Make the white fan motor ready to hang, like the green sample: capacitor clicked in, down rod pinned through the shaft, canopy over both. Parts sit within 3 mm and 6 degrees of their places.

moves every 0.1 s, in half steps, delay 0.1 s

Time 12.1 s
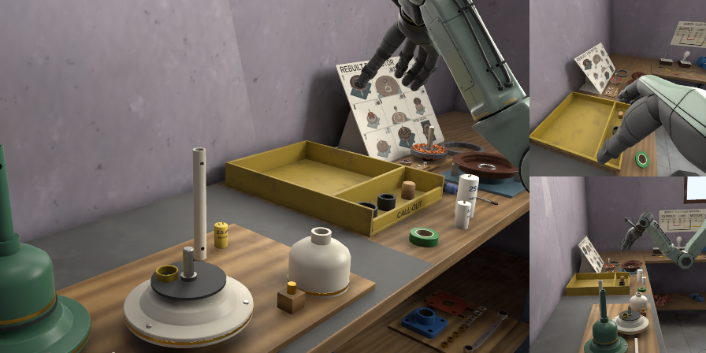C519 R560546524462584538571500570115t519487648i527625649m505626650r484626645e609563444

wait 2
Ri501500500m501500500r500488501
Ri502500500m502500500r500451492
Ri503500500m502500500r502430465
Rm502500500r503440438
Rr504471444
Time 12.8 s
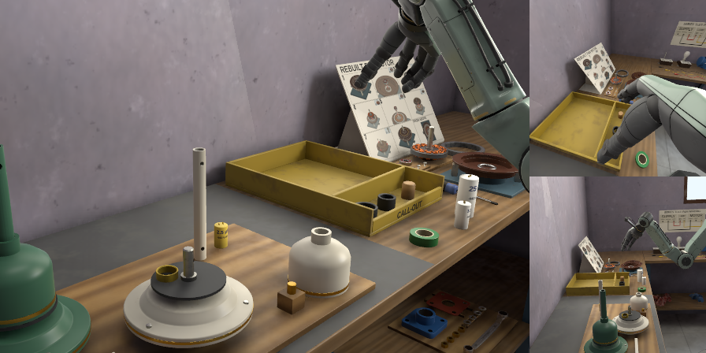C519 R560546524462584538571500570115t519487648i529625649m507626650r483577636e609563444

Rr501494469
hold
Ri500499500r500500498
R497504497500498500500t500504501i500494501m500496500
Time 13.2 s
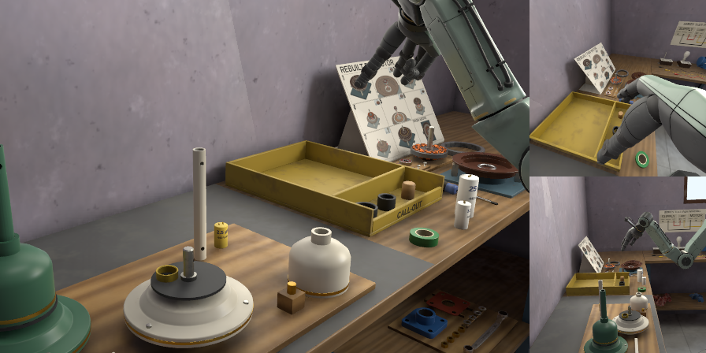C519 R560546524462584538571500570115t519487647i530625649m508626650r487548581e609563444

R487510493500496500500t500507501i500491501m500493500
R477520486500494502500t500510501i500489500m500490500
R466530480501490502500t500510500i500489500m500489500
R457538473501486502500t500510500i500490500m500489500
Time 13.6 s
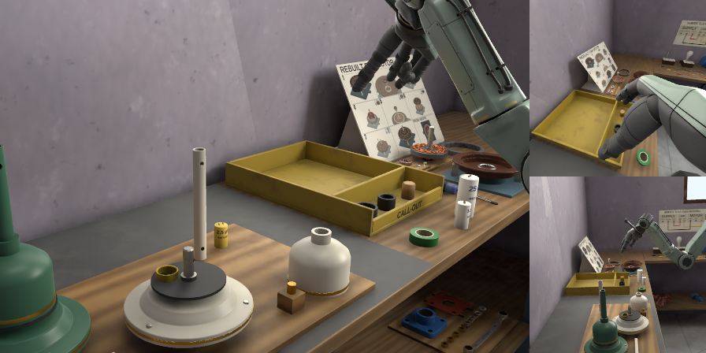C519 R557548523461584537569501572104t520494649i530615650m508619650r487548580e609564442

R448544467501484502500t500510500i500490500m500489500
R444548466501482502500t500511500i500489500m500489500
R442550466501482502500t500512500i500489500m500489500
R442548466501482504500t500511500i501489500m500489500
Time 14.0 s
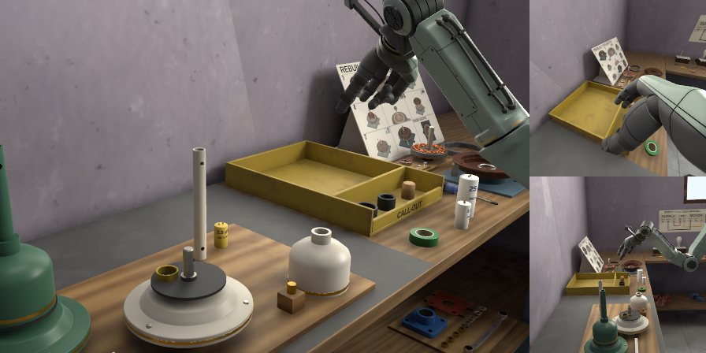C519 R545558516456583533560500580078t520507649i530602650m508605650r487548580e611568436

R443548464501482504500t500510500i500489500m500489500
R445548464501482504500t500510500i500495500m500489500
R444548466501482504500t500508500i500496500m500495500
R444548466501482504500t500502500m500496500
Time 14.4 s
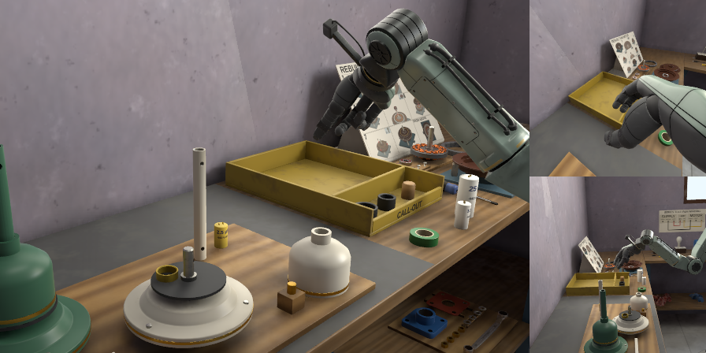C519 R532569508450582528549501587051t520520649i530589650m508591650r487548580e613571431

R444548466501482502500t500502500
R444548468501482502500t500507499i500495499m500495499r500500498
R442548468501482504500t500501500i500499500m501500500r500500499
R443550470501482504500t499500500i500501500m500501500
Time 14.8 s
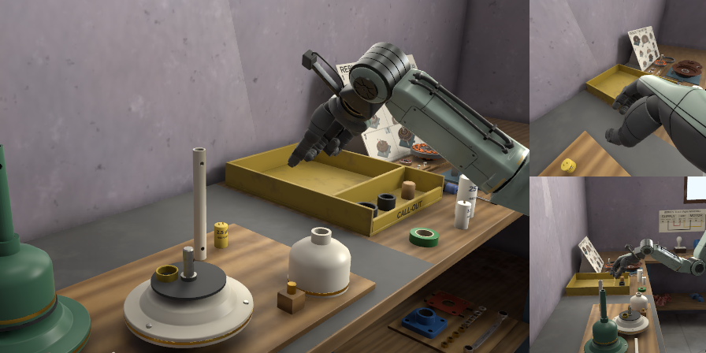C519 R519580500445581521537501593043t520525649i531587650m508586650r487548580e614572427

R443550470501482504500t500498500r500500501
R443550472501484504500i500501500
R442550474501484504500
R447548479501484502500
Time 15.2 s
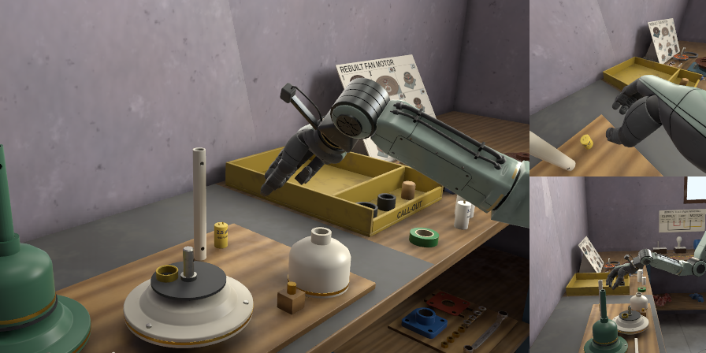C519 R506591494440579514524501597043t519525648i531587650m508587650r487548580e613572425

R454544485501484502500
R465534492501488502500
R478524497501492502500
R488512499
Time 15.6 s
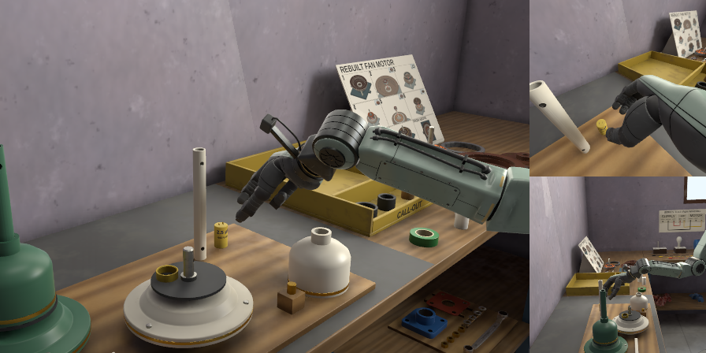C519 R495601490438578508513500599043t520525648i531587650m508587650r487548580e610570425

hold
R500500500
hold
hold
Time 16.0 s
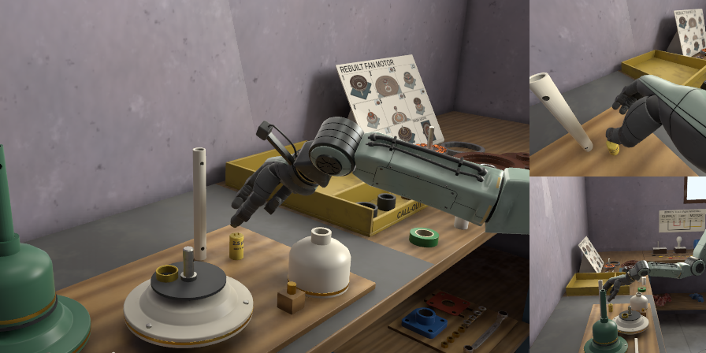C519 R493603489437578507511500599043t520525648i531587650m508587650r487548580e610570425

R506496491t500501500i500498500m500498500
R512494476498500500500i500499500m500499500
R520500459499500498500t500507499i500496499m500497499r500500499
R524510450t500501500i500499500m500499500r499500500
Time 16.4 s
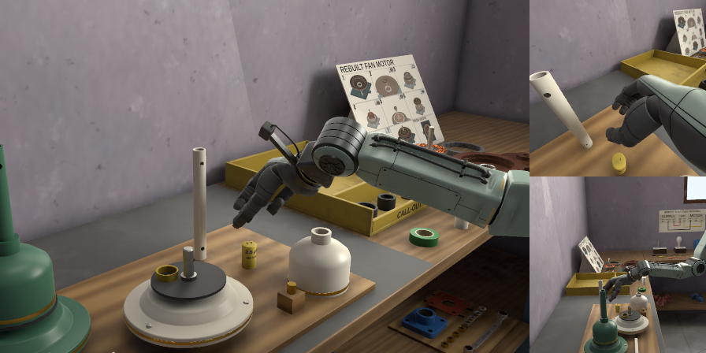C519 R495603487437578507511500599041t520526648i531586650m508586650r487548580e611571424

R518518457500500498500t500502500i500497500m500497500r499500500
R504520472t501509499i499496500m500495499r500500499
R490522489t500499500i500500501m501500500r501500500
R482526500t500501500i500498500m500498500
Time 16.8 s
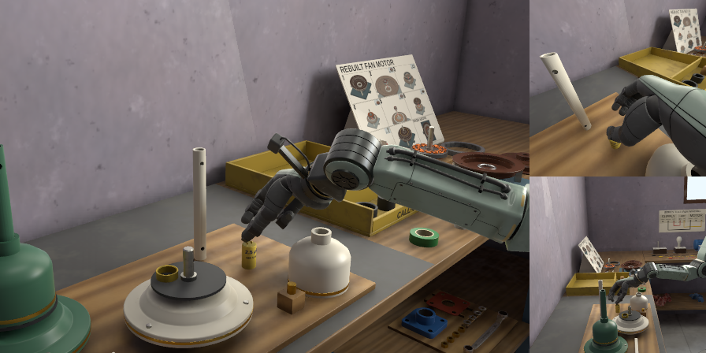C519 R498606478439579507512500599033t520530648i531583650m508583649r486548579e615574419

R483530502499500498500t497500501i500496500m500497501r500500501
R485534503t494500501i500494500
R493528503t492501501i500495500m500496500
Rt498504500i500495500m500495500
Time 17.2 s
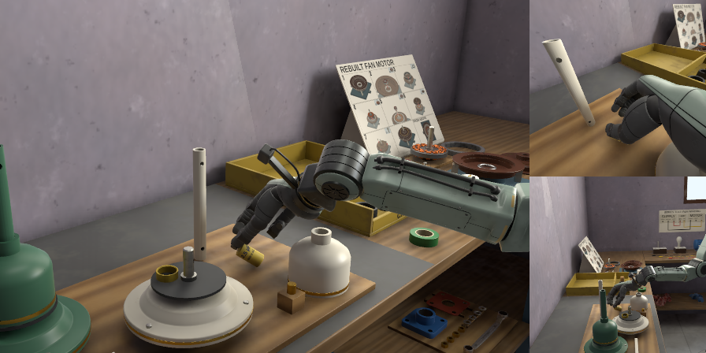C519 R495611478439579506511501599027t521533648i530579650m508580650r487548580e612572420

Ri500494500m500495500
Rt500505500i500495500m500495500
Rt500504500i500495500m500495500
Rt500504500i500494500m500495500
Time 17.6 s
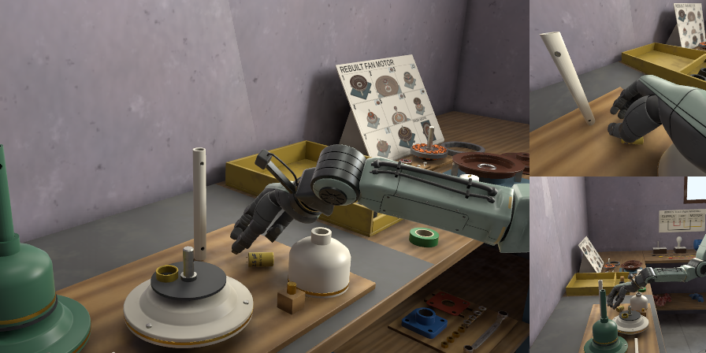C519 R494611478439579507511500599018t520537649i531572650m508574650r486548580e612572420

Rt500504500i500494500m500495500
Rt500504500i500494500m500495500
Rt500505500i500494500m500495500
Rt500505500m500495500
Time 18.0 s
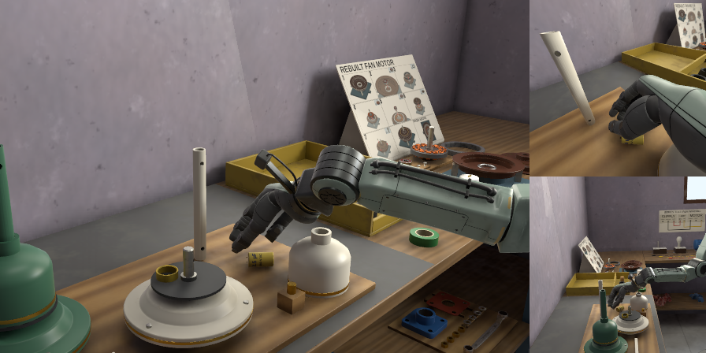C519 R494612478439579507511500599008t520541649i531566650m508569650r486548580e612572420

Rt500505500m500496500
Rt500505500m500497500
Rt500505500
Rt500508497i499496498m500496498r500500499
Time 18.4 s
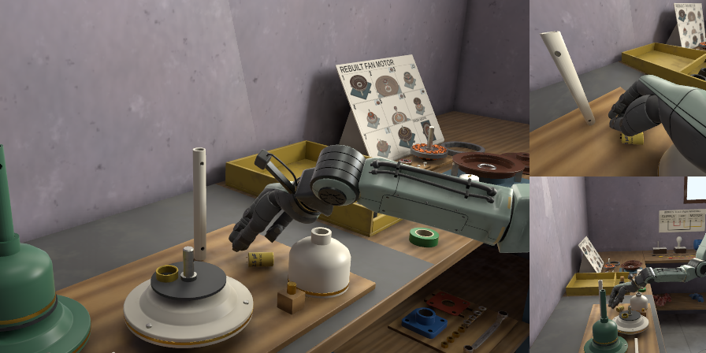C519 R494612478439579507511500599000t520547649i531562650m508563650r486548580e612572420

Rt501514495i498493497m499493497r500500497
Rt501514495i498493497m499493497r500500496
Rt502516494i498493497m500495497
Rt501508497i500503500m500495497
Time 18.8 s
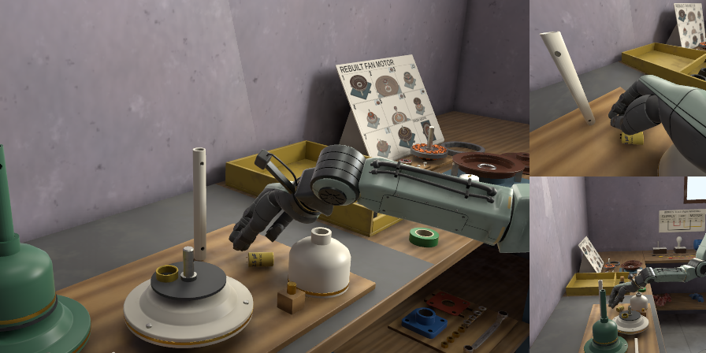C519 R494612478439579507511500599000t519550648i530561650m507560649r486548577e612572420

Rt499484503i500523504m498486479
Rt498460504i496547503m497485460r500500502
Rt496443501i491555499m499493449r500500503
Rt501456498i493537496m501504465r500500504
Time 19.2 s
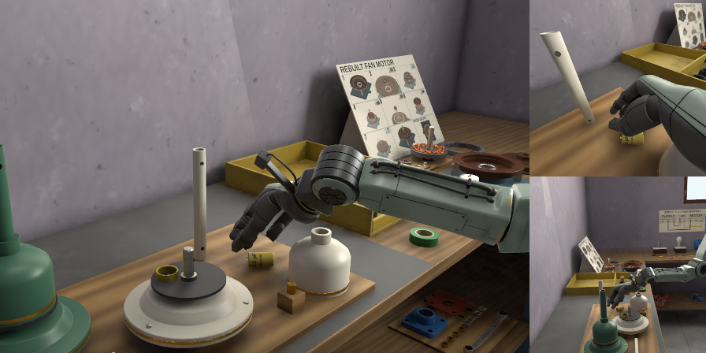C519 R494612478439579507511500599000t520544650i531574653m507552638r486548576e612572420

Rt502472496i494520495m502507482
Rt502487497i496508497m502503494
Rm501501496
hold
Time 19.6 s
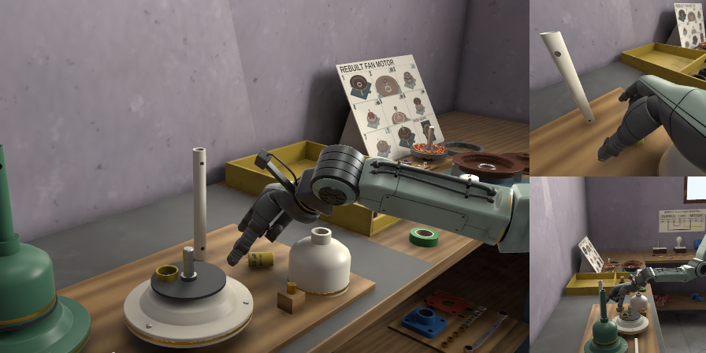C519 R494612478439579507511500599079t520489648i521622650m507552592r486548580e612572420

Rt500503501i499498501
R500498500t500507501i500494501
R500496500500498498500t500510501i500491501
R502494500501498494500t500511500i500490500
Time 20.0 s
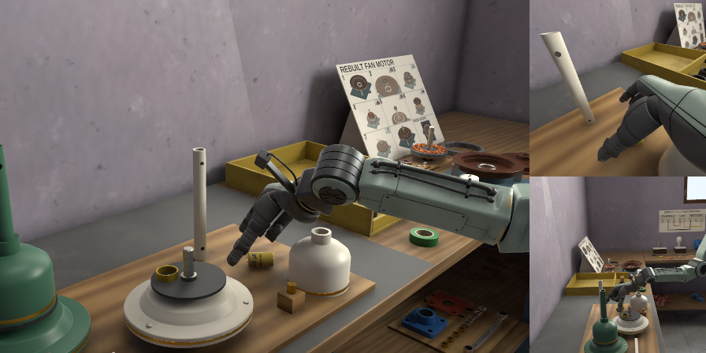C519 R494611478439579507511500599074t520492649i520618650m508552589r486548580e612572420

R502494499499498494500t500510500i500490500
R503494497500498492500t500510500i500490500
R507492497500498490500t500510500i500490500
R507492496501496488500t500511500i500490500
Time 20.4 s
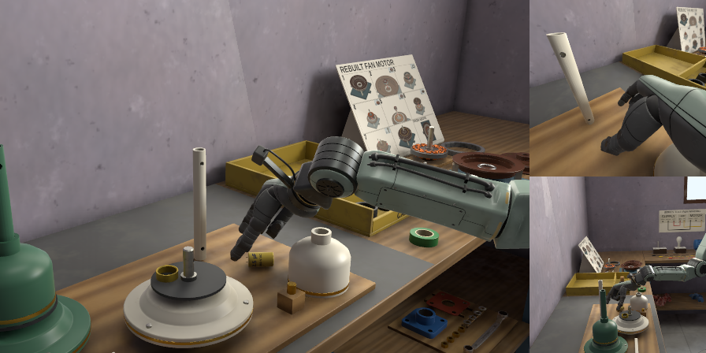C519 R495610478444582506509499600054t520505649i520605650m508552589r486548580e611572420

R507492496501496488500t500511500i500490500
R510490494501496486500t500510500i500490500
R510490494501496486500t500510500i500489500
R510492494501496486500t500509500i500495500
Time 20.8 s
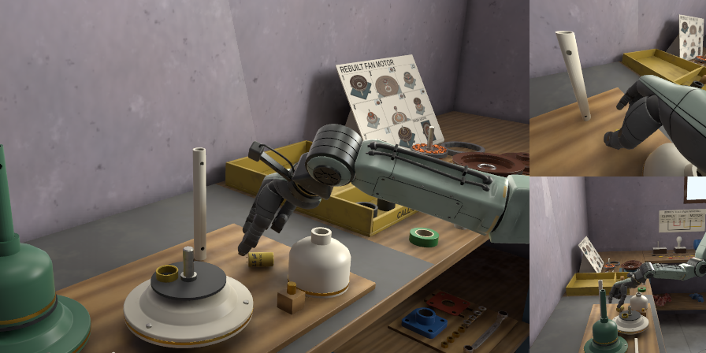C519 R497608476452588505506498600035t520518649i520592650m508552589r486548580e609571420

R512492495500496484500t500503500
R512492493500496484500t500506499i501490498m500500499r500500499
R510492492501496486500t500499500i500497500m500501500r500500499
R510494494501496486500t500502500r500501500
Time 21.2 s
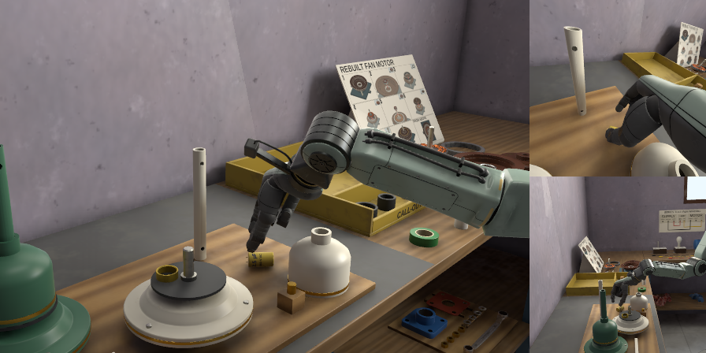C519 R500607475462593504503497600024t520525648i520584650m508552589r486548580e607570420

R510494494502496484500t500508499i500494499m500501500r500500499
R510496492501496486500t500502500i500501500m500500501r500500501
R510496492501496486500
R510498494501496488500i499504501r500500501
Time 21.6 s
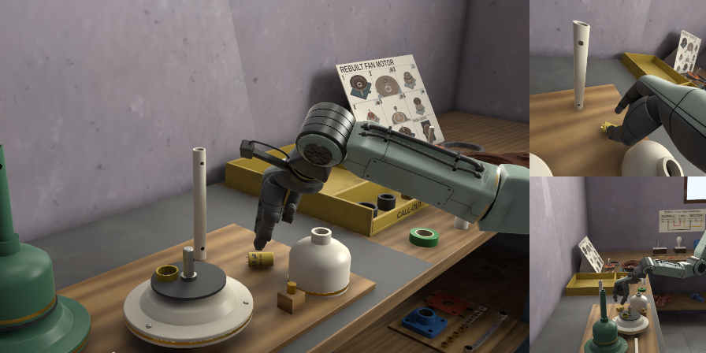C519 R503606473473596504499496600019t520529648i520582650m508553589r486548579e605568420

R507498496500498490500
R507500497500498492500
R505500497500498492500
R502502499
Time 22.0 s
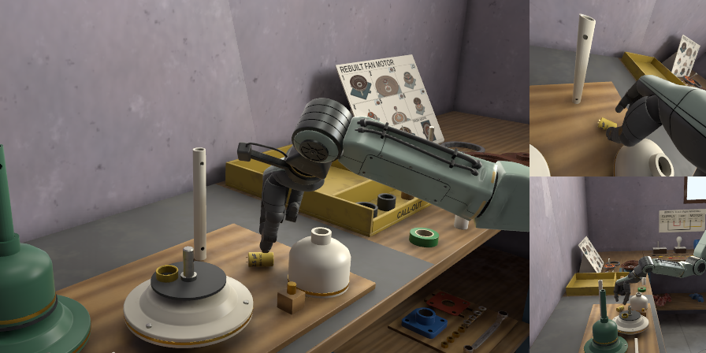C519 R505606472480598503497496600023t519527649i520585650m508553590r486548580e604567420

R500502500501498496500
hold
R500500500500500500500
hold
hold
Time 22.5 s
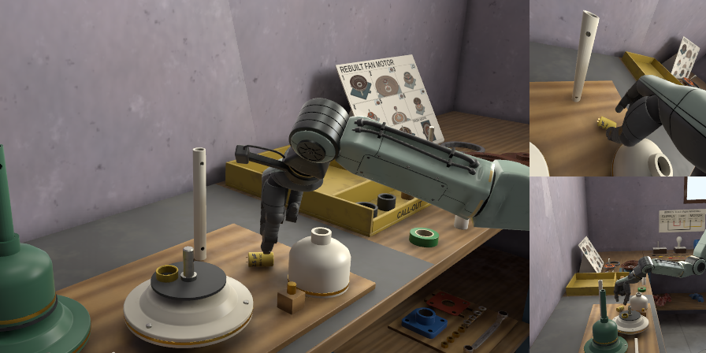C519 R505606472482598504496496600023t519527649i520585650m508553590r486548580e603567420

R498514500t500502500i500498500
R496528501t500504500i500495499m500500499r500500499
R496532501t500502500i500498500m500500499
R496530501t500501500m499500500
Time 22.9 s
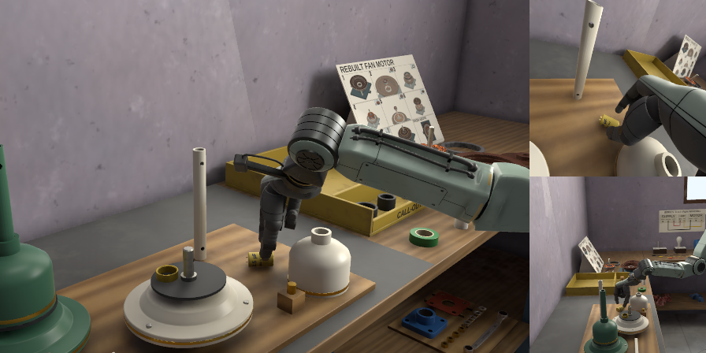C519 R504610472482598504496496600019t520529649i520582650m508552589r486548580e603567420

R496528501i500501500m500500501
R496522499r500500501
R498512500
hold
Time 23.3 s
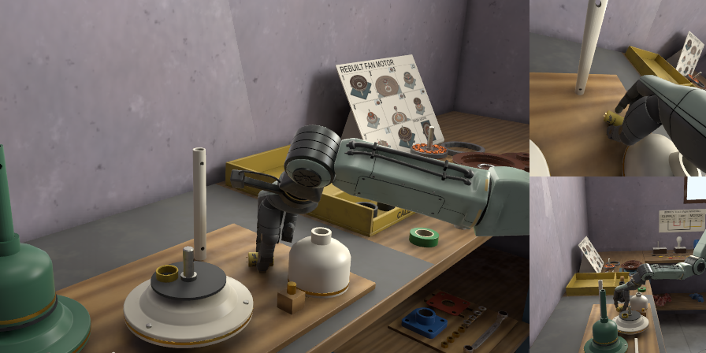C519 R503616472482598504496496600019t520530649i520583650m508552590r486548580e603567420

hold
Rt500501500i500498500
Rt500505500i500495500
hold
Rt500504500i501495500
Rt500504500i501495500
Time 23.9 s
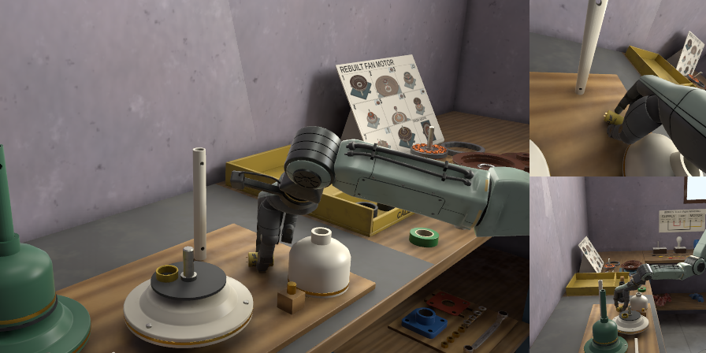C519 R503616472482598504496496600014t520533649i520579650m508552590r486548580e603567420

Rt500504500i501495500
Rt500501500i500498500
Rt500502499i500496499m500500499r500500499
Rt500506498i500493498m500499496r500500496
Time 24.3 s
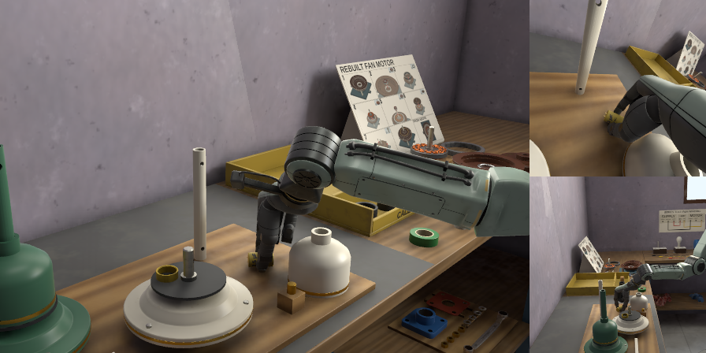C519 R503616472482598504496496600010t520535649i521576651m508552590r486548580e603567420

Rt501507498i501493498
Rt500508498i501492498m500500496r500500496
Rm500500496r500500497
Rm500500496r500500497
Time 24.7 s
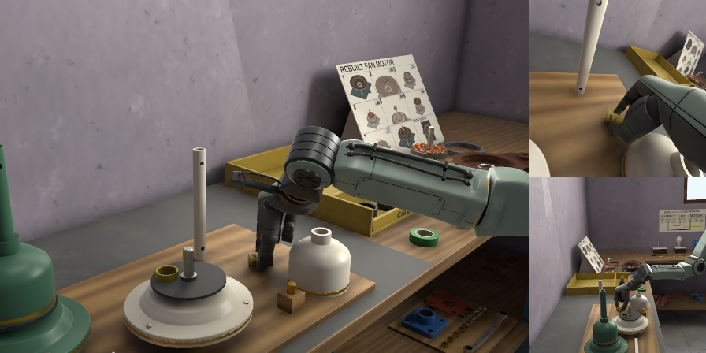C519 R503616472482598504496496600009t520536648i521575650m508552585r487549576e603567420

Ri501493498m500500496r500500497
Rm500500496r500501497
hold
R500500502500498500500t501508498m500500496r500501497
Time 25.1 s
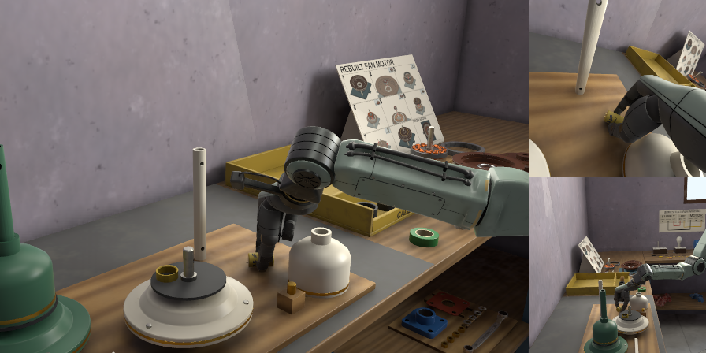C519 R503616472482598504496496600009t519536648i521575650m508552580r486549572e603567420

R500498502500492500500
R499498504500486500500m500501497r500501497
R499498506500482500500
R498498508500474500500
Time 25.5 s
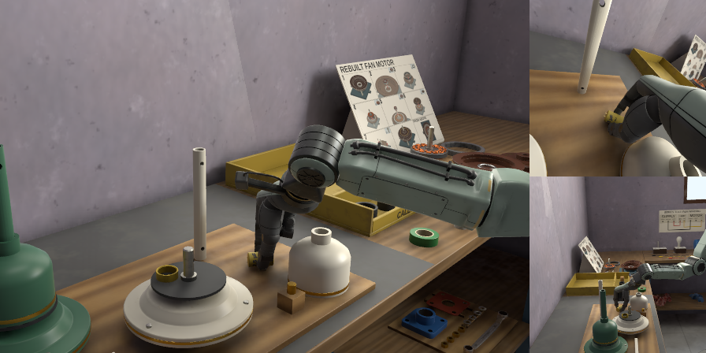C519 R503616473482598502488496599009t519536648i521575650m508553577r486550569e604567420

R496500509500470500500m500501499r500501499
R496500509500466500500
R496500509500464502500
R497500512500464502500
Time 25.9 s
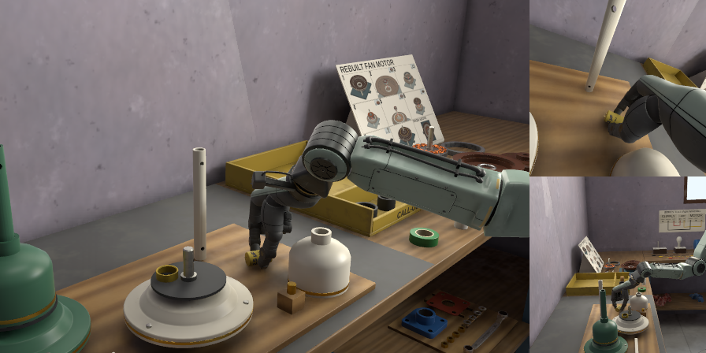C519 R502616474483598498465496593010t519536648i521575650m508554575r486551567e608570422

R498500510500464500500
R495498511500464500500
R495500511500464502500
R495500511500464502500
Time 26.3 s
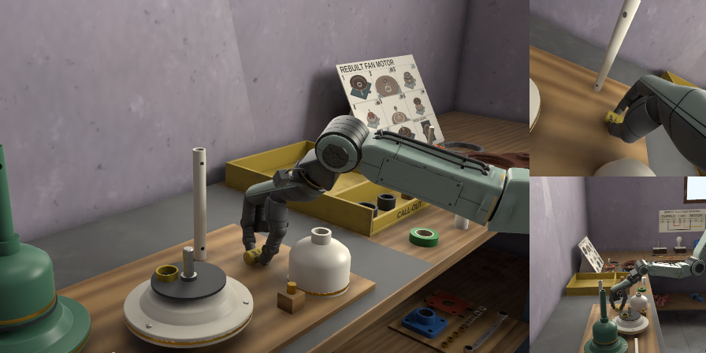C519 R501616477484598493440496580010t519536648i521575650m508554575r486551567e611571426

R496500509498464500500
R496498509498466500500
R496498509500468502500
R498500508500472502500
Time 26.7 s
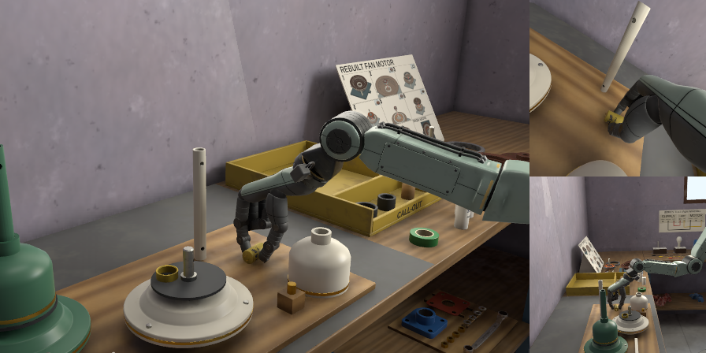C519 R500616479486598489421496561010t520536648i521575650m508554575r486551567e611570431

R497500505500478500500
R499498504500484500500
R500500502500490500500t501505499i501494499
Rt500502500i500498500
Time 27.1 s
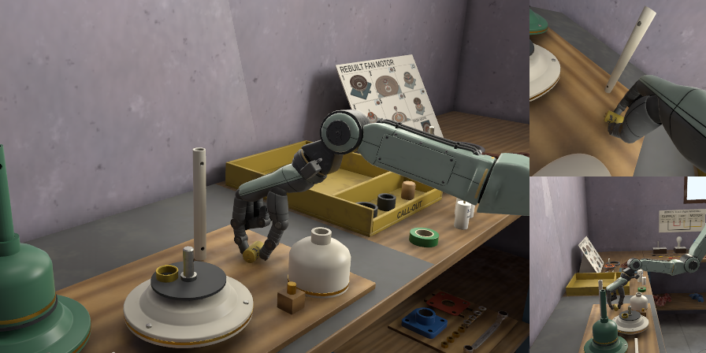C519 R500616480488598487412496548010t520536648i521575650m508554575r486551567e610568435

Rt500499500i500501500
hold
Rt500499500
Rt500499500i500501500
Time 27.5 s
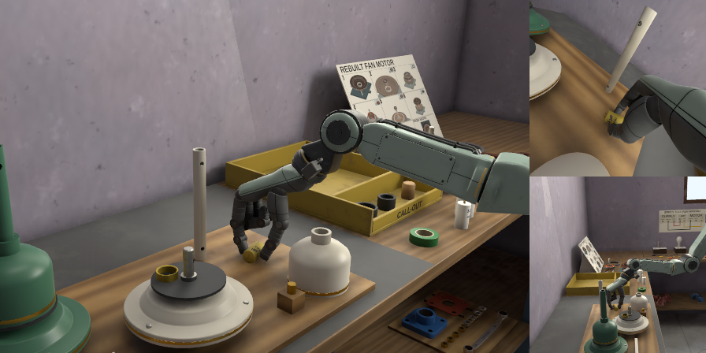C519 R500616480488598487412496547012t519534648i521577650m508554575r486551567e610568435

Rt500497500i499503500
Rt500493500i499508500m500498503r500499503
Rm500499505r500497507
Rm500500507r500498509
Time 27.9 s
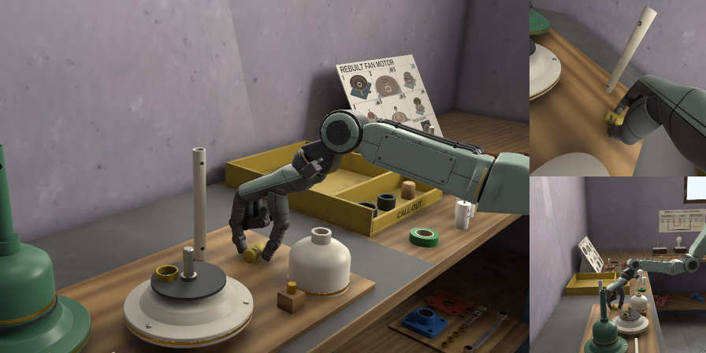C519 R500616480488598487412496547016t519531649i520580650m508553576r486551568e610568435

Rm500500507r500498508
Rm499500507r500500505
Rm499500506r500500503
Rm500499504
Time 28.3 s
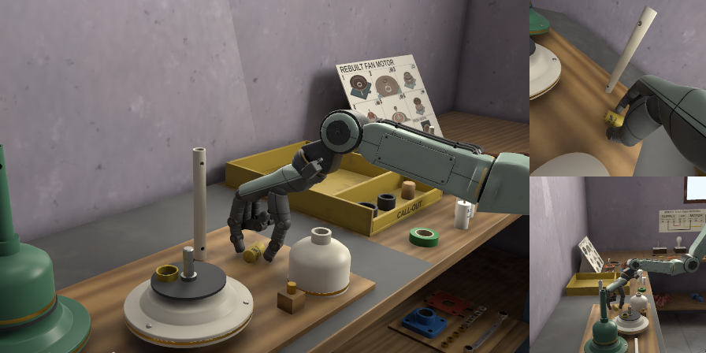C519 R500616480488598487412496547023t519527649i520585650m508552585r487548578e610568435

Rm500500503r500500501
hold
hold
R500488500t500498500i499502499
R500476500502500500500
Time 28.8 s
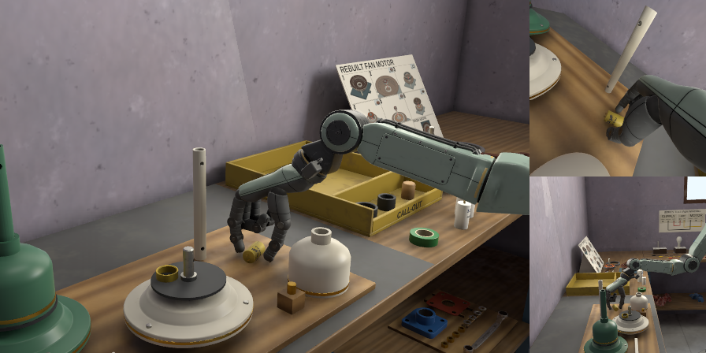C519 R500616480488598487412496547023t519527649i520585650m508552589r486549579e610568435

R501476496509500504500
R500482492517500506500i500501500
R498486489525500506500
R497484487531502507500
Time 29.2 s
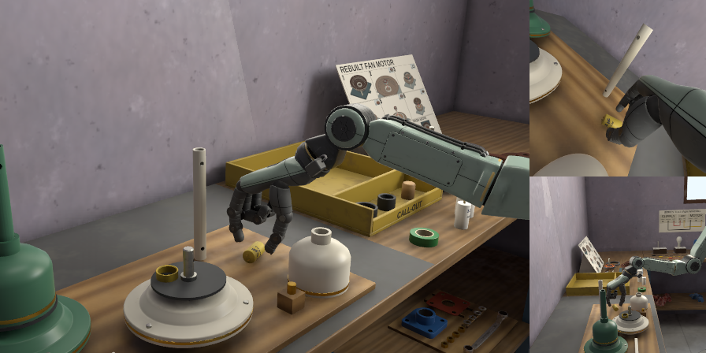C519 R500611479485599496412489547025t519525648i519587650m508552589r486549579e612569433

R500484484534504506500
R498482483536504504500
R494484480537506499500
R493486478536508494500
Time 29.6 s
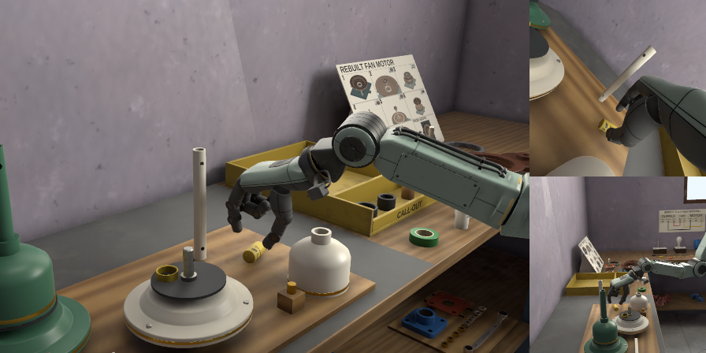C519 R499607477482596523414474544026t519525649i520587650m508552589r486549579e616574425

R491488477535508490500
R489492475532508485500
R488496474529508480500
R488500474528508476500
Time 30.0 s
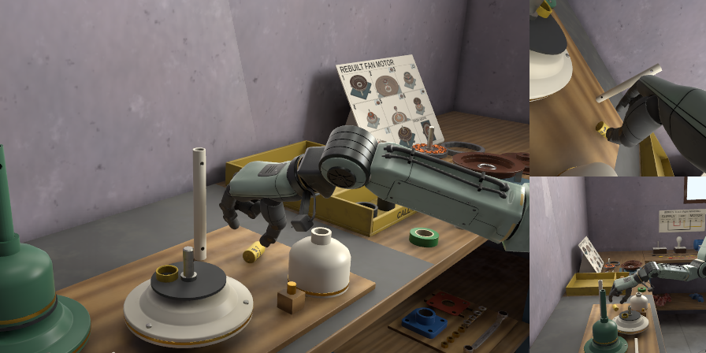C519 R497604473493588547414471542026t519525649i520587650m508552589r486549579e614574418

R487506476525506473500
R489510479519504470500
R491514486516502469500
R492514490513502472500
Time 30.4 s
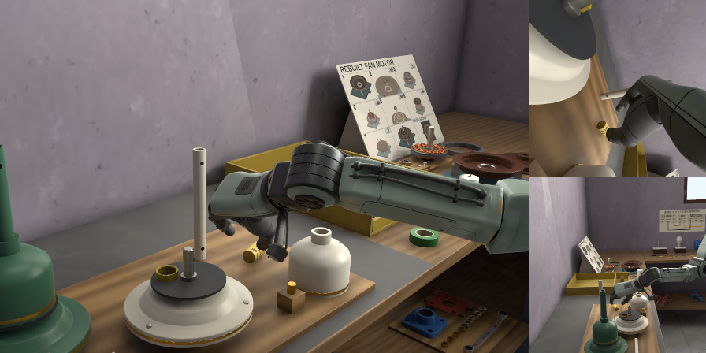C519 R496606469514578562411483541026t519525649i520587650m508552589r486549579e604568414

R495510495509502480500
R499506498506500485500
hold
hold
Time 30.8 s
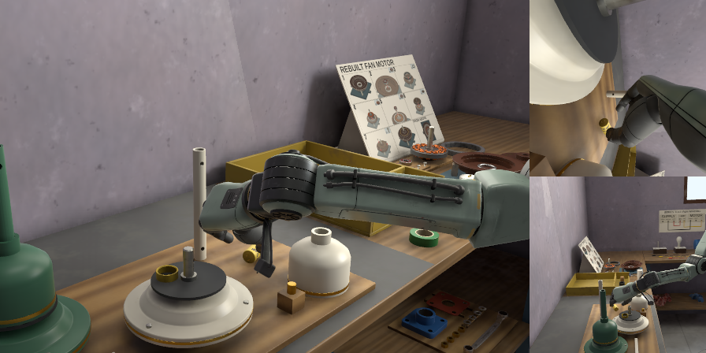C519 R495607468525571566409494541026t519525649i520587650m508552589r486549579e596562412

R500500500500500500500
hold
hold
R504510511t500502500
R509522521t500504500i500496500
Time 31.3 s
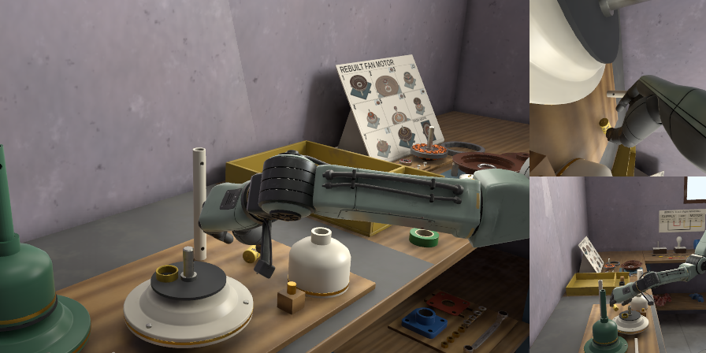C519 R495608468525570566409494541026t519525649i520587650m508552589r486549579e595562412

R512530527
R511532531t500504500i500495500
R510528529t500504500
R508520520i500496500
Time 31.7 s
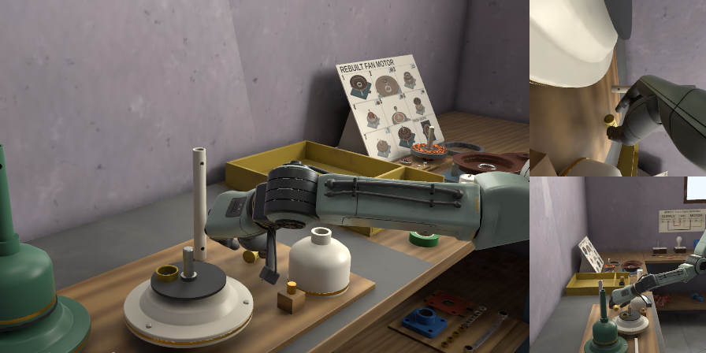C519 R497613472526571566409494541021t519529648i520585650m508552589r486549579e597563415

R506510510t500503500i500496500
hold
R500500500t500503500
Rt501511498i502490498m500500497r500500497
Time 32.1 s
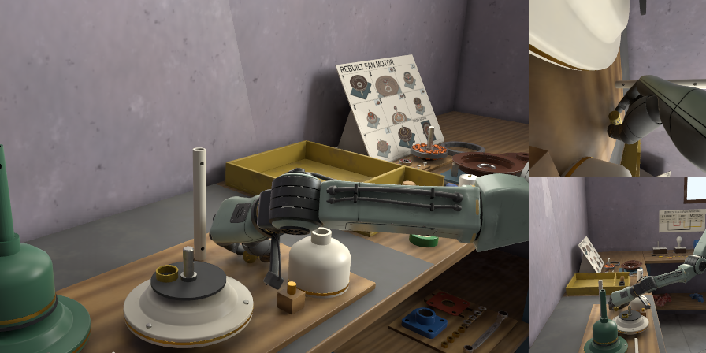C519 R499616476525571566409494541015t519533649i520580650m508552589r486549579e598563416

Rt500501500i500498500m500500501r500500501
Rm500500501r500500501
Rt501508498i501492498m500501500r500500501
Rt502521494i503480494m500500496r500500496
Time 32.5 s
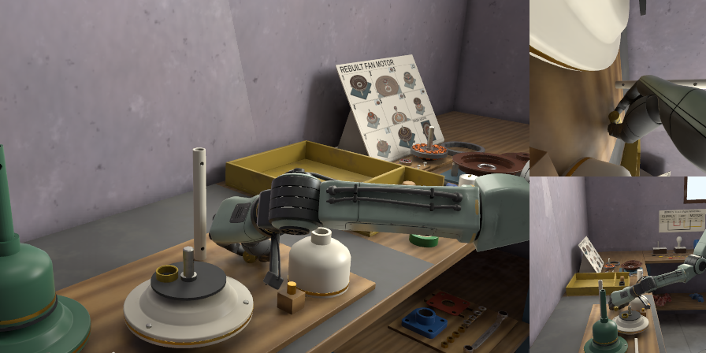C519 R498616476525571566409494541011t520535648i521578650m508552589r486548579e597563416

Rt503529489i505473489
Rt503528490m500500496
Ri505473490m500500496r500500497
Rm500500496r500500497
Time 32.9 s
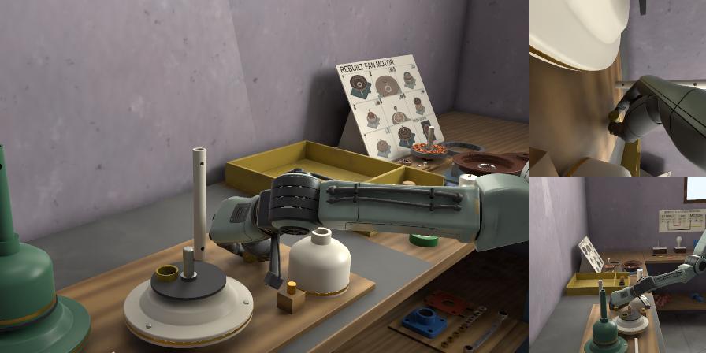C519 R498616476525571566409494541007t520538648i522575649m508553585r487548576e597563416

Rm500500496r500500497
Rm500500496r500501497
R500498500
R500486500t507528490i500474489m500500497r500501497
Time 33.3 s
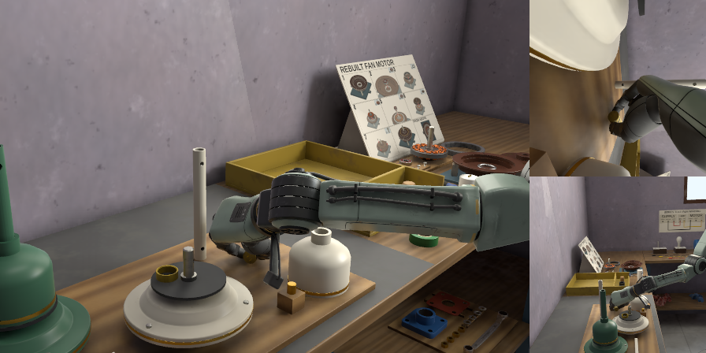C519 R498616476525571566409494541006t518538648i526575650m508553579r486549572e597563416

R500468500500500502500
R497454495497502503500m500501498r500501497
R495448488492504506500
R489448479487506513500
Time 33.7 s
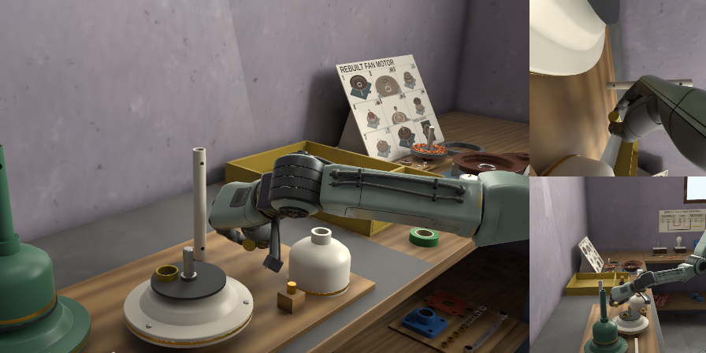C519 R498610475525572565409493542007t519538648i523575650m508553577r486550569e598564416

R487452476481508518500t506528490m500501499r500501499
R488456474477510519500
R488458474475510521500
R486460474474510523500
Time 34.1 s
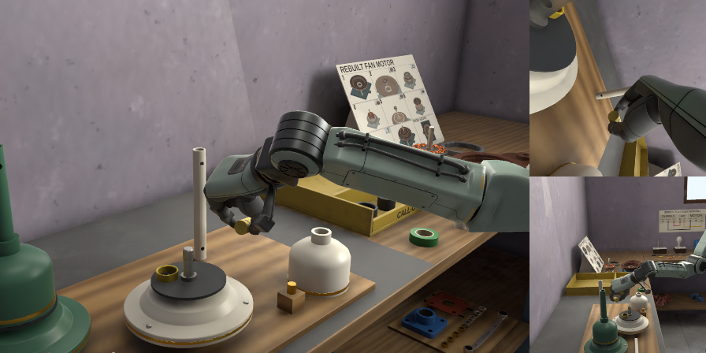C519 R495599469517584551414487549008t520538648i523575649m508554576r486551567e598564415

R484462472474512523500
R485464470474512523500
R485466470474510523500
R485468470474510523500
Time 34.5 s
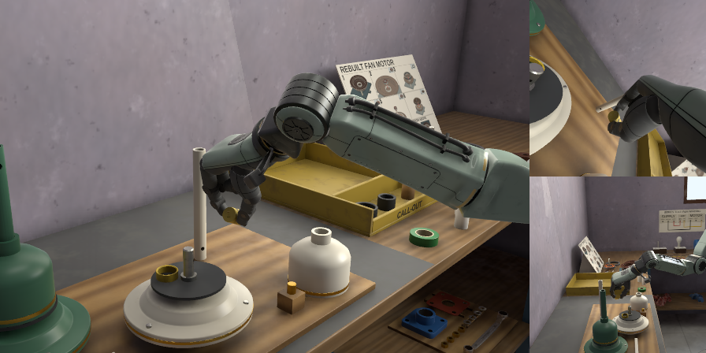C519 R491592463506593535420483558008t521538648i523575649m508554576r486551567e597563416

R485468470476510523500t505529489i502475490
R485470468476510523500
R484472465474512523500
R484474465474512523500
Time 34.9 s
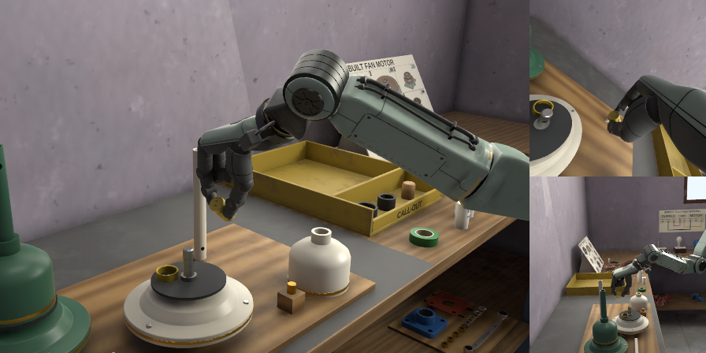C519 R486584454488598515430481569008t522538648i521575649m508554576r486551567e597563416

R484474465474510523500
R484478465474510523500
R482480465474510523500
R482482463474510523500
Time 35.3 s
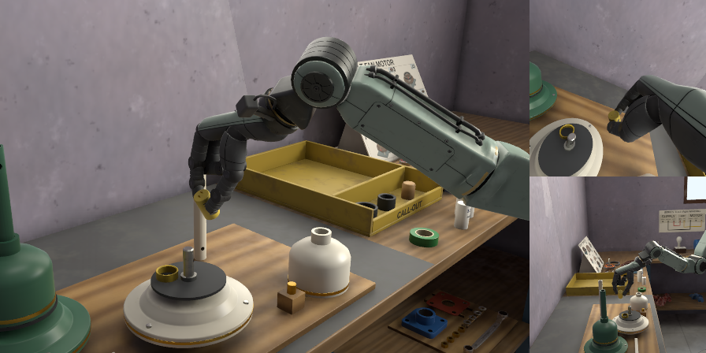C519 R481579445471596497439484578008t522538648i521575649m508554576r486551567e598564415

R483486461476510523500
R481494459476510523500
R481500459474510523500
R483508461474510523500
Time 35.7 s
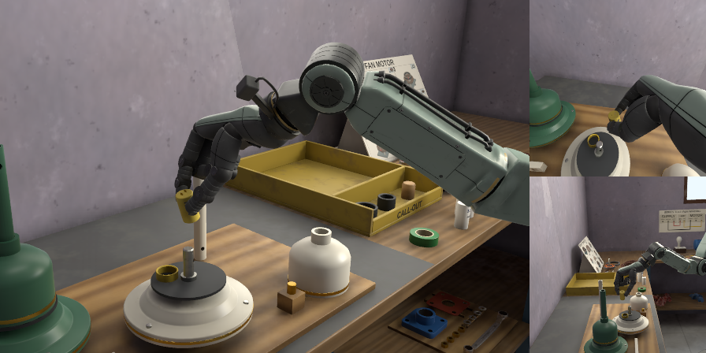C519 R476576435454587483448489585008t522538648i521575649m508554576r486551567e600565413

R484522463476510523500
R487538470478510522500t502528489
R491546479481508518500
R496546491487504511500
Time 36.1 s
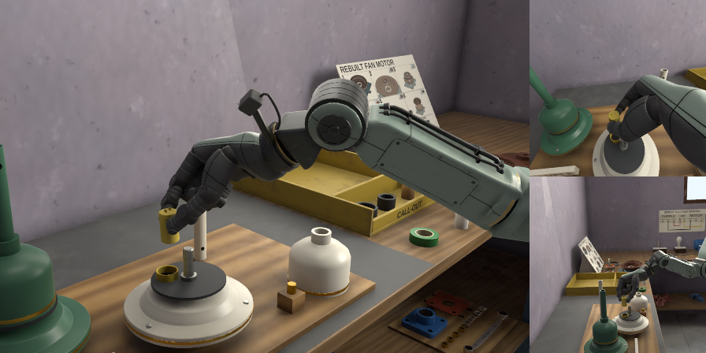C519 R472582428439574473456497590008t522538648i521575649m508554576r486551567e604569411

R499536498495502505500
R502520500
R502506500
hold
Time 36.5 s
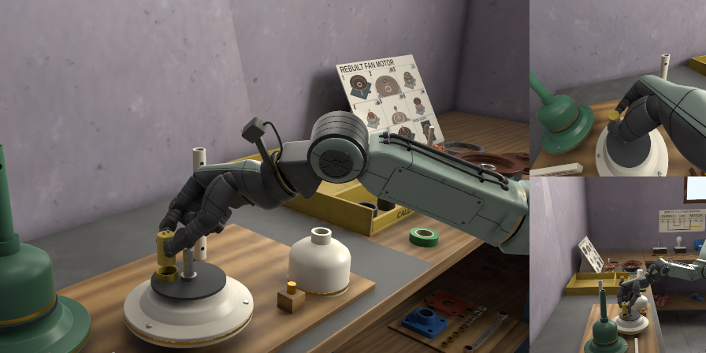C519 R472588427435571471458499591008t522538648i521575649m508554576r486551567e608571411

hold
R500506500504500501500
R500512500508500500500
R500516498
R500516498t501528490i505474490
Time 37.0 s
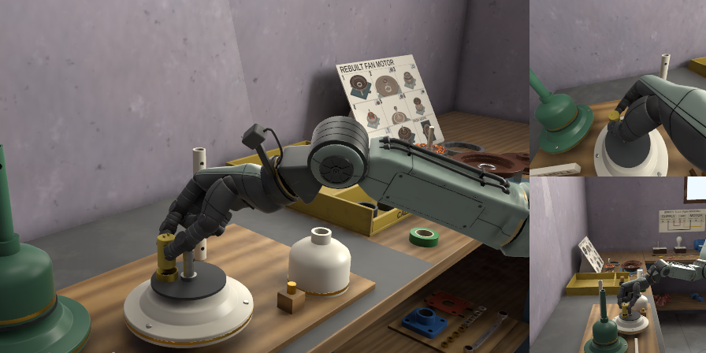C519 R472590427436571473458496590008t522538648i521575649m508554576r486551567e608571410

R500518500
R502520500
R502526500
R500532502
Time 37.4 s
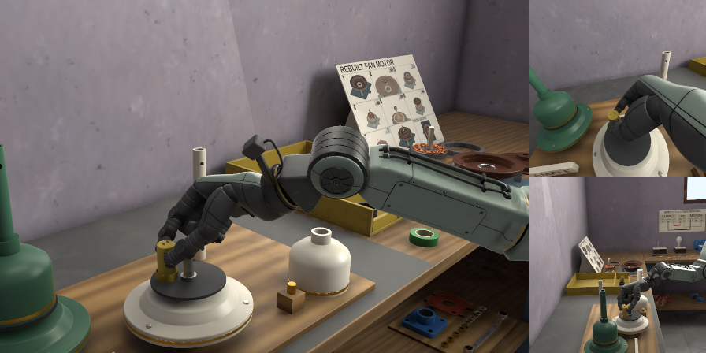C519 R472592427435571473458495590008t522538648i523575650m508554576r486551567e609571410

R498536501
R500540502
R500540502
hold
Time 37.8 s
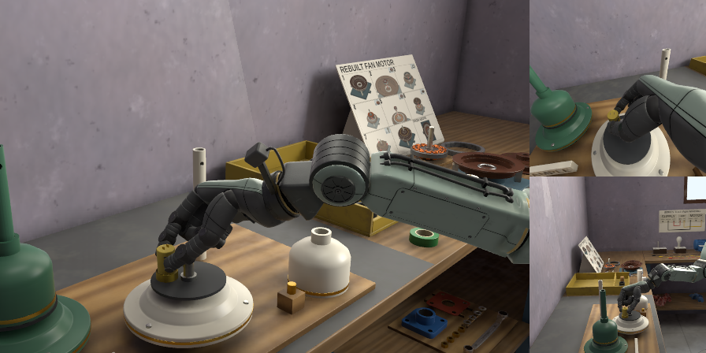C519 R472594427434571473458495590007t524538648i524575650m508554576r486551567e609572410

hold
R498522500
R498512500
R498502500
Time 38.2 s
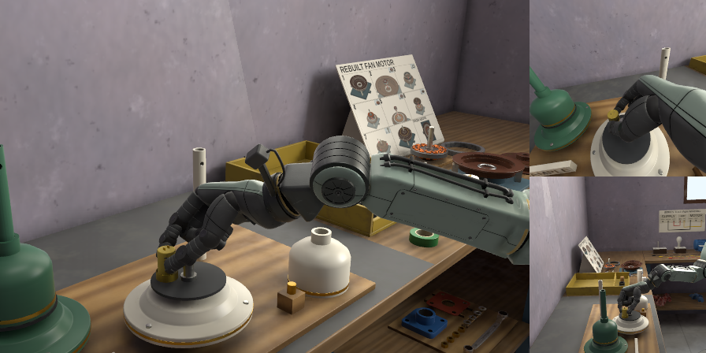C519 R472594427435571473458495590008t524538648i524575650m508554576r486551567e609572410

R498496500
R498496500
hold
R500496500
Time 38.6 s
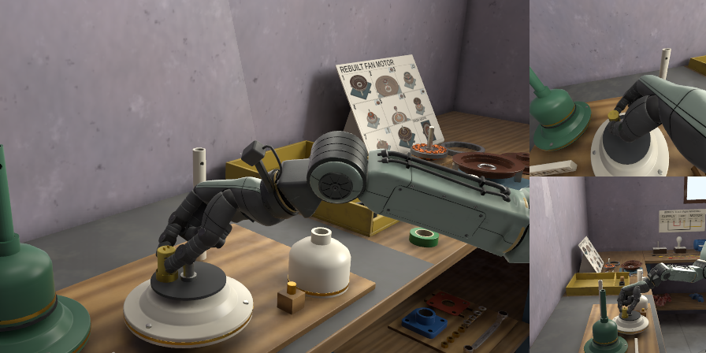C519 R472594427436572473458496591008t522538648i523575650m508554576r486551567e609572410

hold
Rt501521493i502480493
R500498500t500507498i500493498
R500500500t500499500i501500500
R500502500i500501500
R500502500
Rt501500500i500501500
Rt500498500i500502500
Rt499493500i499506500m500499504r500499504
Rt498492500i498506500m500498508r500499506
Rt498495500i498503500m500498509r500499507
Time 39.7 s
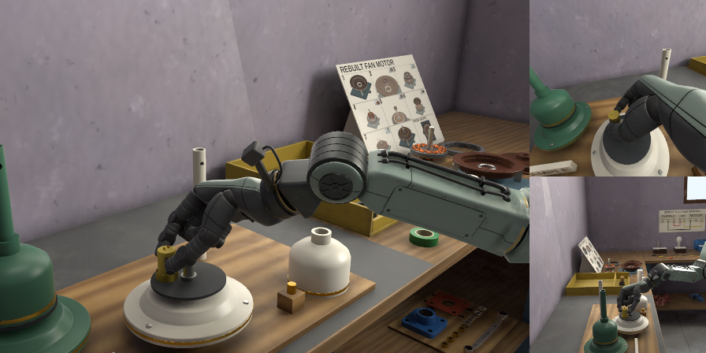C519 R472594427436572473458496590013t522535648i523579650m508554576r486551567e609572410

Rm500499508r500499507
Rm500500503r500499506
Ri499500500m500500503r500499505
Rm500500503
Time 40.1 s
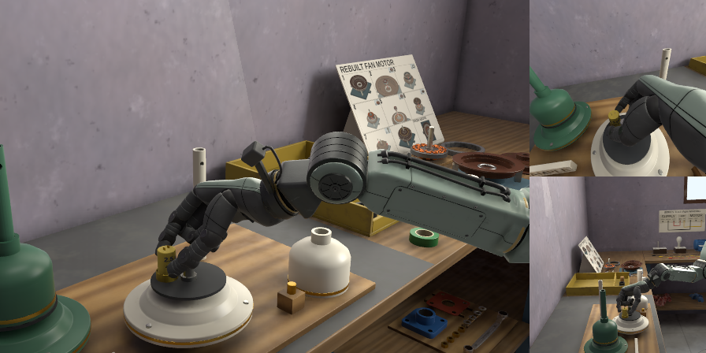C519 R472594427436572473458496590020t520529648i521583650m508552586r487549577e609572410

Rr500499501
R502498500m500501502
R509490504
R517478508
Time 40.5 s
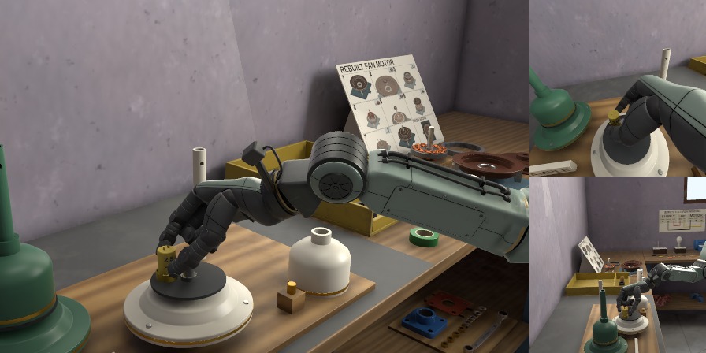C519 R472594427436572473458496590020t520528648i520584650m508552589r487548580e609572410

R515460506
R508446502
R500448500
R496460499
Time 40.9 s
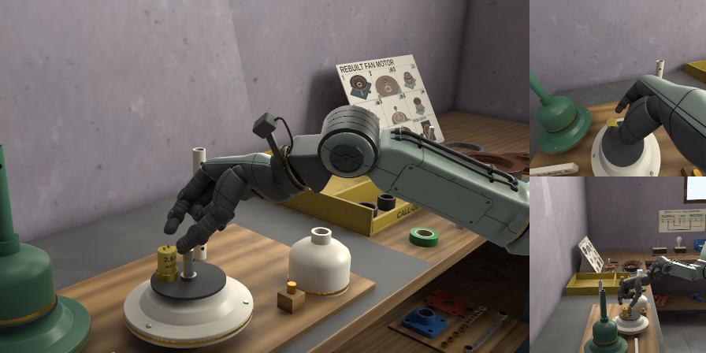C519 R475586428435572473458496591021t520529648i520584650m508552589r487548579e610572410

R496478499
hold
hold
hold
hold
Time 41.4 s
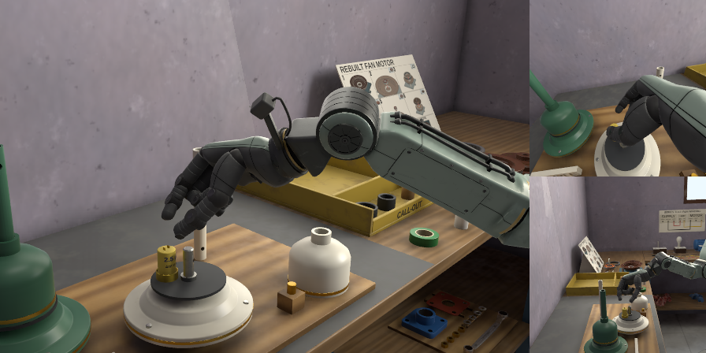C519 R474580428436572473458496590021t520529648i520584650m508552589r487548579e608571410

Rt499496501i500506501m499500505
Rt499484502i500520502m499504524
Rt500469501i507532501m497529549
Rt500465498i507530499m499557553
Rt501474497i509521497m499562534
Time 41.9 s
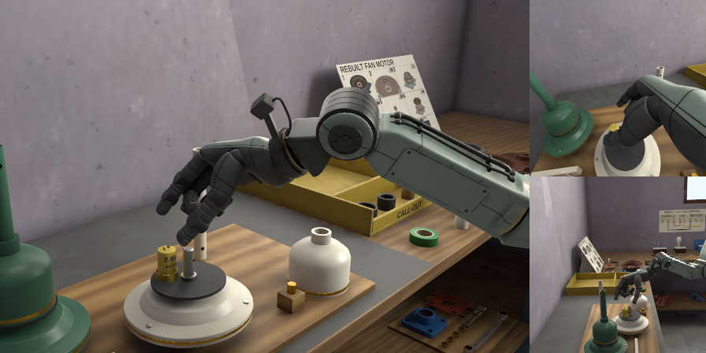C519 R474580428436572473458496590062t519507651i523610652m506566628r487548579e608571410

Ri506511497m503545511
Rm502523501
hold
hold
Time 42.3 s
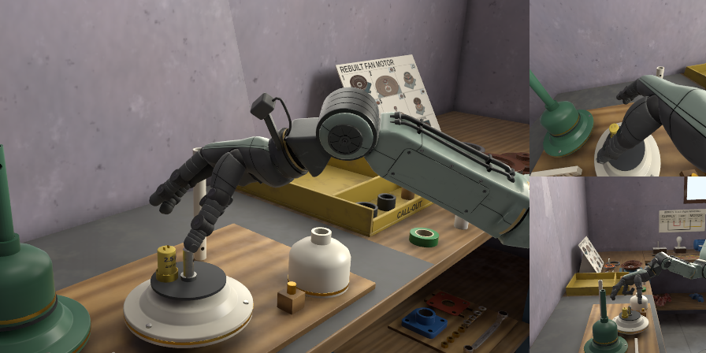C519 R474580428436572473458496590115t520487648i530621650m507622650r487548579e608571410

hold
R501498504500502500500t500507501i500500499m501497499
R504496511500506500500t500511501i500496499m501494499
R506494518500510500500t500513501i500494499m500491500
R509492523500514500500t499512500i501493499m500490500
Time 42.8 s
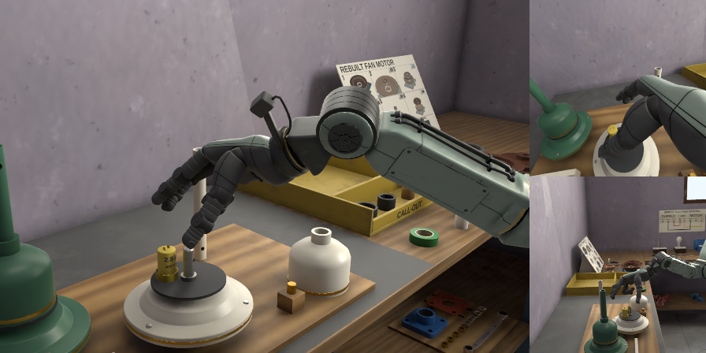C519 R474580429435572475460496591108t520494649i530618651m508622650r487548579e608571410

R512488529499518498500t499511500i501493499m500489500
R514484536499520498500t500511500i500491500m500489500
R516482539500522500500t500511500i500490500m500489500
R515484541500522500500t500511500i500490500m500489500
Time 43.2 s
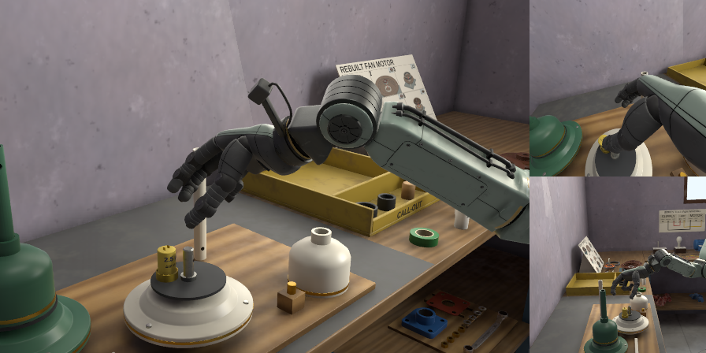C519 R477577436433572482472497596082t519508649i531608650m508609650r487548579e607570411

R515484541499524498500t500510500i500489500m500489500
R516484539499524498500t500509500i500489500m500489500
R514484538499522498500t500508500i500489500m500489500
R513484540499522498500t500499500i500499500m500499500
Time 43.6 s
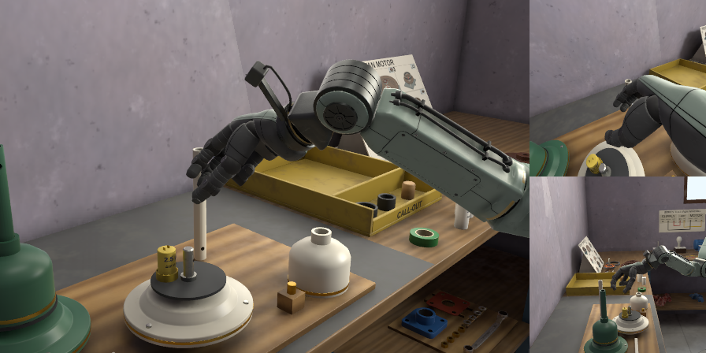C519 R481573446431573495491498600052t519522649i531593650m508593650r487548579e605569411

R515484541500524498500t501510498i499494499m500495499r500500498
R515486541500524498500t500499500i500497500m500498500r500500501
R513486540499524498500t500503500i500495500m500495500r500500501
R513486540499524498500t500503500i500498500m500498500r500500501
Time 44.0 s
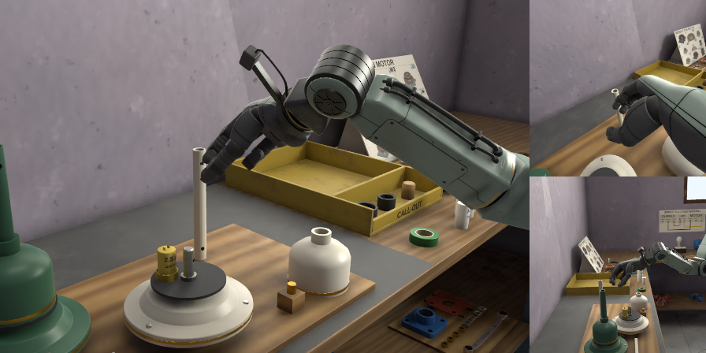C519 R484570455432573506507499600041t520528648i530587650m508589649r487548579e602567412

R513486542500524498500t501518497i499492499m500492498r500500497
R511486542500522498500t500499500i500499500m500499500r500501500
R509488541499522498500t499495501r500500501
R507492539499522498500
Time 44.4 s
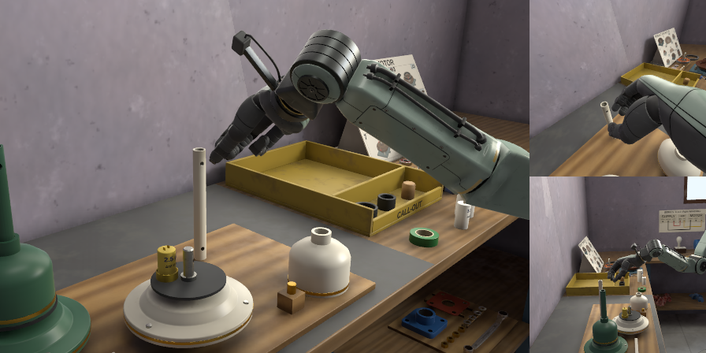C519 R487567466436574518526499596031t520533648i530583650m508584649r487549579e597563414

R502496533500518500500i500502500
R499502529500516500500t500499500
R497506520499512498500
R496506509500506498500
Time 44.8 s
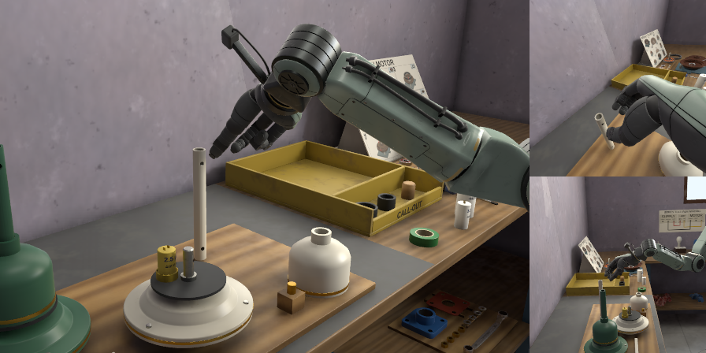C519 R488567473439575526539500592040t519527649i530585650m508586650r487548580e593559416

R497502503500502500500
hold
hold
hold
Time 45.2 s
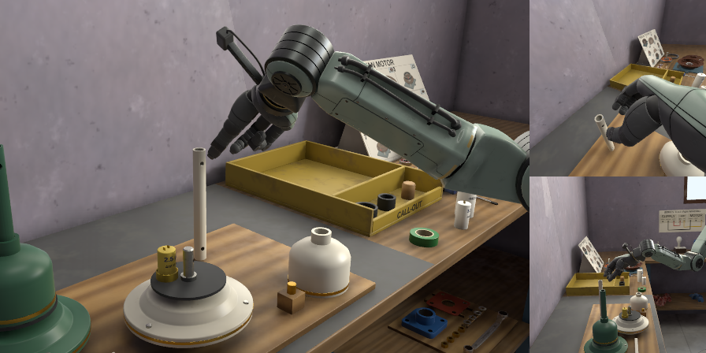C519 R487567474440575527541500591040t519527649i530586650m508586650r487548580e591558417

R493508503t500504500i500497500m500497500
R484518507t500505500i500496500m500495500
R475530511i500496500
R468538513t501506499r500500499
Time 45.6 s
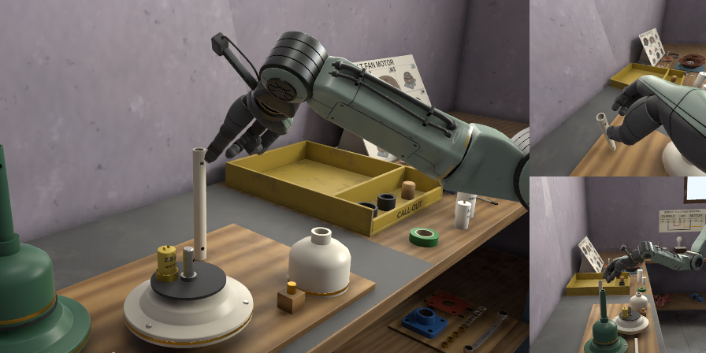C519 R485570475440575527541500591033t519530649i530583650m508582650r487548580e591557417

R471536512t500501500r500500499
R477530509t500503500i500499500m500499500
R482522508t501509498i500495499m500495499r500501498
R486516507t500501500i500498500m500498500r500500501
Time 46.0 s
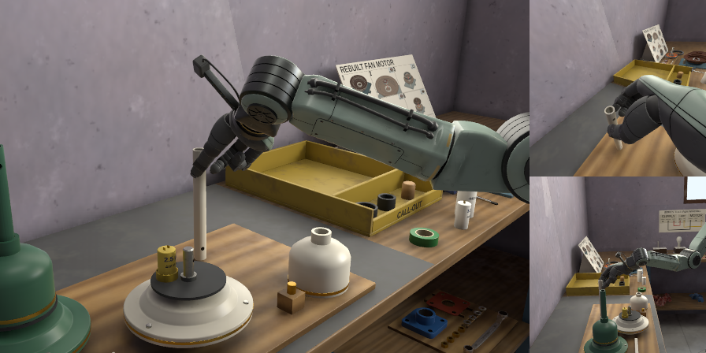C519 R479578477440575527541500591028t519534648i530581650m508580650r487548579e587553418

R493508504t500501500i500496500m500497500r500500501
Rt500504499m500498499r500499500
Rt501516495i499493498m500493497r500500496
Rt502519495i499492498m500492497
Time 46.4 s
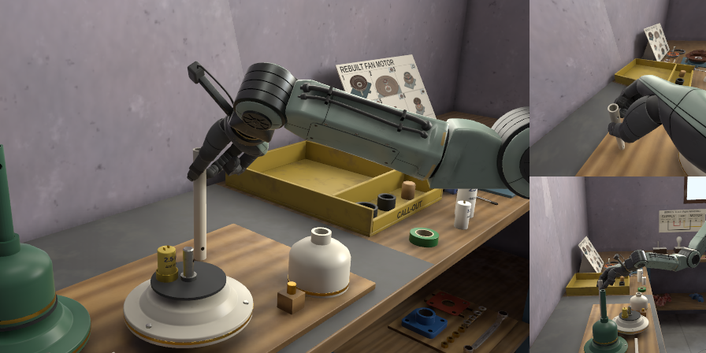C519 R477579478440575527541500591018t520539647i530576650m508576649r487548579e586552419

Rt502518494i499491497m499491497r500500496
R500500500t502517494i499491497m499490497r500500497
Rt502518494i499489497m499489497r500500497
Rr500501497
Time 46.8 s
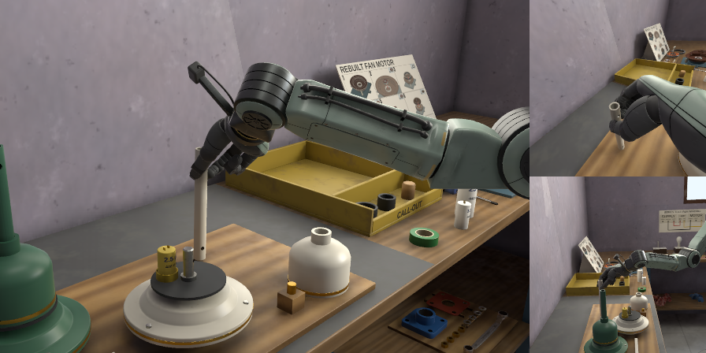C519 R477580478440575527541500591013t520543647i530575649m508575648r487548574e586552419

Rm500490496r500501497
Rt502519493r500501497
R500498500
R500488500r500501497
R500476500
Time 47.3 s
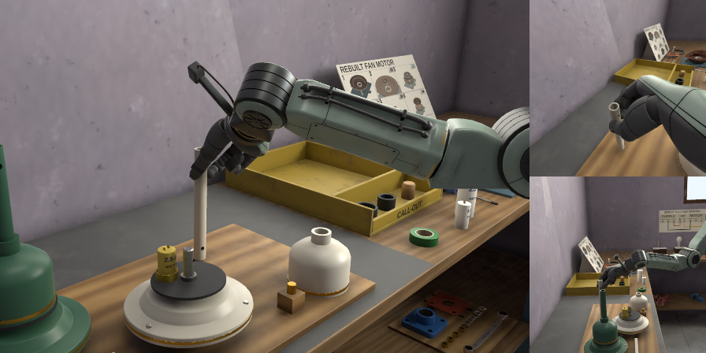C519 R477579478440575527541500591013t520542647i531574649m508574649r487550570e586552419

R501460496
R502450492500498502500i498491497r500502499
R502450482500490500500
R503456472502482499500
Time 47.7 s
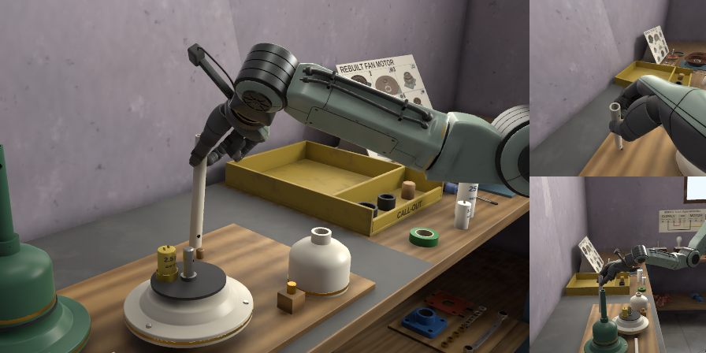C519 R477572477439575526540501592013t520542647i531574649m508574649r487551568e585551419

R505458462502474499500
R505454454500468498500
R504456448500466498500
R503458445502464500500
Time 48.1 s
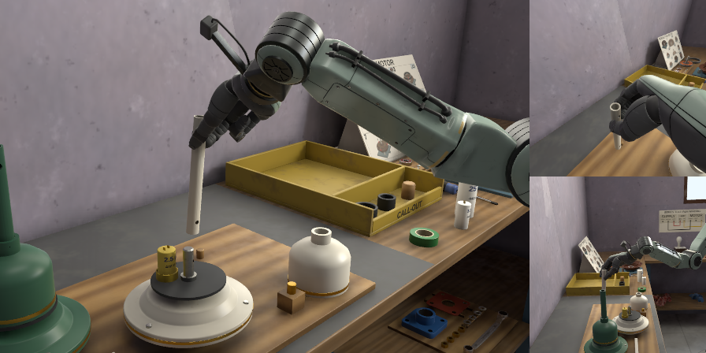C519 R478562469437576515522499597013t520542647i530574649m508574649r487552567e589555417

R503462445500464498500
R503464445500464498500
R503466443500464498500
R504468441500464498500
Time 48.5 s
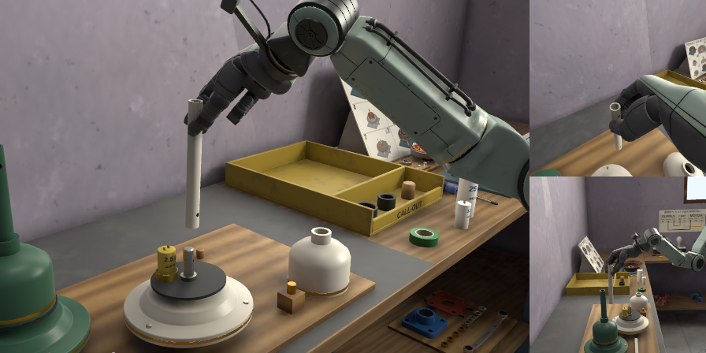C519 R478554455436577498495498600013t520542647i530574649m508574649r487552567e592559416

R502468439500464500500
R502470439500466500500
R502474441500466498500
R501478443500468498500
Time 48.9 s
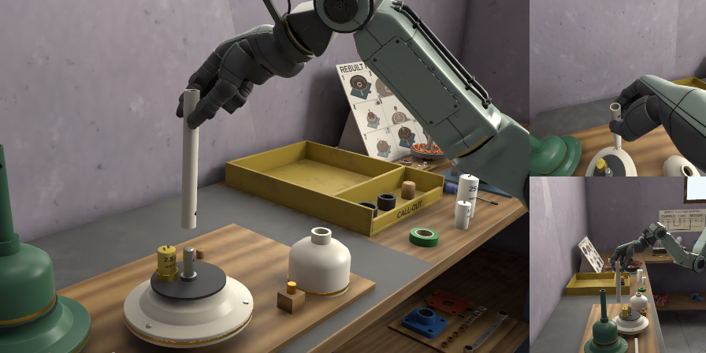C519 R478548443439577484471498596013t520542647i530574649m508574649r487552567e593560415

R502484447500474498500
R503492453500480500500
R502502466500486500500
R501510478
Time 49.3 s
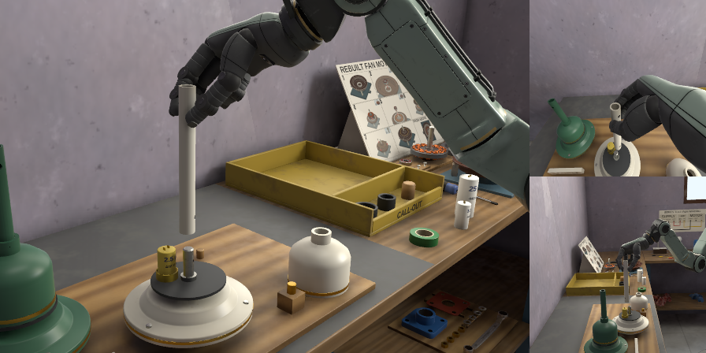C519 R479544429445579471450497586013t520542647i530574649m508574649r487552567e593559414

R500512490
R500510498
hold
hold
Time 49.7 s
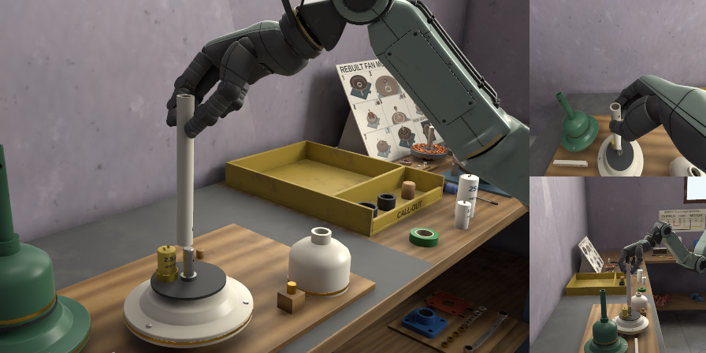C519 R478547426447579469447497585013t520542647i530574649m508574649r487552567e594561413

hold
R502498500
hold
R502498500
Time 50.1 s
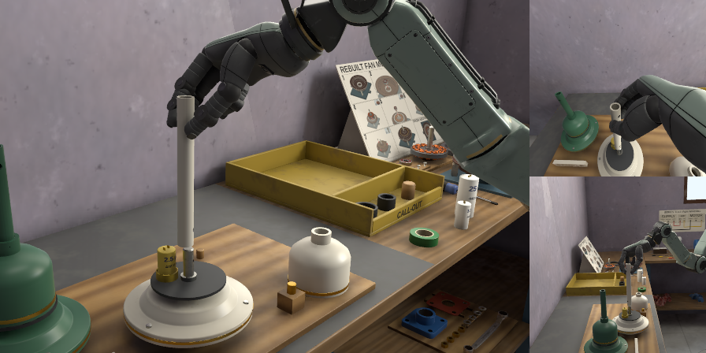C519 R479547426446579469447497585013t520542647i530574649m508574649r487552567e594561413

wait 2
R504498501
R505502503
R505506505
R503508503
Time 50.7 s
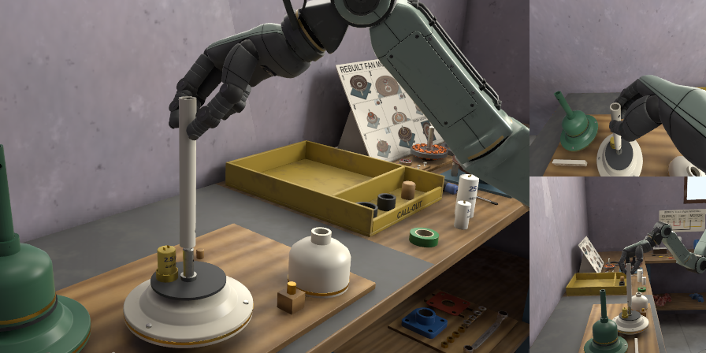C519 R479548426447579469447497585013t520542647i530574649m508574649r487552567e594561413

R502508500
R500508500
R500510498500504500500
R501510496502506499500
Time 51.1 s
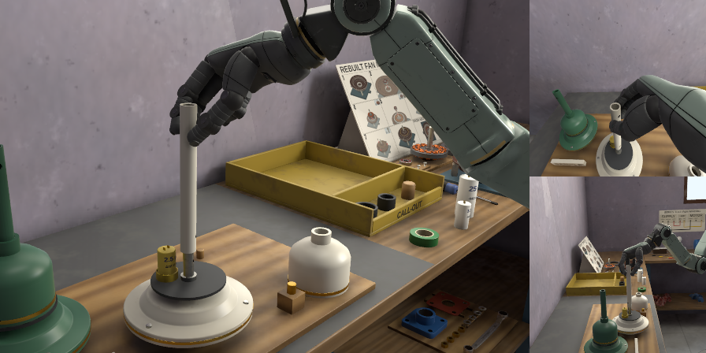C519 R479550426446579470448497585013t520542647i530574649m508574649r487552567e596562413

R499508496502506499500
R499508496502506499500
R499508498
R500510498
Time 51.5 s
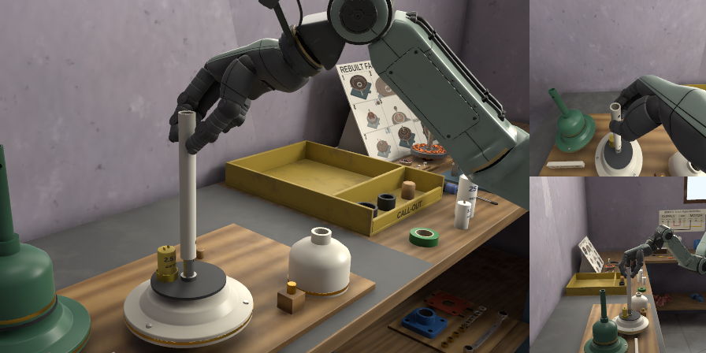C519 R479552426446580473452496587013t520542647i530574649m508574649r487552567e596562411

R502510500500502500500
R502510500
R500508500
R500508500
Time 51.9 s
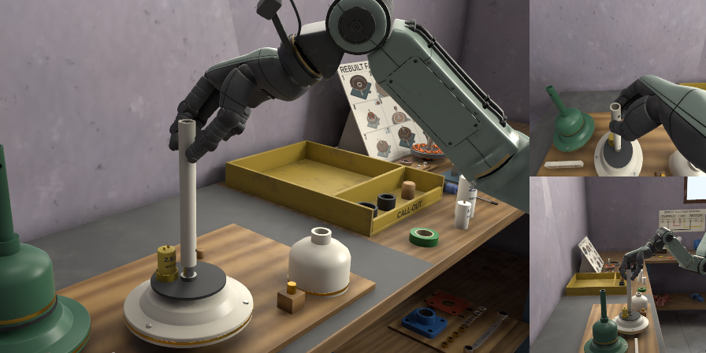C519 R479555426446580474453496588013t520542647i530574649m508574649r487552567e597563411

R500508500
R502508500
R502510500
R502510500
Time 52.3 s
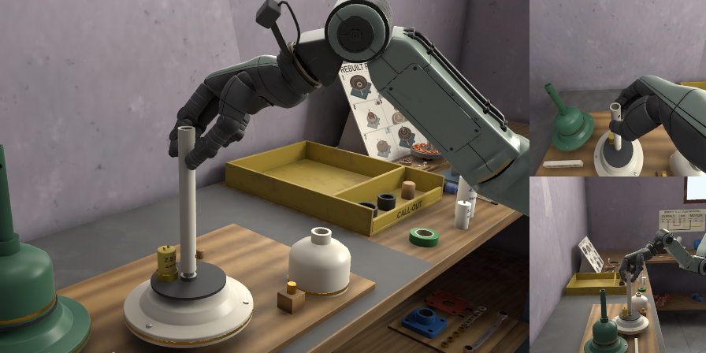C519 R479557426446580474452496588013t520542647i530574649m508574649r487552567e598564411

R500508500
R500504500
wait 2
R502502499t502510497i499495498m500495498
Rt501500500i500499500m500499500
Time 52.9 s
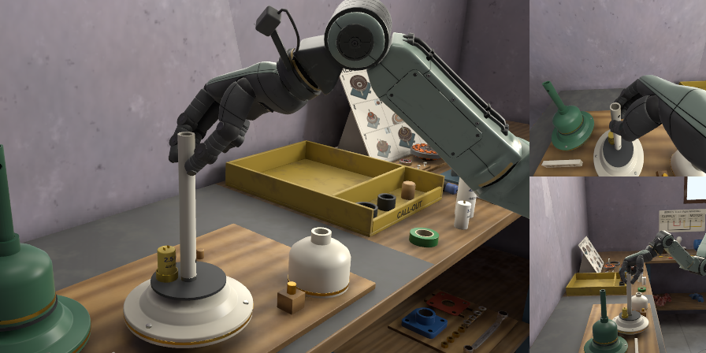C519 R479559426446580474452496588013t520542647i530574649m508574649r487552567e599565411

R500500500t500499500i500501500m500501500
hold
Rt499500500i500501500m500501500
Rt499499500i500501500m500501500
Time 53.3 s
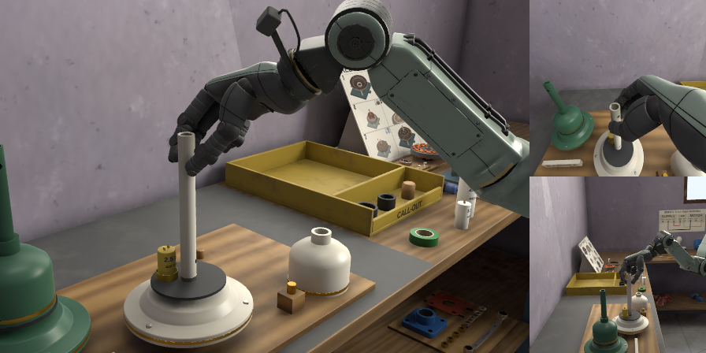C519 R479559425446580474453496588017t520540647i530576650m508575649r487552567e599565411

Rt499497500i500503500m500504500
hold
Rt500497500r500499501
Rt500496500r500498506
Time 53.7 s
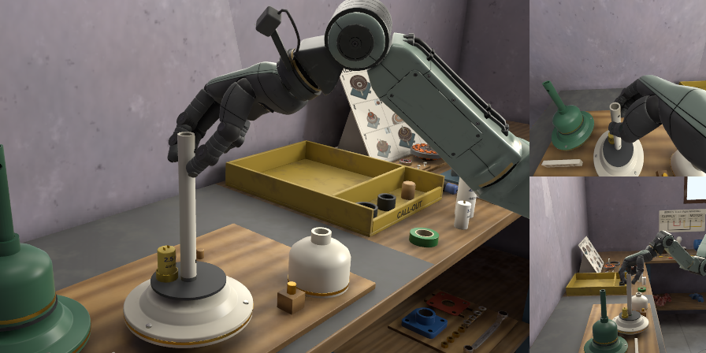C519 R479559425446580474452496588021t520538648i530578650m508578649r487552567e599565411

R505494503t500494501i500503500m500503501r500496508
R513482507t500491501i500506500m500506501r500497508
R526478512t500492501i500507501m500507501r500499506
R541484520i500505500r500500504
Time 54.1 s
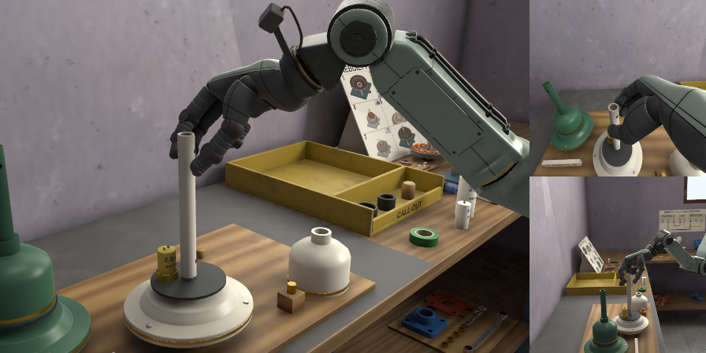C519 R480557426446580474452496588031t519532648i530582650m508582650r487548575e599565411

R544496521t500497500m500502500r500500503
R539506517
R526508512
hold
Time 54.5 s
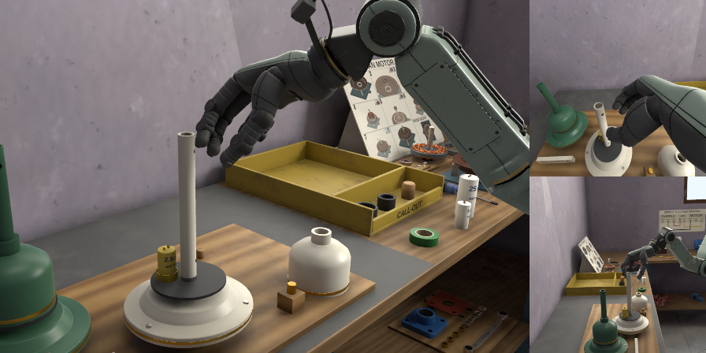C519 R489556430446580474453496588041t519526648i530587650m508587650r487548579e604568413

hold
hold
hold
hold
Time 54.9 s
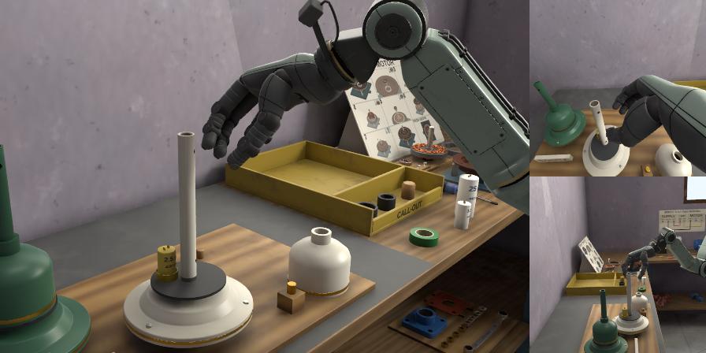C519 R490557431446580474452496588042t519526648i530587650m508587650r487548579e605569413

hold
Rt500495501i499506502m499495497
Rt500484502i497518503m498480484
Rt500471501i495530501m499469463
Rt501468498i494530497m500472453
Rt501476497i493520496m502486462
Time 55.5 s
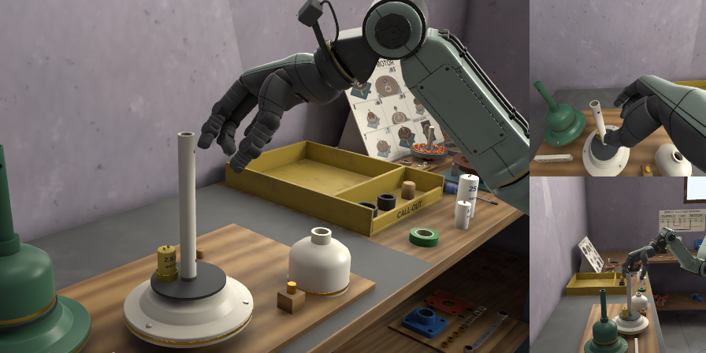C519 R490557431446580474452496588056t519511651i528605653m506566632r487548579e605569413

Ri494508497m501496480
Rm501499492
Rm500501494
Rt500506501i500498500
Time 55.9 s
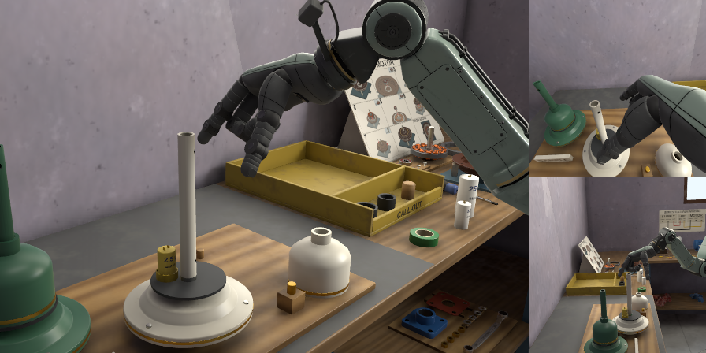C519 R490557431446580474452496588082t520487647i520625648m508551594r487548579e605569413

R504506501504498499500t500509501i500495501
R506514499511498498500t500512501i500493501
R511526498519498496500t499511500i499491501
R515536497524496493500t499511500i499490501
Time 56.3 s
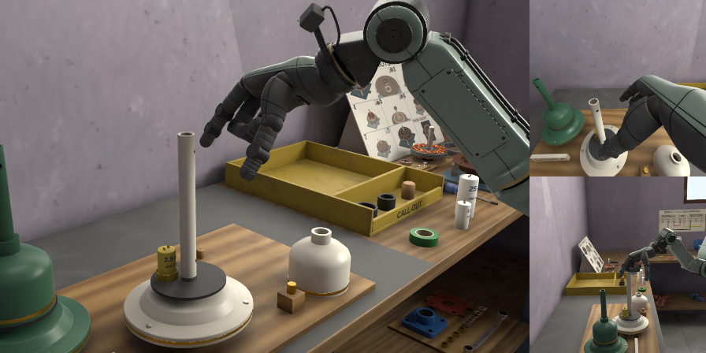C519 R491558431447581477452493587072t520496649i520620649m508553590r487548579e606570412

R518542494527498492500t500511500i500489500
R518544494529498488500t500511500i500489500
R517544496530498485500t500511500i500489500
R517544498529500482500t500511500i500490500
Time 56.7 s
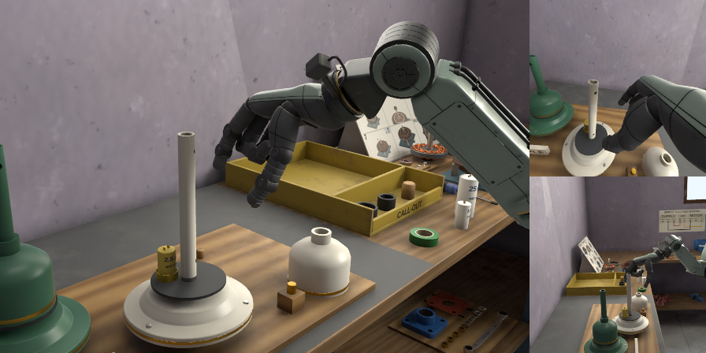C519 R494566431452587490449481584053t520508649i519608650m508553590r487548579e612573409

R515544495525502479500t500509500i500489500
R514542495524502477500t500509500i500489500
R513538497524502477500t500509500i500489500
R513538497522502474500t500499500i500498500
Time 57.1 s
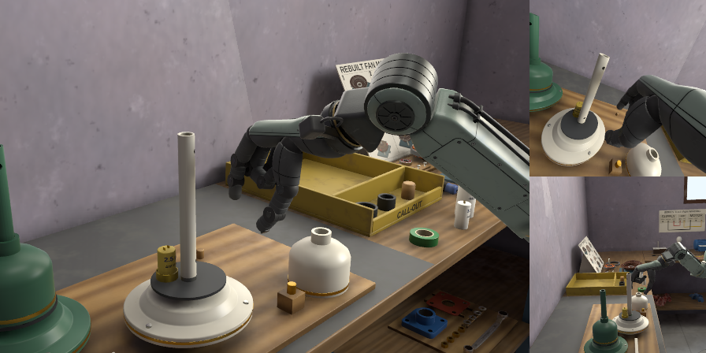C519 R499577431467594512445471578032t519522649i519593650m508553590r487548579e613574405

R511536496521502474500t500508498i501490498m500500498r500501498
R511534498519500472500t500500499i500497500m500500501r500500501
R511534498517500471500t500503500i500496500m500500501r500500501
R508534500517502471500t500503500i500497500m500500501r500500501
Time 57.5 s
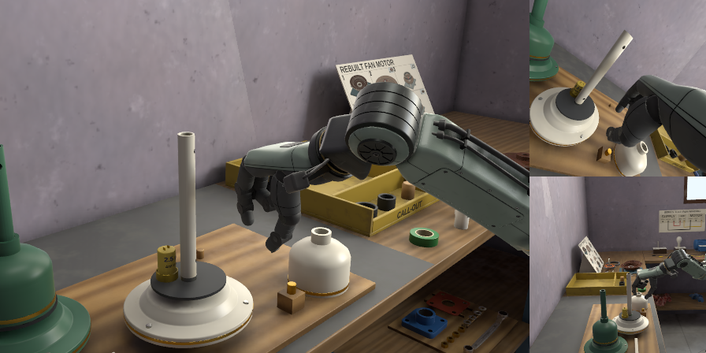C519 R502585431487595527440471574021t520528648i520584649m508552588r487549579e611573402

R508532500517500471500t501514498i502486497m500500497r500500497
R508532500515500471500t500500501i500500501m499500500r500501500
R508530500513500470500t500502500i500497500m499500500r499500500
R508530500513498470500t500493501i499507501m500500502r500500502
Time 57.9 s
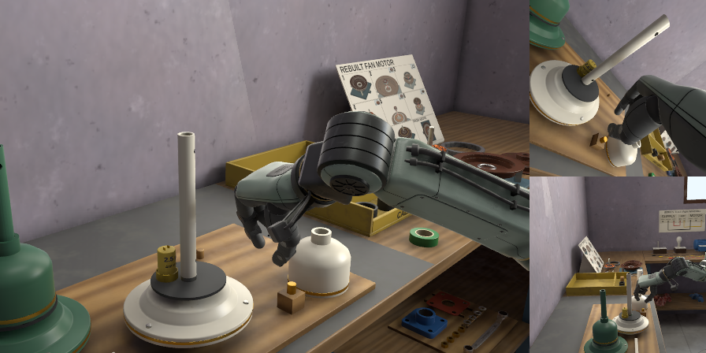C519 R505593431509592539434476571010t520535647i521576649m508552588r487548578e606570400

R508530502511498470500t500496500i499504500
R507530504511498470500
R507524506511498472500
R507522506508498475500
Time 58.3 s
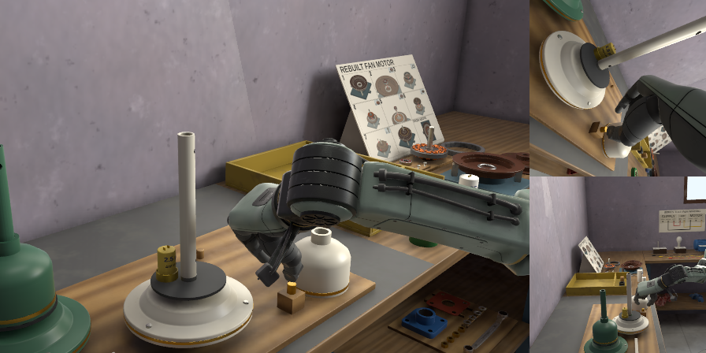C519 R508599432529583548429486568020t520529648i520583650m508552590r487548580e600565398

R505516505507498481500
R503510503503498486500
hold
R502500500500500500500
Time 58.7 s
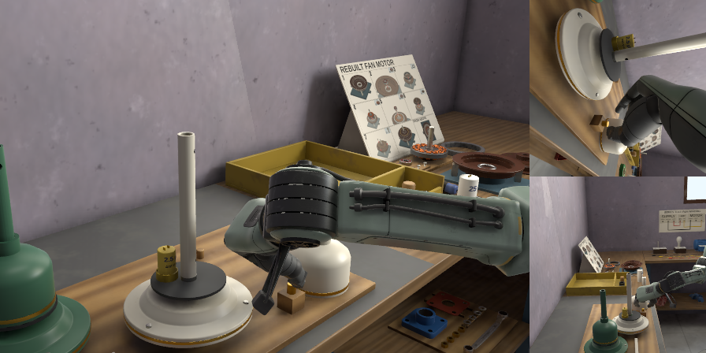C519 R509603433541575552426494567021t520528648i520583650m508552590r487548580e596562397

hold
R500500500
R500502502t500501500i500499500
R504508507t500504500i500496500
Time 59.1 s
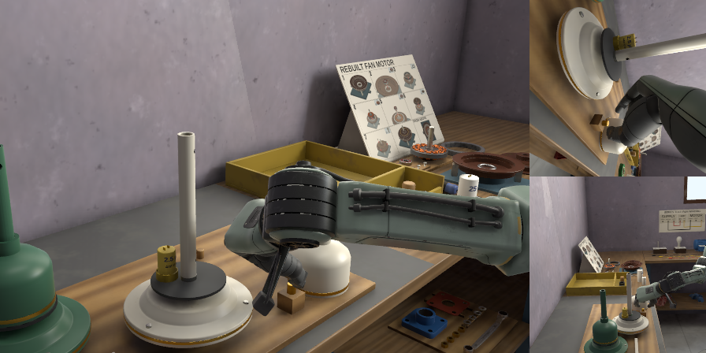C519 R510603433541575552426494567020t520528648i520583650m508552590r487548580e596562397

R509516512
R512524517t500504500i501496500
R514526520t500504500i501496500
R513522515i501496500
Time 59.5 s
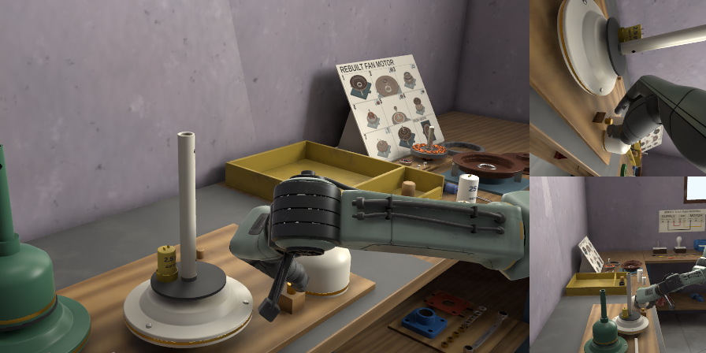C519 R512607436541575552426494567014t520533648i521579650m508552590r487548580e598564398

R511518513t500503500i500496500
R506510508t500503500i500496500
hold
Rt500503500i500498500
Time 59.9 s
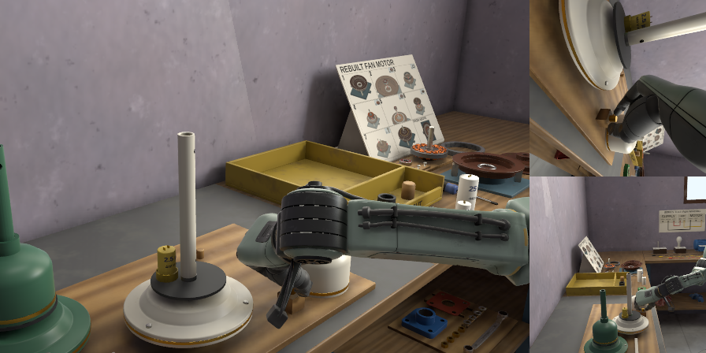C519 R514610439541575552426494567008t520536648i521575650m508552590r487548580e601566400

Rt499503500i500496500
Rt499503500i500496500
Rt500503500i501495500
Rt500503500i500495500
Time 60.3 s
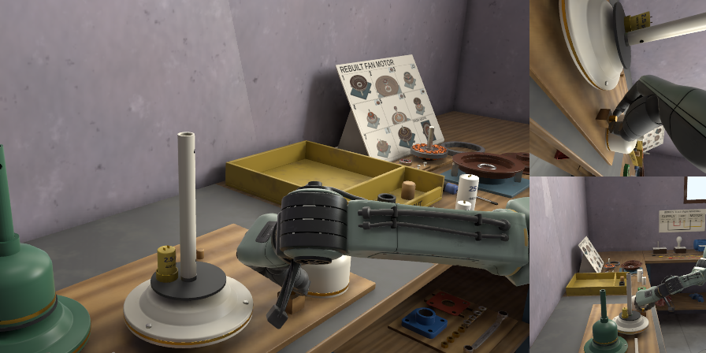C519 R514610439541575552426494567003t519540648i521571650m508552590r487548580e601566400

Rt500502499i500497499
R500500500t501508498i501491497m500500497r500500497
Rt502515495i503485494m500499496r500500496
Rt502516495i503484494
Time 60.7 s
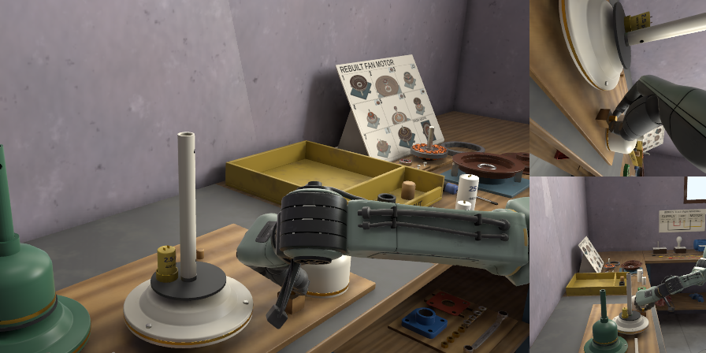C519 R514610439541575552426494567001t519541648i522569650m508552588r487549578e601566400

Rt502517495i503483494m500500496r500500496
Rm500500496
Rm500500496r500500497
Rm500500496r500501497
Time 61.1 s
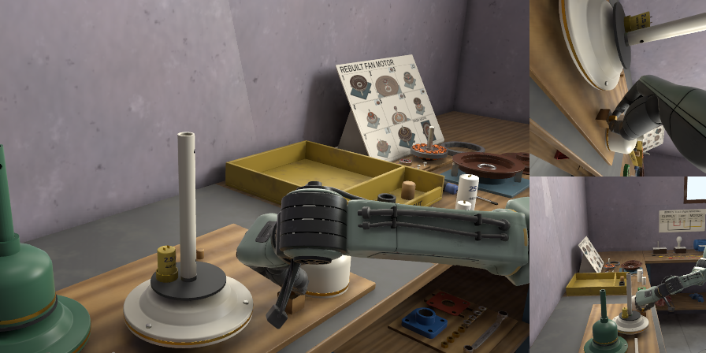C519 R514610439541575552426494567000t519542648i522569650m508552583r487549574e601566400

hold
R500492500m500500496r500501497
R500476500
R500464500m500501497r500501497
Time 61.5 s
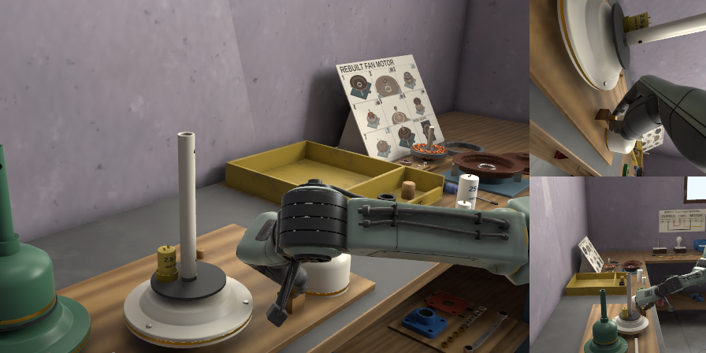C519 R513609439541575552426494567000t520542648i522569650m508552579r487550570e601566400

R500460500501502502500
R500464500500504508500
R500474498498504518500m500501499r500501499
R502482499496506526500
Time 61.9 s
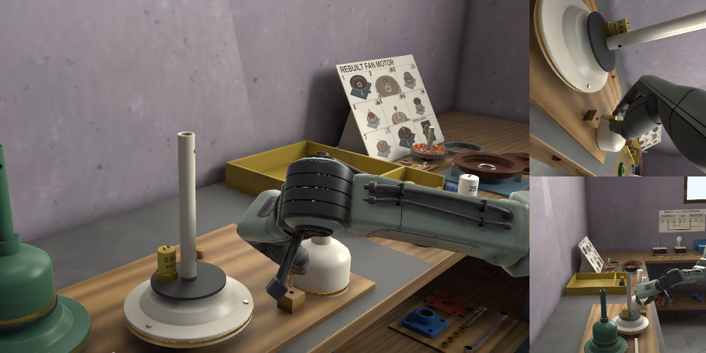C519 R513601438538577551427490568000t519542648i522569650m508553577r487551568e601566400

R503484497495508530500
R499484496494508534500
R497488495494508534500
R499490494492510533500
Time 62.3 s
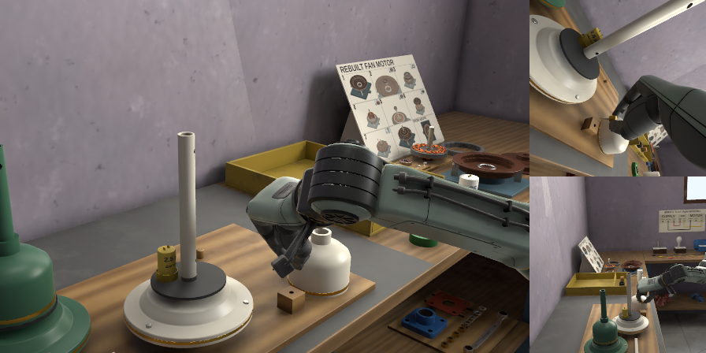C519 R512598437520586546435476573000t519542648i522569650m508554576r487551568e607570400

R497490493492508535500
R497490493492508535500
R497490493492508533500
R496494491490508533500
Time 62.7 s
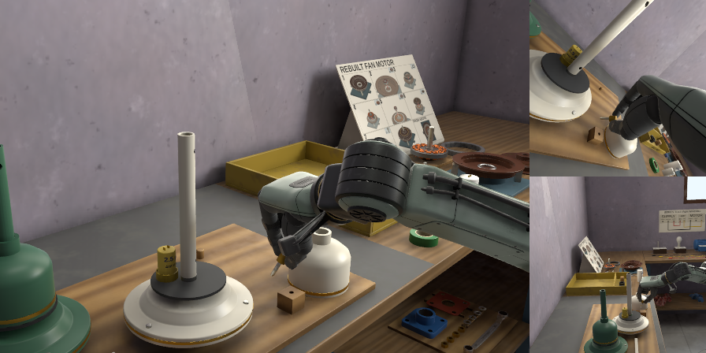C519 R511596436499592540449465578000t519542648i522568650m508554576r487551568e613574401

R494494490490508533500
R494496490488508532500
R494496490488508534500
R494496490488508534500
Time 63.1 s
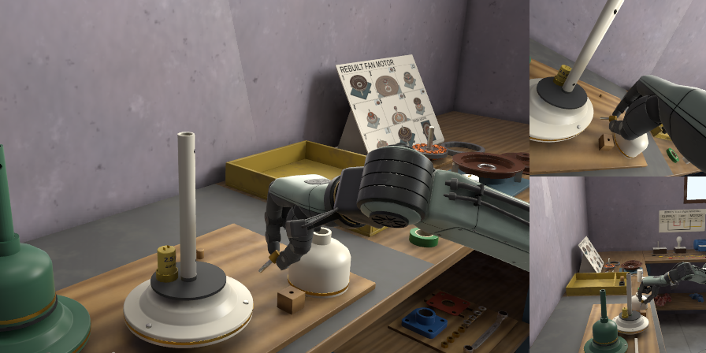C519 R509595433478592533463461584000t519542648i522568650m508554576r487551568e618576401

R492496490486508532500
R490500489486508532500
R490500491484508531500
R490500491484508531500
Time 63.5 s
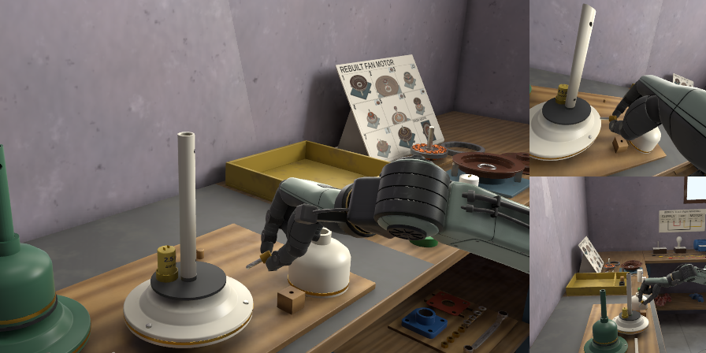C519 R506594430457586526479462590000t519542648i522568650m508554576r487551568e623578401

R488500489482510531500
R486502489481510528500
R484502488481510526500
R484502490479512526500
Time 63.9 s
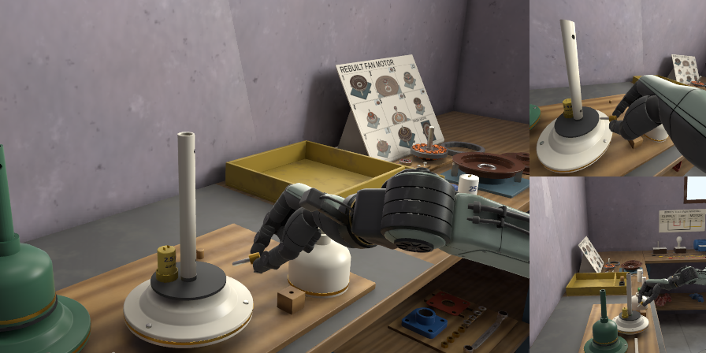C519 R502594428440577519493472596000t519542648i522568650m508554576r487551568e625579401

R482500490478514526500
R481502492478514522500
R480502491480512516500
R479502493485510511500
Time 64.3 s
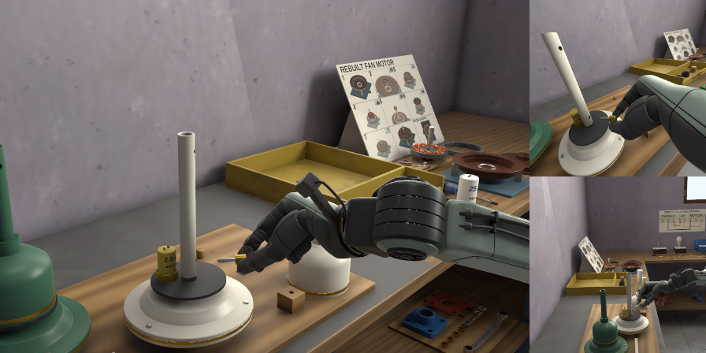C519 R497594426428568514507488599000t519542648i522569650m508554576r487551568e623578400

R478500497492506506500
R482500500496502501500
R492498500498502500500
hold
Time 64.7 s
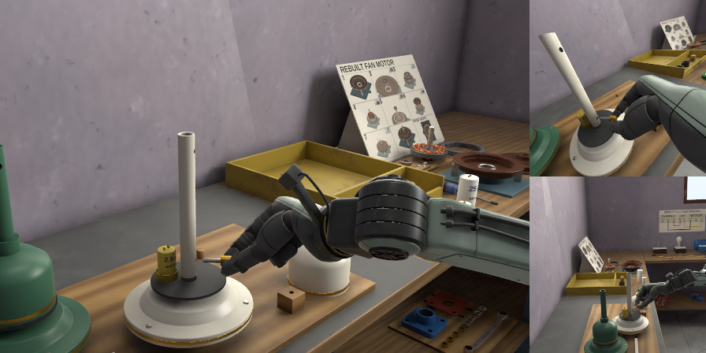C519 R493594425426566513512494599000t519542648i522569650m508554576r487551568e619576400

hold
hold
R498502501500500502500
R494504501501502502500
R492504500501504502500
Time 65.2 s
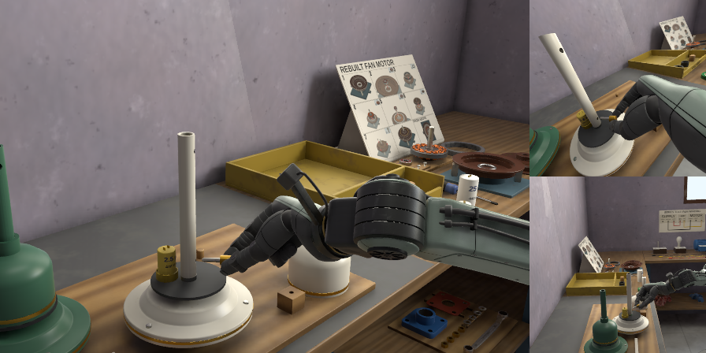C519 R493594425426566513512494599000t519542648i522568650m508554576r487551568e618576400

R490502500
R490500500
R489498502
R491500502t503516495
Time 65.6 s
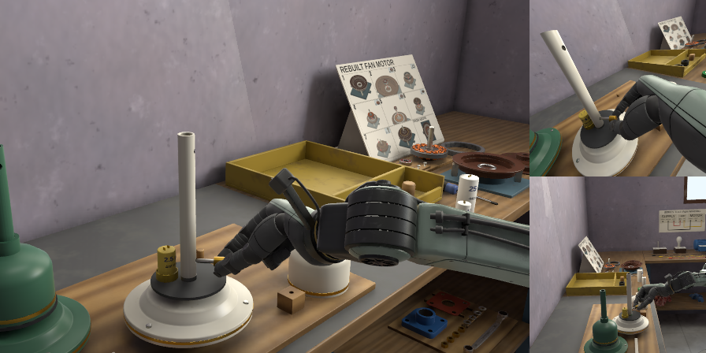C519 R490595425425564515514494599000t519542648i522569650m508554576r487551568e616575399

R490500500
R490500500
R490498500
R489498502
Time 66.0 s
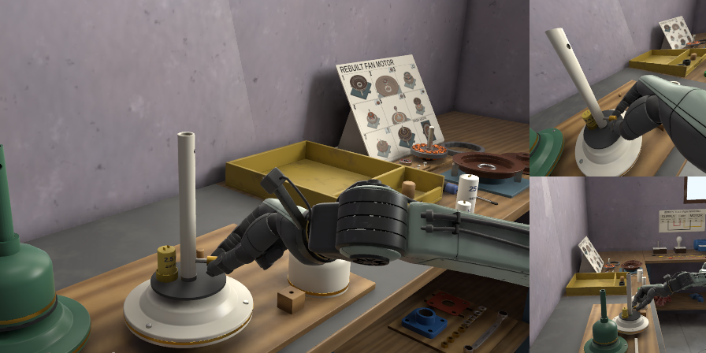C519 R488595425425565515514494599000t520542648i522568650m508554576r487551568e614574399

R489498502
R490500500
R490500500
R492500500
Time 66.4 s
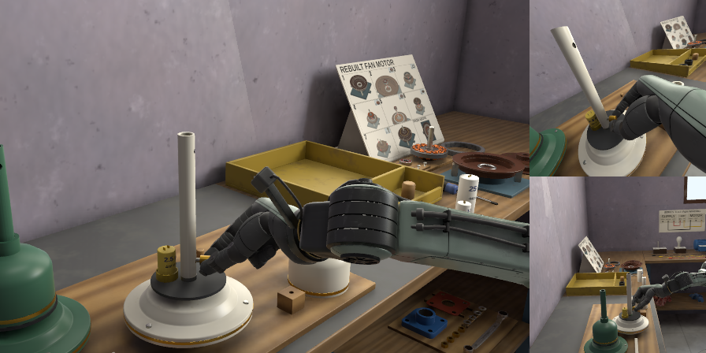C519 R486594425425565515514494599000t520542648i522568650m508554576r487551568e611573399

R496500501
hold
hold
Rt503513496i502487495
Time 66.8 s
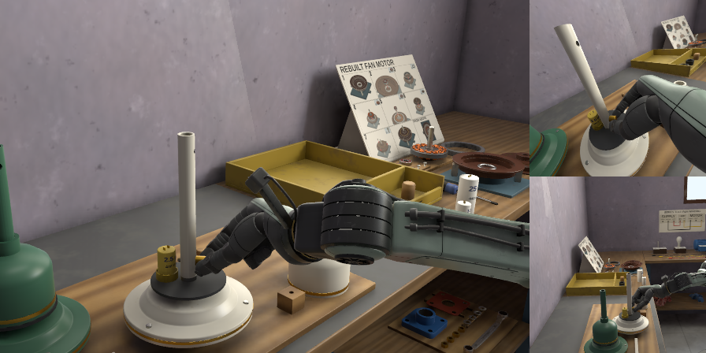C519 R484595425425565515514494599000t520542648i522568650m508554576r487551568e610572399

Rt501505499i501495499
Rt500499500i500501500
hold
Rt500499500
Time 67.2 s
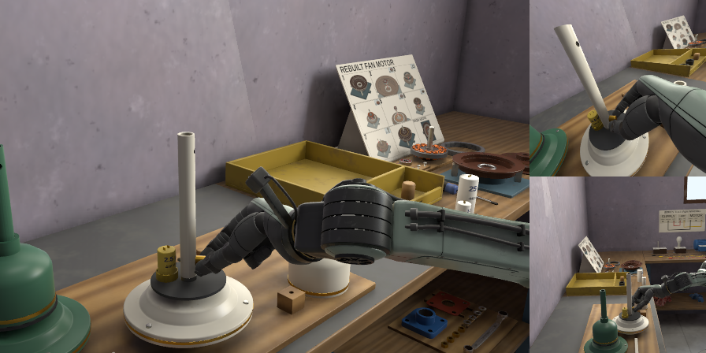C519 R484595425425565515514494599002t520541648i522570651m508554576r487551568e610572399

Ri500501500
Rt500498500i499502500
Rt500494500i499508500m500500502r500499503
Rt500494500m500501505r500499506
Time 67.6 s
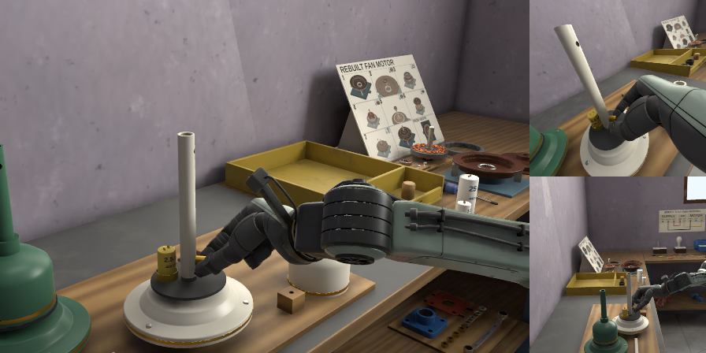C519 R484595425425565515514494599004t519539649i522571650m508554576r487551568e610572399

Rt500496500i499505500m500499505r500499506
Rt500499500m500499509r500499507
Rt500501500r500499506
Rm500501504r500498505
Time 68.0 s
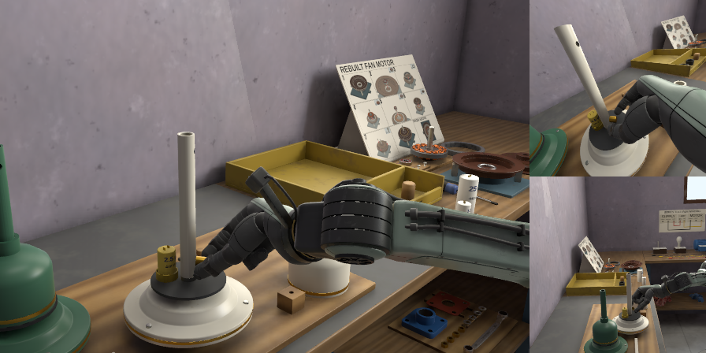C519 R484595425425565515514494599013t519534649i521578650m508553582r487550574e610572399

Rm500500503r500499503
hold
hold
R513488499t500497500i500502500m500500502
R529478499t500493500i499506500
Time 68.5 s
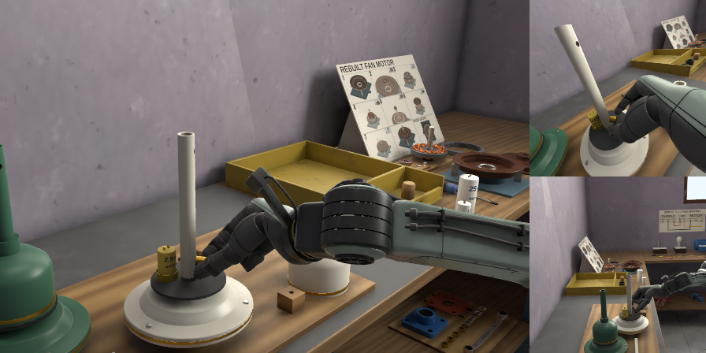C519 R484595425425565515514494599012t519535649i520578650m508553588r487548580e610572399

R552470508499500498500t500490500i499509499
R570468525497498493500t500490500i499510499
R581472542497498487500
R586480555497498485500i500504500
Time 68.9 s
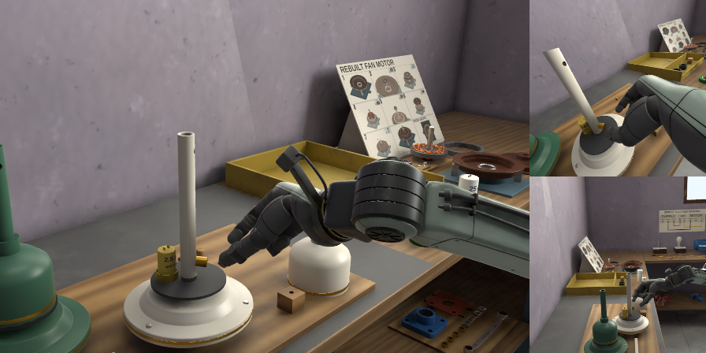C519 R495588427427566514513494599025t519525649i520586650m508553590r487548580e619577400

R584484561497496485500
R583488565495496485500
R582492569496498483500
R580498570498498483500
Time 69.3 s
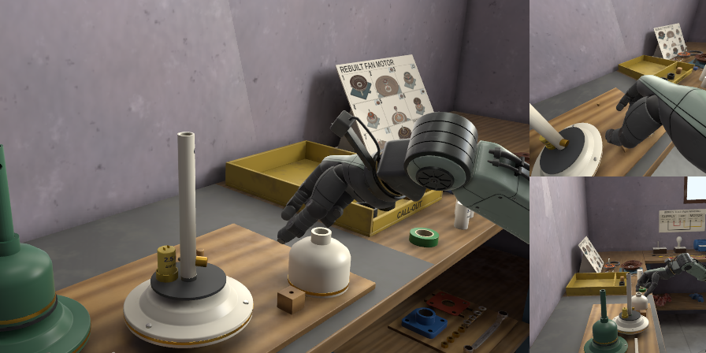C519 R512585438433574510511496599030t519522649i520590650m508553590r487548580e631581406

R572504568497498485500
R561510562497498487500
R538516546498498489500
R516520526500498492500
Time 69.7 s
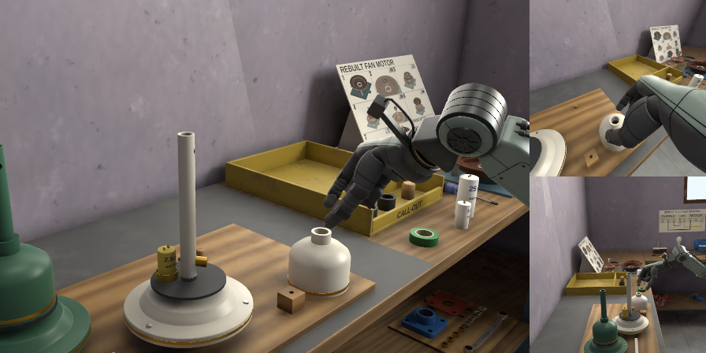C519 R530585453442581506508498600030t519522649i520590650m508553590r487548580e640584409

R504514511501500496500
hold
R500500500
hold
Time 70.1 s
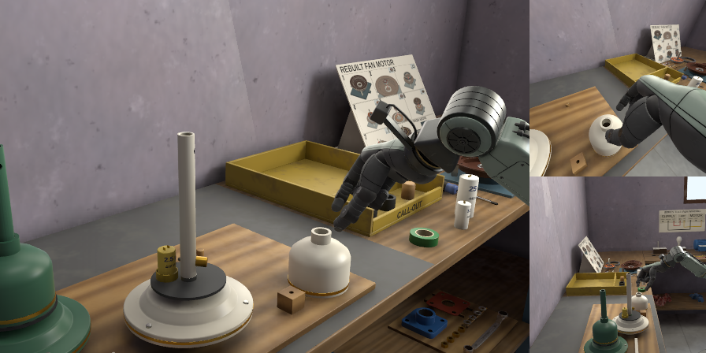C519 R534589458446584505507498600030t519522649i520590650m508553590r487548580e641584410

R500502500t501503500
R494510501t501504500i500496500
R485520501t500503500
R479530501t500501500i500501500
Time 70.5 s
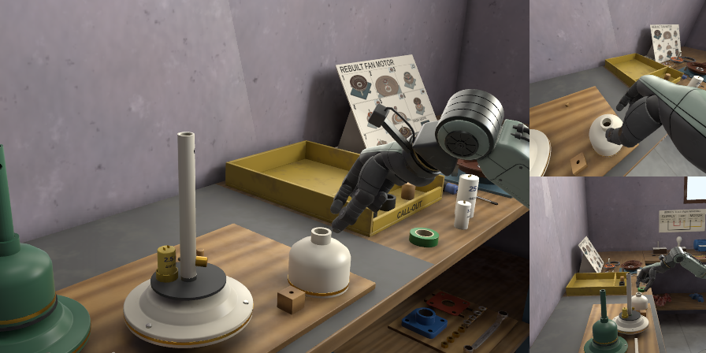C519 R533590458446584505507498600027t520525649i520589650m508553590r487548580e641584410

R479534503t500505500i500497500m500500499r500500499
R481528504t500501500i499500500m499500500r500500501
R485522503t500503500i500496500r500500501
R494512501t499503500i500496500r500500501
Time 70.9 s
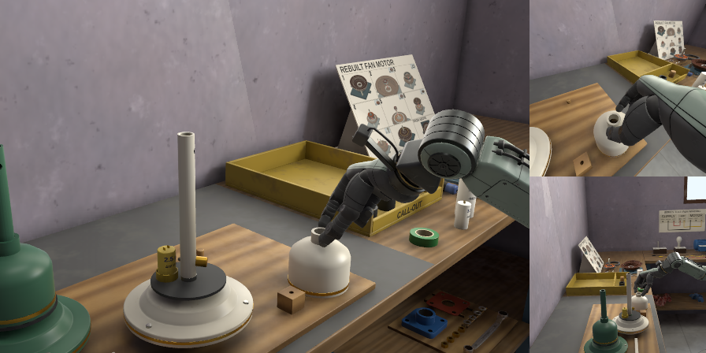C519 R528597459446584505507498600023t520528649i520587650m508553589r487548580e640584410

hold
Rt500502500i500496500
Rt501505499i501495499m500500499r500500498
Rt500501500i500500501m501500500r500500499
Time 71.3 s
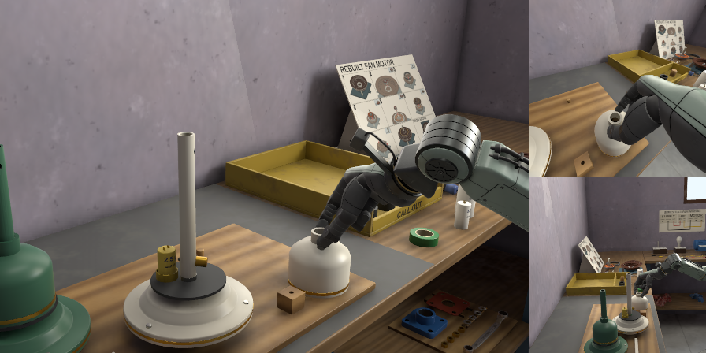C519 R528598459446584505507498600018t519531649i520583650m507553590r487548580e639583410

Rt500503500i500498500
Rt500498500i500497500m500500501
Rt500498500i500494500
Rt500501500i500498500
Rt501510498i501492498m500500498r500500498
Rt501518496i502486496m500499496r500500496
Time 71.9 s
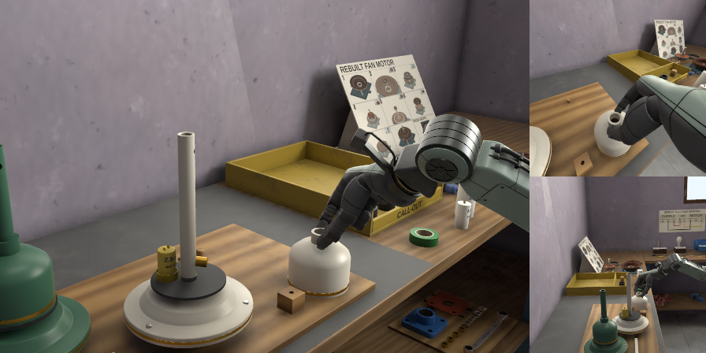C519 R528598459446584505507498600016t519531648i520579650m508552590r487548579e639583410

Rt502520494i503482494
Rt502519495m500500496r500500496
Rt502519495i503481494m500500496r500500497
Rm500500496r500500497
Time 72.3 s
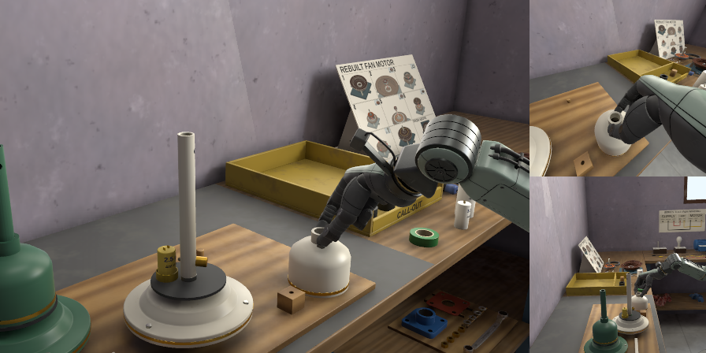C519 R528598459446584505507498600012t519534648i521578650m508552585r487548574e639583410

Rm500500496r500501497
hold
Rm500500496r500501497
R498500500
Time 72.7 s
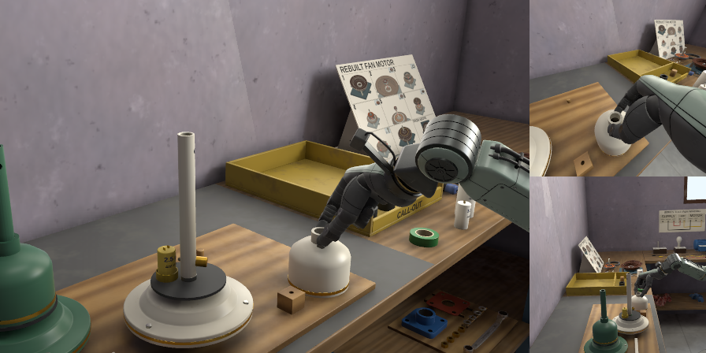C519 R528598459446584505507498600012t519534648i521578650m508552580r487549571e639583410

Rm500501497r500501497
hold
hold
R500488500t502520495m500501499r500501499
R498474501
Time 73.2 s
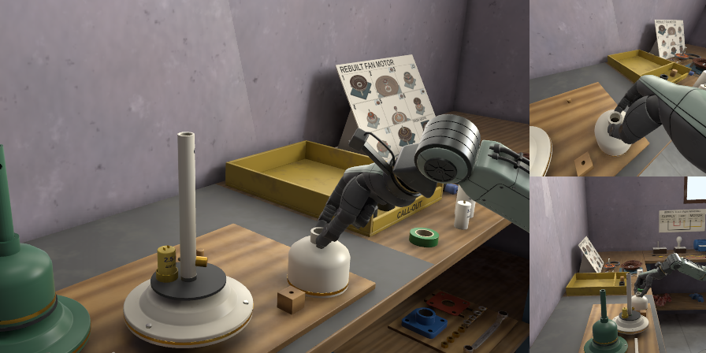C519 R527598459446584505507498600012t519534648i521578650m508553577r487550568e639583410

R491456502
R483440502500498500500
R472424504500494500500
R464414504500490500500
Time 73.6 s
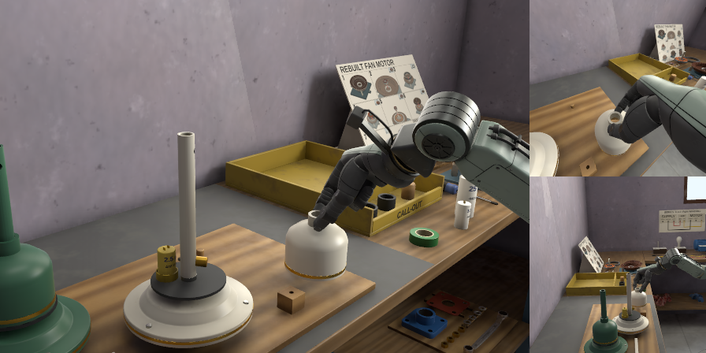C519 R525589459445584505506498600013t519534649i521578650m508554576r487551567e634582411

R456410502500488500500
R452410501500488500500
R453410499500488500500
R452410495500488500500
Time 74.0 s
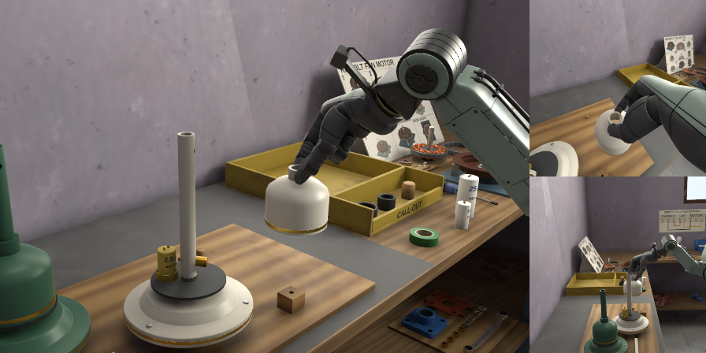C519 R516569459445584501498498600013t519534649i521578650m508554576r487551567e619576415

R449410490500488500500
R448412486500488500500
R447416481500488500500
R446418475500488502500
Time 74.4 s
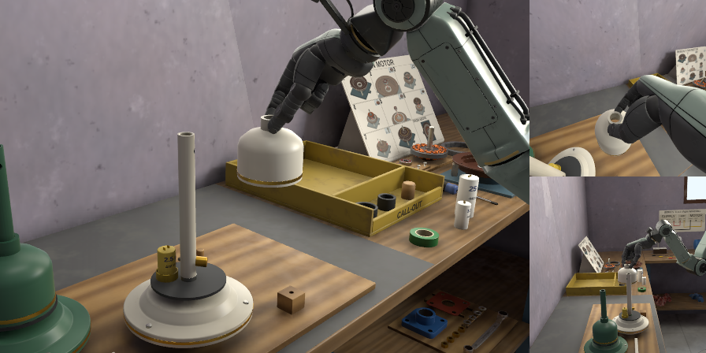C519 R505550457446584496489498599013t519534649i521578650m508554576r487551567e602566418

R446420467500488502500
R448422461500488500500
R447428453500488500500
R447438444500488502500
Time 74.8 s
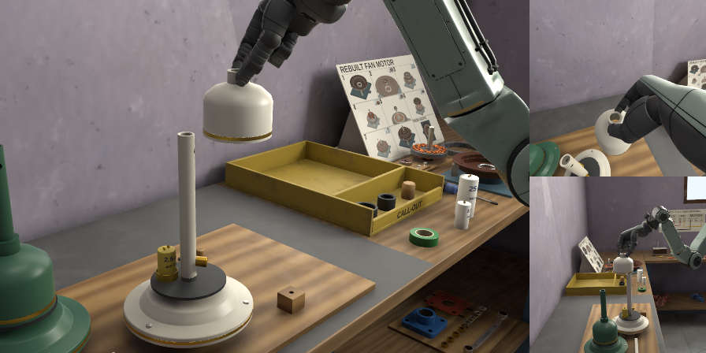C519 R493532450447584490480498598013t519534649i521578650m508554576r487551567e587553418

R450452433500488502500
R456468424500488502500
R468490429500490502500
R479510442500492502500
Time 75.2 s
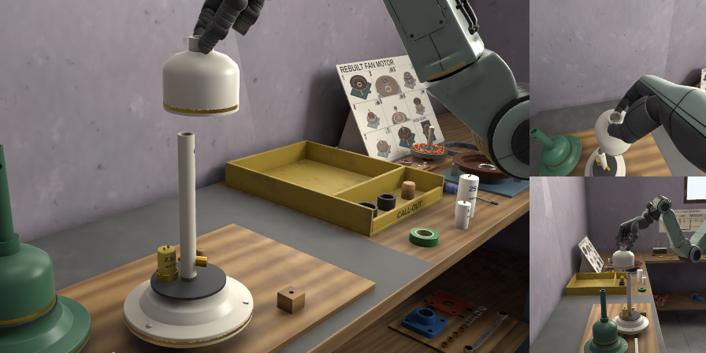C519 R482522438447584486472498596013t519534649i521578650m508554576r487551567e578543412

R490520463500494500500
R498522483500496500500
R501514496
hold
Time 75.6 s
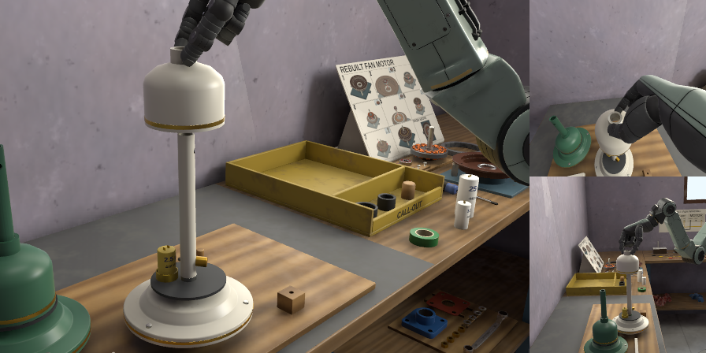C519 R478525426448584483466498594013t519534649i521578650m508554576r487551567e578544408

R500498500
hold
R500500500
R502512500
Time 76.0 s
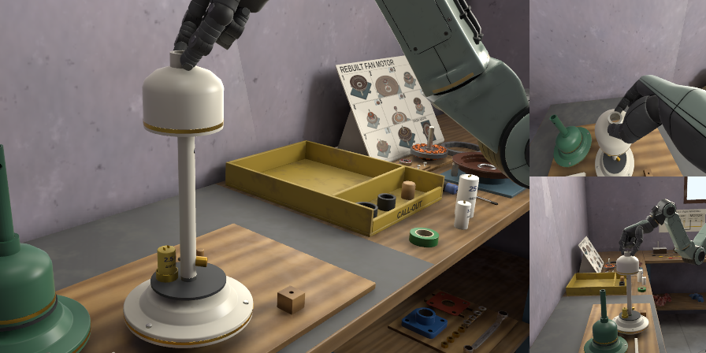C519 R478525426448584483466498594013t519534649i521578650m508554576r487551567e579544408

R502526500498500500500
R502542500496500499500
R502558500496500499500
R502564500t503520494i502482495
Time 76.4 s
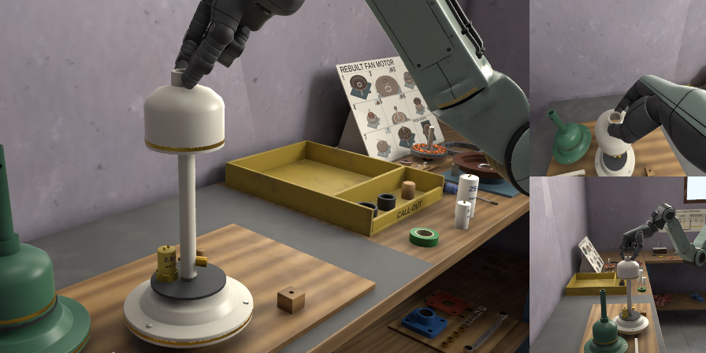C519 R478533426449584481466500594013t519534649i521578650m508554576r487551567e581547408

R502562500
R502548500
R500536500
R500538500
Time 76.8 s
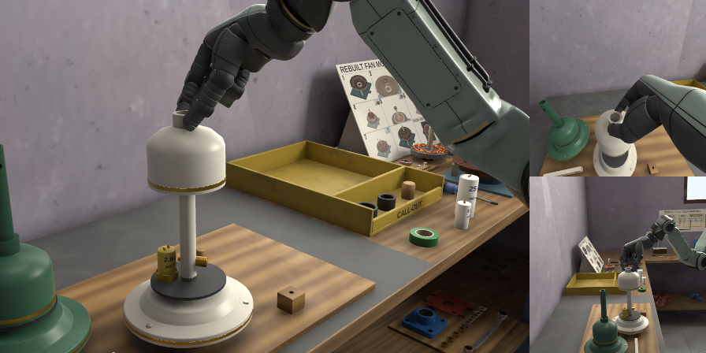C519 R478544426449584481466500594013t520535648i520579650m508554576r487551567e587554408

R500548500
R502562500
R502572500
R502578500
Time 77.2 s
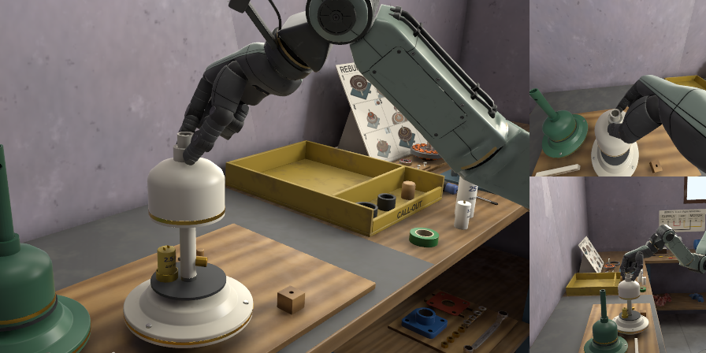C519 R478557426449584481466500594013t520535648i520579650m508554576r487551567e592559408

R500576500
R500564500
R502554500
R502538500
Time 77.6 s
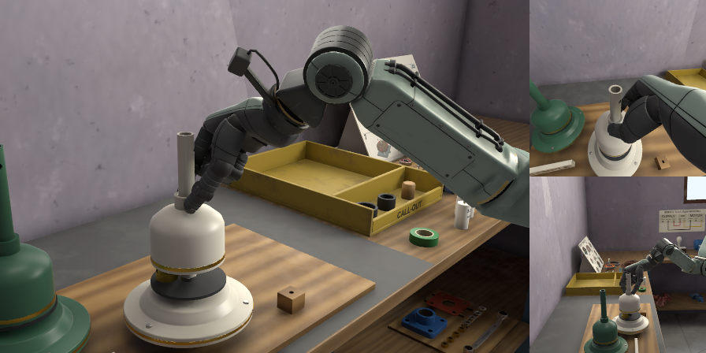C519 R478573426449584481466500594013t520535648i520579650m508554576r487551567e598564408

R500524500
R500518500
R502516500
R502508500
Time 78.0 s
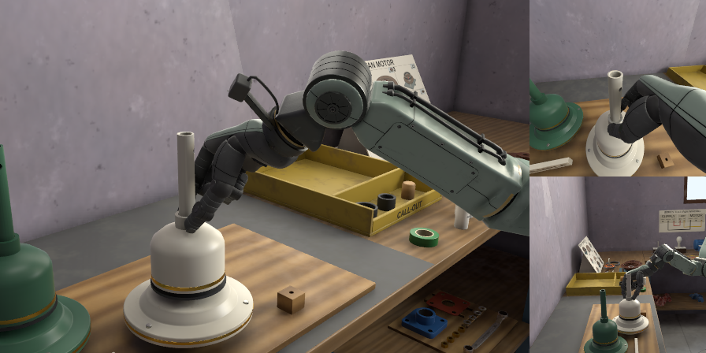C519 R478579426449584481466500594013t520535648i520579650m508554576r487551567e601566408

hold
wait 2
Rt501510498i502490498
Rt500501500i500499500
Rt500499500i500501500
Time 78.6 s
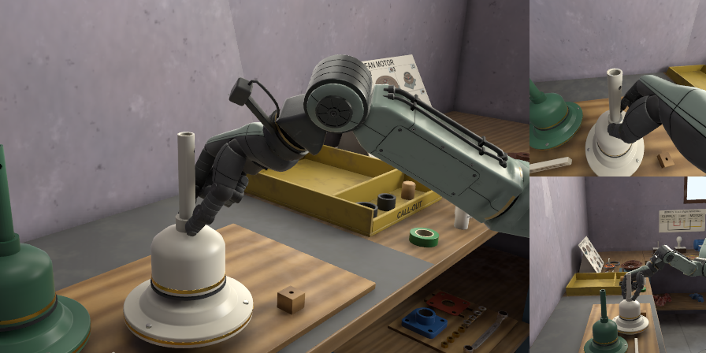C519 R479579426449584481466500594013t520535648i520579650m508554576r487551567e601567408

hold
Rt501500500i500501500
Rt501499500i500501500
R500500500t500495500i499505500m500500501r500500501
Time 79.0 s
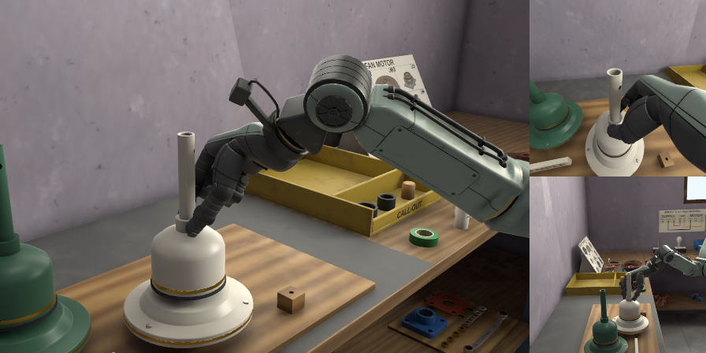C519 R479579426449584481466500594016t520532649i520581650m508554576r487551567e601567408

Rt500492500i499507500m500499506r500498506
Rt499494500i499504500m500500507r500497508
Rt500498500m500500507r500497508
Rm500500503r500499506
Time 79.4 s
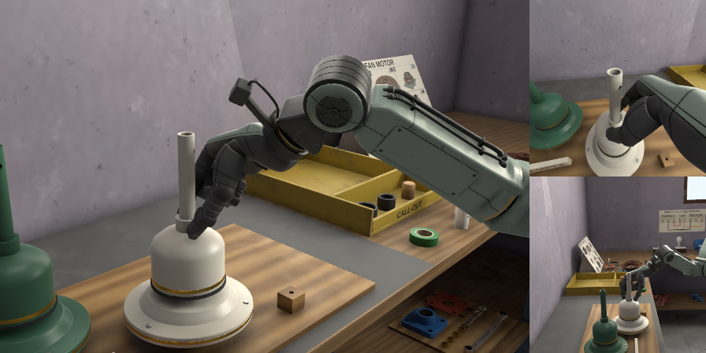C519 R479579426449584481466500594025t520526649i519587650m508553582r487549574e601567408

Rm500500503r500500504
R504494501t500498500i500502500m500500503r500500503
R509482504t500494500i500505500r500500502
R524468510t500491500i500509500m500500503
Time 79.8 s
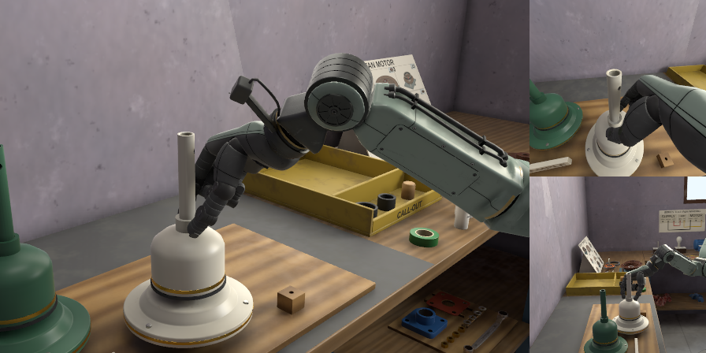C519 R479578426449584481466500594026t520525649i519588650m508553586r487548579e601567408

R543456516t500490500i500509500
R557454520m500499503
R564462523
R559472522
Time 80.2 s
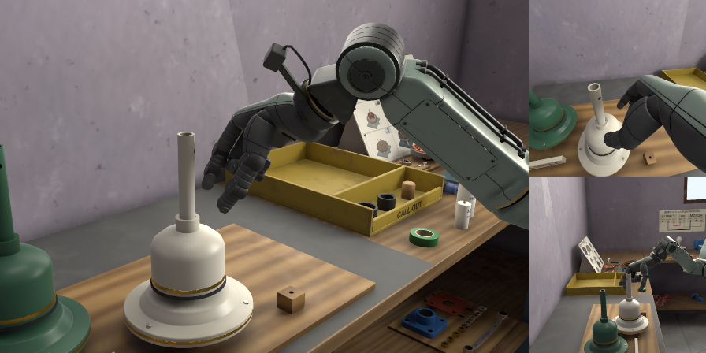C519 R489569430448583481466500594041t519515649i519597650m508552589r487548580e605569409

R541482516
R523490507
R510496502
R502500500
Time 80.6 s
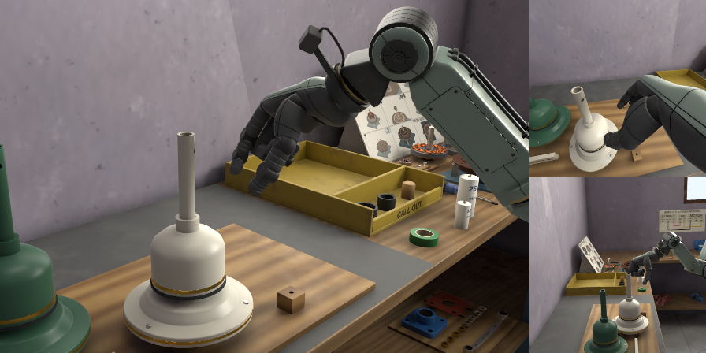C519 R497565433448583481466500594041t519514649i519598650m508552590r487548580e609572410

hold
hold
hold
hold
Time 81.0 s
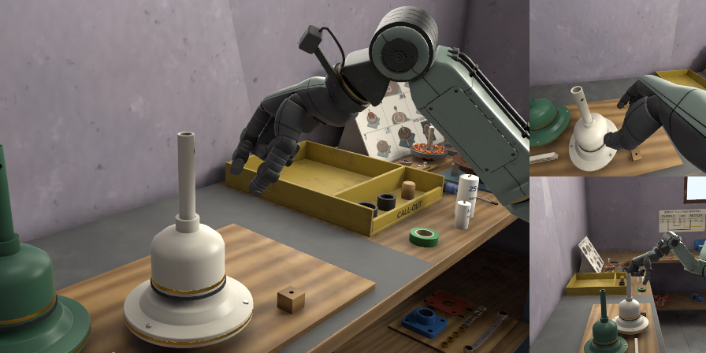C519 R497565433449584481466500594041t519514649i519598650m508552590r487548580e609572411

hold
hold
hold
hold
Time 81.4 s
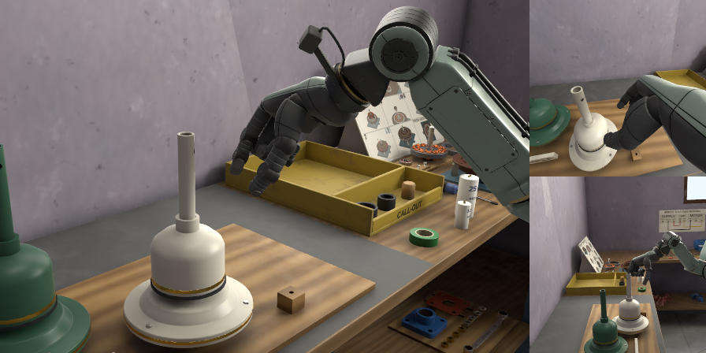C519 R497565433449584481466500594041t519514649i519598650m508552590r487548580e609572410

done
